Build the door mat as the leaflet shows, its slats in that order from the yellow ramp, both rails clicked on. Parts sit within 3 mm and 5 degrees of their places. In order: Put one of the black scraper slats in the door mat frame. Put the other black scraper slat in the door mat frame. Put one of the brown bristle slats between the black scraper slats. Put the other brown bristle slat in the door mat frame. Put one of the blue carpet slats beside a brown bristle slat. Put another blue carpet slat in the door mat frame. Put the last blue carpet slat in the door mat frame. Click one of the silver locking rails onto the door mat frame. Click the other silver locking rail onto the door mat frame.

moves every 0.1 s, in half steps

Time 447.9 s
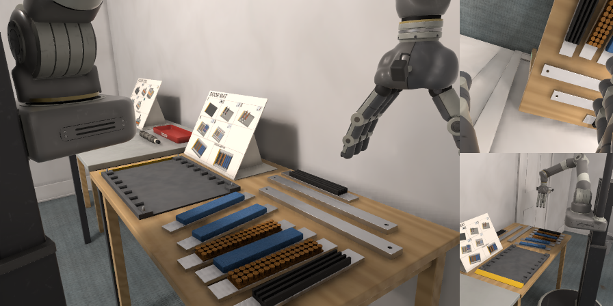C516 R576546389500600500427500568152t500408676i530590678m500590678r470590678e489438365

hold
Ri500503499r500503499
Ri500513494r500513494
Ri500520490r500520490
Ri500528482r500528482
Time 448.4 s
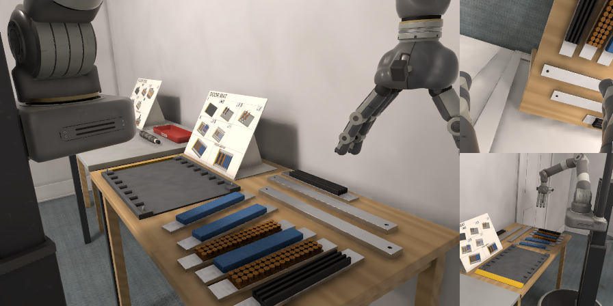C516 R576546389500600500427500568152t500408676i530605671m500590678r470605671e489438365

Ri500522485r500522485
Ri500515489r500515489
Ri500507494r500507494
hold
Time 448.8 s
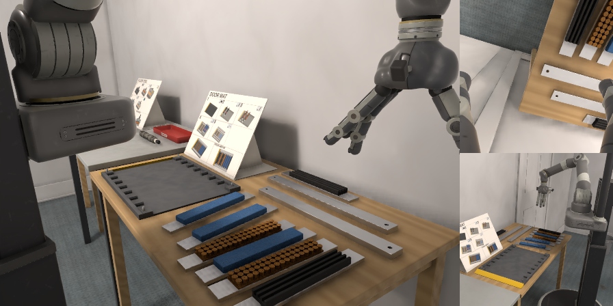C516 R576546389500600500427500568152t500407676i530623659m500590678r470623659e489438365

Rt500501500m500499500
R494506501500506500500t500509500m500491500
R487516501500514500500t500512500m500488500
R478528501500536500500t500511500m500489500
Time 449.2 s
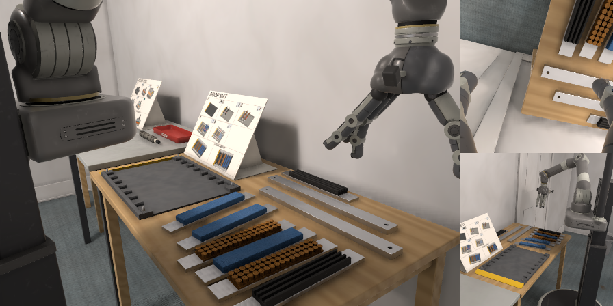C516 R575548389500600500430500572144t500415677i530621661m500582679r470621661e488438365

R471536501500566500500t500509499m500490499
R470538502500584500500t500508499m500489499
R470538502500588500500t500507500m500489500e497492505
R468540501500590500500t500506500m500488500e497492505
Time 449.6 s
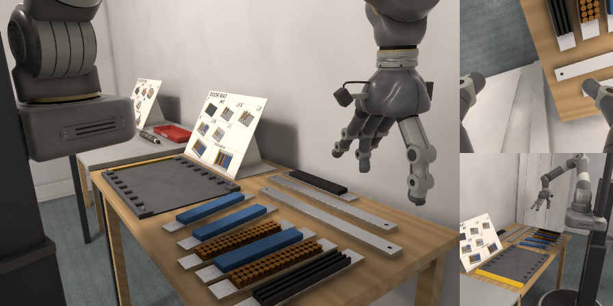C516 R569556390500600500482500598120t500425676i530621661m500568678r470621661e488436367

R468540501500590500500t500507500m500488500e498492511
R469538504500588500500t500508500m500488500
R469538504500588500500t500508500m500488500
R469538500500588500500t500509500m500488499
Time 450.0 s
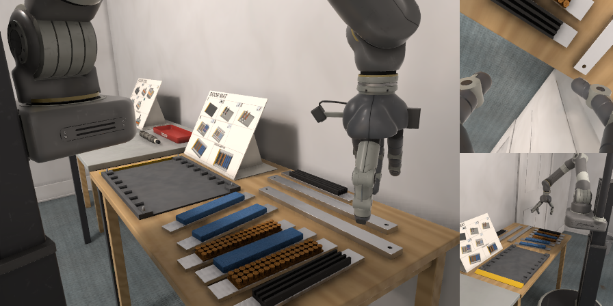C516 R561566390500600500556500583096t500433676i530621661m500553678r470621661e488434370

R468540501501588498500t500509500m500488494
R468540501500588500500t500509499m500488488e508494517
R468538501500590500500t500510500m500487484e510496518
R470538502500590500500t500510500m500496493e511496524
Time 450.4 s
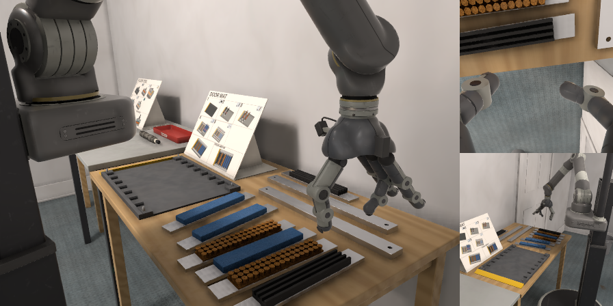C516 R555574390500600500593500536072t500442676i530621661m500537667r470621661e490432375

R470538502500588500500t500510499m500497493e512498529
R467538503500588500500t500511492m500498497e512498529
R466536502498588499500t500512488m500498497e511498531
R461532501500588500500t500512484m500499499e511494535
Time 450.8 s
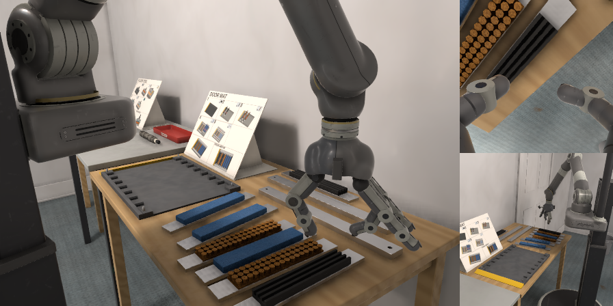C516 R547584391500600500592500461053t500458668i530621661m500534660r470621661e493432381

R457528504500588500500t500510493i500503497m500495498r500503497e508492536
R457522504498580499500t500511500i500501499m500484493r500501499
R456516503498564499500t500498502i500504496m500501500r500504496
R463510503500542500500t500498496m500505502
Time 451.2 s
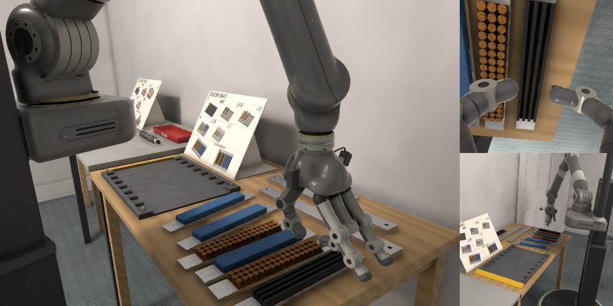C516 R537588391500600499558500418038t500466663i530619662m500527658r470619662e494430389

R476506501t500497495i500505496r500505496
R488502500500502500500t500499496
Ri500505496r500505496
Ri500504496r500504496
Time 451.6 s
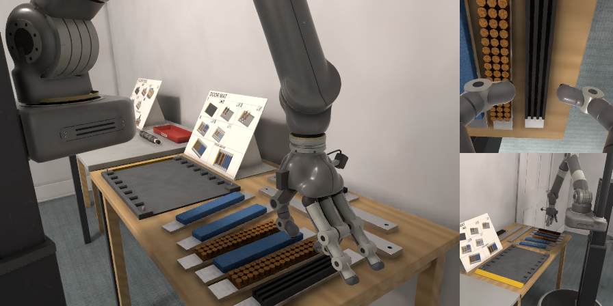C516 R535589391500600500554500416046t500464658i530623659m500533660r470623659e494430390

hold
Ri500501499r500501499
R500506500
R498516499
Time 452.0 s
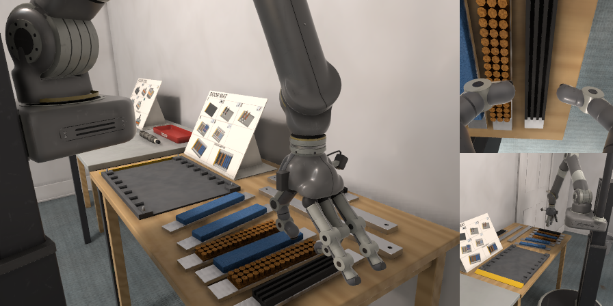C516 R535590391500600500555500416046t500464658i530625657m500533660r470625657e494430390

R498532496
R496550495
R496554495
R498546496
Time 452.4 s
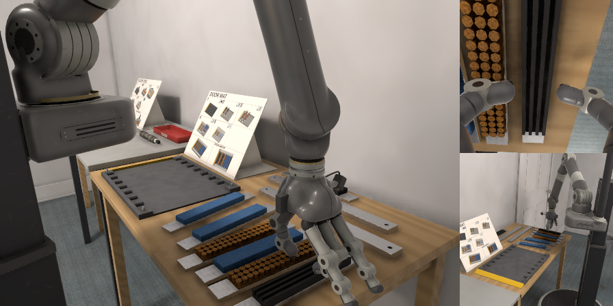C516 R534599390500600500555500416046t500464658i530625657m500533660r470625657e500437390

R498532499
R498518499
R500508500
R500502500
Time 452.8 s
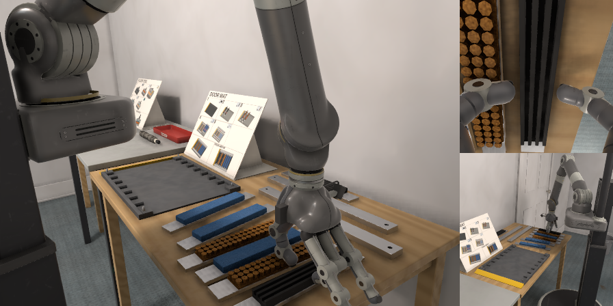C516 R534603390500600500555500416046t500464658i530624657m500533660r470624657e503441390

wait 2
Rt500504500m500495500
Rt500511500m500488500
Rt500510500m500488500
Rt500502499m500498499
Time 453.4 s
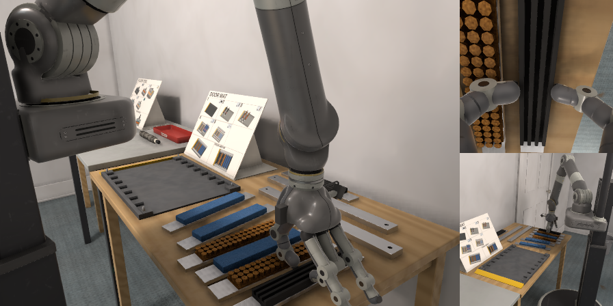C516 R534604390500600500555500416032t500470658i530624657m500526660r470624657e503441390

Rt500502498i500496503m500498497r500496503
Rt500504498i500495504m500496497r500495504
Ri500494505m500495498r500494505
Rt500505499i500494505m500494499r500494505
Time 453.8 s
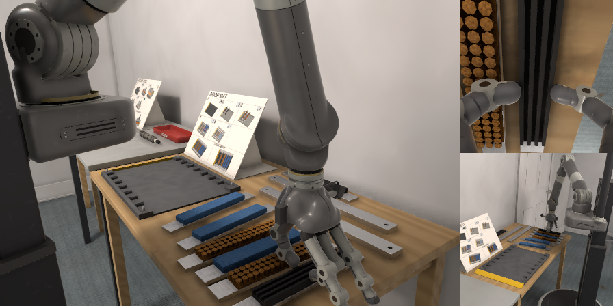C516 R534604390500600500555500416032t500471658i530620661m500526659r470620661e503441390

Ri500494505m500493498r500494505
Rt500505498i500494504m500492497r500494504
Rt500506498i500496503m500491497r500496503
R500498500t500507497i500496502m500490496r500496502
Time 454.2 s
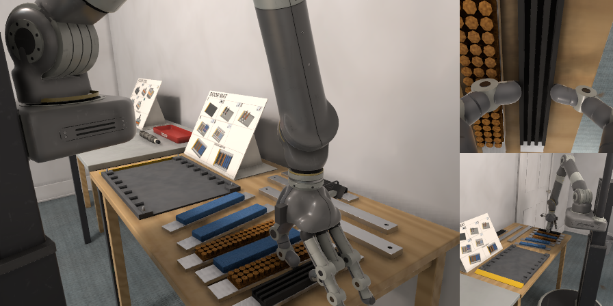C516 R534603390500600500555500416032t500471658i530613666m500526660r470613666e503441390

R500488500i500497502r500497502
R499472502t500508497i500496502m500488495r500496502
R496454507
R488446519t500509496i500497502m500487494r500497502
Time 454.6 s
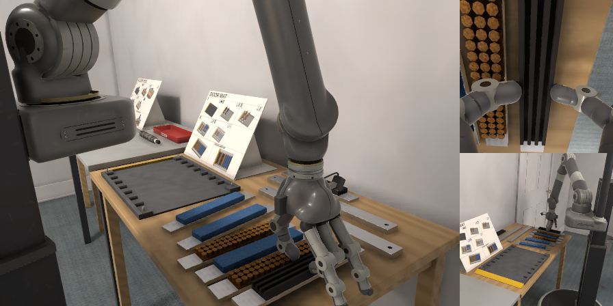C516 R534598391500600500555500416031t500471659i530609669m500526660r470609669e500436390

R473454542t500510496i500497502m500486494r500497502
R456470569t500510495i500497502m500485493r500497502
R443484590t500511495i500497502m500484493r500497502
R436494601i500497502m500483492r500497502
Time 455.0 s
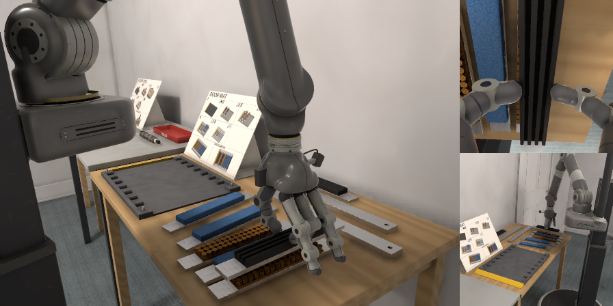C516 R525591405500600500555499416031t500472659i530606671m500526660r470606671e495428402

R433500606i500496502m500482491r500496502
R432500604t500512494
R432498604i500497502m500481491r500497502
R433498606502500501500t500513493i500497502m500480490r500497502
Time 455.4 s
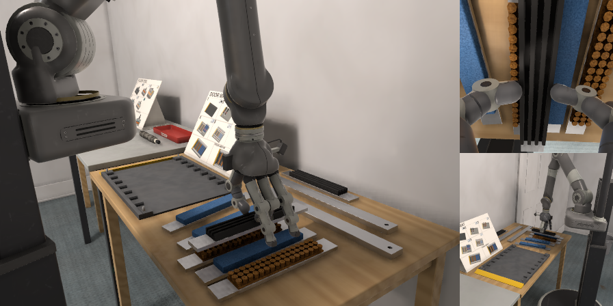C516 R512591425500600499555499416031t500472659i530602673m500526660r470602673e492425423

R433500606
R432500604t500514493i500496502m500479489r500496502
R431498605
R431498605i500496501m500478489r500496501
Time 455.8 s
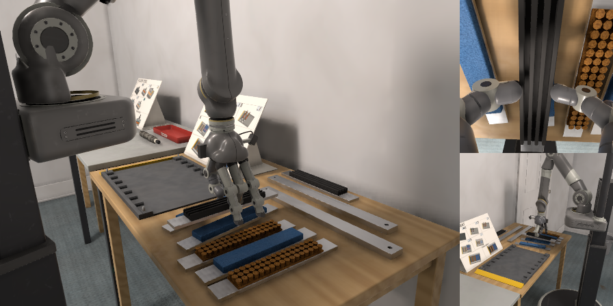C516 R495591451500600500554500416031t500472659i530598675m500526660r470598675e483424444

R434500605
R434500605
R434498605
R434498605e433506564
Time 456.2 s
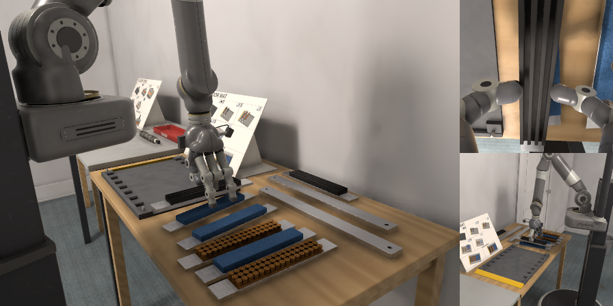C516 R481591474500600500554500416031t500472659i530595675m500526660r470595675e469424463

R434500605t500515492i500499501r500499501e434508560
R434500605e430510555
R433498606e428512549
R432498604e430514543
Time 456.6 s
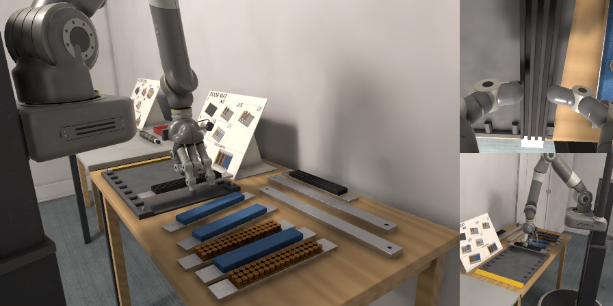C516 R466591498500600500554500416011t500479655i530595676m500513654r470595676e452426476

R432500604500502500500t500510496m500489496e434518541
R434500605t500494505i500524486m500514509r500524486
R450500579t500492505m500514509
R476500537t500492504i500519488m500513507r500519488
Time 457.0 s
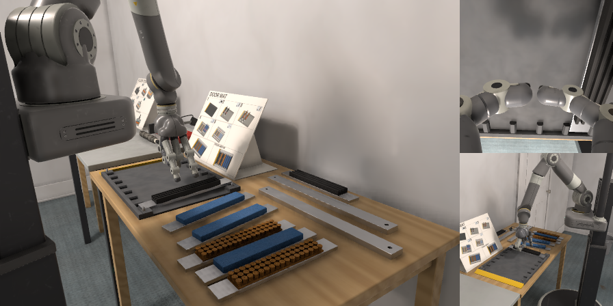C516 R453591518500600499554499416004t500483655i530606671m500511655r470606671e438430484

Rt500496502i500513490r500513490
hold
R500496500500500500500t500495501m500506501
R498488499t500487502i500502498m500514501r500502498
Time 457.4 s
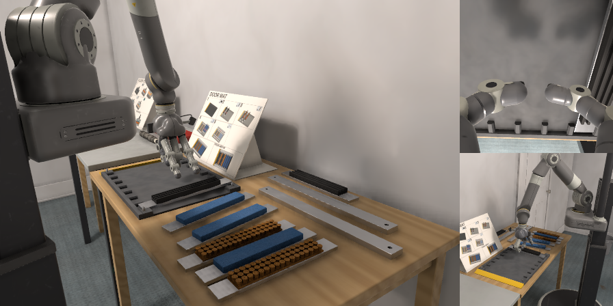C516 R451591520500600499553499415020t500477658i530624657m500521660r470624657e438431484

R506482490t500487502
R520482468m500509500
R535488449t500495500i500502498r500502498
R548494428t500498499i500503497r500503497
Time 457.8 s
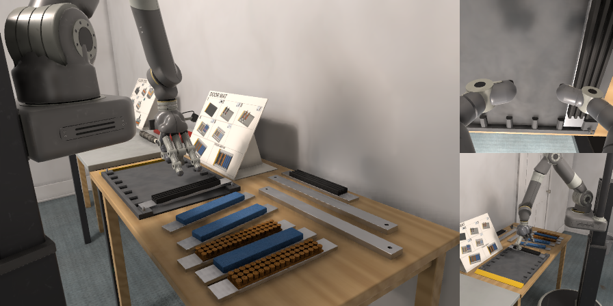C516 R455587514500600499553499416045t500465659i530622659m500533660r470622659e440427480

R551498423502500501500
R543500435
R532500454
R517500473
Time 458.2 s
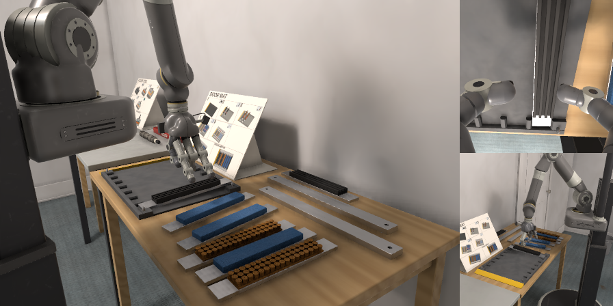C516 R465587500500600500554501416046t500465658i530622659m500533660r470622659e450424473

R509500486
hold
hold
hold
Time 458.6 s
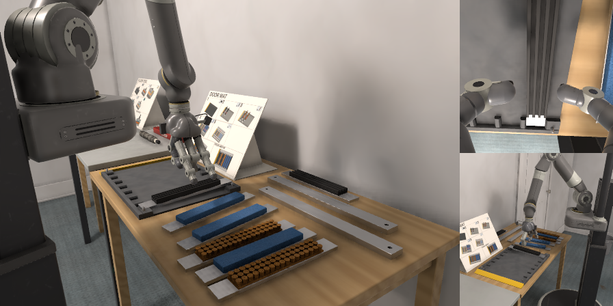C516 R466587498500600500554500416046t500464658i530622659m500533660r470622659e451423473

R501510498501498498500
R499522497
R500538496501500498500
R502548497503500495500
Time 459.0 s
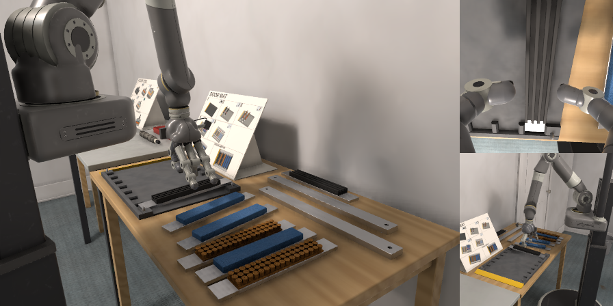C516 R466590498501600501554500416046t500464658i530622659m500533660r470622659e453427476

R502548494
R500538496
R501524498
R500512500
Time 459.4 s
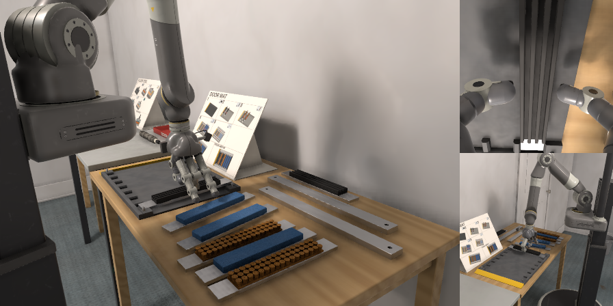C516 R466600497502600502554500416046t500464658i530622659m500533660r470622659e456434482

hold
R500500500
hold
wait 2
R499498502
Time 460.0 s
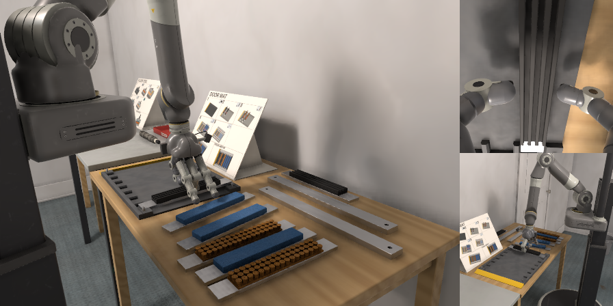C516 R466601497503600502554500416046t500464658i530622659m500533660r470622659e456434482

hold
hold
hold
Rt500507500i500503497m500491500r500503497
Rt500510500m500488500
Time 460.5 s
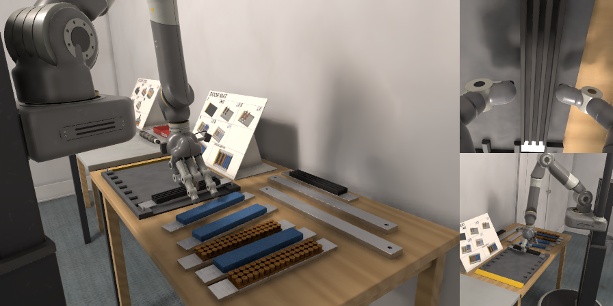C516 R466601497503600502554500416044t500465658i530622659m500532660r470622659e455434482

Rt500511500m500488500
Rt500502499i500502498m500498498r500502498
Rt500501498i500501499m500497497r500501499
Ri500499500r500499500
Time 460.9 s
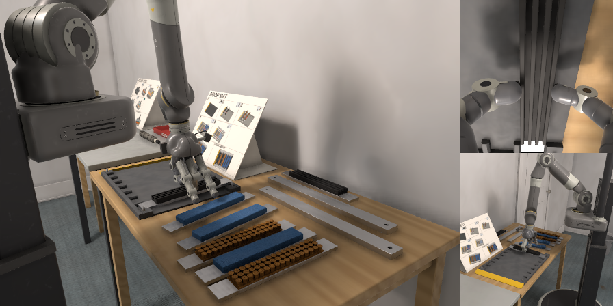C516 R466601497503600502554500416032t500472658i530620661m500527660r470620661e455434482

Rt500503499m500494498
R500500500t500504499i500499500m500493498r500499500
Rm500492498
Rt500505498i500502498m500491497r500502498
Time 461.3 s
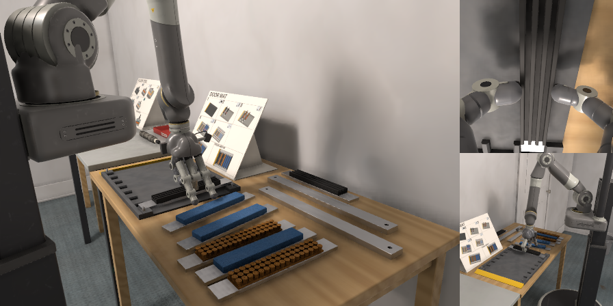C516 R466601497503600502554500416032t500472658i530613667m500527660r470613667e456434482

Rm500490496
R500494500t500506498i500503497r500503497
R500484500i500504497m500489495r500504497
R497470505t500507497i500504497m500488495r500504497
R491458511
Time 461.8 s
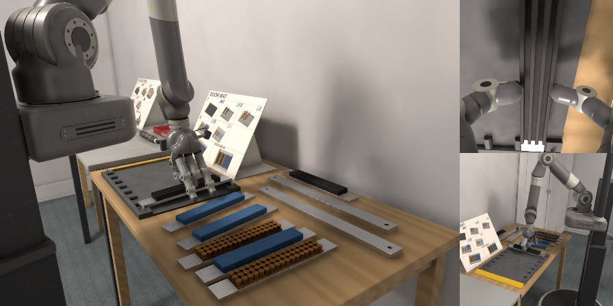C516 R466597498503600502554500416032t500472658i530612667m500526660r470612667e454431480

R479458529t500509496i500502498m500486494r500502498
R463470555
R449484581t500510495i500501499m500485493r500501499e439502521
R439494596e439516530
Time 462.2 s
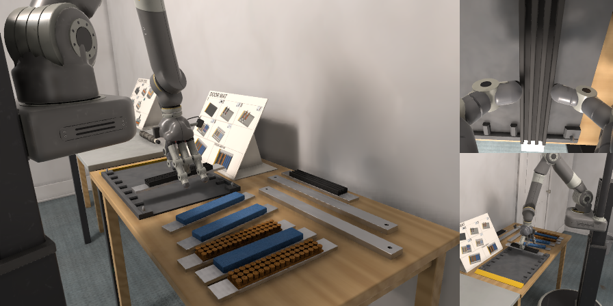C516 R458591509502600502554500416031t500472658i530609669m500526660r470609669e443428480

R434498600499500502500t500511495i500503498m500483493r500503498e435524535
R433498602e439528533
R432498604t500512494i500502498m500482492r500502498
R432500604i500501499m500481491r500501499
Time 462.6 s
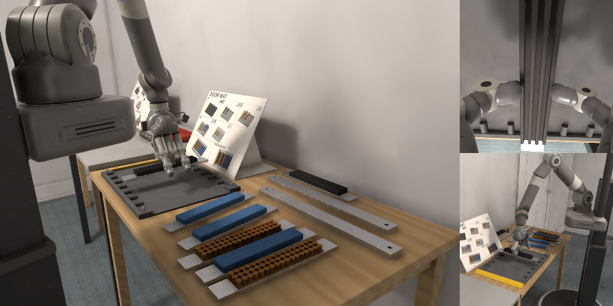C516 R443591532502600501554500416031t500472659i530610669m500526661r470610669e429434487

R433500602499500502500
R434498600t500513493i500502499m500479490r500502499
R436502597
R441508590502500501500t500514493i500502499m500478489r500502499
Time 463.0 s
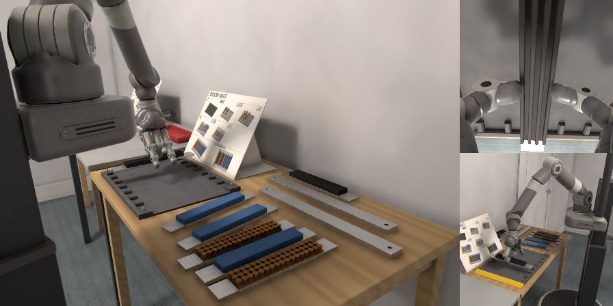C516 R431591551501600500554499416031t500472659i530608670m500526661r470608670e418444494

R450510575e483548527
R465510556e492538521
R479508537e494528513
R488506519e496516507
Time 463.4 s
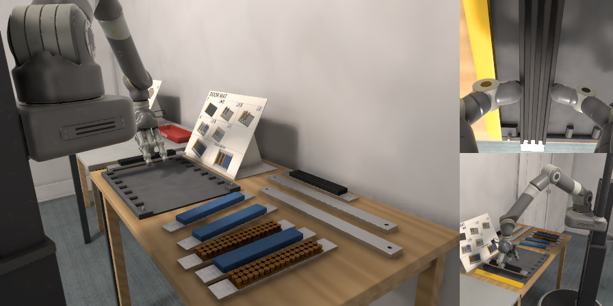C516 R420593567501600499554499416031t500472659i530608671m500526661r470608671e414453499

R495502508i500500499r500500499e498506503
hold
R500498500502500501500
hold
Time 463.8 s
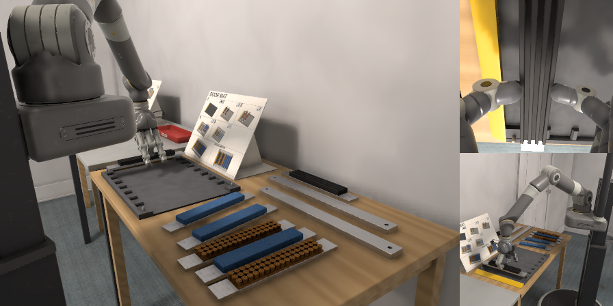C516 R419594568501600500554500416031t500472659i530603673m500526661r470603673e414454499

hold
R499506497
R499516497
R499524497
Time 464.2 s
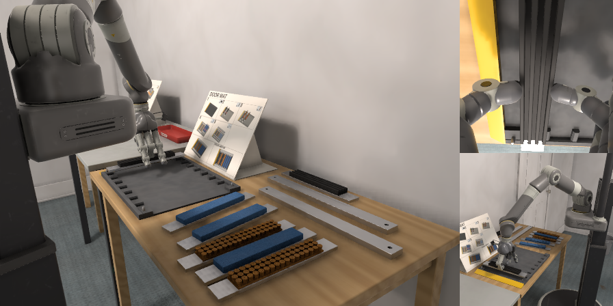C516 R419596568500600500554500416031t500472659i530602674m500526661r470602674e414455500

R500526500
R501522498
R501516498
R500510500
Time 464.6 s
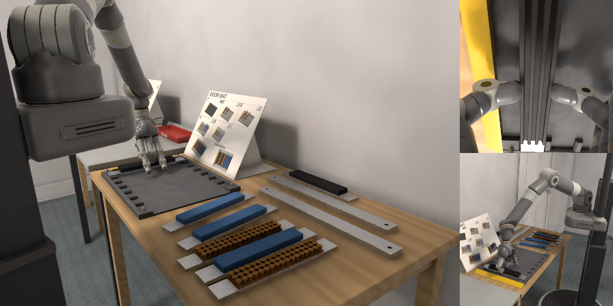C516 R419601568500600500554500416031t500472659i530602674m500526661r470602674e414458501

hold
R500500500
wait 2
Rt500508496i500503498m500488495r500503498
Rt500501500i500501500m500499500r500501500
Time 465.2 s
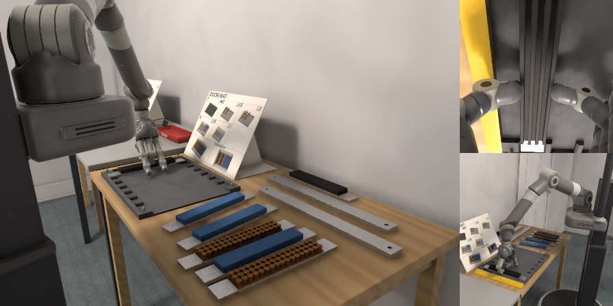C516 R419602568500600500554500416031t500472659i530601675m500526661r470601675e414459502

R500498500t500498500m500501500
R500496500t500497500m500503500
R500488500t500495500m500505500
R501478498t500493500i500507496m500507500r500507496
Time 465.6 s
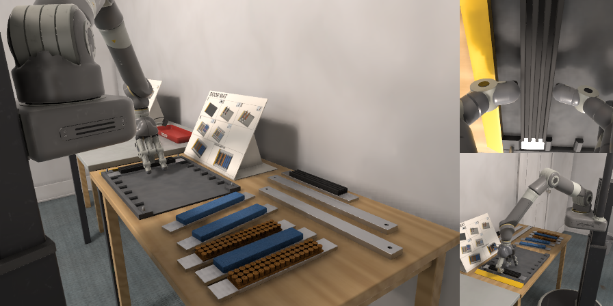C516 R419600568500600501554500416038t500469659i530602674m500530661r470602674e414458501

R505460496i500513491m500505499r500513491
R514448490i500511492r500511492
R533452474i500510493r500510493
R557466455t500499500i500512491r500511491
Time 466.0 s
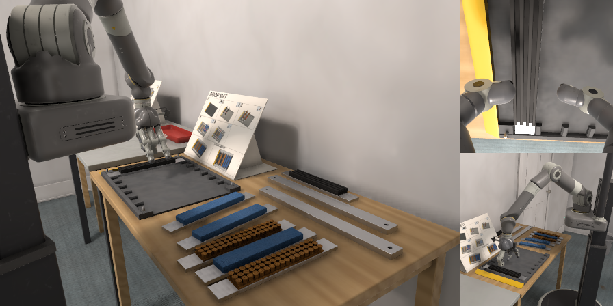C516 R424590564500600501554501416046t500464658i530616664m500533660r470616665e415449497

R578482440497500501500i500510492r500510492
R592494433497496501500r500507494
R601500434499484502500i500504496
R606500437500470500500r500501499
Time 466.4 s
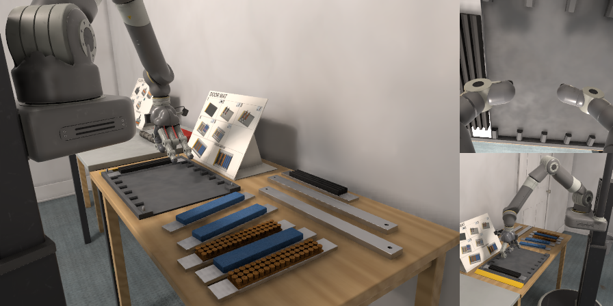C516 R445589550500600500561501421046t500464658i530623659m500534660r470624658e428441493

R608498441498460499500r500501499
R609498444498456499500i500504496e593484473
R610500446500454500500i500503497r500502498e597490469
R613500448499454502500
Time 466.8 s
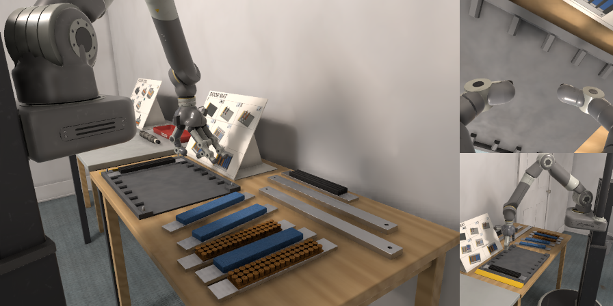C516 R469589537500600500584500446046t500464658i530621661m500534660r470623659e447437487

R612500450499454502500
R613500453500454500500i500503497r500503497
R614500451500454500500
R612500450500454500500i500503497
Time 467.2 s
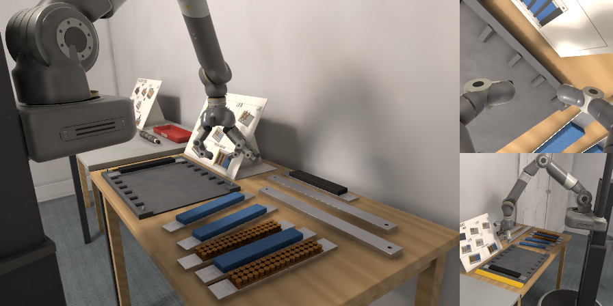C516 R494588527500600500598500480046t500464658i530619662m500534660r470623659e467437479

R612500450500454500500i500503497
R613500453500456500500i500503497
R614500451500456500500i500503497
R614500451500454500500i500503497
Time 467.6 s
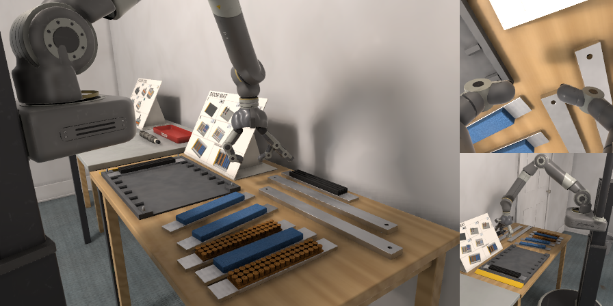C516 R519589516500600500599500515046t500464658i530617664m500534660r470623659e483440468

R612500450500454500500
R611498452501454498500i500505496e564526444
R604502455501458498500i500506495e559530448
R596504457500466500500e549534456
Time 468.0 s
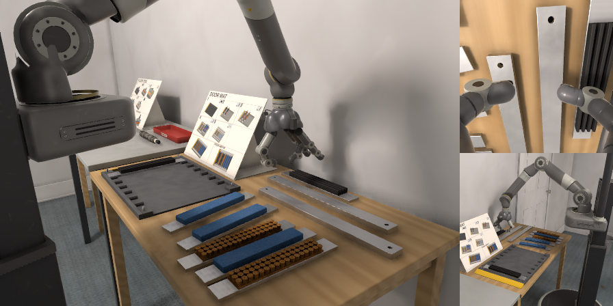C516 R543589506500600500588500547046t500464658i530619662m500534660r470623659e498446456

R574506466500478500500i500505496e536530469
R550506477499490497500i500505496e523520479
R527504487499496497500i500505496e511510490
R514502492i500503497e504506498
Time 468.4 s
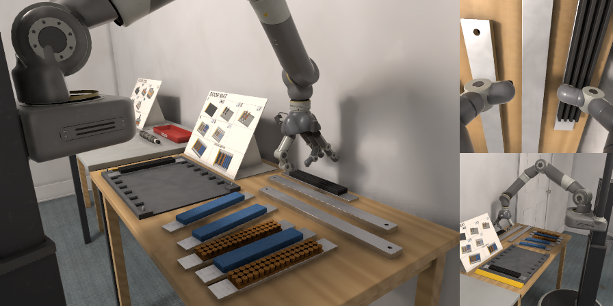C516 R553590501500600500584500554046t500464658i530623659m500534660r470623659e504451451

hold
hold
hold
R492506497497500505500
R487512494493502512500
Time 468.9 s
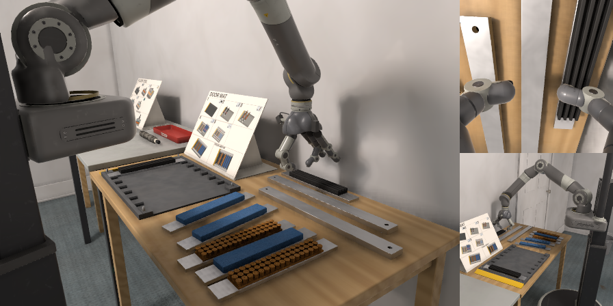C516 R553590501500600499584500554046t500464658i530624657m500534660r470623659e504452451

R485522493488502519500
R483530494485502524500
R486534496490502520500
R494532498495500511500
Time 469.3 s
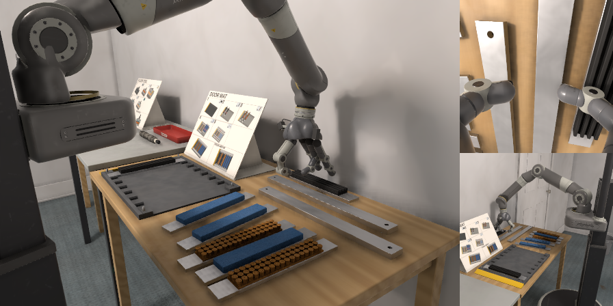C516 R549596499484598490584519551046t500464658i530624657m500534660r470623659e507463454

R497522498
R498514499
hold
hold
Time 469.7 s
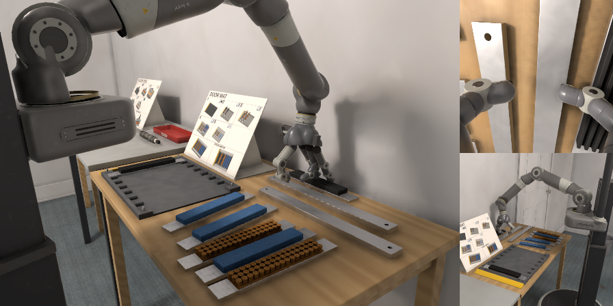C516 R549600499482598490583521551046t500464658i530624657m500534660r470623659e508466455

hold
R488500493
R475500484
R468500480r500502498
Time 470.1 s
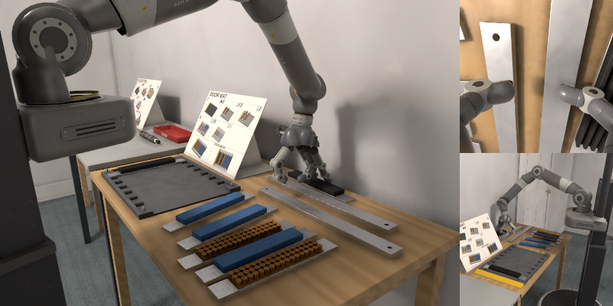C516 R546600496483598490583520551046t500464658i530625657m500534660r470623658e508464454

R470498484
R482486491503500495500
R492474495506500487500
R498462496510500480500r500504496
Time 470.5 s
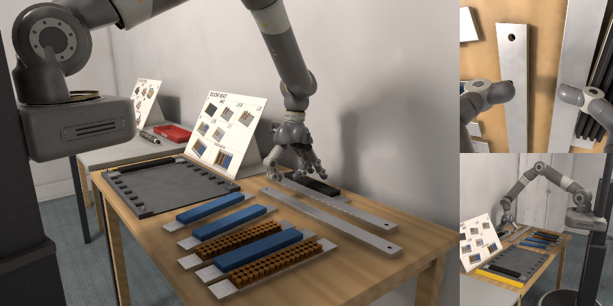C516 R542596494489599493584513552046t500464658i530625657m500534660r470622659e505455452

R497458498514500478500r500504496
R498468499511500483500
R498482499505500492500
hold
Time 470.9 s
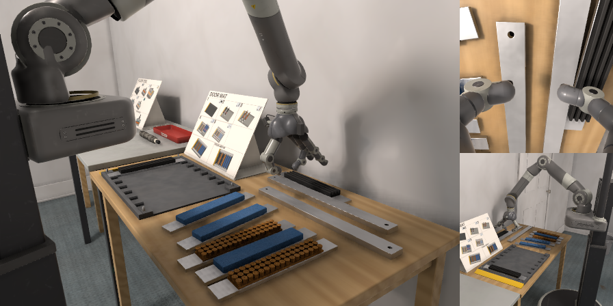C516 R542590494500600500585500553046t500464658i530625657m500534660r470622659e500444449

hold
hold
R505494503500506500500
R510490506500518500500
R515492510500546500500
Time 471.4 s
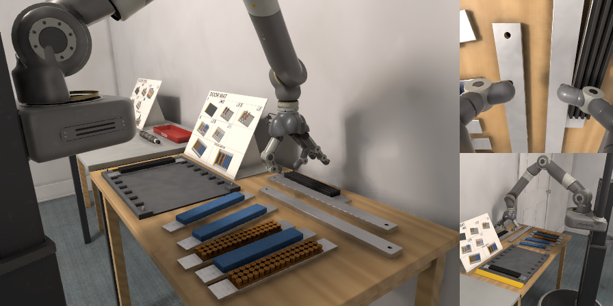C516 R543589495500600500587500549046t500464658i530625657m500534660r470622659e499444449

R517496511500574500500
R517498511500588500500
R517500511500590500500e490506527
R517500511500590500500
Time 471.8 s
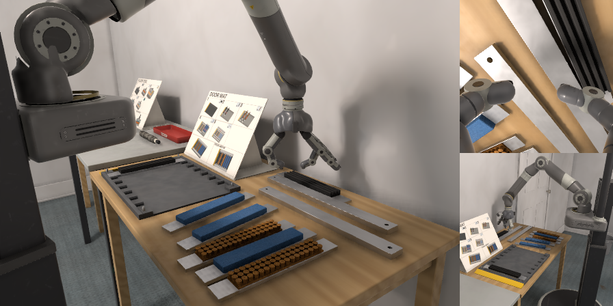C516 R547588498500600500599500486046t500464658i530625657m500534660r470622659e497445456

R517500511500590500500
R517500511499588497500
R517500511499590497500
R517500511500590500500
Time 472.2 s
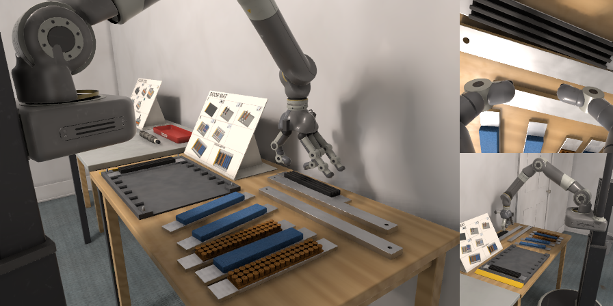C516 R551589500500600500566500425046t500464658i530625657m500534660r470622659e494448463

R517500511500588500500
R517502511500588500500e487516527
R516502512501588498500e487518527
R517502511498590499500e485520531
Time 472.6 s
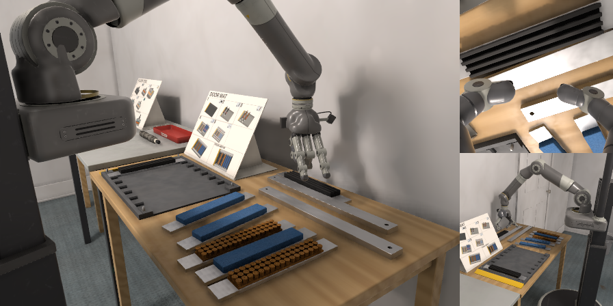C516 R554589502500600500503500400046t500464658i530625657m500534660r470622659e491452470

R517500511498590499500
R517502511500590500500
R517504511500588500500
R520504510501586498500
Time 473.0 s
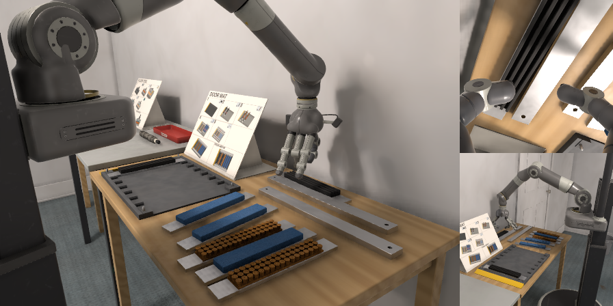C516 R558589505499600500438499421046t500464658i530625657m500534660r470622659e488457477

R519504512499580497500
R515502510498550499500
R512502507500516500500
R508502503
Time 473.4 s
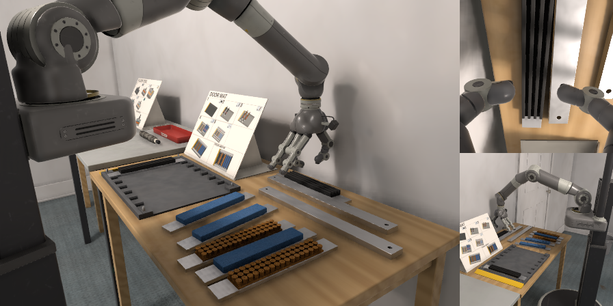C516 R562590507500600500413500451046t500464658i530625657m500534660r470622659e486462481

hold
hold
R500500500500500500500
hold
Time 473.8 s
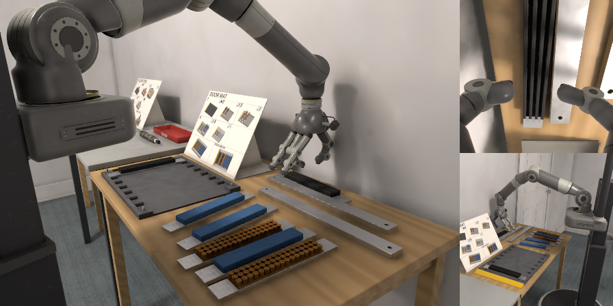C516 R562590507500600500413500451046t500464658i530625657m500534660r470622659e487463481

hold
R500508500
R501520498
R501536498
R501548498
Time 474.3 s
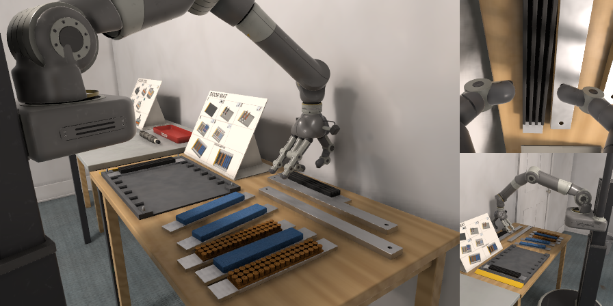C516 R562595507500600500413500451046t500464658i530625657m500534660r470622659e488466481

R500546500
R500538500
R500522500
R500512500
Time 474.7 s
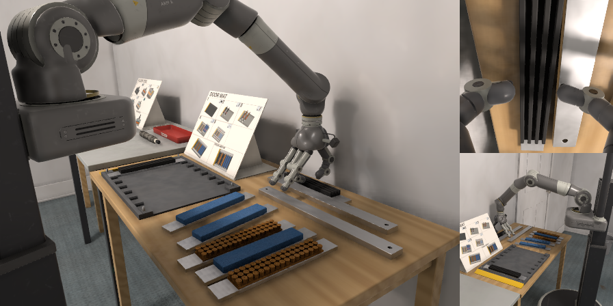C516 R562603507500600500413500451046t500464658i530625657m500534660r470622659e490472482

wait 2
R500500500
hold
Rt500503500m500496500r500502498
Rt500511500m500488500
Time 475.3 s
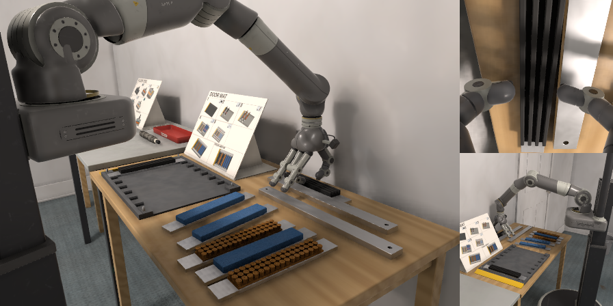C516 R562603507500600500413500451046t500464658i530625657m500534660r470622659e490472482

R500502500m500488500
Rt500502499m500499499
Rt500502498i500498502m500497498r500502498
Ri500495504r500500499
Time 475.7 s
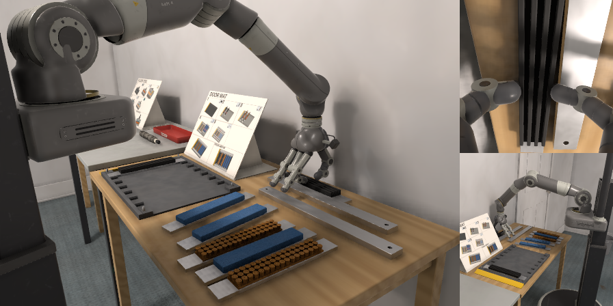C516 R562604507500600500413500451033t500470658i530624657m500526660r470621660e490472482

Rt500504498i500493506m500495498r500499500
Ri500493505r500499500
Rt500504498i500494505m500494498
Rt500505498i500495504m500493498r500503498
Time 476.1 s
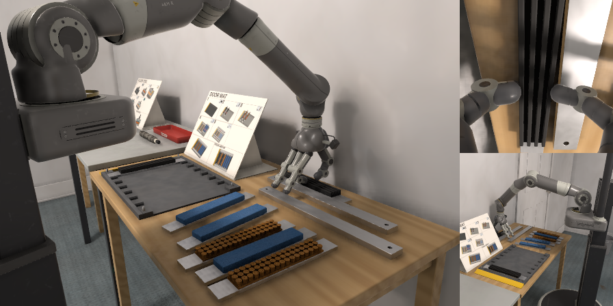C516 R562604507500600500413500451032t500471658i530617663m500526659r470614666e490473482

Ri500496503r500503497
Rt500506498i500496503m500491497
hold
Rt500507497i500496502m500490496r500503498
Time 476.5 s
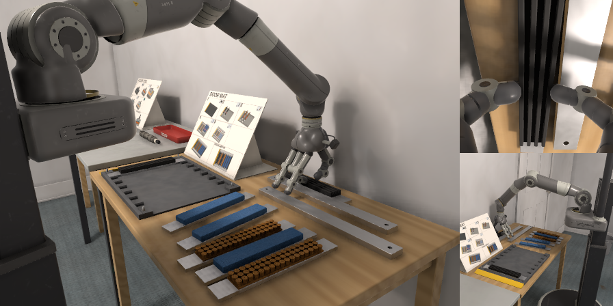C516 R562604507500600500413500451032t500471658i530612667m500526660r470612667e490472482

hold
Rt500508496i500497502m500488495r500503498
Rt500509497i500497502m500487495
Rt500509496i500496502r500499501
R500498500t500510496i500496503m500486494r500498501
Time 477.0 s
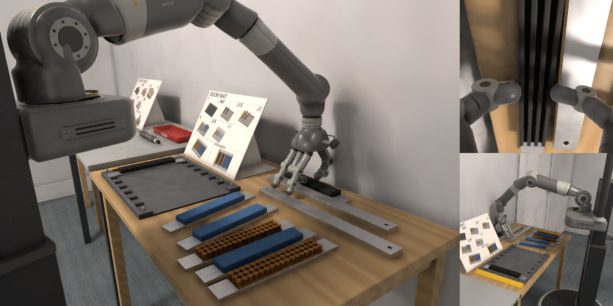C516 R562604507500600500413500451032t500471658i530607670m500526660r470614666e490473482

R498488499
R498474499t500511495i500496502m500484493r500498501
R495456497m500483492r500495503
R484444492t500512494i500497501m500482491r500493504
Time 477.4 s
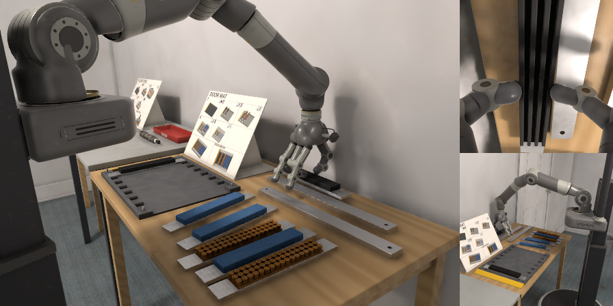C516 R562599507500600500413500451031t500471658i530603672m500526660r470612667e488468482

R457452482i500497501m500481491r500493505
R429466470t500513494i500497502r500493504e462424493
R404482458i500497502m500480490r500494503e457420489
R391492452t500514493i500497502m500479489r500497502e454426490
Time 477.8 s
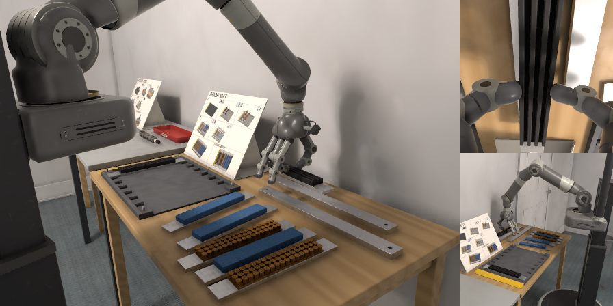C516 R544591499500600501413501451031t500471659i530600674m500526660r470602673e480452480

R383498452i500496502m500478489r500496502e454434490
R382500458t500515493r500495502e455442488
R383500471499496502500i500497501r500497501
R388498486499490502500r500497501
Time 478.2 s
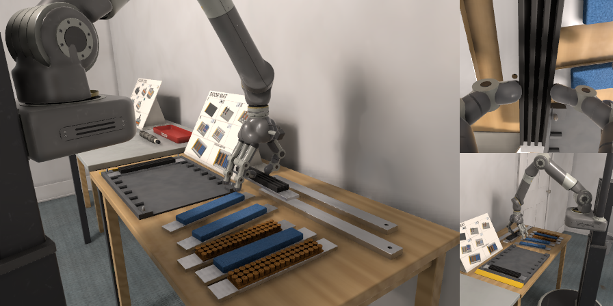C516 R519591491501600501414501449031t500472659i530596676m500526660r470598675e471438477

R403498500499480502500r500497501
R418500510499468502500
R427500518499464502500
R430498524499464502500
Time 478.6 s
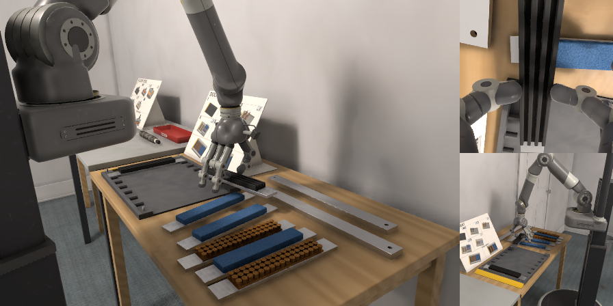C516 R503591493500600501426501433031t500472659i530595676m500526660r470595676e463432477

R433498531499464502500
R435500535499464502500
R441498541500464500500
R442498544500464500500
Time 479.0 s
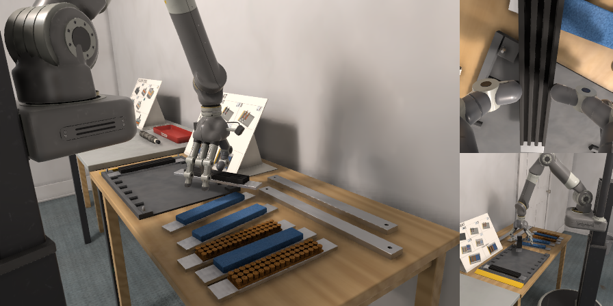C516 R487591502500600500451500413031t500472659i530595676m500526660r470595676e455431479

R442498546500464500500e469500511
R444500547500464500500
R447498550500464500500
R447498550500464500500
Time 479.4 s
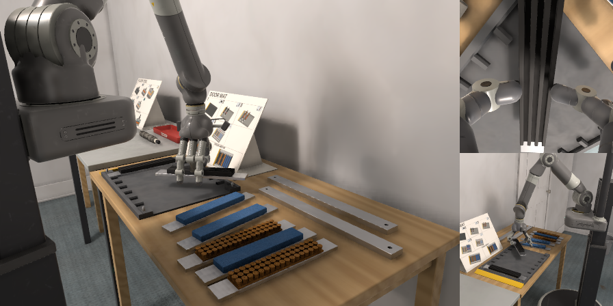C516 R474591513500600500477500403031t500472659i530595676m500526660r470595676e447432482

R446498551502464501500
R446500551502464501500
R447500550500466500500
R447498550500466500500
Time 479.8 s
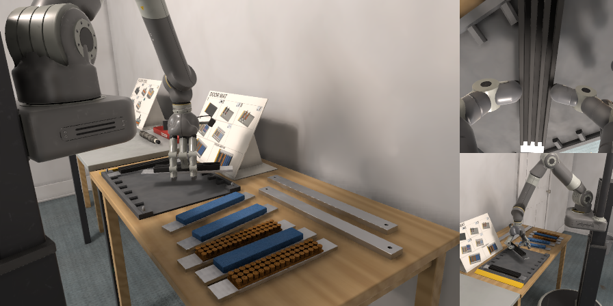C516 R463591524500600500504500400031t500472659i530595676m500526660r470595676e440433486

R447498550500464500500
R447498550500464500500
R446500551502464501500
R446500548502464501500e483512513
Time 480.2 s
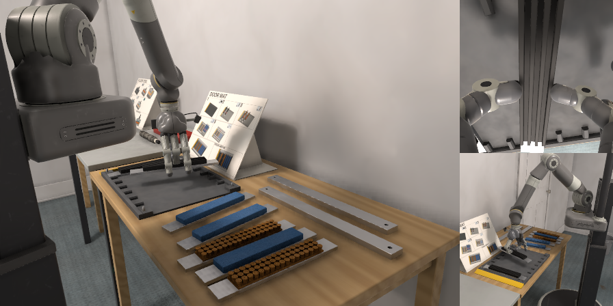C516 R452591534500600500528500404031t500472659i530595676m500526660r470595676e433436489

R443504545500464500500e480514513
R439508540500466500500
R443510530502476501500
R454508521502486501500
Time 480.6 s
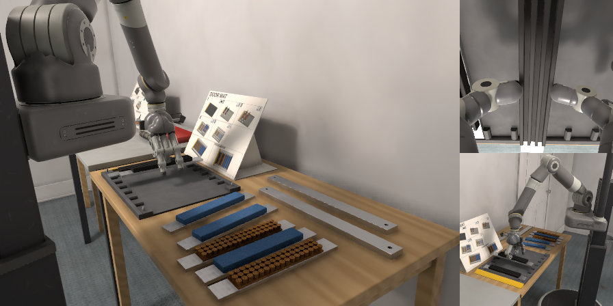C516 R438593543500600500552500414031t500472659i530595676m500526660r470595676e428439492

R469508511
R482504505500498500500
R493500500
R498498499
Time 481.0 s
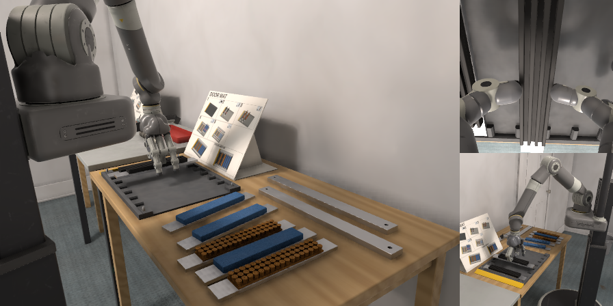C516 R435594544500600500553500415031t500472659i530595676m500526660r470595676e425441493

hold
hold
R500508500
R500518500
R502524501
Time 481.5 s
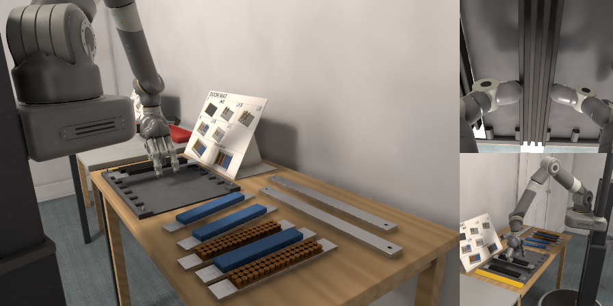C516 R435596544500600500553500415031t500472659i530595676m500526660r470595676e425442494

R502526501
R500522500
R499516497
R501510498
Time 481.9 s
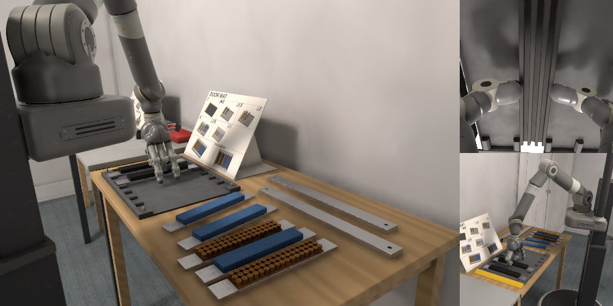C516 R435601544500600500553500415031t500472659i530595676m500526660r470595676e425446496

R500504500
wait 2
Rt500507496m500488495
Rt500499500m500499500
R500498500t500498500m500501500
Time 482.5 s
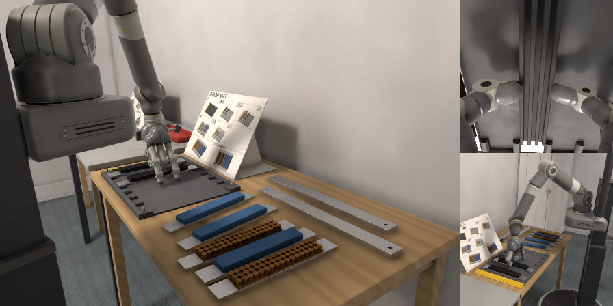C516 R435602544500600500553500415031t500472659i530595676m500526660r470595676e425447496

R500496500t500497500m500503500
R500488500t500495500m500505500
R501478498t500493500i500508496m500507500r500509496
R503460495i500519490r500519490
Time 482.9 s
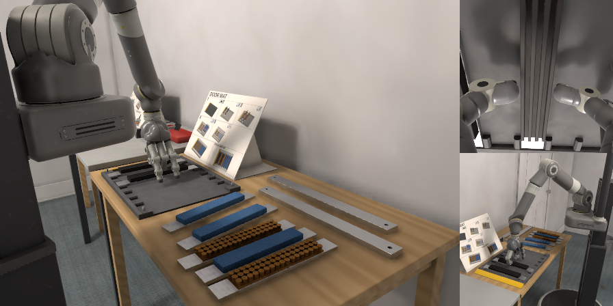C516 R435599544500600500553500415040t500467659i530596675m500531661r470596675e425444495

R509448486t500497499i500520488r500520489
R522450465i500518488r500516489
R539464439i500512490r500511491
R553482416i500509493r500505496
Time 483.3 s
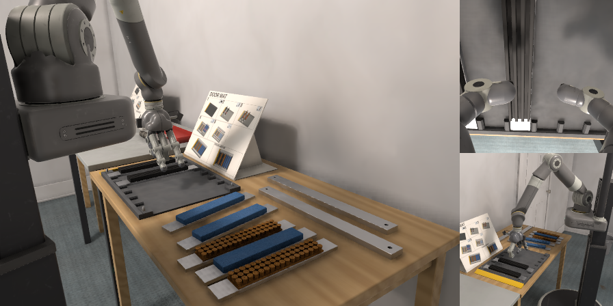C516 R440589536500600500553500415046t500465658i530619662m500534661r470616665e428434488

R562494402r500508493e556464464
R565498397i500503498r500508493e563470464
R566500395r500505496e563474464
R566500392r500505496e564476462
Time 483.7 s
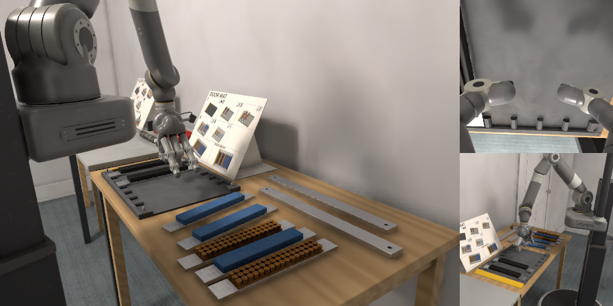C516 R454588514500600501553501415046t500465658i530625657m500534661r470621660e441427480

R566500392r500504496e565480461
R565500394r500502498e567484457
R565500394r500502498e569486454
R566500395r500504496e570490450
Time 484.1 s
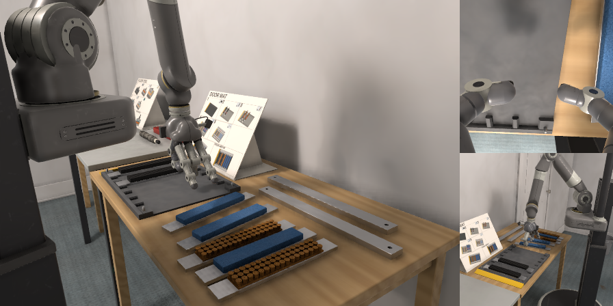C516 R468588490500600501553501415046t500465658i530624657m500534661r470622659e456423470

R566500395e569492444
R566500395e567494438
R565500394
R565500394
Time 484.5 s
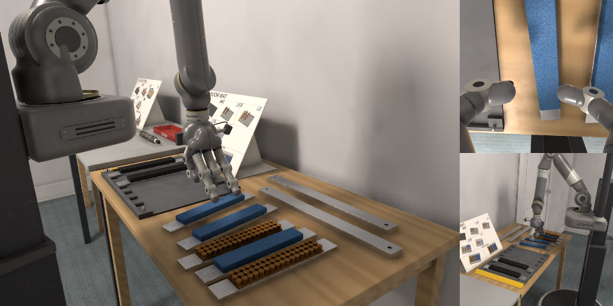C516 R483589467500600501553501415046t500465658i530624657m500534661r470622659e472422456

R566500395
R565500394498502499500
R565500394
R565500394
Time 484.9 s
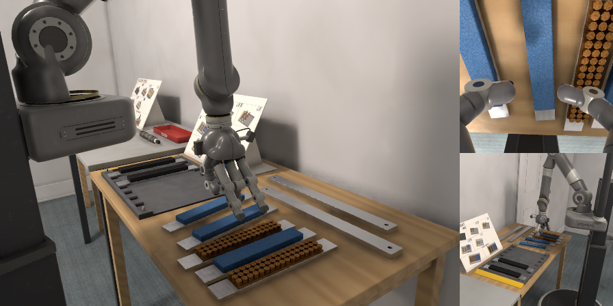C516 R496589447500600500553500415046t500465658i530624657m500534661r470622659e484422437

R566500395
R566500395
R564500396
R563502400e518512405
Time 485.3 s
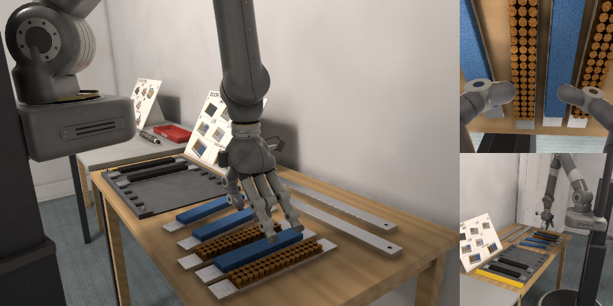C516 R512589421500600500553500415046t500465658i530624657m500534661r470622659e491423416

R557504410500502500500e514514414
R544506431e510514440
R531506451e506512461
R517504473e503508481
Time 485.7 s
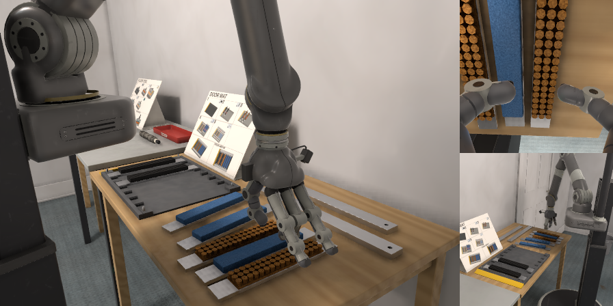C516 R522590405499600501552501415046t500465658i530624657m500534661r470622659e493426400

R510502485e503504492
Re501500498
hold
hold
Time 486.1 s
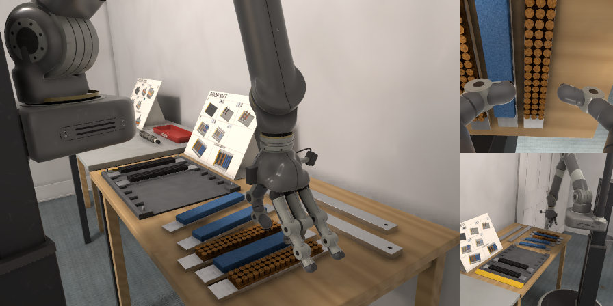C516 R523590403500600500552501415046t500465658i530624657m500534661r470622659e494427399

hold
R501508498
R501520498
R503536499
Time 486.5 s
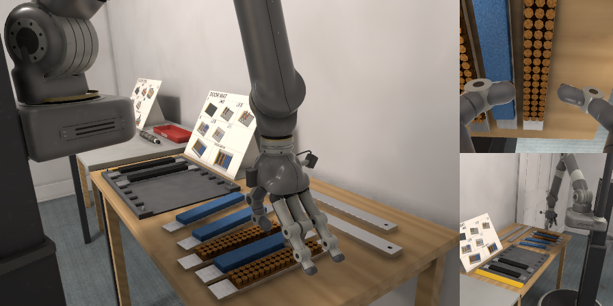C516 R523592402500600500552500415046t500465658i530624657m500534661r470622659e495428399

R503548499
R503546499
R501536498
R500522500
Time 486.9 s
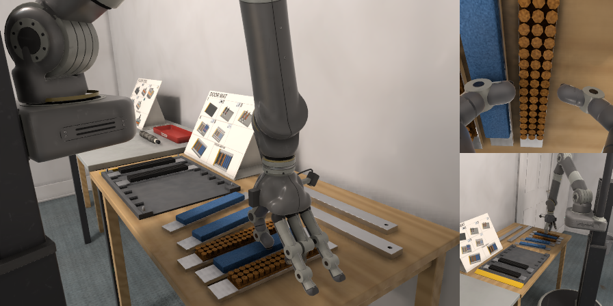C516 R524601402499600500552501415046t500465658i530624657m500534661r470622659e502436400

R500512500
R500506500
hold
hold
Rt500510500m500493499r500502498
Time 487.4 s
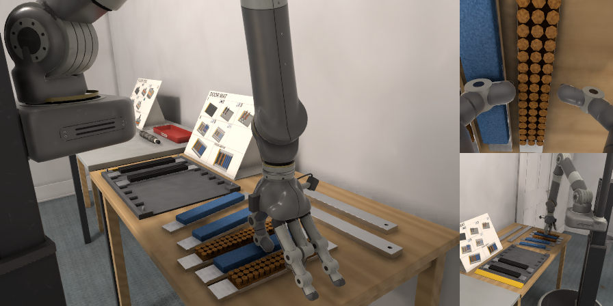C516 R524603402500600500552501415046t500465657i530624657m500534661r470622659e503438400

R500502500t500512500m500489499
Rm500488499
Rt500501499i500499501m500497498r500502498
R500502500t500504497i500496503m500490495r500499501
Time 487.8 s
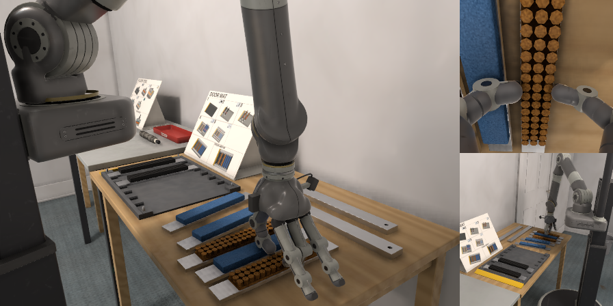C516 R524603402500600500552500415032t500472659i530624657m500527660r470621660e503438400

Rt500509494i500492506m500483491r500496504
Rt500510494i500492506m500483491r500493506
Rt500513494i500492506m500480491r500492506
Ri500492506r500492506
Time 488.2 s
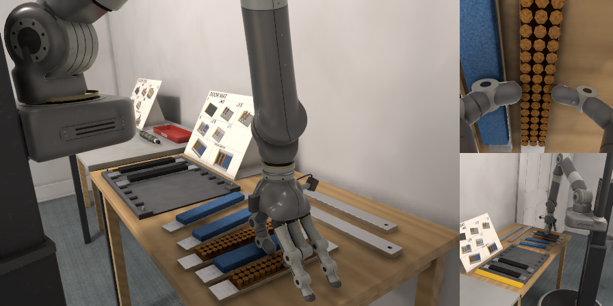C516 R524604402500600500552500415032t500472657i530617663m500527659r470616665e504438400

Rt500513494i500492505r500493505
R500498500i500492505
R500488500i500492505r500498501
R499474502i500492505
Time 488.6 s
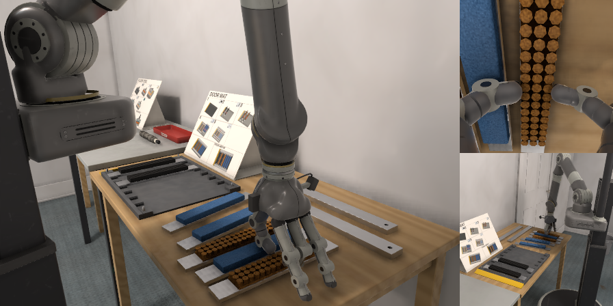C516 R524603402500600500552500415032t500472658i530606671m500527660r470608670e503437400

R497458505i500492505r500499501
R490446515i500493503r500496502
R475452539
R459468564i500497501r500498501
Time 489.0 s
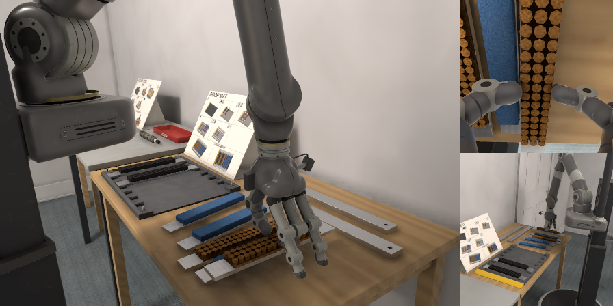C516 R521593406500600500552500415032t500472658i530597675m500527660r470604672e496428403

R447484587i500498501r500497502
R439494601r500496502
R434498605r500497502
R433500606
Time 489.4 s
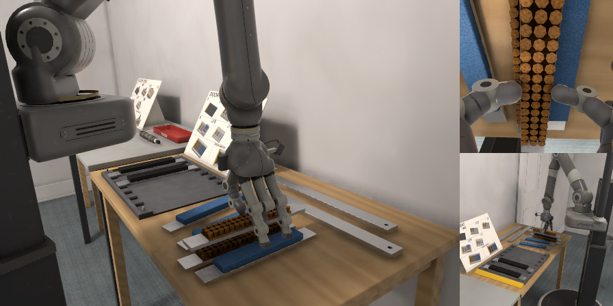C516 R510591425500600500552500415032t500472658i530595676m500527660r470601674e491424423

R434500605500498500500r500499500
R434500605r500500499
R433498606
R434498605r500497501
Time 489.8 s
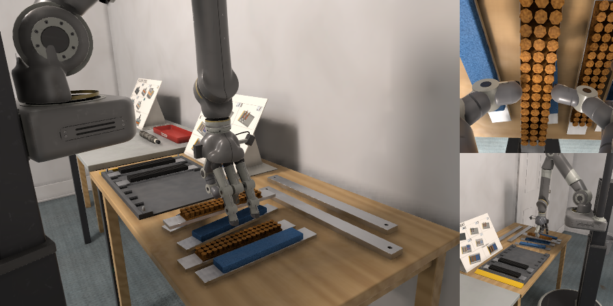C516 R493591451500600500553500415032t500472658i530595676m500527660r470600674e483424445

R434500605r500495502
R434500605
R434500605
R434500605
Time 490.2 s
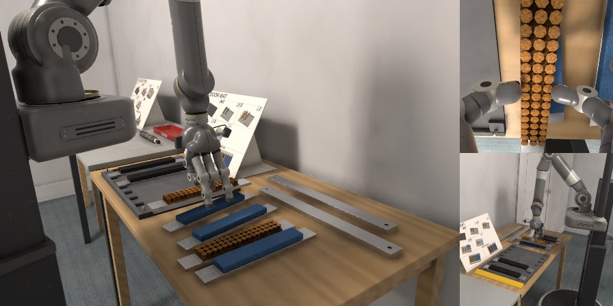C516 R479591474500600500552500415032t500472658i530595676m500527660r470596676e468424463

R434500605e429508559
R434498605e429508552
R435498606e428512547
R434500605e428516542
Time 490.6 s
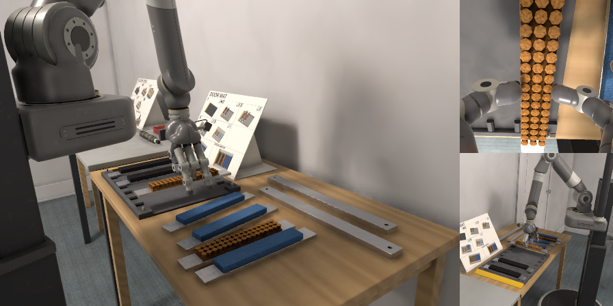C516 R466591495500600500553500415032t500472658i530595676m500527660r470596676e451426476

R434500605e430518539
R435498606e434520537
R435498606e438524534
R434498605e439528533
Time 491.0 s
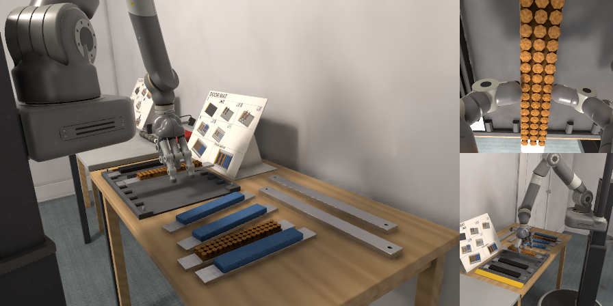C516 R449591521500600500553500415032t500472658i530595676m500527660r470596676e435431485

R434500605e442532532
R434500605502498501500e446538532
R440504599e452542531
R445510591e460544529
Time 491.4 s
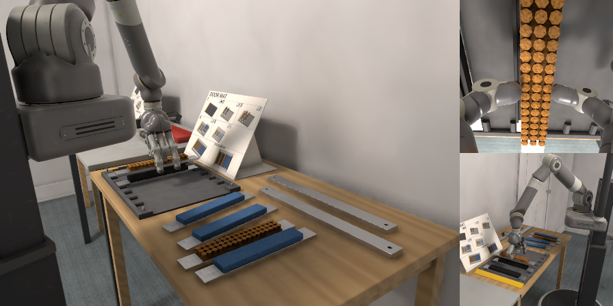C516 R435591544500600499553500415032t500472658i530595676m500527660r470596676e423439492

R456512569e471540524
R470510547e482530517
R483506527e492518509
R491504514e497510505
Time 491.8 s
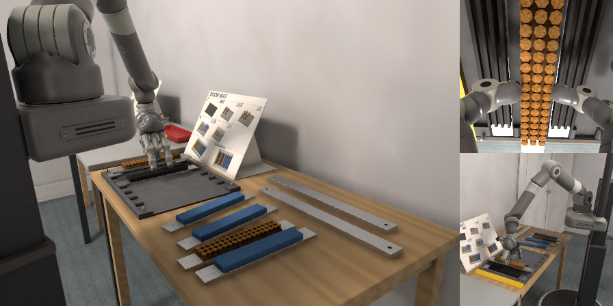C516 R428594555500600499553500415032t500472658i530595676m500527660r470596676e418447496

Re501504503
hold
hold
R502498501
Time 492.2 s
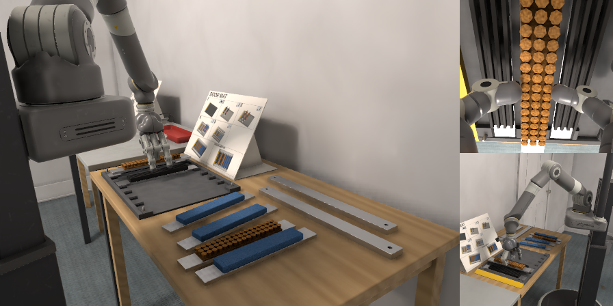C516 R427594556500600500553500415032t500472658i530595676m500527660r470596676e418447496

R500500500
R500508500
R501518498
R502524501
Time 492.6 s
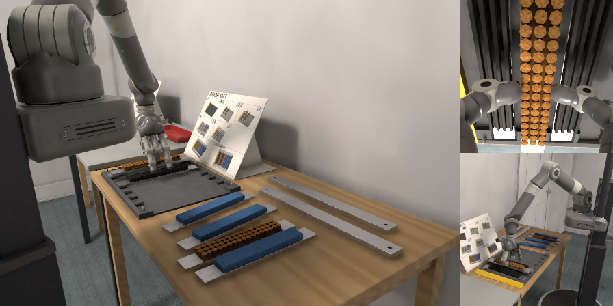C516 R427596556500600500553500415032t500472658i530595676m500527660r470596676e418448497

R502526501
R500522500
R499516497
R500510500
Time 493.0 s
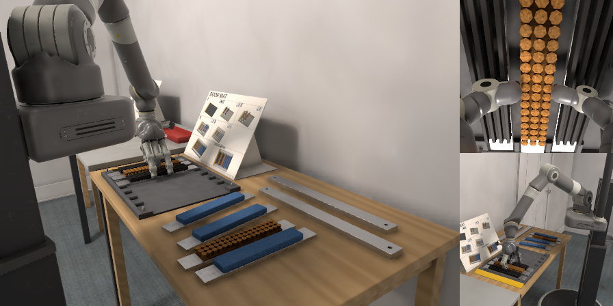C516 R427602556500600500553500415032t500472658i530595676m500527660r470596676e418452499

hold
R500502500
hold
R500502500498500499500
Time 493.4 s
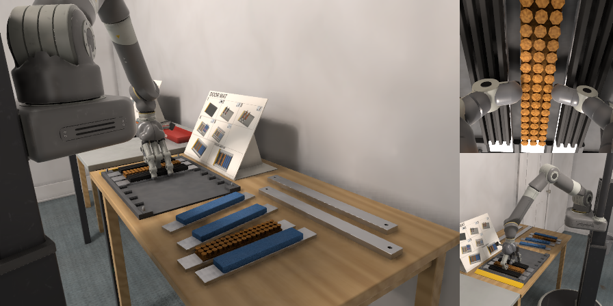C516 R427602556500600501553501415032t500472658i530595676m500527660r470596676e419452499

hold
hold
Rt500510495m500485494
R501500498t500504498m500494498
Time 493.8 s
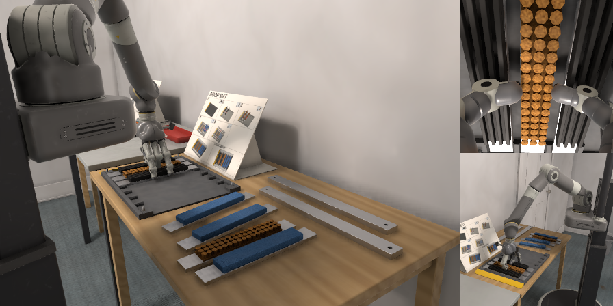C516 R427602556500600500553500415032t500472658i530595676m500527660r470596676e418453499

Rt500499500m500501500
R500498500t500497500m500502500
R500488500t500496500m500504500
R501478498t500493500i500505497m500507500r500505498
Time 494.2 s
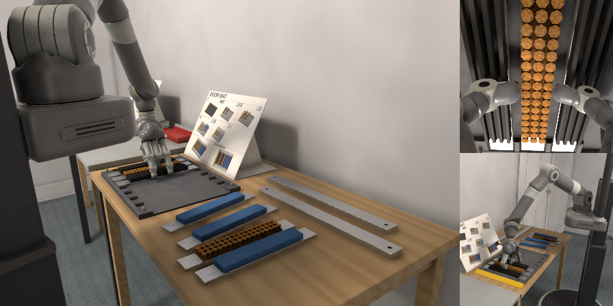C516 R427601556500600500553500415035t500470658i530595676m500529660r470596676e418452499

R503460495i500516491m500505500r500515492
R509446486i500517491r500517490
R522450465i500516490r500516490
R537464441i500514490r500515489e529448469
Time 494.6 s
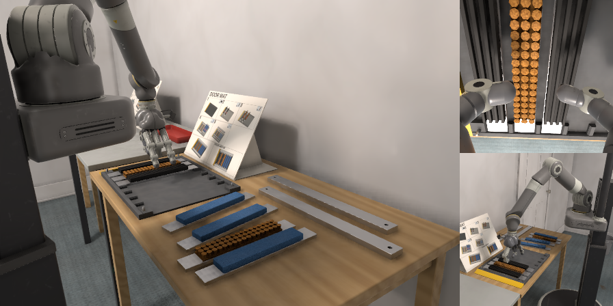C516 R431590551500600500553500415045t500465657i530613666m500533660r470614665e419443494

R551482419i500512491r500511491e541450469
R561492404i500509493r500508493e546456468
R564498396e551460468
R565500394i500501499e554464468
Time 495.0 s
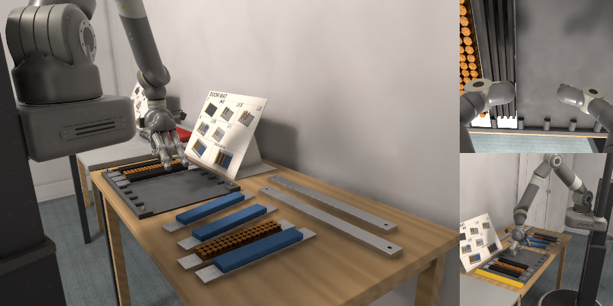C516 R442589532500600500553500415046t500465657i530623659m500534660r470623658e429433487

R565500394i500502498e556470467
R564500396i500503497e559474466
R565498397r500501500e563476464
R566500395
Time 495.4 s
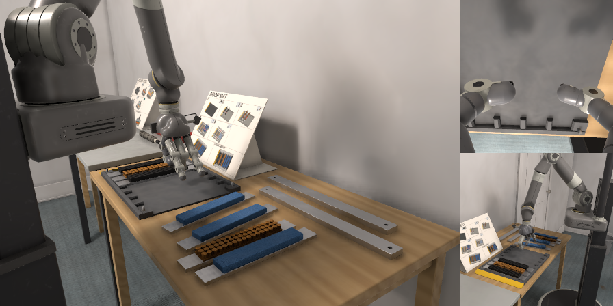C516 R458588506500600500554500416046t500465657i530622660m500534660r470625656e443426479

R565500394i500504496
R565500394
R565498397
R566500395
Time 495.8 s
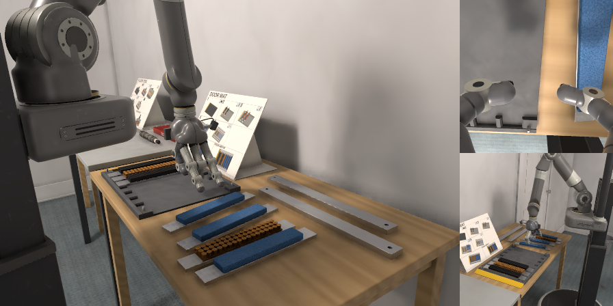C516 R473588483500600500554500416046t500465657i530622659m500534660r470625657e459423468

R564500396
R564500396
R565500397
R566500395
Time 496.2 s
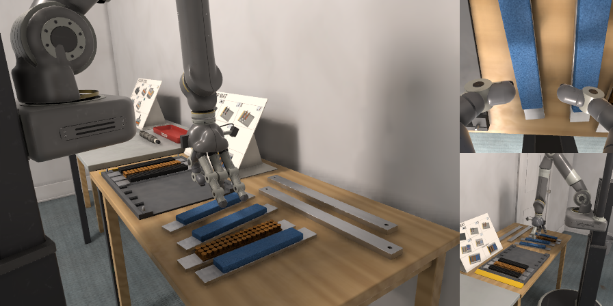C516 R487588460500600500554500416046t500465657i530622659m500534660r470625657e474422453

R565500394
R562500398
R559502403
R554504411
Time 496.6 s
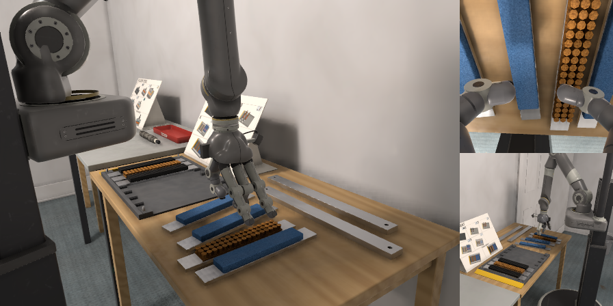C516 R501589438500600500553500416046t500465657i530622659m500534660r470625657e486422434

R543506432
R530504453
R518502471
R510502485
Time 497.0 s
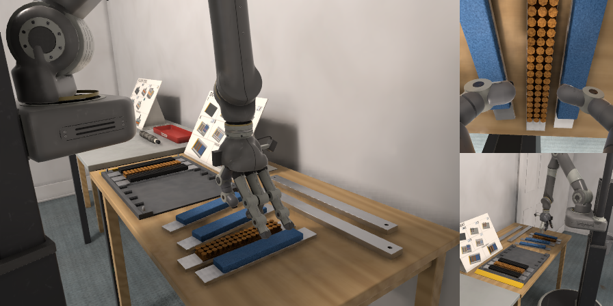C516 R507590428500600500553500416046t500465657i530622659m500534660r470625657e490423424

R503502495
R501500498
hold
hold
R498510499
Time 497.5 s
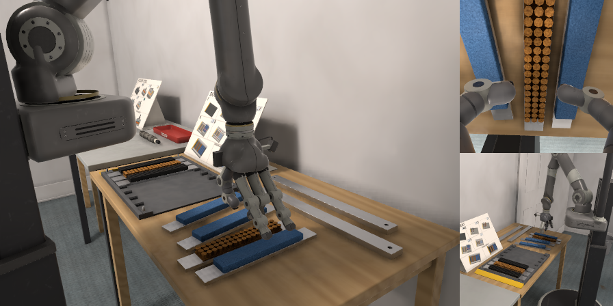C516 R507590428500600500553500415046t500465657i530622659m500534660r470625657e490423424

R497520498
R493536496500498500500
R492550495
R492548495
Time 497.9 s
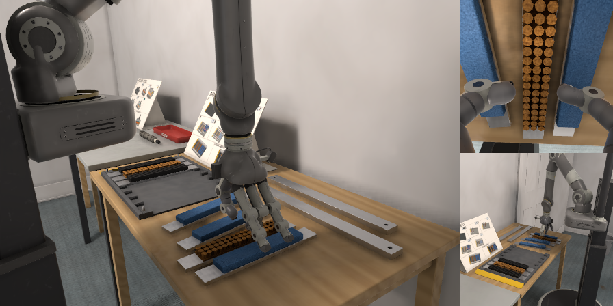C516 R506598427500600500554500416046t500465657i530622659m500534660r470625657e497430426

R497536498
R498522499
R498512499
R500506500
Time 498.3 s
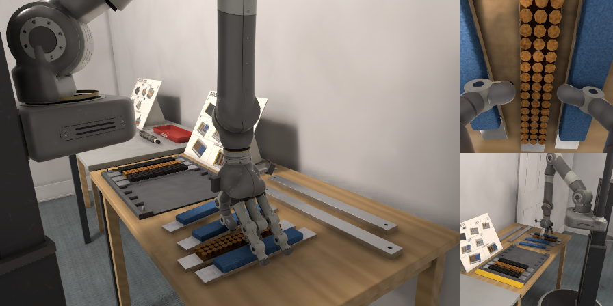C516 R505603427500600500554500416046t500465657i530622659m500534660r470625657e501435427

hold
hold
Rt500502500i500503497m500496500
Rt500510500m500488500
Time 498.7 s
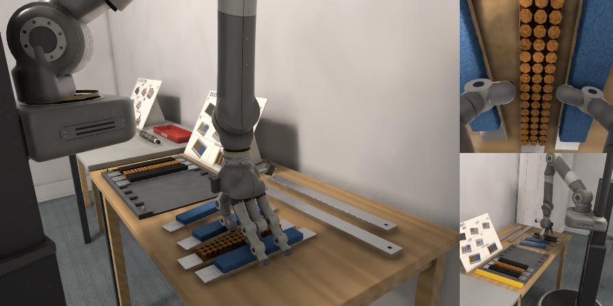C516 R505604427500600500554500416043t500465657i530622660m500532660r470625657e501436427

Rt500512500
Rt500503500i500503497m500498499
Rt500502499i500501499m500498498r500498502
Rt500504498i500499500m500495497r500496503
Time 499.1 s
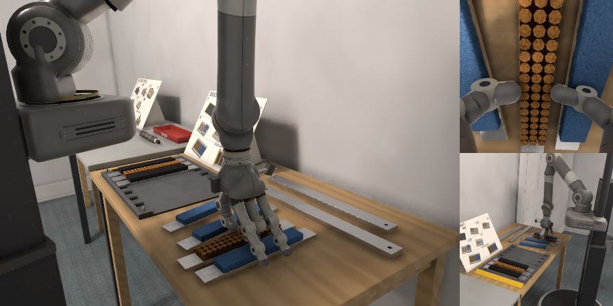C516 R505604427500600500554500416032t500471658i530621661m500526660r470624657e501436427

Rt500505498i500499501r500495504
Ri500499500m500494498r500496504
Rt500506498i500501499m500492498r500493505
Ri500499500m500492497r500493505
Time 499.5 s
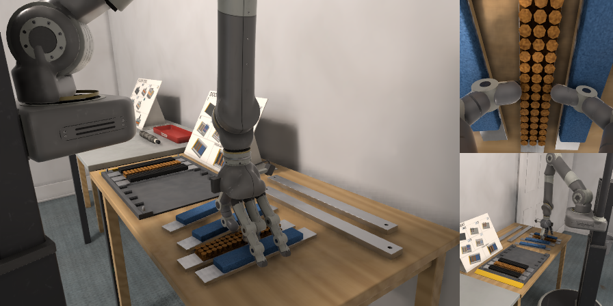C516 R505604427500600500554500416032t500471658i530617663m500526660r470618662e501436427

Rt500507497i500494504m500491496r500494505
R500498500t500508497i500493505m500490496r500494504
R500488500i500493505m500489496
R498476499t500509496i500494504m500488495r500499501
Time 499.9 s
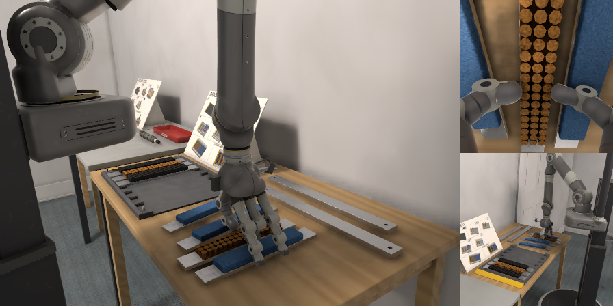C516 R505603427500600500554500416032t500472658i530611667m500527660r470610668e500435427

R495458504i500495503m500486494r500497502
R493446515
R479452537t500510496i500497502m500484493r500499500
R464468560t500510495i500497502r500499500
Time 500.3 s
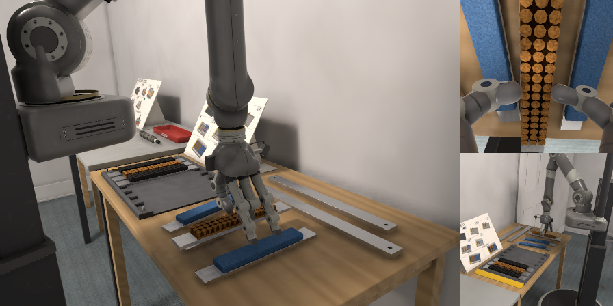C516 R502592432500600500554500416031t500472659i530606671m500526660r470608670e492425428

R451484585t500511495i500496502m500483492r500497501
R442494598i500496502m500482492r500494503
R436498604t500512494i500496502m500482491r500494503
R436498604
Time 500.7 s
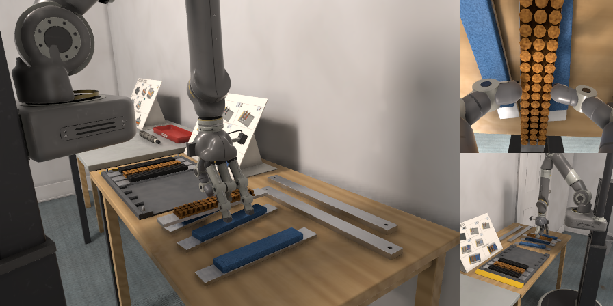C516 R491591451500600499554499416031t500472659i530602673m500526660r470603672e481423446

R438500605t500513493i500497502m500480490r500496502
R439500604
R436500604t500514493i500496502m500479489r500496502
R436500604e431506560
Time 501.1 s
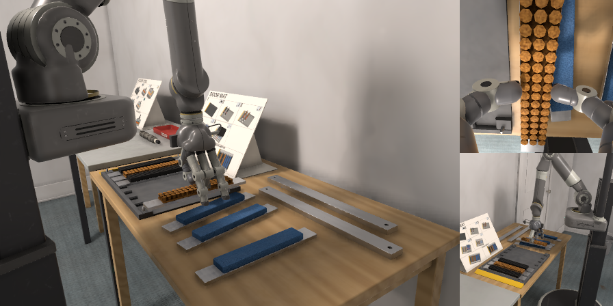C516 R475591477500600499554499416031t500472659i530598675m500526660r470599674e466424464

R436500604i500497501m500478489r500496502e431508553
R438498605e427510551
R438498605i500498501e427512548
R438500605e428516542
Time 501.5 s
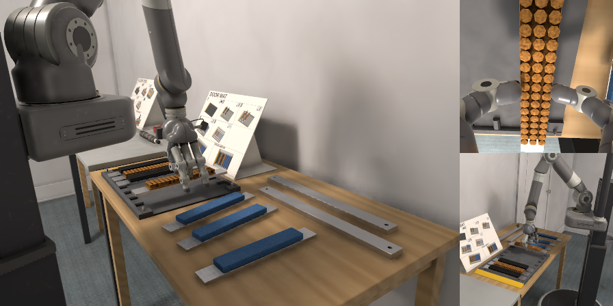C516 R461591500500600499554499416031t500472659i530596676m500526660r470596675e450426476

R438500605e430520539
R439500604503500499500e434522537
R441504597e440526535
R447510587e451530533
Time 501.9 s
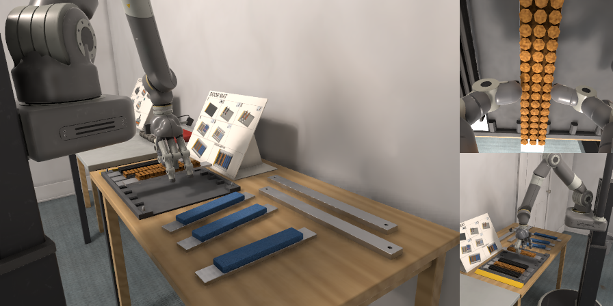C516 R448592522500600500554500416031t500472659i530595676m500526660r470596676e434431485

R460512567e465528525
R474510545
R486506526
R493504515502500501500
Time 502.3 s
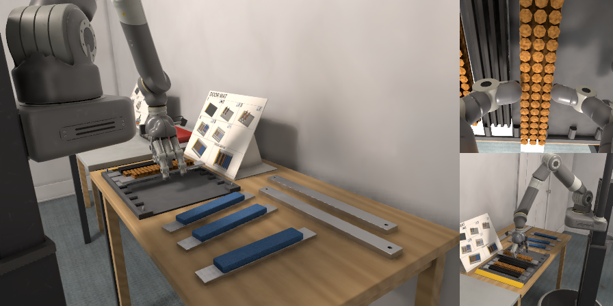C516 R442594531500600500554500416031t500472659i530595676m500526660r470596676e428436489

hold
R499498502
R500498500
hold
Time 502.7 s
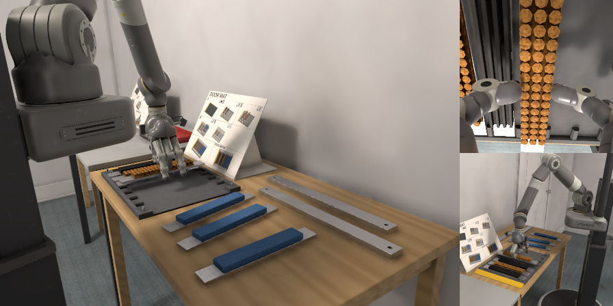C516 R442594532500600500554500416031t500472659i530595676m500526660r470596676e428437490

hold
hold
R500508500
R501518498
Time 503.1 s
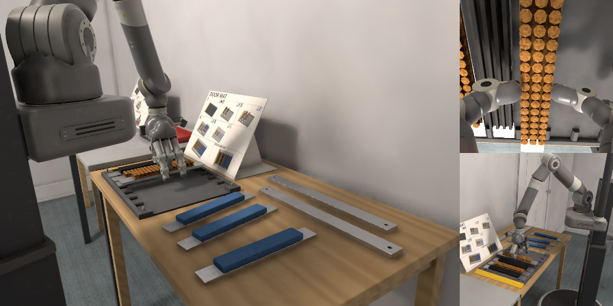C516 R442595532500600500554500416031t500472659i530595676m500526660r470596676e429437490

R503524499500502500500
R502526501
R500522500
R499518497
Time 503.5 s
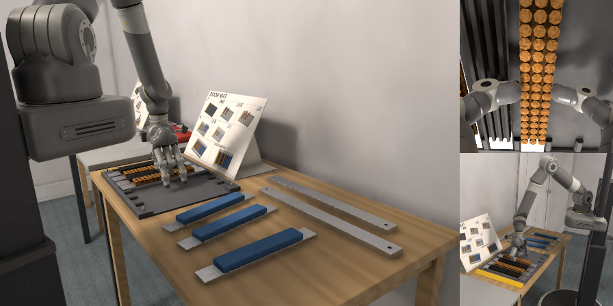C516 R443601532500600500553500415031t500472659i530595676m500526660r470596676e429441493

R500510500
R500506500
hold
hold
R500502500498500499500t500508496m500489495
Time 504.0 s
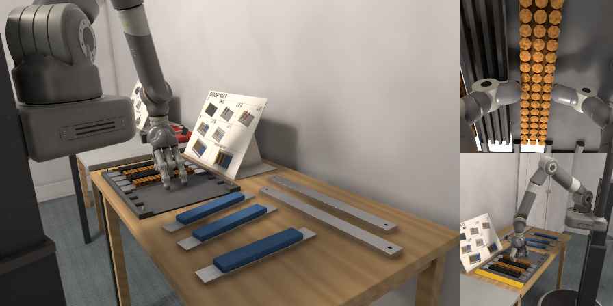C516 R443602532500600501553501415031t500472659i530595676m500526660r470596676e430442494

R500500500t500500499m500499500
Rt500498500m500501500
R501498498t500497500m500503500
R501488498t500495501m500505500
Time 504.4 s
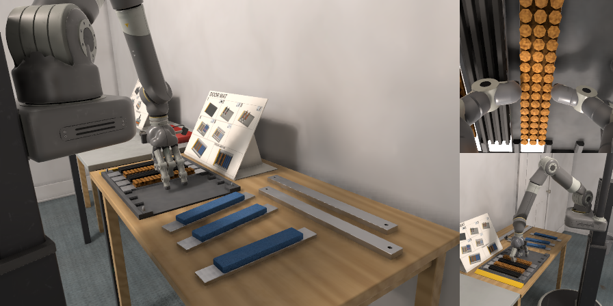C516 R443602532500600500553500415033t500471658i530595676m500527660r470596676e429442494

R498478499t500493500i500508496m500507500r500508496
R502460497i500517491m500505500r500516491
R509446486i500523486r500517490
R522452465i500516489r500516490
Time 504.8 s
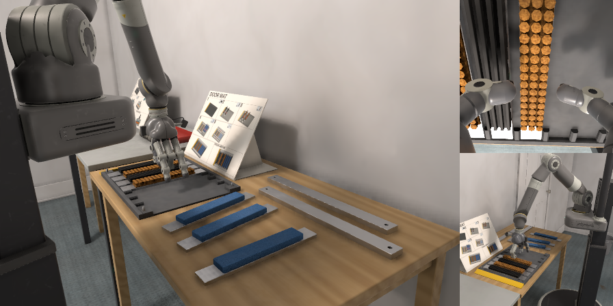C516 R443593531500600500553500415045t500465658i530610668m500533661r470609669e428436489

R537466441i500512490r500512491
R552482417i500508493r500510492
R562492402i500507495r500507494
R565498394r500505496
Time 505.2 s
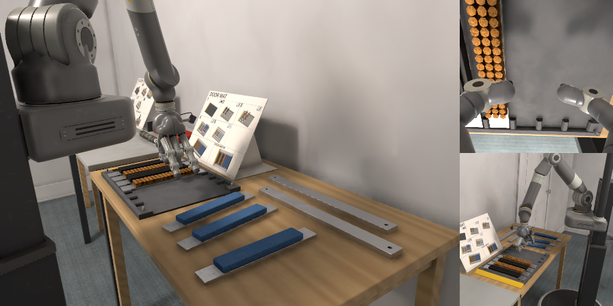C516 R454589514500600500553500415046t500464658i530623658m500534661r470622659e438428481

R566500395
R564500396
R565500394
R566500395
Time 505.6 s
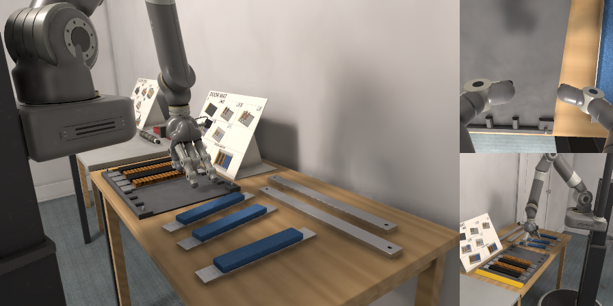C516 R468589491500600500553500415046t500464658i530624657m500534661r470624657e454423471

R566500395500498500500
R565498397
R565498394
R564500396
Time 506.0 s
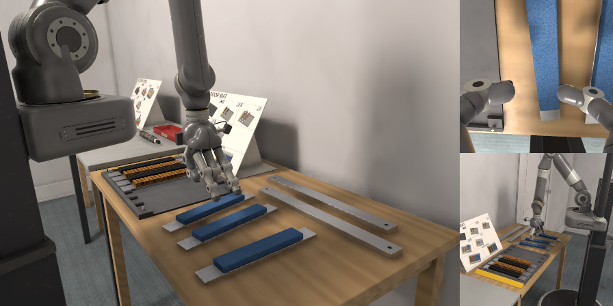C516 R483588467500600501554501416046t500464658i530624657m500534661r470624657e471422456

R565500397
R566500395
R565500394
R565500394
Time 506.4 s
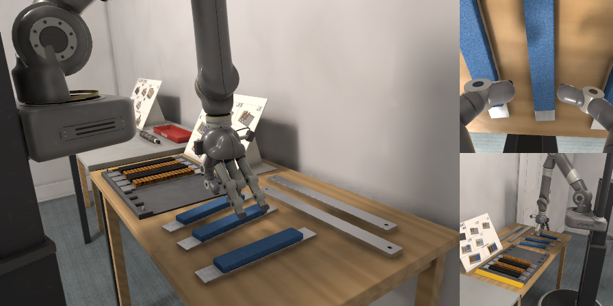C516 R497588444500600501554501416046t500464658i530624657m500534661r470624657e484421437

R562500398
R561502404498500499500e529508417
R556504412
R544506431
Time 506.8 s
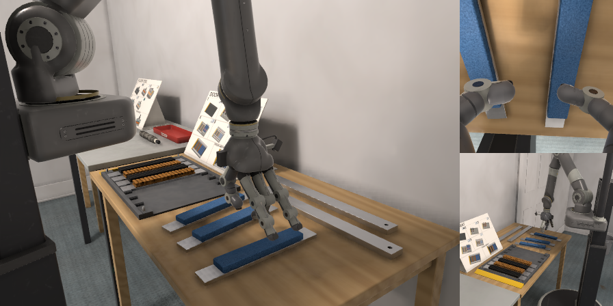C516 R509589425500600500554500416046t500464658i530624657m500534661r470624657e491423418

R530504453
R517504473
R510502485
hold
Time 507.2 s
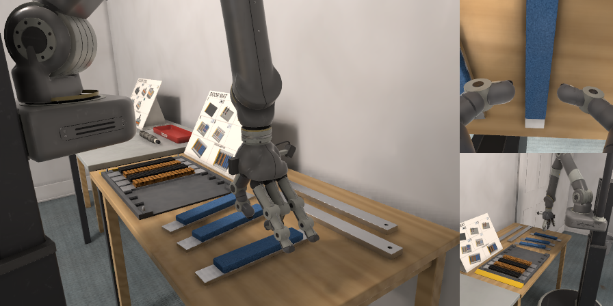C516 R515590416500600500554500416046t500464658i530624657m500534661r470624657e493425412

hold
hold
R500508500
R500520500500498500500
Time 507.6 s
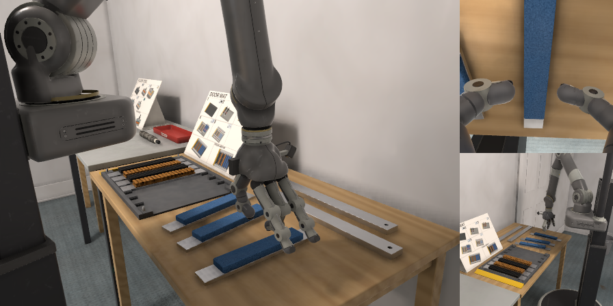C516 R515590415500600500554500416046t500464658i530624657m500534661r470624657e493425412

R502538501
R502550501
R502548501
R500538500
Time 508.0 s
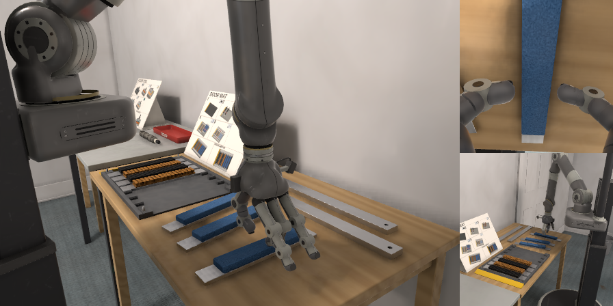C516 R516599415500600500555500416046t500464658i530624657m500534661r470624657e501433414

R500522500
R500512500
hold
hold
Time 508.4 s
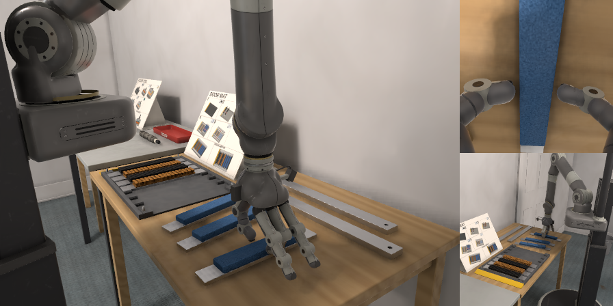C516 R516603415500600500555500416046t500464658i530624657m500534661r470624657e503436414

hold
Rt500503500m500495500
Rt500511500m500487500
hold
Rt500506499m500494499
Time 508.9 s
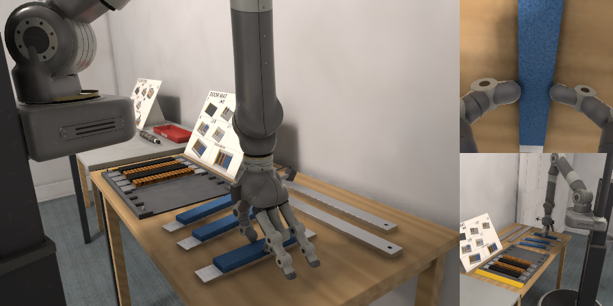C516 R516603415501600500555500416032t500470659i530624657m500525661r470624657e503436415

Rt500499499
Rt500504496i500497502m500490495r500497503
Rt500509495i500494505m500483492r500494505
Rt500513494i500493506m500479489r500493506
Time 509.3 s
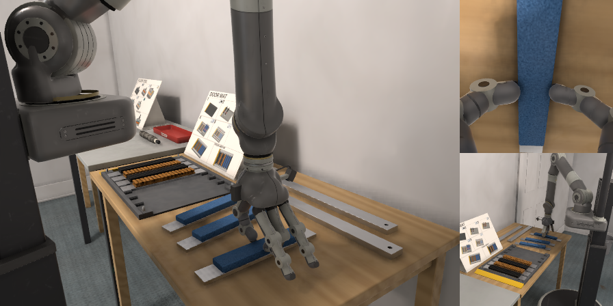C516 R516603415501600500555500416032t500470658i530621660m500525660r470621660e503436415

Ri500492506r500492506
Rt500515493i500492506m500478489r500492506
Ri500492506r500492506
Ri500492505r500492505
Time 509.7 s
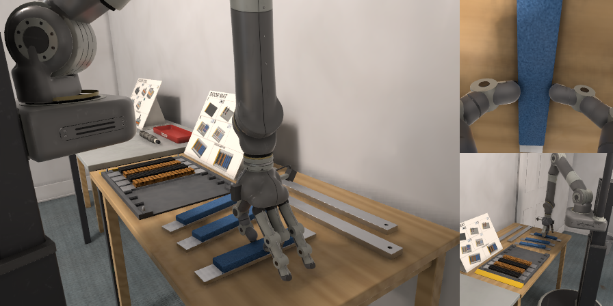C516 R516603415500600500555500416031t500470659i530613667m500525660r470613666e503436414

Ri500492505r500492505
R500498500i500492505r500492505
R500488500i500492505r500492505
R500476500i500493504r500492505
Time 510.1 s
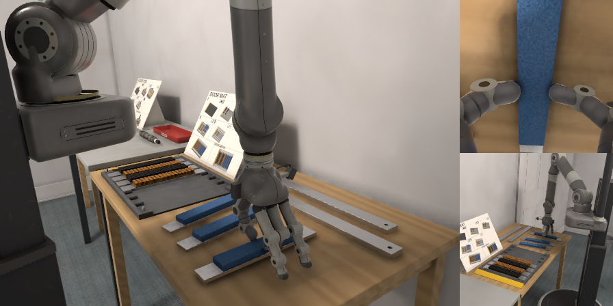C516 R516602415500600500555500416031t500470659i530603673m500524660r470603672e502435414

R497458505
R491448514
R478454535
R462468561499500502500i500498501
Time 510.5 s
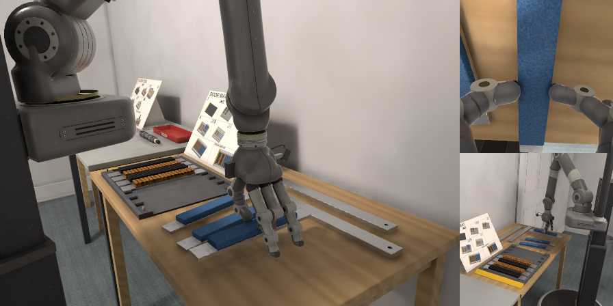C516 R512592421501600500555500416031t500470659i530599675m500524660r470598676e495427416

R448484583
R439494596
R435498603
R434500605
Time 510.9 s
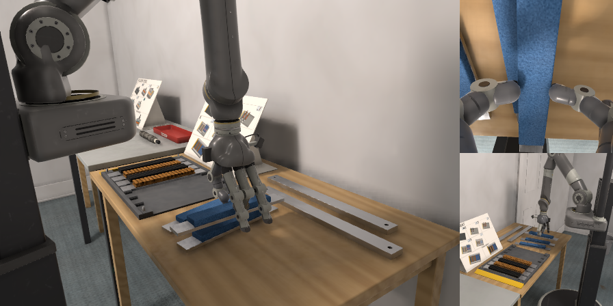C516 R499591442500600499555499416031t500470659i530597676m500524660r470598676e487424436

R435500603
R435500603
R435500603
R435500603
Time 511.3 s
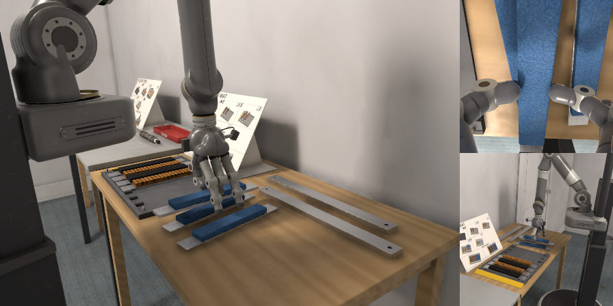C516 R486591462500600499555499416031t500470659i530597676m500524660r470598676e475424456

R436498604502502501500
R435498603
R436500601e428508558
R436500601e426510553
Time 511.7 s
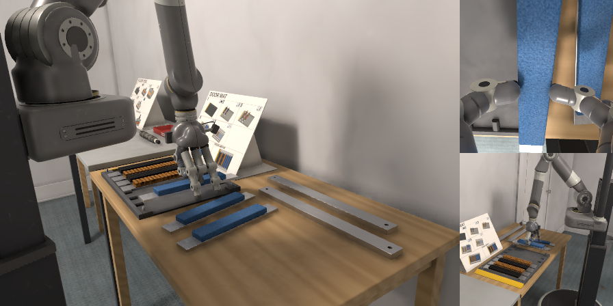C516 R470591488500600499554500416031t500470659i530597676m500524660r470598676e459425471

R435500603e425512547
R435500603e427516544
R439504596e435520539
R445508586e444524536
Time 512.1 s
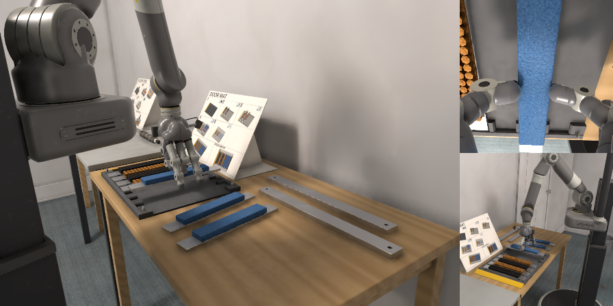C516 R456592510500600499554500416031t500470659i530597676m500524660r470598676e442428481

R458512566e460524529
R472512548e474520522
R483508527e487512513
R491504514e497506505
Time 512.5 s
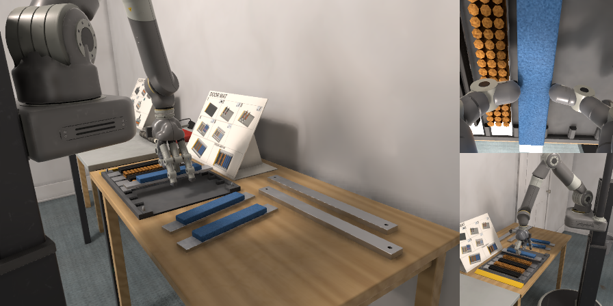C516 R450594519500600499554500416031t500470659i530597676m500524660r470598676e435433486

Re502502501
hold
R502498501
hold
R500500500
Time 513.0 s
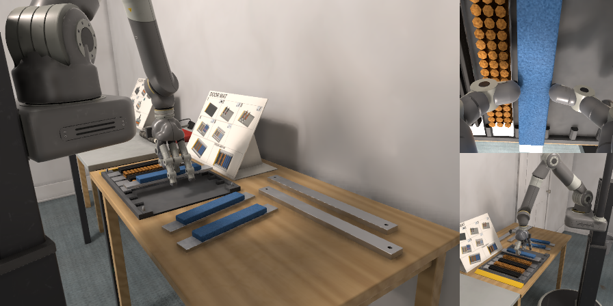C516 R450594520500600500554500416031t500470659i530597676m500524660r470598676e435433486

R501508498
R503516499
R502522501
R500526500
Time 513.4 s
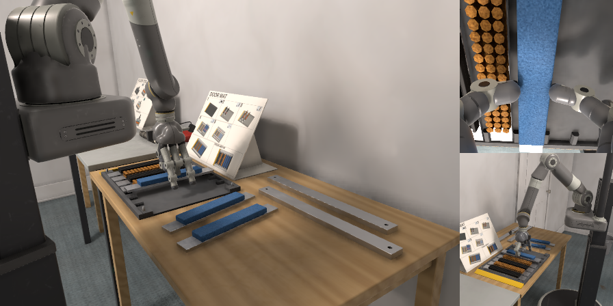C516 R450598520500600500554500416031t500470659i530597676m500524660r470598676e436436488

R500522500
R500516500
R501510498
R501504498
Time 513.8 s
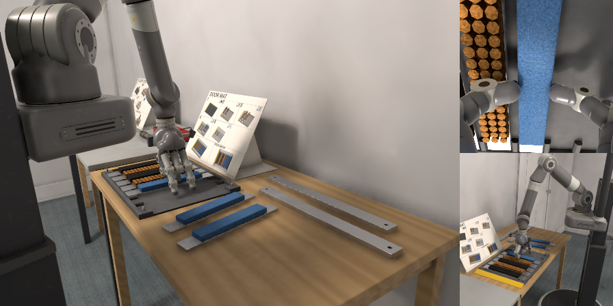C516 R450602520500600500554500416031t500470659i530597676m500524660r470598676e437439491

hold
R500500500
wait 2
Rt500508496m500489495
Rt500500499m500499500
R500498500t500498500m500501500
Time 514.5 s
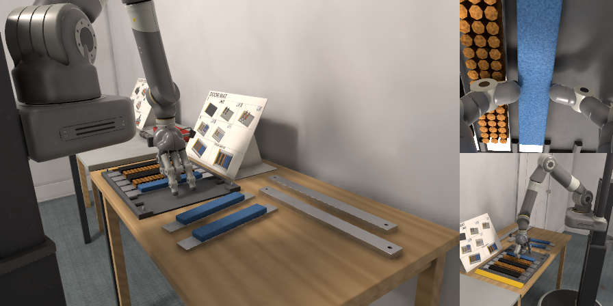C516 R450602520500600500554500416031t500470659i530597676m500524661r470598676e438439491

R500496500t500497500m500503500
R500486500t500495500m500505500
R501476498t500493500i500509495m500509500r500509495
R504460493t500496500i500516490r500515491
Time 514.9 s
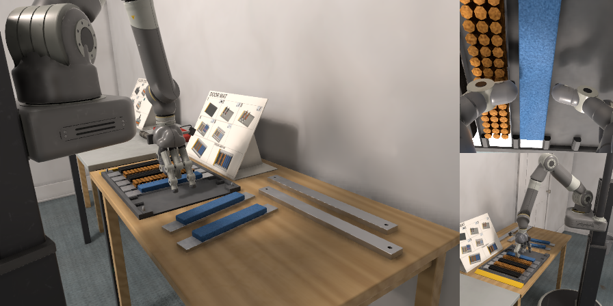C516 R451599520500600500554500416040t500466658i530598675m500529661r470599675e437437489

R510448485i500516490r500519487
R525454464i500516489m500501499r500517487
R542468437498498499500i500513490r500513490
R561484415498496499500t500501500i500510492
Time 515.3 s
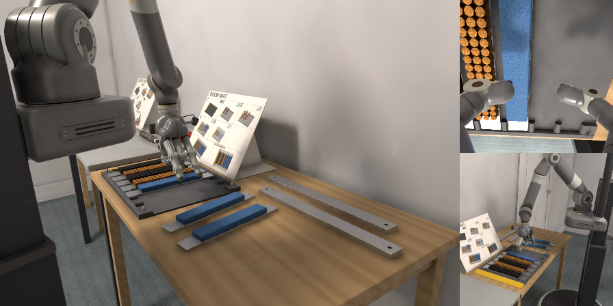C516 R456589512500600500555500416046t500463658i530618662m500533660r470620661e439428481

R569494402500494500500i500506495r500504497
R574498395500494500500r500501499
R572500394499494502500
R571500396499494502500
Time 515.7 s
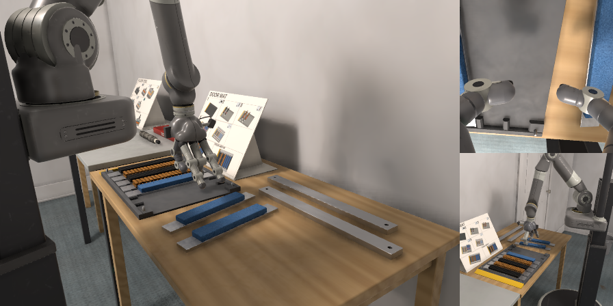C516 R470588492500600500558500419046t500464658i530624657m500533660r470624658e457423470

R572500397500494500500r500502498
R572500397498494499500r500503497
R571500396498494499500
R568502401
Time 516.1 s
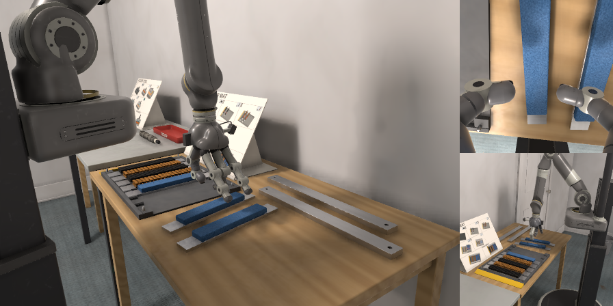C516 R488589466500600500563500422045t500464658i530624657m500533660r470622659e473422455

R562504409500496500500
R549506429r500504496
R535504451498498499500
R521502471
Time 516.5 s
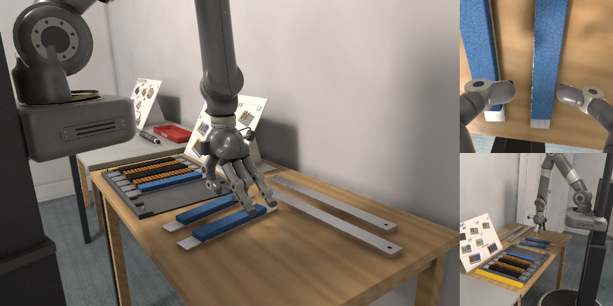C516 R499590450500600500565500424045t500464658i530624657m500533660r470622659e484423442

R510502485
R504502493
hold
hold
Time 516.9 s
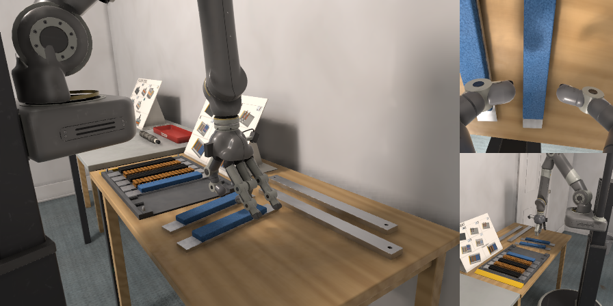C516 R500590448500600500565500424045t500464658i530624657m500533660r470622659e485423441

hold
R500508500
R499520502
R499538502
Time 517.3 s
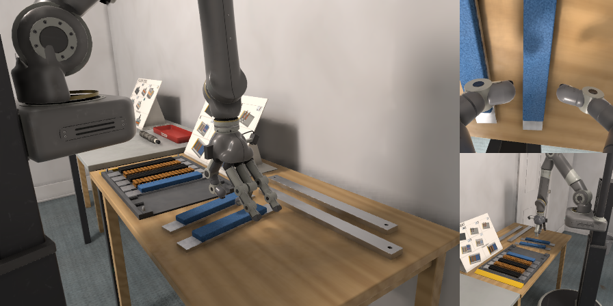C516 R500592448500600500565500424045t500464658i530624657m500533660r470622659e486425442

R499550502
R500548500
R500536500
R498522499
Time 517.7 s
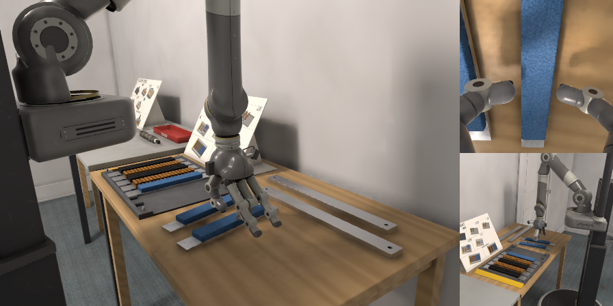C516 R500602448500600500565500424045t500464658i530624657m500533660r470622659e494434446

R500512500
R500506500
hold
hold
Rt500502499m500496500r500503498
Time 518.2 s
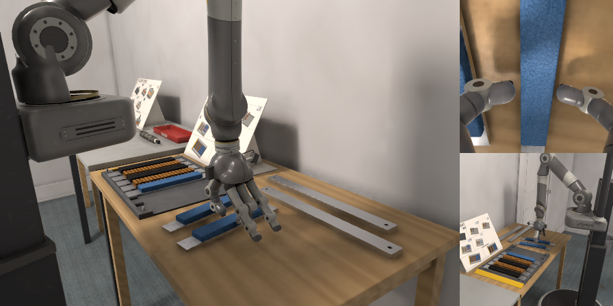C516 R500604448500600500565500424045t500464658i530624657m500533660r470622659e495436446

Rt500510499m500488500
hold
Rt500502500m500499500
Rt500501499i500498502m500499498r500498502
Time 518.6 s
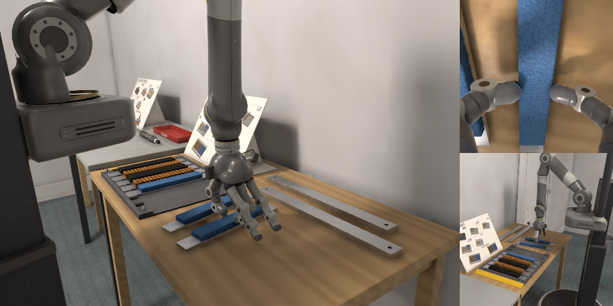C516 R500603448500600500565500424032t500470658i530624657m500526660r470624657e495436446

Rt500502498i500495504m500498497r500494505
Rt500505499i500494505m500494498r500493506
Rt500505498m500494498r500493505
Rt500506498i500494505m500493498r500493505
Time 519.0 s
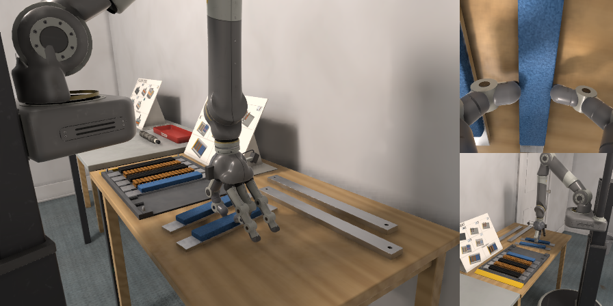C516 R500604448500600500565500424032t500470658i530619661m500526659r470619662e495436446

Rt500506498i500494505m500491497r500494504
Rt500507498r500495504
R500498500t500507497i500498501m500490496r500496503
R500488500t500508497m500489496r500496503
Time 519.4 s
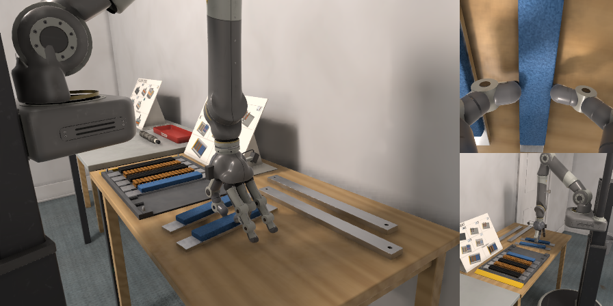C516 R500603448500600500565500424032t500471658i530614666m500526660r470612667e495436446

R500474500t500508497i500499500m500487495r500496502
R497456505t500509496i500496503m500487494r500496502
R489446514t500510496i500493504m500485494r500497502
R471454538500502500500m500485493r500497502
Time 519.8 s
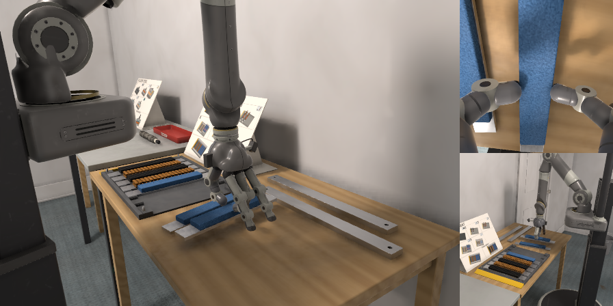C516 R500596449501600500565500424032t500471658i530611667m500526660r470607670e488428445

R455470564500504500500
R440484587499506502500t500511495i500496502m500483492r500497502
R431494601499506502500t500512494i500496502m500482491r500497502
R426500602500506500500e435502573
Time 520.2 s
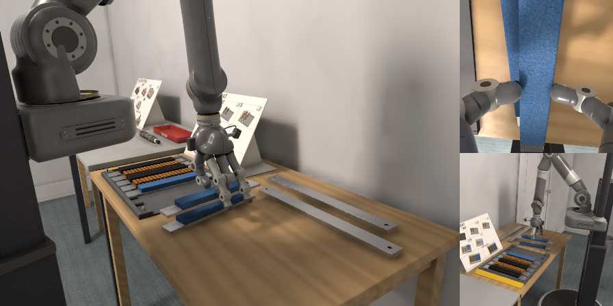C516 R487591467500600499561500421031t500471659i530604671m500526660r470604672e473424458

R426500602502508501500t500513494i500496502m500480490r500496502e432504566
R425500604502508501500e423506565
R426500605500506500500i500496502m500479489r500497501e420510558
R431504598500506500500t500514493i500496502m500478489r500496502
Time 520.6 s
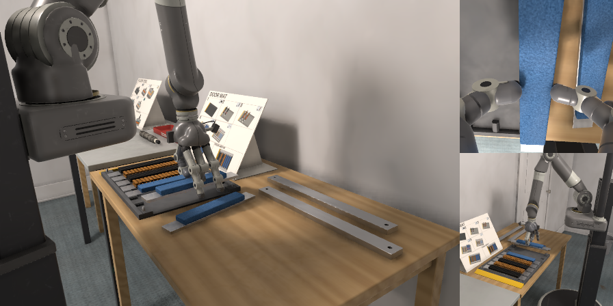C516 R470591490500600499557499418031t500471659i530600673m500526660r470600674e456425473

R437508588502506501500
R450512568502504501500i500497502r500496502
R465512549
R480508528
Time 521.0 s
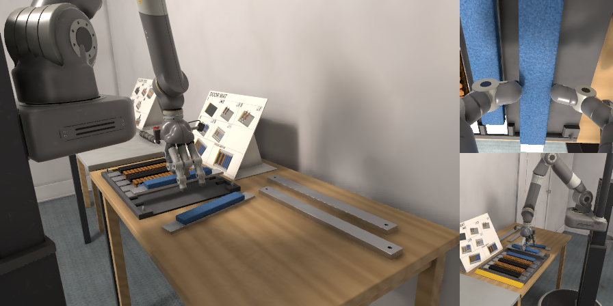C516 R460593505500600499554499416031t500471659i530597675m500526660r470596676e445430481

R491504514
R497502505i500498501m500478488r500499500
hold
hold
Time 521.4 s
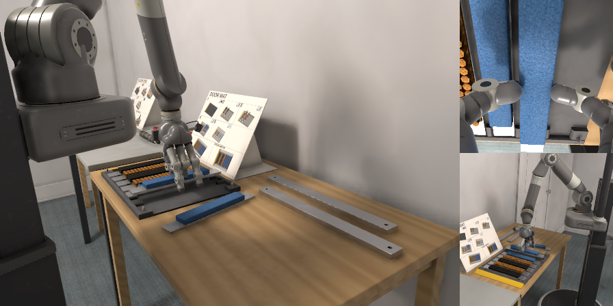C516 R458594508500600500554500416031t500471659i530595676m500526660r470595676e444431482

hold
R500508500
R500518500500502500500
R500524500
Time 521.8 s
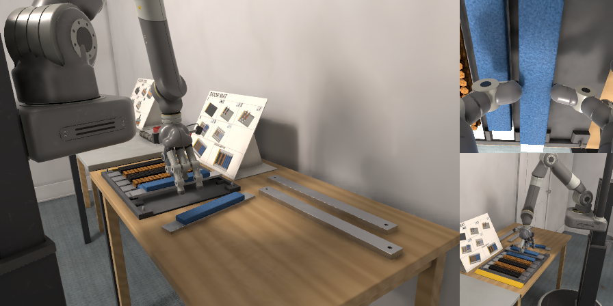C516 R458596508500600500553500415031t500471659i530595676m500526660r470595676e444432484

R500524500
R500522500
R502516501
R501510498
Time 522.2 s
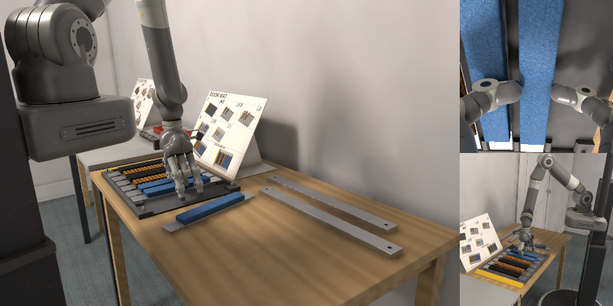C516 R458602508500600500553500415031t500471659i530595676m500526660r470595676e446436487

R500504500
R500502500
hold
hold
Rt500508497m500488495
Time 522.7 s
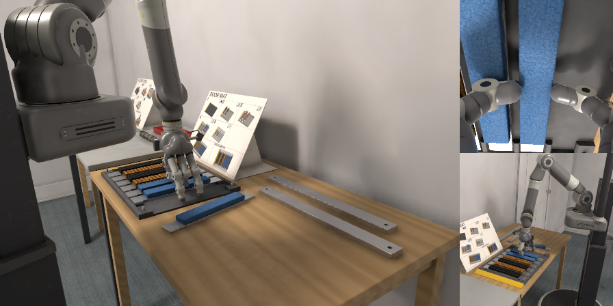C516 R458602508500600500553500415031t500471659i530595676m500526660r470595676e447437487

R500500500t500501500m500499500
R500498500t500498500m500501500
R500496500t500497500m500503500
R500486500t500495500m500505500
R501474498t500493500i500511494m500507500r500511494
R504458493t500495499i500517491r500520489
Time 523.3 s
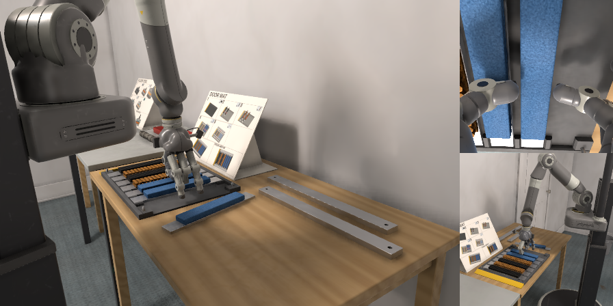C516 R458599508500600500553500415040t500467659i530596676m500530661r470596675e446434485

R511448483i500517490
R529454462500496500500i500516489r500515491
R550468437500490500500i500514489r500512491
R566484414500488500500i500511491r500509492
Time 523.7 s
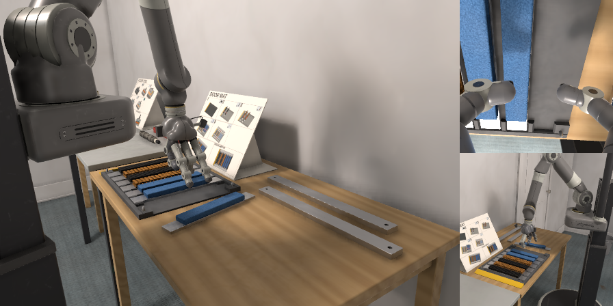C516 R464589500500600500556500417046t500465658i530617663m500533661r470619662e449425476

R575496401500486500500i500507494r500505495
R575502401500484500500r500505496
R570504407497486501500i500502499
R557504425498490499500
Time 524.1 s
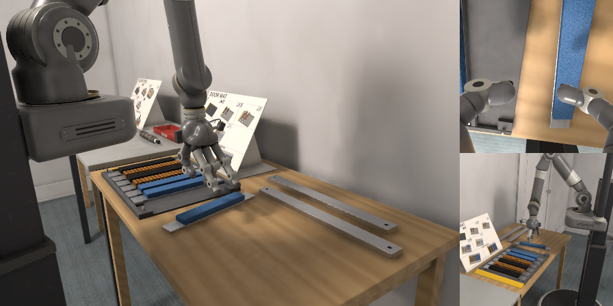C516 R480589478500600500565500424046t500464658i530625657m500534661r470621660e466423463

R540506447500494500500r500504496
R525504468
R512504484r500503497
R504502493498500499500r500504496
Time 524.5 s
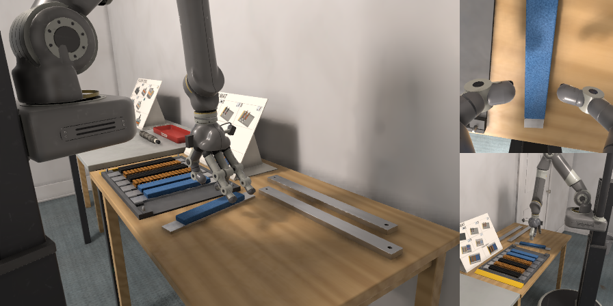C516 R486590470500600501567501426046t500464658i530625657m500534661r470622660e473424458

hold
Rr500503497
hold
hold
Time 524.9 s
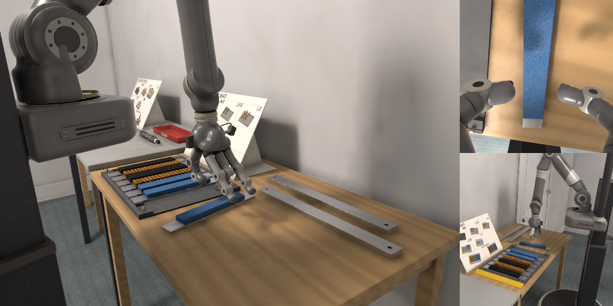C516 R487590470500600500568500426046t500464658i530625657m500534661r470621660e473424458

R499508502
R499520502r500503497
R500538500
R502550501
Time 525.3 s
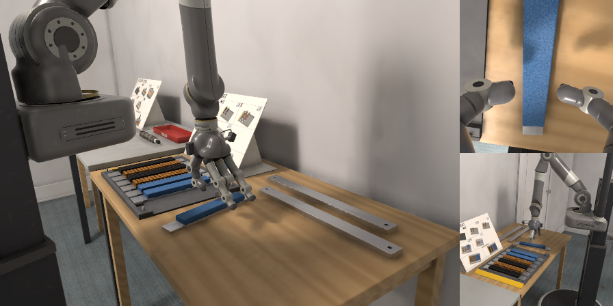C516 R486596470500600500568500426046t500464658i530625657m500534661r470620661e476428461

R500548500r500503497
R500536500
R500522500r500503497
R500512500r500503497
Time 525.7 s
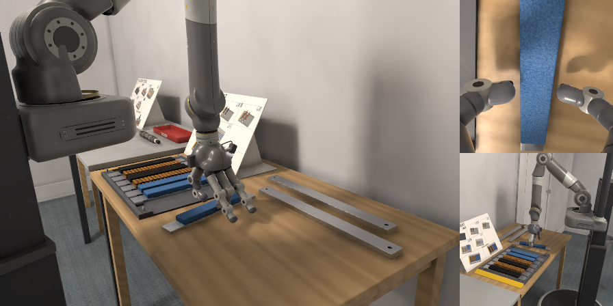C516 R487603470500600500567500426046t500464658i530625657m500534661r470619662e481435465

Rr500503497
Rr500506494
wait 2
Rt500507500m500491500
Rt500510500m500488500
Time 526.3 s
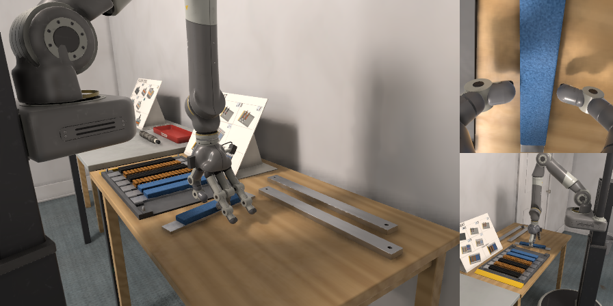C516 R487604470500600500567500426044t500465658i530625657m500532661r470619662e482436465

Rt500511500m500488500
Rt500502499m500498498
R500502500t500502498i500497502m500497497r500504497
Rt500505497i500496504m500494496r500502498
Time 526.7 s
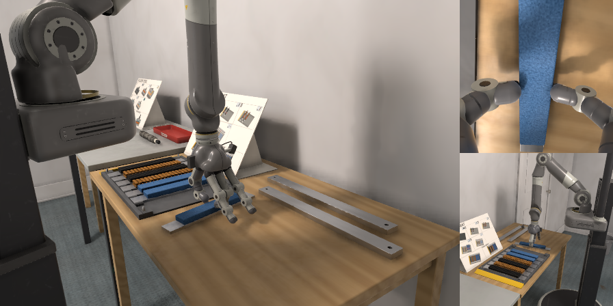C516 R487603470500600500567500426032t500471659i530625657m500526661r470619662e481436465

Ri500495504m500493497r500500499
Rt500506498i500493506m500492497r500498502
Rm500491497r500493505
Rt500507498i500494504r500493505
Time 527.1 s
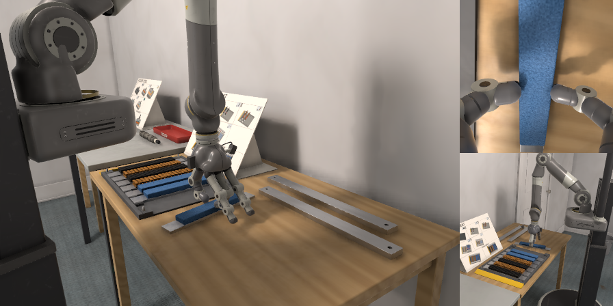C516 R487604470500600500567500426032t500471658i530617664m500526660r470618662e482436465

Rt500507497i500498501m500490496
R500494500t500508497i500498501m500489496r500495504
R500480500i500495503m500488495r500495503
R496462502t500509496i500493504m500487494r500495503
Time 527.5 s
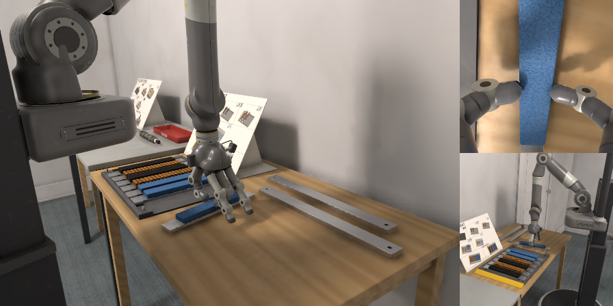C516 R487602470500600500567500426032t500471658i530613666m500526660r470611668e480434464

R492448509
R480448525500504500500t500510496i500495503m500485494r500497502
R459462550500510500500
R441482571500516500500t500511495i500496503m500483493r500496502
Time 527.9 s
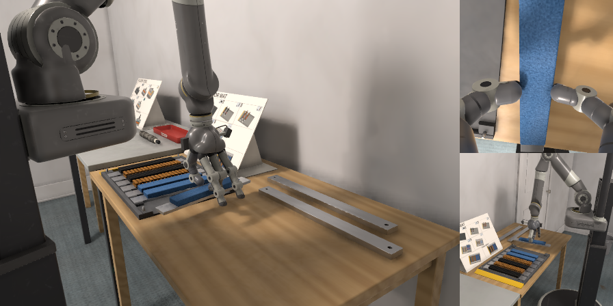C516 R482592476500600500565500424031t500472658i530606670m500526661r470606671e469425464

R429500585499518502500
R435510580499516502500t500511494i500496502m500482491r500496502e439514556
R449514562500512500500e454516542
R465512540500508500500t500512494i500496502m500480490r500497502
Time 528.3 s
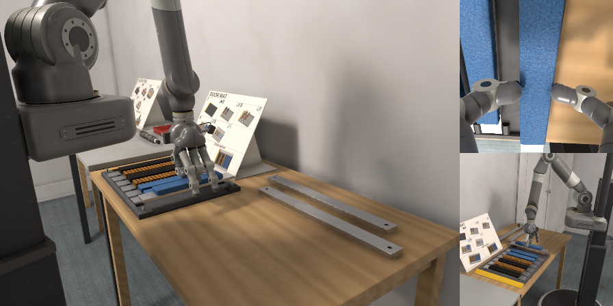C516 R468593493500600500555500416031t500472658i530601673m500526661r470602673e455427476

R482506522
R494502510t500513493i500497502m500479489r500497502
Rt500514493i500497502m500478489r500496502
hold
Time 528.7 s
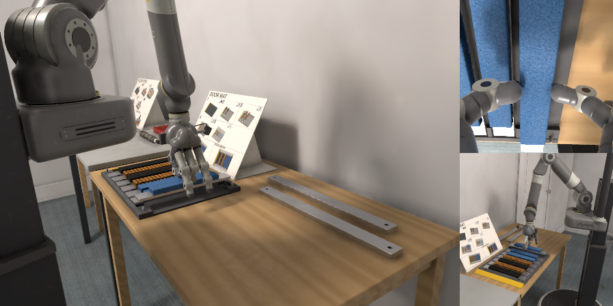C516 R465594496500600499553500415031t500472658i530599674m500526661r470599674e452429478

Ri500497501m500478488r500497501
hold
R498504499
R498514499
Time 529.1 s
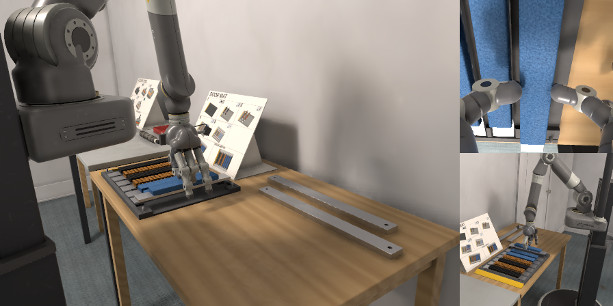C516 R465595496500600500554500416031t500472659i530595676m500526661r470596676e453429478

R500522500i500499500r500499501
R500524500
R498524499
R500520500
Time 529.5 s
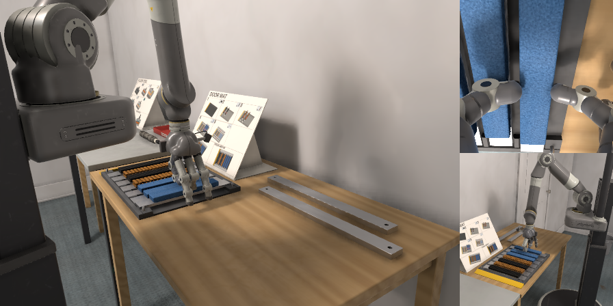C516 R465600496500600499554500416031t500472659i530594676m500526661r470595677e455433481

R500514500
R500506500
R500502500
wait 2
Rt500507496m500488495
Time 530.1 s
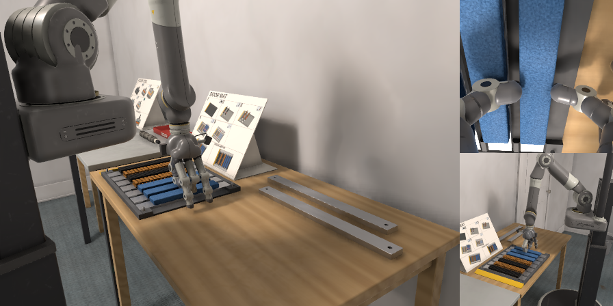C516 R465602496500600500554500416031t500472659i530594676m500526661r470595677e456435482

Rt500500499m500499500
R500498500t500498500m500501500
R500496500t500497500m500503500
R500490500t500495500m500505500
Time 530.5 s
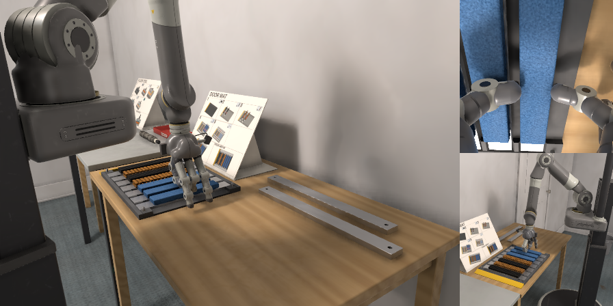C516 R465601496500600500554500416033t500471658i530594676m500527661r470595677e456435482

R501478498t500493500i500511495m500507500r500511494
R504460498i500517491r500517491
R513448494500498500500t500497500i500521488m500503499r500523486
R537454483500490500500i500519488
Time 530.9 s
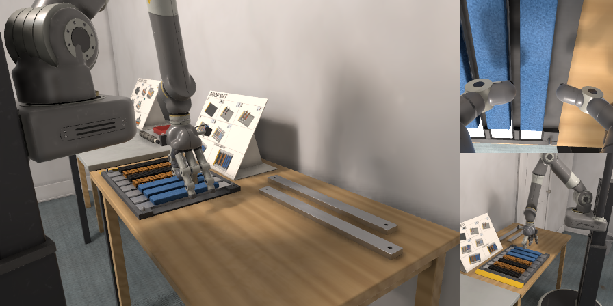C516 R466593495500600500554500416045t500465658i530609668m500533661r470611668e453428477

R562466473500480500500i500513490r500510492
R584482465500466500500i500508493r500506495
R597492459500452500500i500505496r500505496
R601498457500446500500
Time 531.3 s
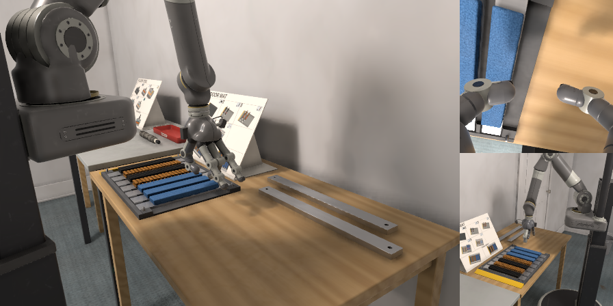C516 R483589488500600500574500433046t500464658i530623658m500533660r470620661e464425467

R601500457500446500500r500504496
R601500457500446500500
R601500457500448500500r500504496
R601500457500448500500e569516435
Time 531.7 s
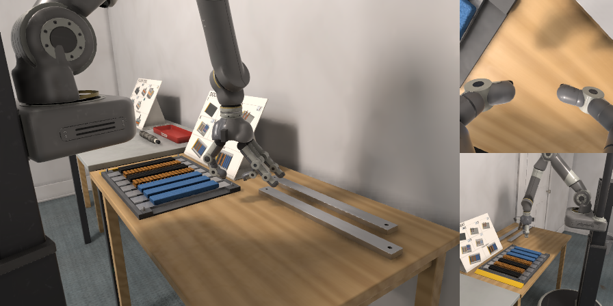C516 R506589478500600500595500469046t500464658i530625657m500533660r470621661e481427454

R601500457500446500500e564518432
R602500455500446500500e560520431
R599500456500446500500e554524433
R599500459500446500500e550526432
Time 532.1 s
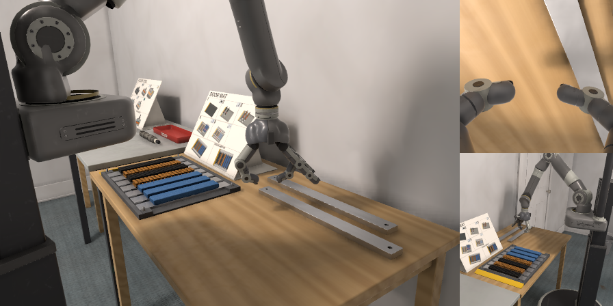C516 R528589469500600500599500510046t500464658i530624657m500533660r470621660e494431439

R599502459501446498500r500505496e546532435
R597506459501450498500e545536441
R588512461498454499500r500503497e542540449
R569516470498468499500e532536464
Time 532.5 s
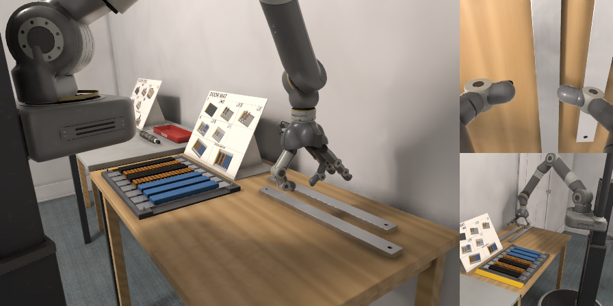C516 R549590460500600500588501548046t500464658i530624657m500533660r470625657e505440425

R549516479501484498500e523528479
R529510488e511516490
R513504494
R506502499
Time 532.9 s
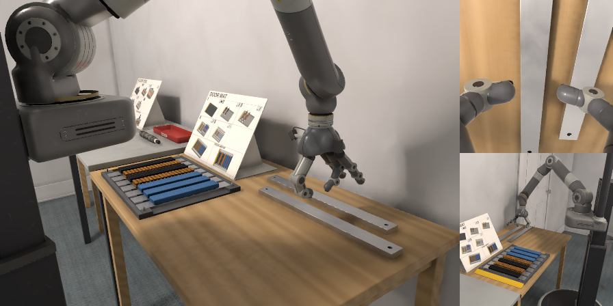C516 R556592457500600500584500554046t500464658i530624657m500533660r470625656e508444422

hold
hold
hold
R498508499
R497520498
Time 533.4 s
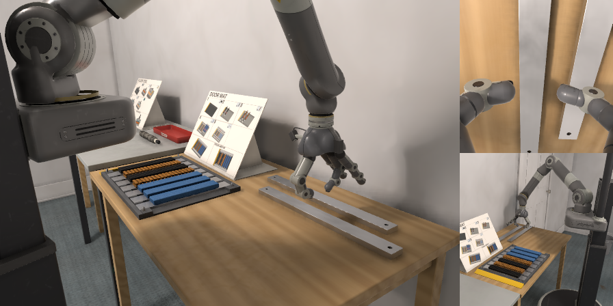C516 R557593456500600500584500554046t500464658i530624657m500533660r470625656e508445423

R495536497
R493548496
R494546498
R497538498
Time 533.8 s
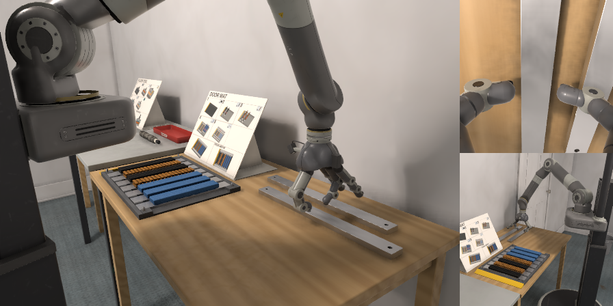C516 R556601456500600500584500554046t500464658i530624657m500533660r470625656e511451424

R498524499
R500512500
hold
hold
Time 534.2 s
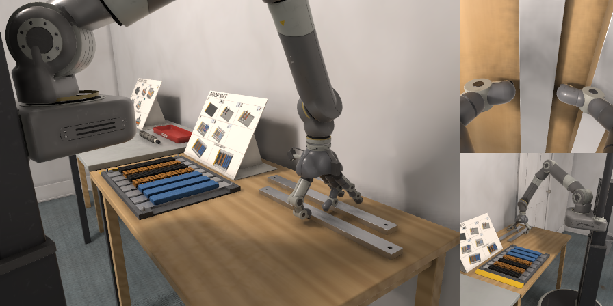C516 R555606456500600500584500554046t500464658i530624657m500533660r470625656e513453425

hold
Rt500507500m500492500
Rt500510500m500488500
Rt500511500m500488500
Rt500503499m500498499r500499501
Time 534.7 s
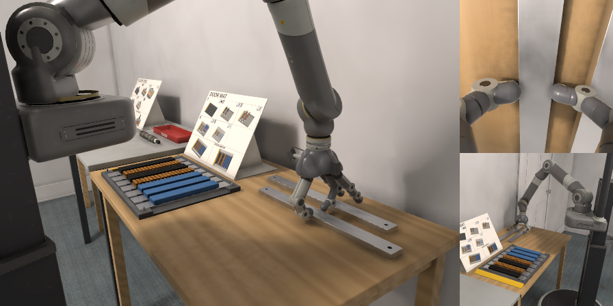C516 R555606456500600500584500554032t500471659i530624657m500526661r470625656e512453425

R498502499t500505497i500497502m500493496r500494505
Rt500510494i500494505m500485491r500493506
Rt500512494i500492506m500480490r500493506
Ri500492506m500480490r500492506
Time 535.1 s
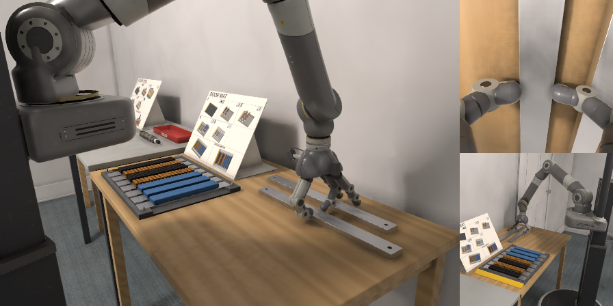C516 R555606456500600500584500554032t500472658i530618663m500527660r470618662e512453425

Rt500514494i500492506m500478489r500492506
Ri500492505r500492506
Ri500492505r500492505
Ri500492505r500492505
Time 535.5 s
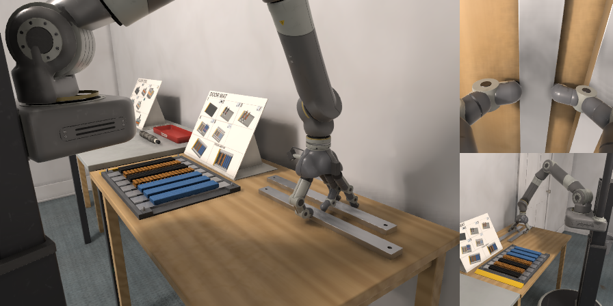C516 R555606456500600500584500554031t500472658i530610668m500526660r470610669e512453425

R500502500i500492505r500492505
Ri500492505r500492505
Ri500492505r500492505
R500494500i500492505
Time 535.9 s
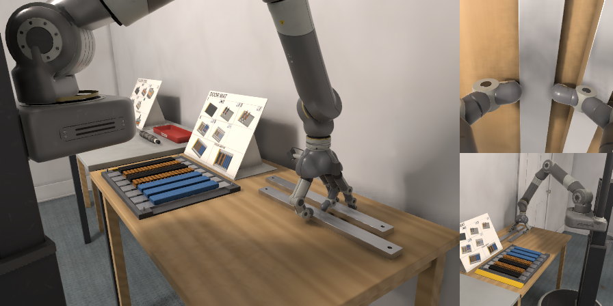C516 R555606456500600500584499554031t500472658i530604672m500526660r470603673e512453425

R500482500i500493504r500496502
R497462501
R493440503
R475436510t500514492r500499500
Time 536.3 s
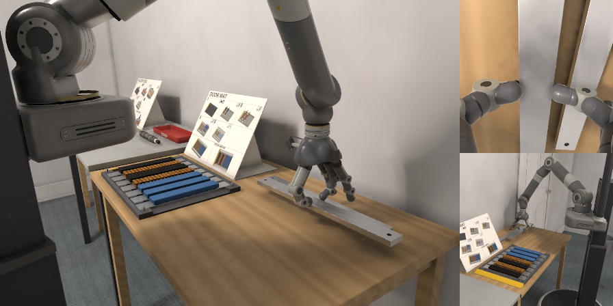C516 R554596456501600500584499554031t500472659i530597676m500526660r470599675e509447424

R451448521
R422468533r500498501
R401486541r500497501
R387496547e462466549
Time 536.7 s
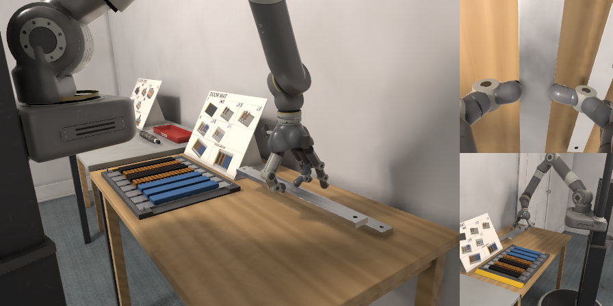C516 R536591464501600500584499554031t500472659i530597676m500526660r470596676e501436430

R384498549
R385498548
R385498548
R385498548
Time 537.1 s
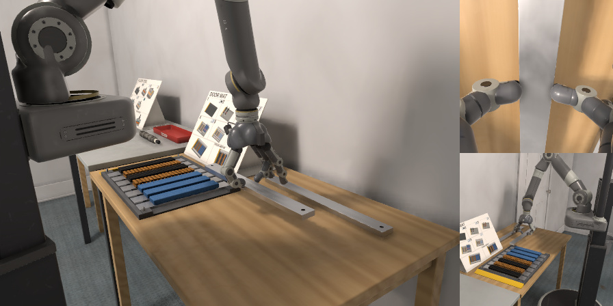C516 R510590475501600500585499553031t500472659i530597676m500526660r470595676e490430444

R383500547
R385500548499500502500
R384500549
R385498548
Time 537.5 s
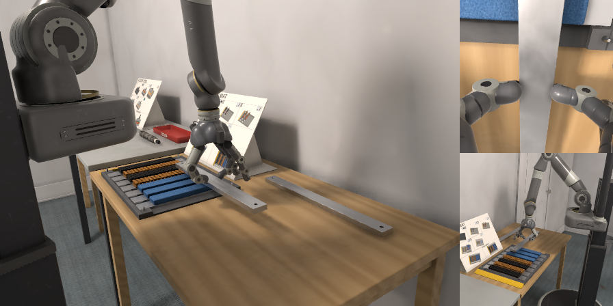C516 R484591485500600500585500553031t500472659i530597676m500526660r470595676e475426460

R385498548
R385498548
R385500548
R385500548
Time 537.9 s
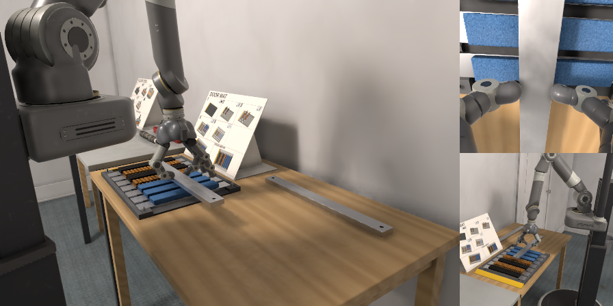C516 R459591496500600500585500553031t500472659i530597676m500526660r470595676e456425472

R385498548
R385498548
R385498548
R388502545e427510522
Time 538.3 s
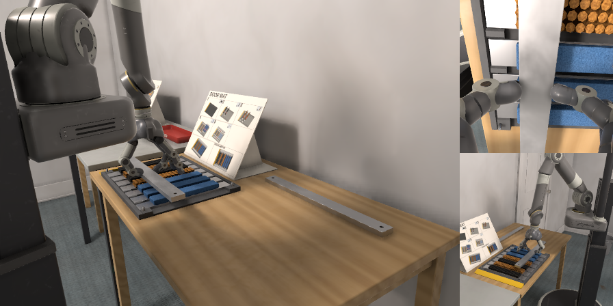C516 R436591505500600500585500553031t500472659i530597676m500526660r470595676e436426480

R397508544e434516522
R416512535e442518520
R436512526e457516515
R460508515e475512510
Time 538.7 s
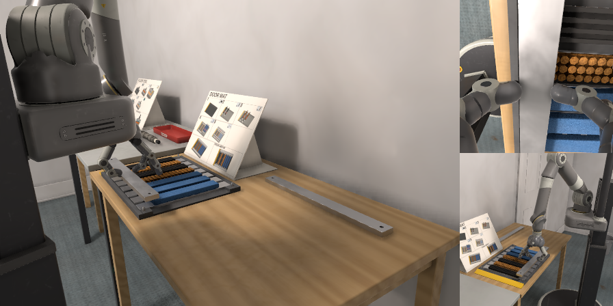C516 R416593514500600500585500553031t500472659i530597676m500526660r470595676e423430484

R480504509e488506504
R493502503e496504502
Rm500479490e502502501
R500498500
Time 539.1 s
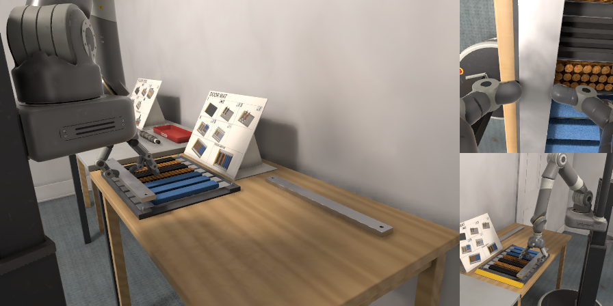C516 R414594514500600500584500553031t500472659i530597676m500526660r470595676e421431485

hold
R500498500i500503498r500502499
Ri500512493r500513493
Ri500512493
Ri500512493r500512493
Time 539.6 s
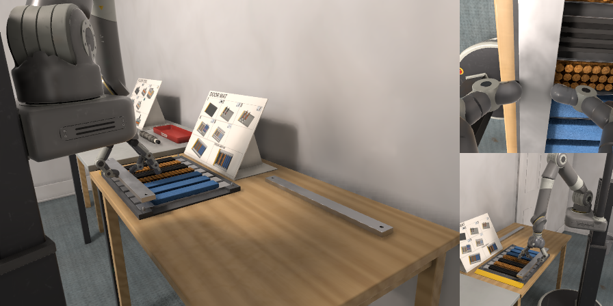C516 R414594514500600500584500554031t500472659i530606671m500526660r470604672e421431485

Ri500512492r500512492
Ri500512492r500512492
Ri500511491r500511492
Ri500509492r500509493
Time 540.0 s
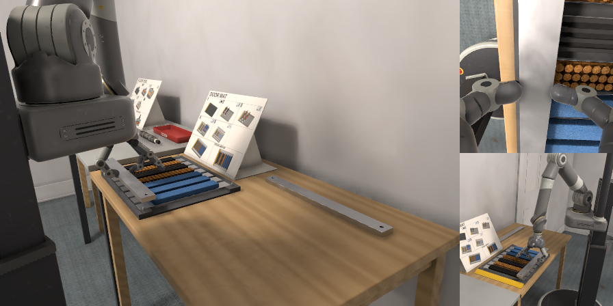C516 R414594514500600500584500554031t500472659i530619662m500526660r470617663e421431485

Ri500507494r500507494
hold
hold
R495504497
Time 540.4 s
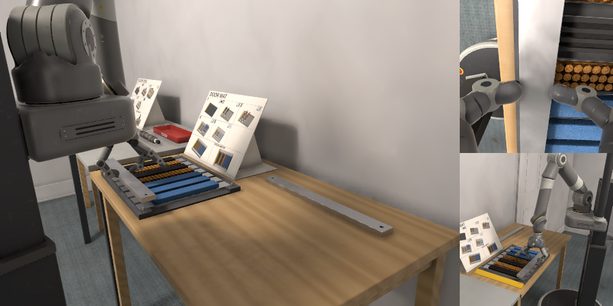C516 R414594514500600500584500554031t500472659i530626655m500526660r470624657e421431485

R490508494
R489514491
R491516492
R494520494
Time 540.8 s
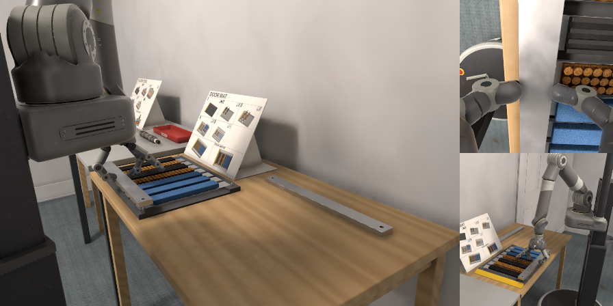C516 R412597513500600500585500553031t500472659i530626656m500526660r470624657e419433486

R497522498
R499516502
R500510500
R501506498
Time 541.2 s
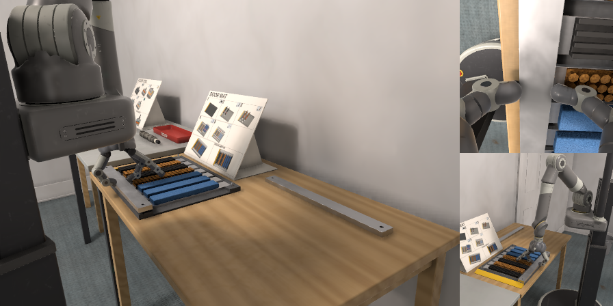C516 R412601513500600500585500553031t500472659i530626656m500526661r470624657e418436489

hold
R500500500
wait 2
R500504500501500498500
R500508500502500497500
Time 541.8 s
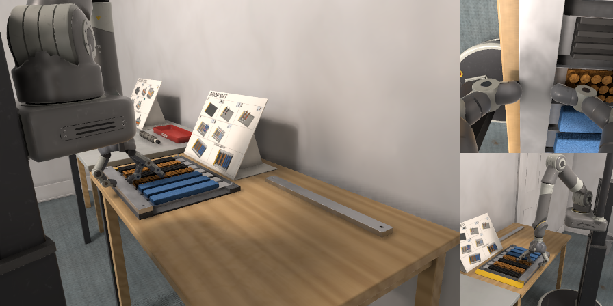C516 R412602513500600500584500554031t500472658i530626656m500526661r470624657e417436489

R500512500502500497500
R500516500502500497500
R500520500
R500522500501500498500i500501499r500501499
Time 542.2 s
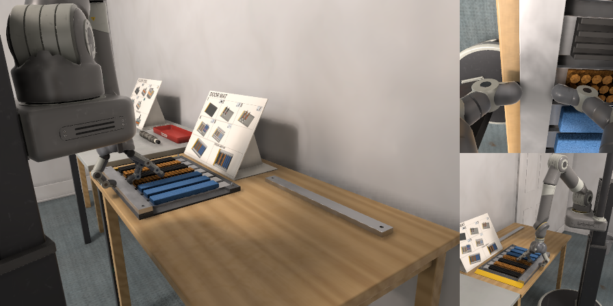C516 R412602512502600502584497553032t500472657i530626656m500527660r470624657e413437489

R502522501499500497500
R502522501499500497500t500511496m500481493
Ri500501499
hold
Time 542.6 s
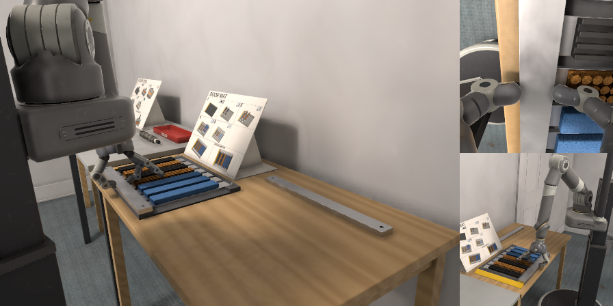C516 R411603512504600503584495553033t500472656i530627655m500527659r470625656e411437489

Rm500481493
hold
R502518501
R502510501499500502500
R502504501498500503500
R502498501497500505500
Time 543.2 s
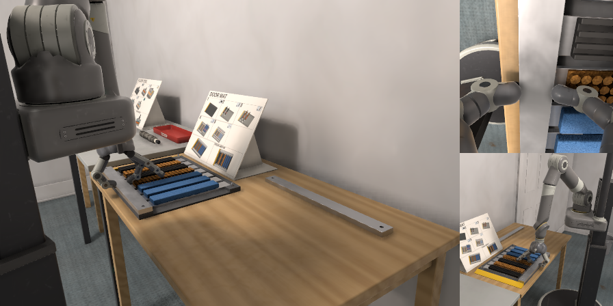C516 R412602513502600502585497553032t500471657i530627655m500527659r470625656e413437489

R502492501
R500490500498500503500
R500490500
hold
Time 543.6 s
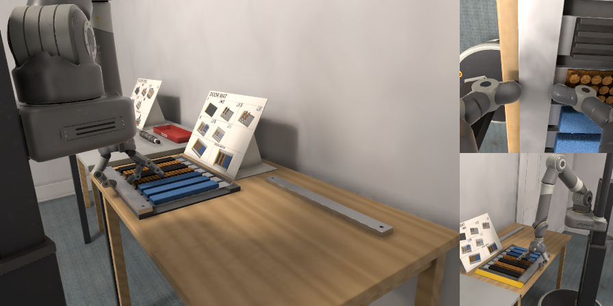C516 R412602513500600500585500553031t500471659i530627655m500526661r470625656e417437489

Rt500512495
hold
Rm500482491
Rt500509496m500486494
Rt500503498m500495498
Rt500499500i500501500m500501500
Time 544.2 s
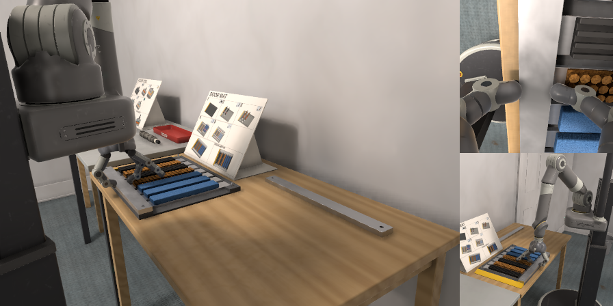C516 R412601513500600500585500553031t500472660i530627655m500526662r470625656e417436489

Rt500498499m500503499
Rt500496499m500504499
Rt500492499i500500501m500508499
hold
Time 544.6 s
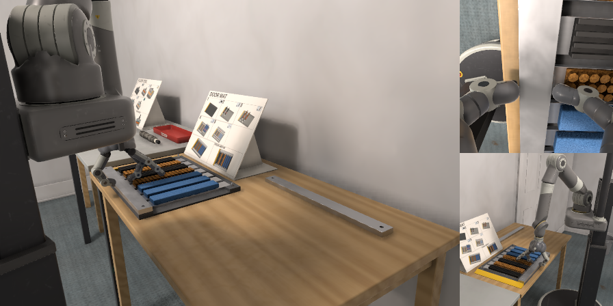C516 R412601513500600501585500553038t500468659i530627655m500530661r470625656e417436489

Rt500496499i500498502r500500501
R501498498
R501488498
R501474498
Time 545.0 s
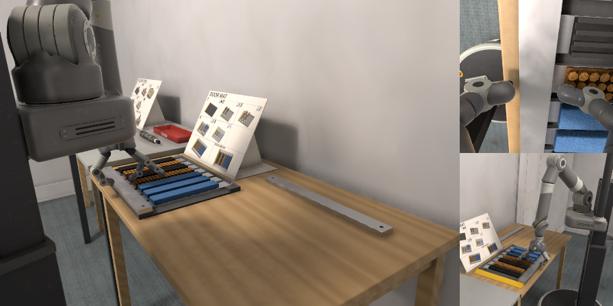C516 R412600513500600501585500553046t500464658i530623659m500534660r470625656e417435488

R507460497
R519450496498502499500
R547458489497512501500
R577472483499526502500i500503497
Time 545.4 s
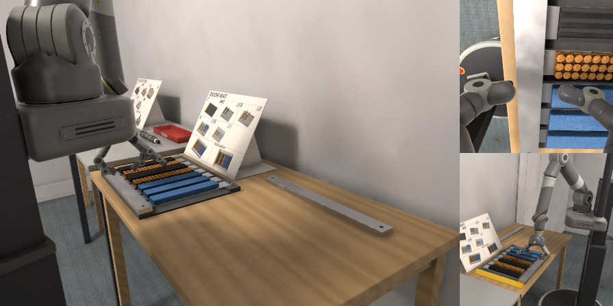C516 R417590511500600500587500550046t500464658i530623659m500534660r470625657e422427482

R604486478500548500500
R618496475500570500500
R621500473500578500500
R625500475500580500500
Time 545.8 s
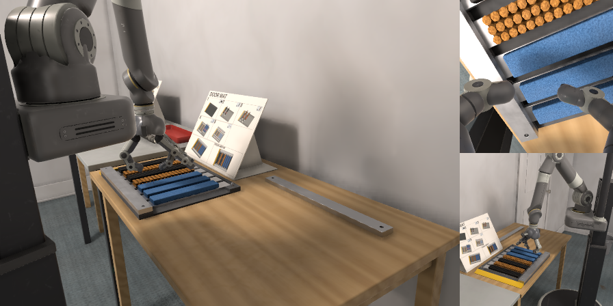C516 R442589506500600500600500505047t500464658i530622659m500534660r470625657e437425478

R623500474500580500500e576502482
R623500474500580500500e574504480
R623500474498578499500e567506481
R622500475498578499500e558508483
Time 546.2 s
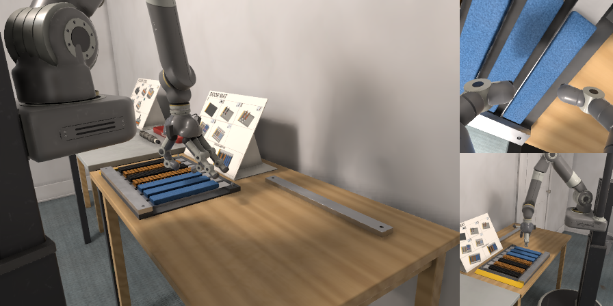C516 R469588501500600500584500446047t500464658i530622659m500534660r470625657e454425474

R623500474500580500500e553510484
R621500473501578498500e551512487
R623500474499578497500
R623500474498578499500
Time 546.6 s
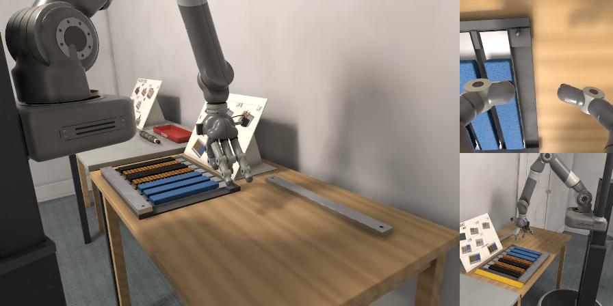C516 R496588495500600500537500407047t500464658i530622659m500534660r470625657e465428471

R622500475500578500500
R622498475501578498500
R623500474501578498500
R621500473499578497500
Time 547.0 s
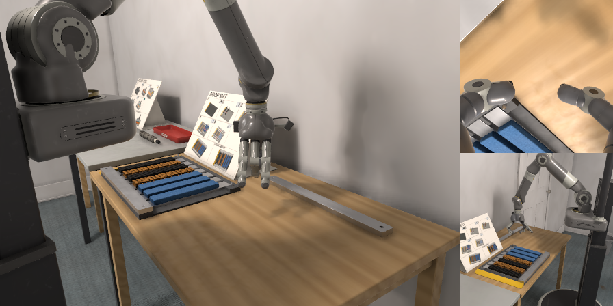C516 R523588489499600500477500403047t500464658i530622659m500534660r470625657e474435472

R623500474498578499500
R622502475501578498500e542552508
R615508476501570498500e547558504
R602512477501558498500e546560503
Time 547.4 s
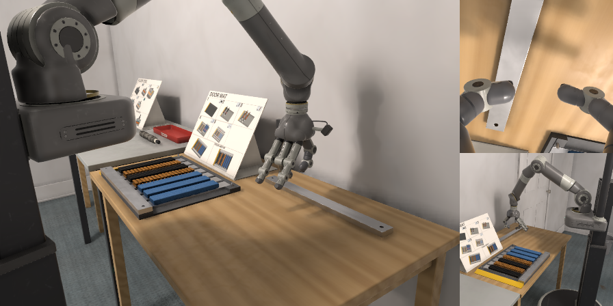C516 R550589483499600500426499432047t500464658i530622659m500534660r470625657e484448474

R579514484501536498500e538550500
R557516489499516497500e531538496
R533512493499506497500e519524496
R517506496
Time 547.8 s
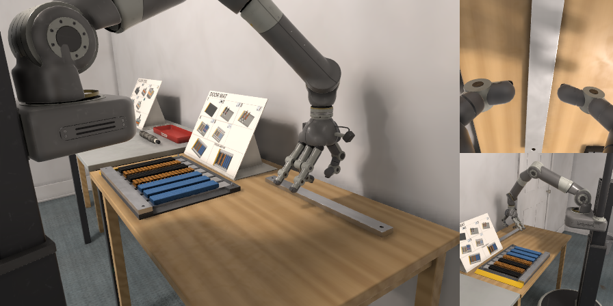C516 R563592481499600500415499447047t500464658i530622659m500534660r470625657e491457474

hold
R501500498
hold
R500500500
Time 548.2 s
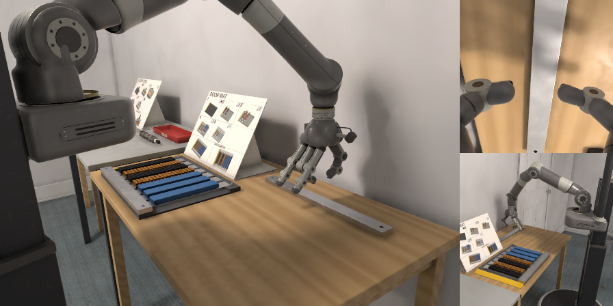C516 R564592480500600500415500447047t500464658i530622659m500534660r470625657e491457474

R499500502
R497508498
R495520497
R492538495500502500500
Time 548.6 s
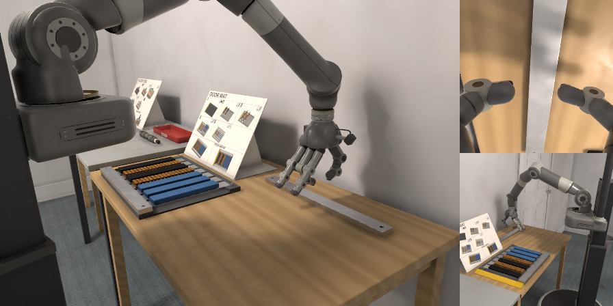C516 R564595480500600500415500447047t500464658i530622659m500534660r470625657e491458474

R491548492
R491546492
R494538494
R498524499
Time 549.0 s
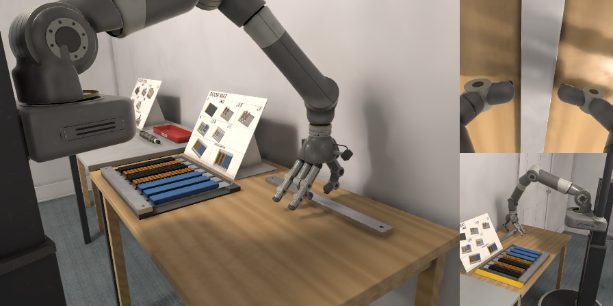C516 R562603479500600500415500448047t500464658i530622659m500534660r470625657e494464474

R500512500
R500504500
hold
hold
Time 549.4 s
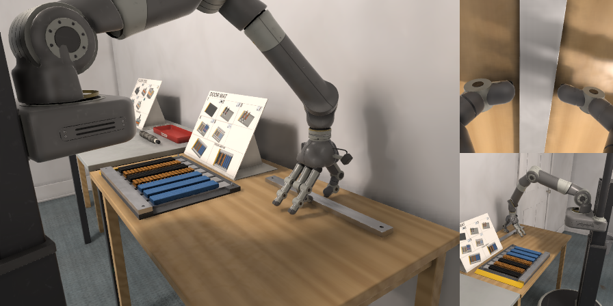C516 R562606479500600500415500448047t500464658i530622659m500534660r470625657e494465474

hold
Rt500507500i500502498m500491500
Rt500511500m500488500
Rm500488500
Rt500502500m500498499
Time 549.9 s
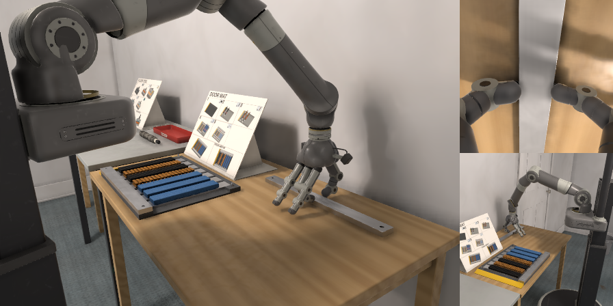C516 R562606479500600500415500448032t500471659i530621660m500526661r470625657e494465474

Rt500502498i500501499m500497497r500498502
Rt500504497i500499500m500494496r500496504
Rt500505498i500498501r500495504
Ri500499501m500493498r500495504
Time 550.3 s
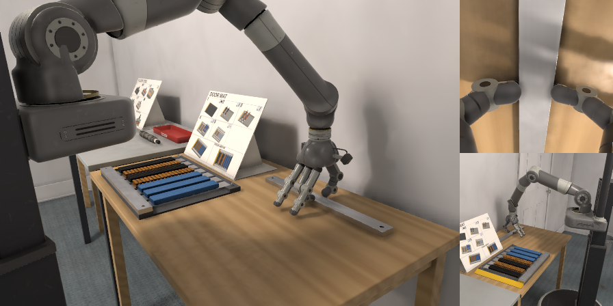C516 R562606479500600500415500448032t500471658i530617664m500526660r470621660e494465474

Rt500506498i500501499m500492497r500496503
Ri500502498r500494505
Rt500507497m500490496r500493505
R499494502i500497502
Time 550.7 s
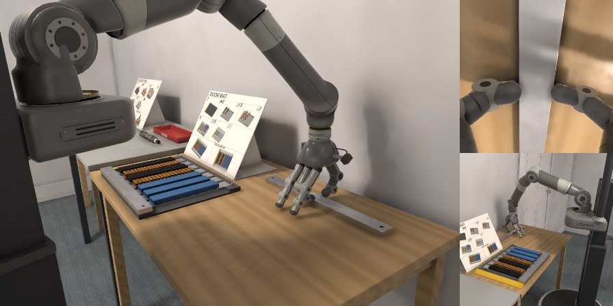C516 R562606479500600500415500448032t500471658i530617663m500526660r470615665e494465474

R499482502t500508497i500494504m500489496r500497502
R498462499t500508496i500493505m500488495r500496502
R496442495t500509496i500493504m500487495r500495503
R480438487i500494504m500486494r500495503
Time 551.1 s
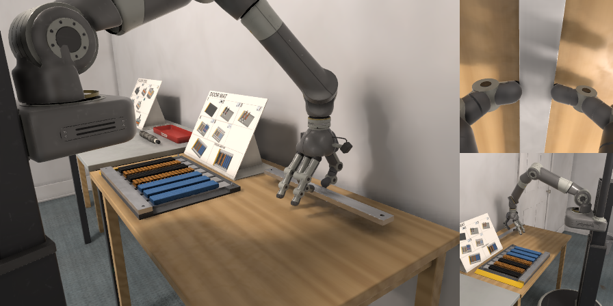C516 R561597478501600500415501448032t500472658i530609669m500526660r470608669e491459474

R456450472t500510495i500495503m500485493r500496502
R435468461
R420482454t500511495i500496502m500483493r500497502
R410492467m500482492r500497502
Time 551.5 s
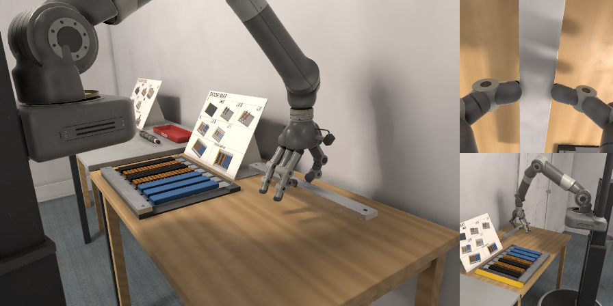C516 R548591471501600500415501448031t500472658i530605671m500526660r470605671e485445471

R405498497t500512494i500496502r500497502e465456495
R404500532i500497502m500481491r500496502e456468513
R405500561t500513493i500496502m500480490r500496502
R408500582
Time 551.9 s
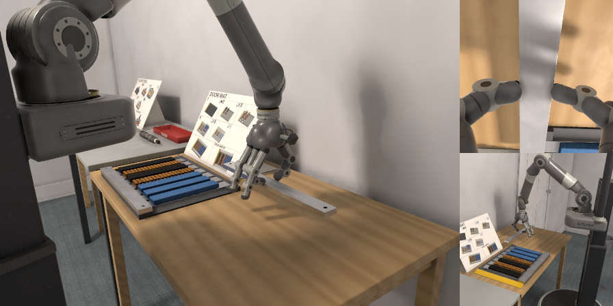C516 R525591478501600500415501448031t500472659i530600673m500526661r470600673e475437473

R415498593t500514493i500496502m500479489r500497502
R422498597499498502500
R427500600i500497502m500478489r500496502
R430500603
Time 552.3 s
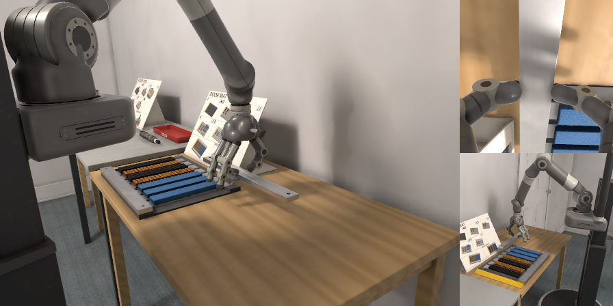C516 R508591500500600500415500447031t500472659i530597675m500526661r470597675e458438484

R430498603e433514535
R428500603t500515492i500498501r500498501
R430498603503498499500
R430498603e419530534
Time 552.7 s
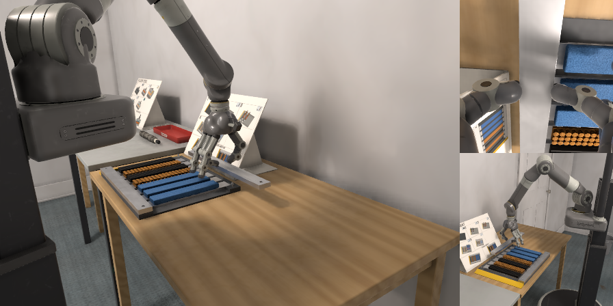C516 R492591523500600500415500447031t500472659i530595676m500526661r470595676e442442492

R430500603e398550542
R429502597500498500500e389564541
R429506590e394568532
R438510572e412564523
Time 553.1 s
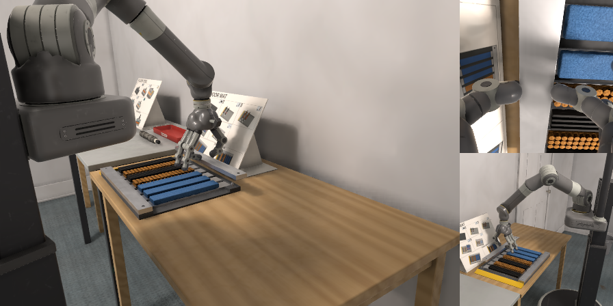C516 R476592544500600499416500446031t500472659i530595676m500526661r470595677e419455500

R450512549e440546512
R467510529
R483506515
R494502506
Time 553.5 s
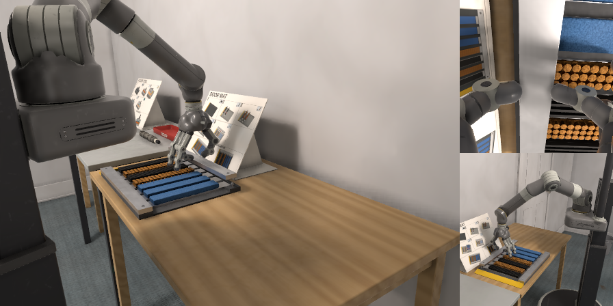C516 R470594549500600500416500446031t500472659i530595676m500526661r470595677e410462502

R497500501
hold
hold
Ri500508496r500509496
Ri500512493r500513493
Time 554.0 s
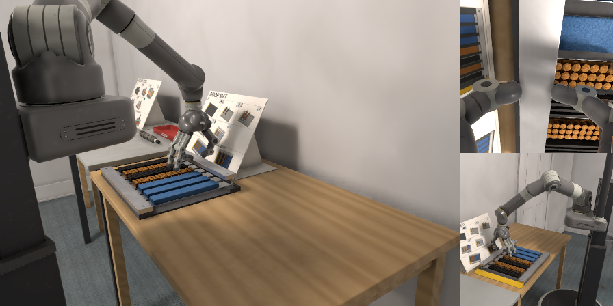C516 R470594550500600500416500446031t500472659i530596676m500526661r470596676e410462502

Ri500512493r500512493
Ri500512493r500512492
Ri500512492r500512492
Ri500512492r500512492
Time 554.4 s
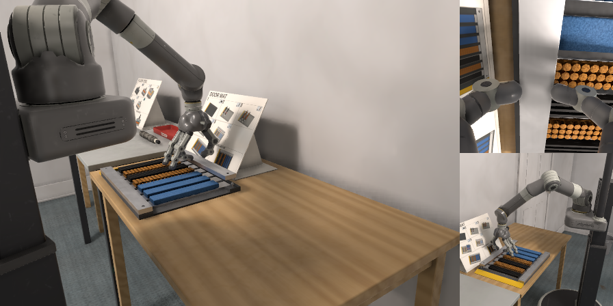C516 R470594550500600500416500446031t500472659i530612667m500526661r470612667e410462502

Ri500511491r500511491
Ri500510491r500510492
hold
hold
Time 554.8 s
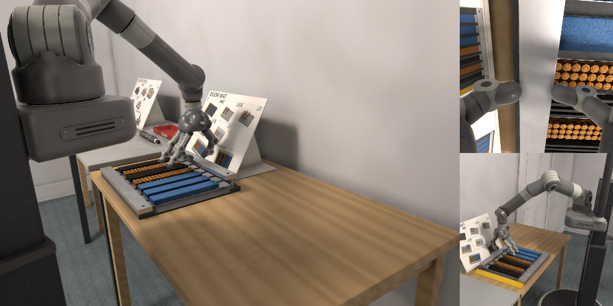C516 R470594550500600500416500446031t500472659i530620661m500526661r470624658e410462502

R505504503
R511508505
R515514507
R515516507
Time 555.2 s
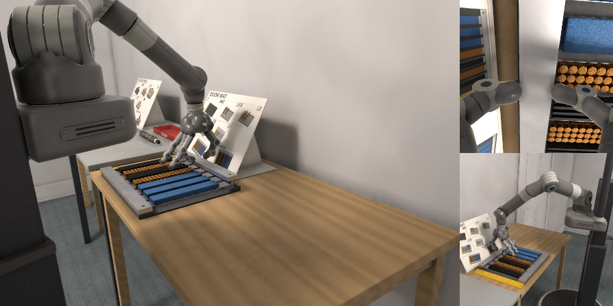C516 R472596551500600500416500446031t500472659i530620661m500526661r470626656e412464503

R510520504
R502522501
R499516502
R499512502
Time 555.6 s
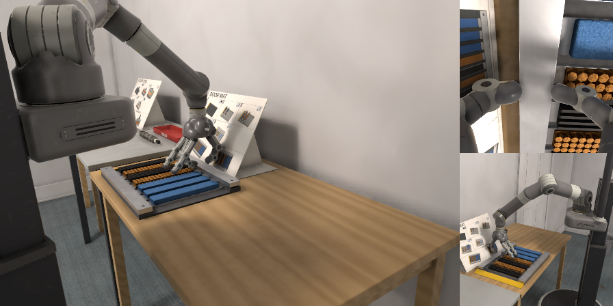C516 R473600551500600500416500446031t500472659i530620661m500526661r470626656e413468505

R500508500
hold
R499500502
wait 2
R499506502499500502500
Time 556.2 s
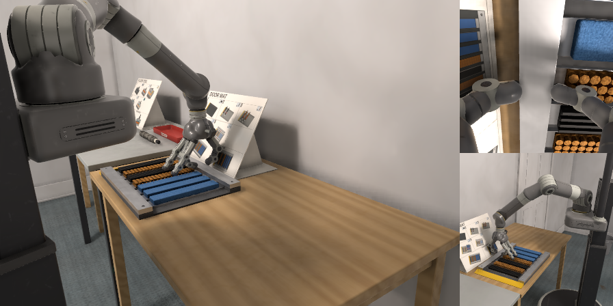C516 R473601551500600500416500446031t500472659i530620661m500526661r470626656e414468505

R499512502
R499518502498500503500
R499524502
R499526502498500503500i500505496m500480492
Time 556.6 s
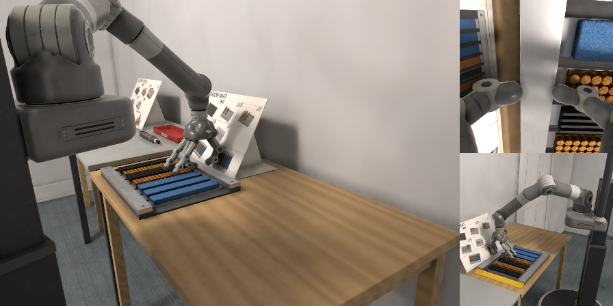C516 R473602551498600499416498446032t500473657i530620661m500528660r470626656e415470505

R497530501498500503500
R497530501
R496530500i500504496
Ri500502498m500478493
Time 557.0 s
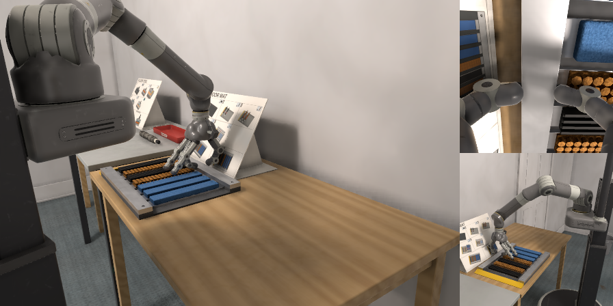C516 R474603551497600499416497446033t500474656i530625657m500530659r470626656e417470506

Rm500484496
hold
hold
R494518498
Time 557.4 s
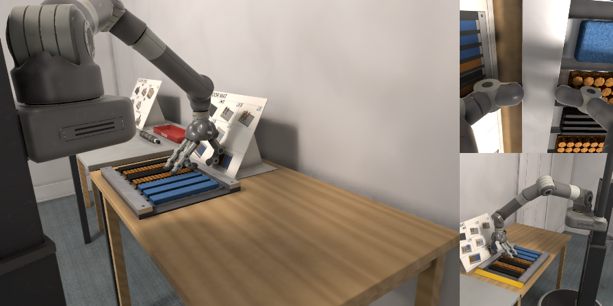C516 R474603552497600499416496446033t500474655i530626655m500530658r470626656e417471506

R492508497499500497500
R492500497503500495500
R494494498503500495500
R494492498
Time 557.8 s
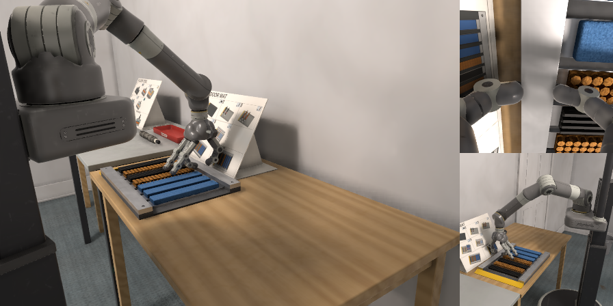C516 R474602551499600500416499446032t500473658i530626655m500528660r470626656e415469505

R496492500501500498500m500486495
R496492500t500514492
Rm500486495
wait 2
Rt500507496m500493498
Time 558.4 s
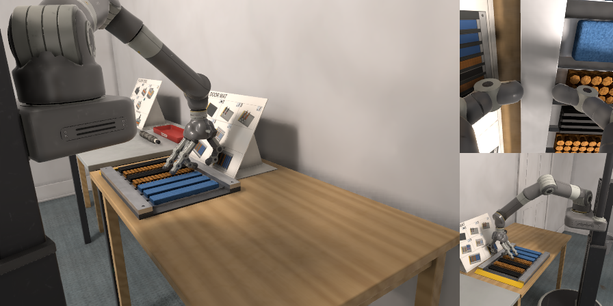C516 R473602551499600500416499446031t500473659i530626655m500528661r470626656e414468505

Rt500500499m500500499
Rt500498500m500502500
R497496501t500497500m500504500
Rt500494500m500506500
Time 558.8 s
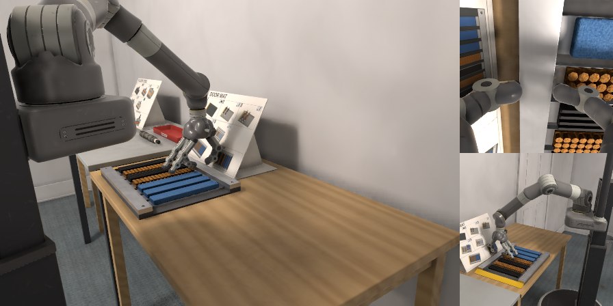C516 R473601551500600500416500446035t500471659i530626655m500530661r470626656e414468505

Rt500492500i500499501m500505500r500499501
Rm500503499
Rt500496499
Ri500499501
hold
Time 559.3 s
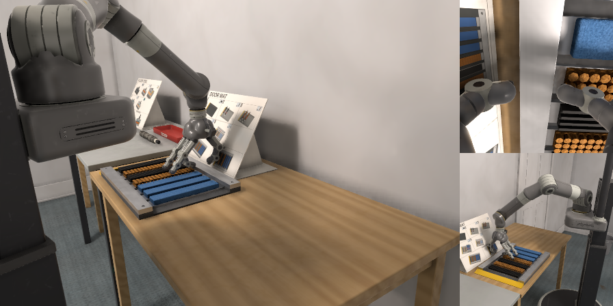C516 R473601551500600500416500446045t500465658i530625656m500533660r470625656e414468505

R500494500
R500482500
R498462496
R495438492
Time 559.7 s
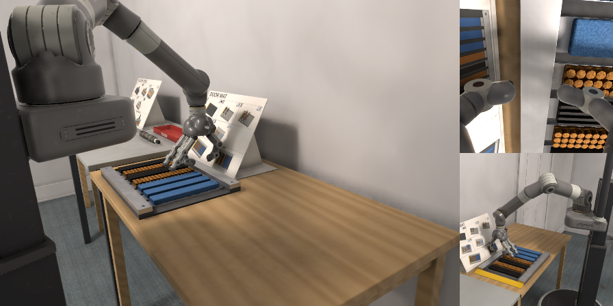C516 R473597551500600500416500446046t500465658i530625657m500534660r470625656e413465504

R486424481e463454476
R474420467e444450469
R462424455
R457428444
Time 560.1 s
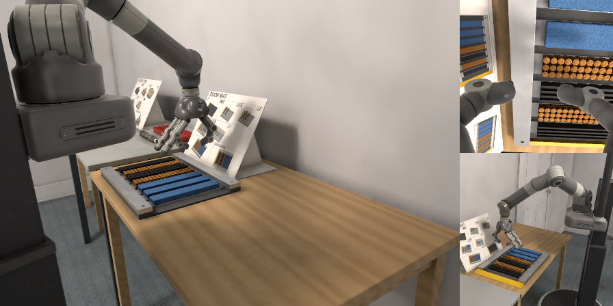C516 R468580545500600501416500446046t500465658i530625657m500534660r470625656e403452497

R462440445
R467456458
R478472474
R490484486e479496489
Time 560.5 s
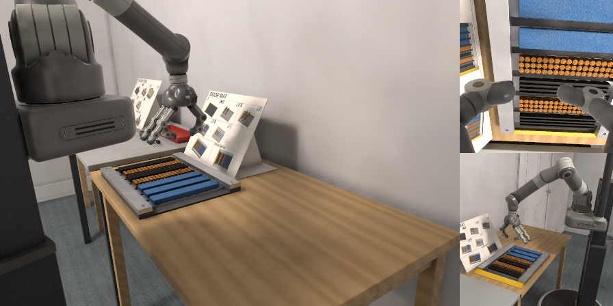C516 R461570536500600501416500446046t500465658i530625657m500534660r470625656e397441488

R495494492
hold
R501500498
hold
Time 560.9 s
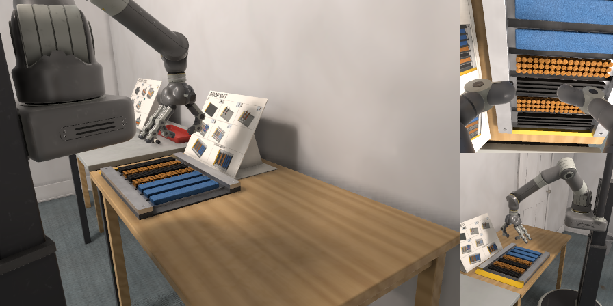C516 R460569534500600500416500446046t500465658i530625657m500534660r470625656e395442487

hold
hold
hold
hold
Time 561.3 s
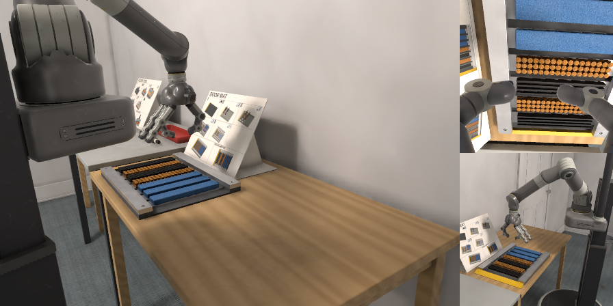C516 R460569534500600500416500446046t500465658i530625657m500534660r470625656e395442487

hold
hold
hold
hold
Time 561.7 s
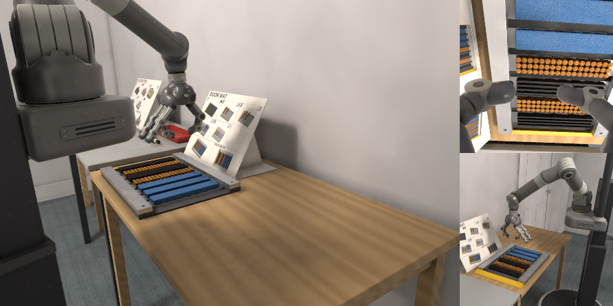C516 R460569534500600500416500446046t500465658i530625657m500534660r470625656e395442487

done
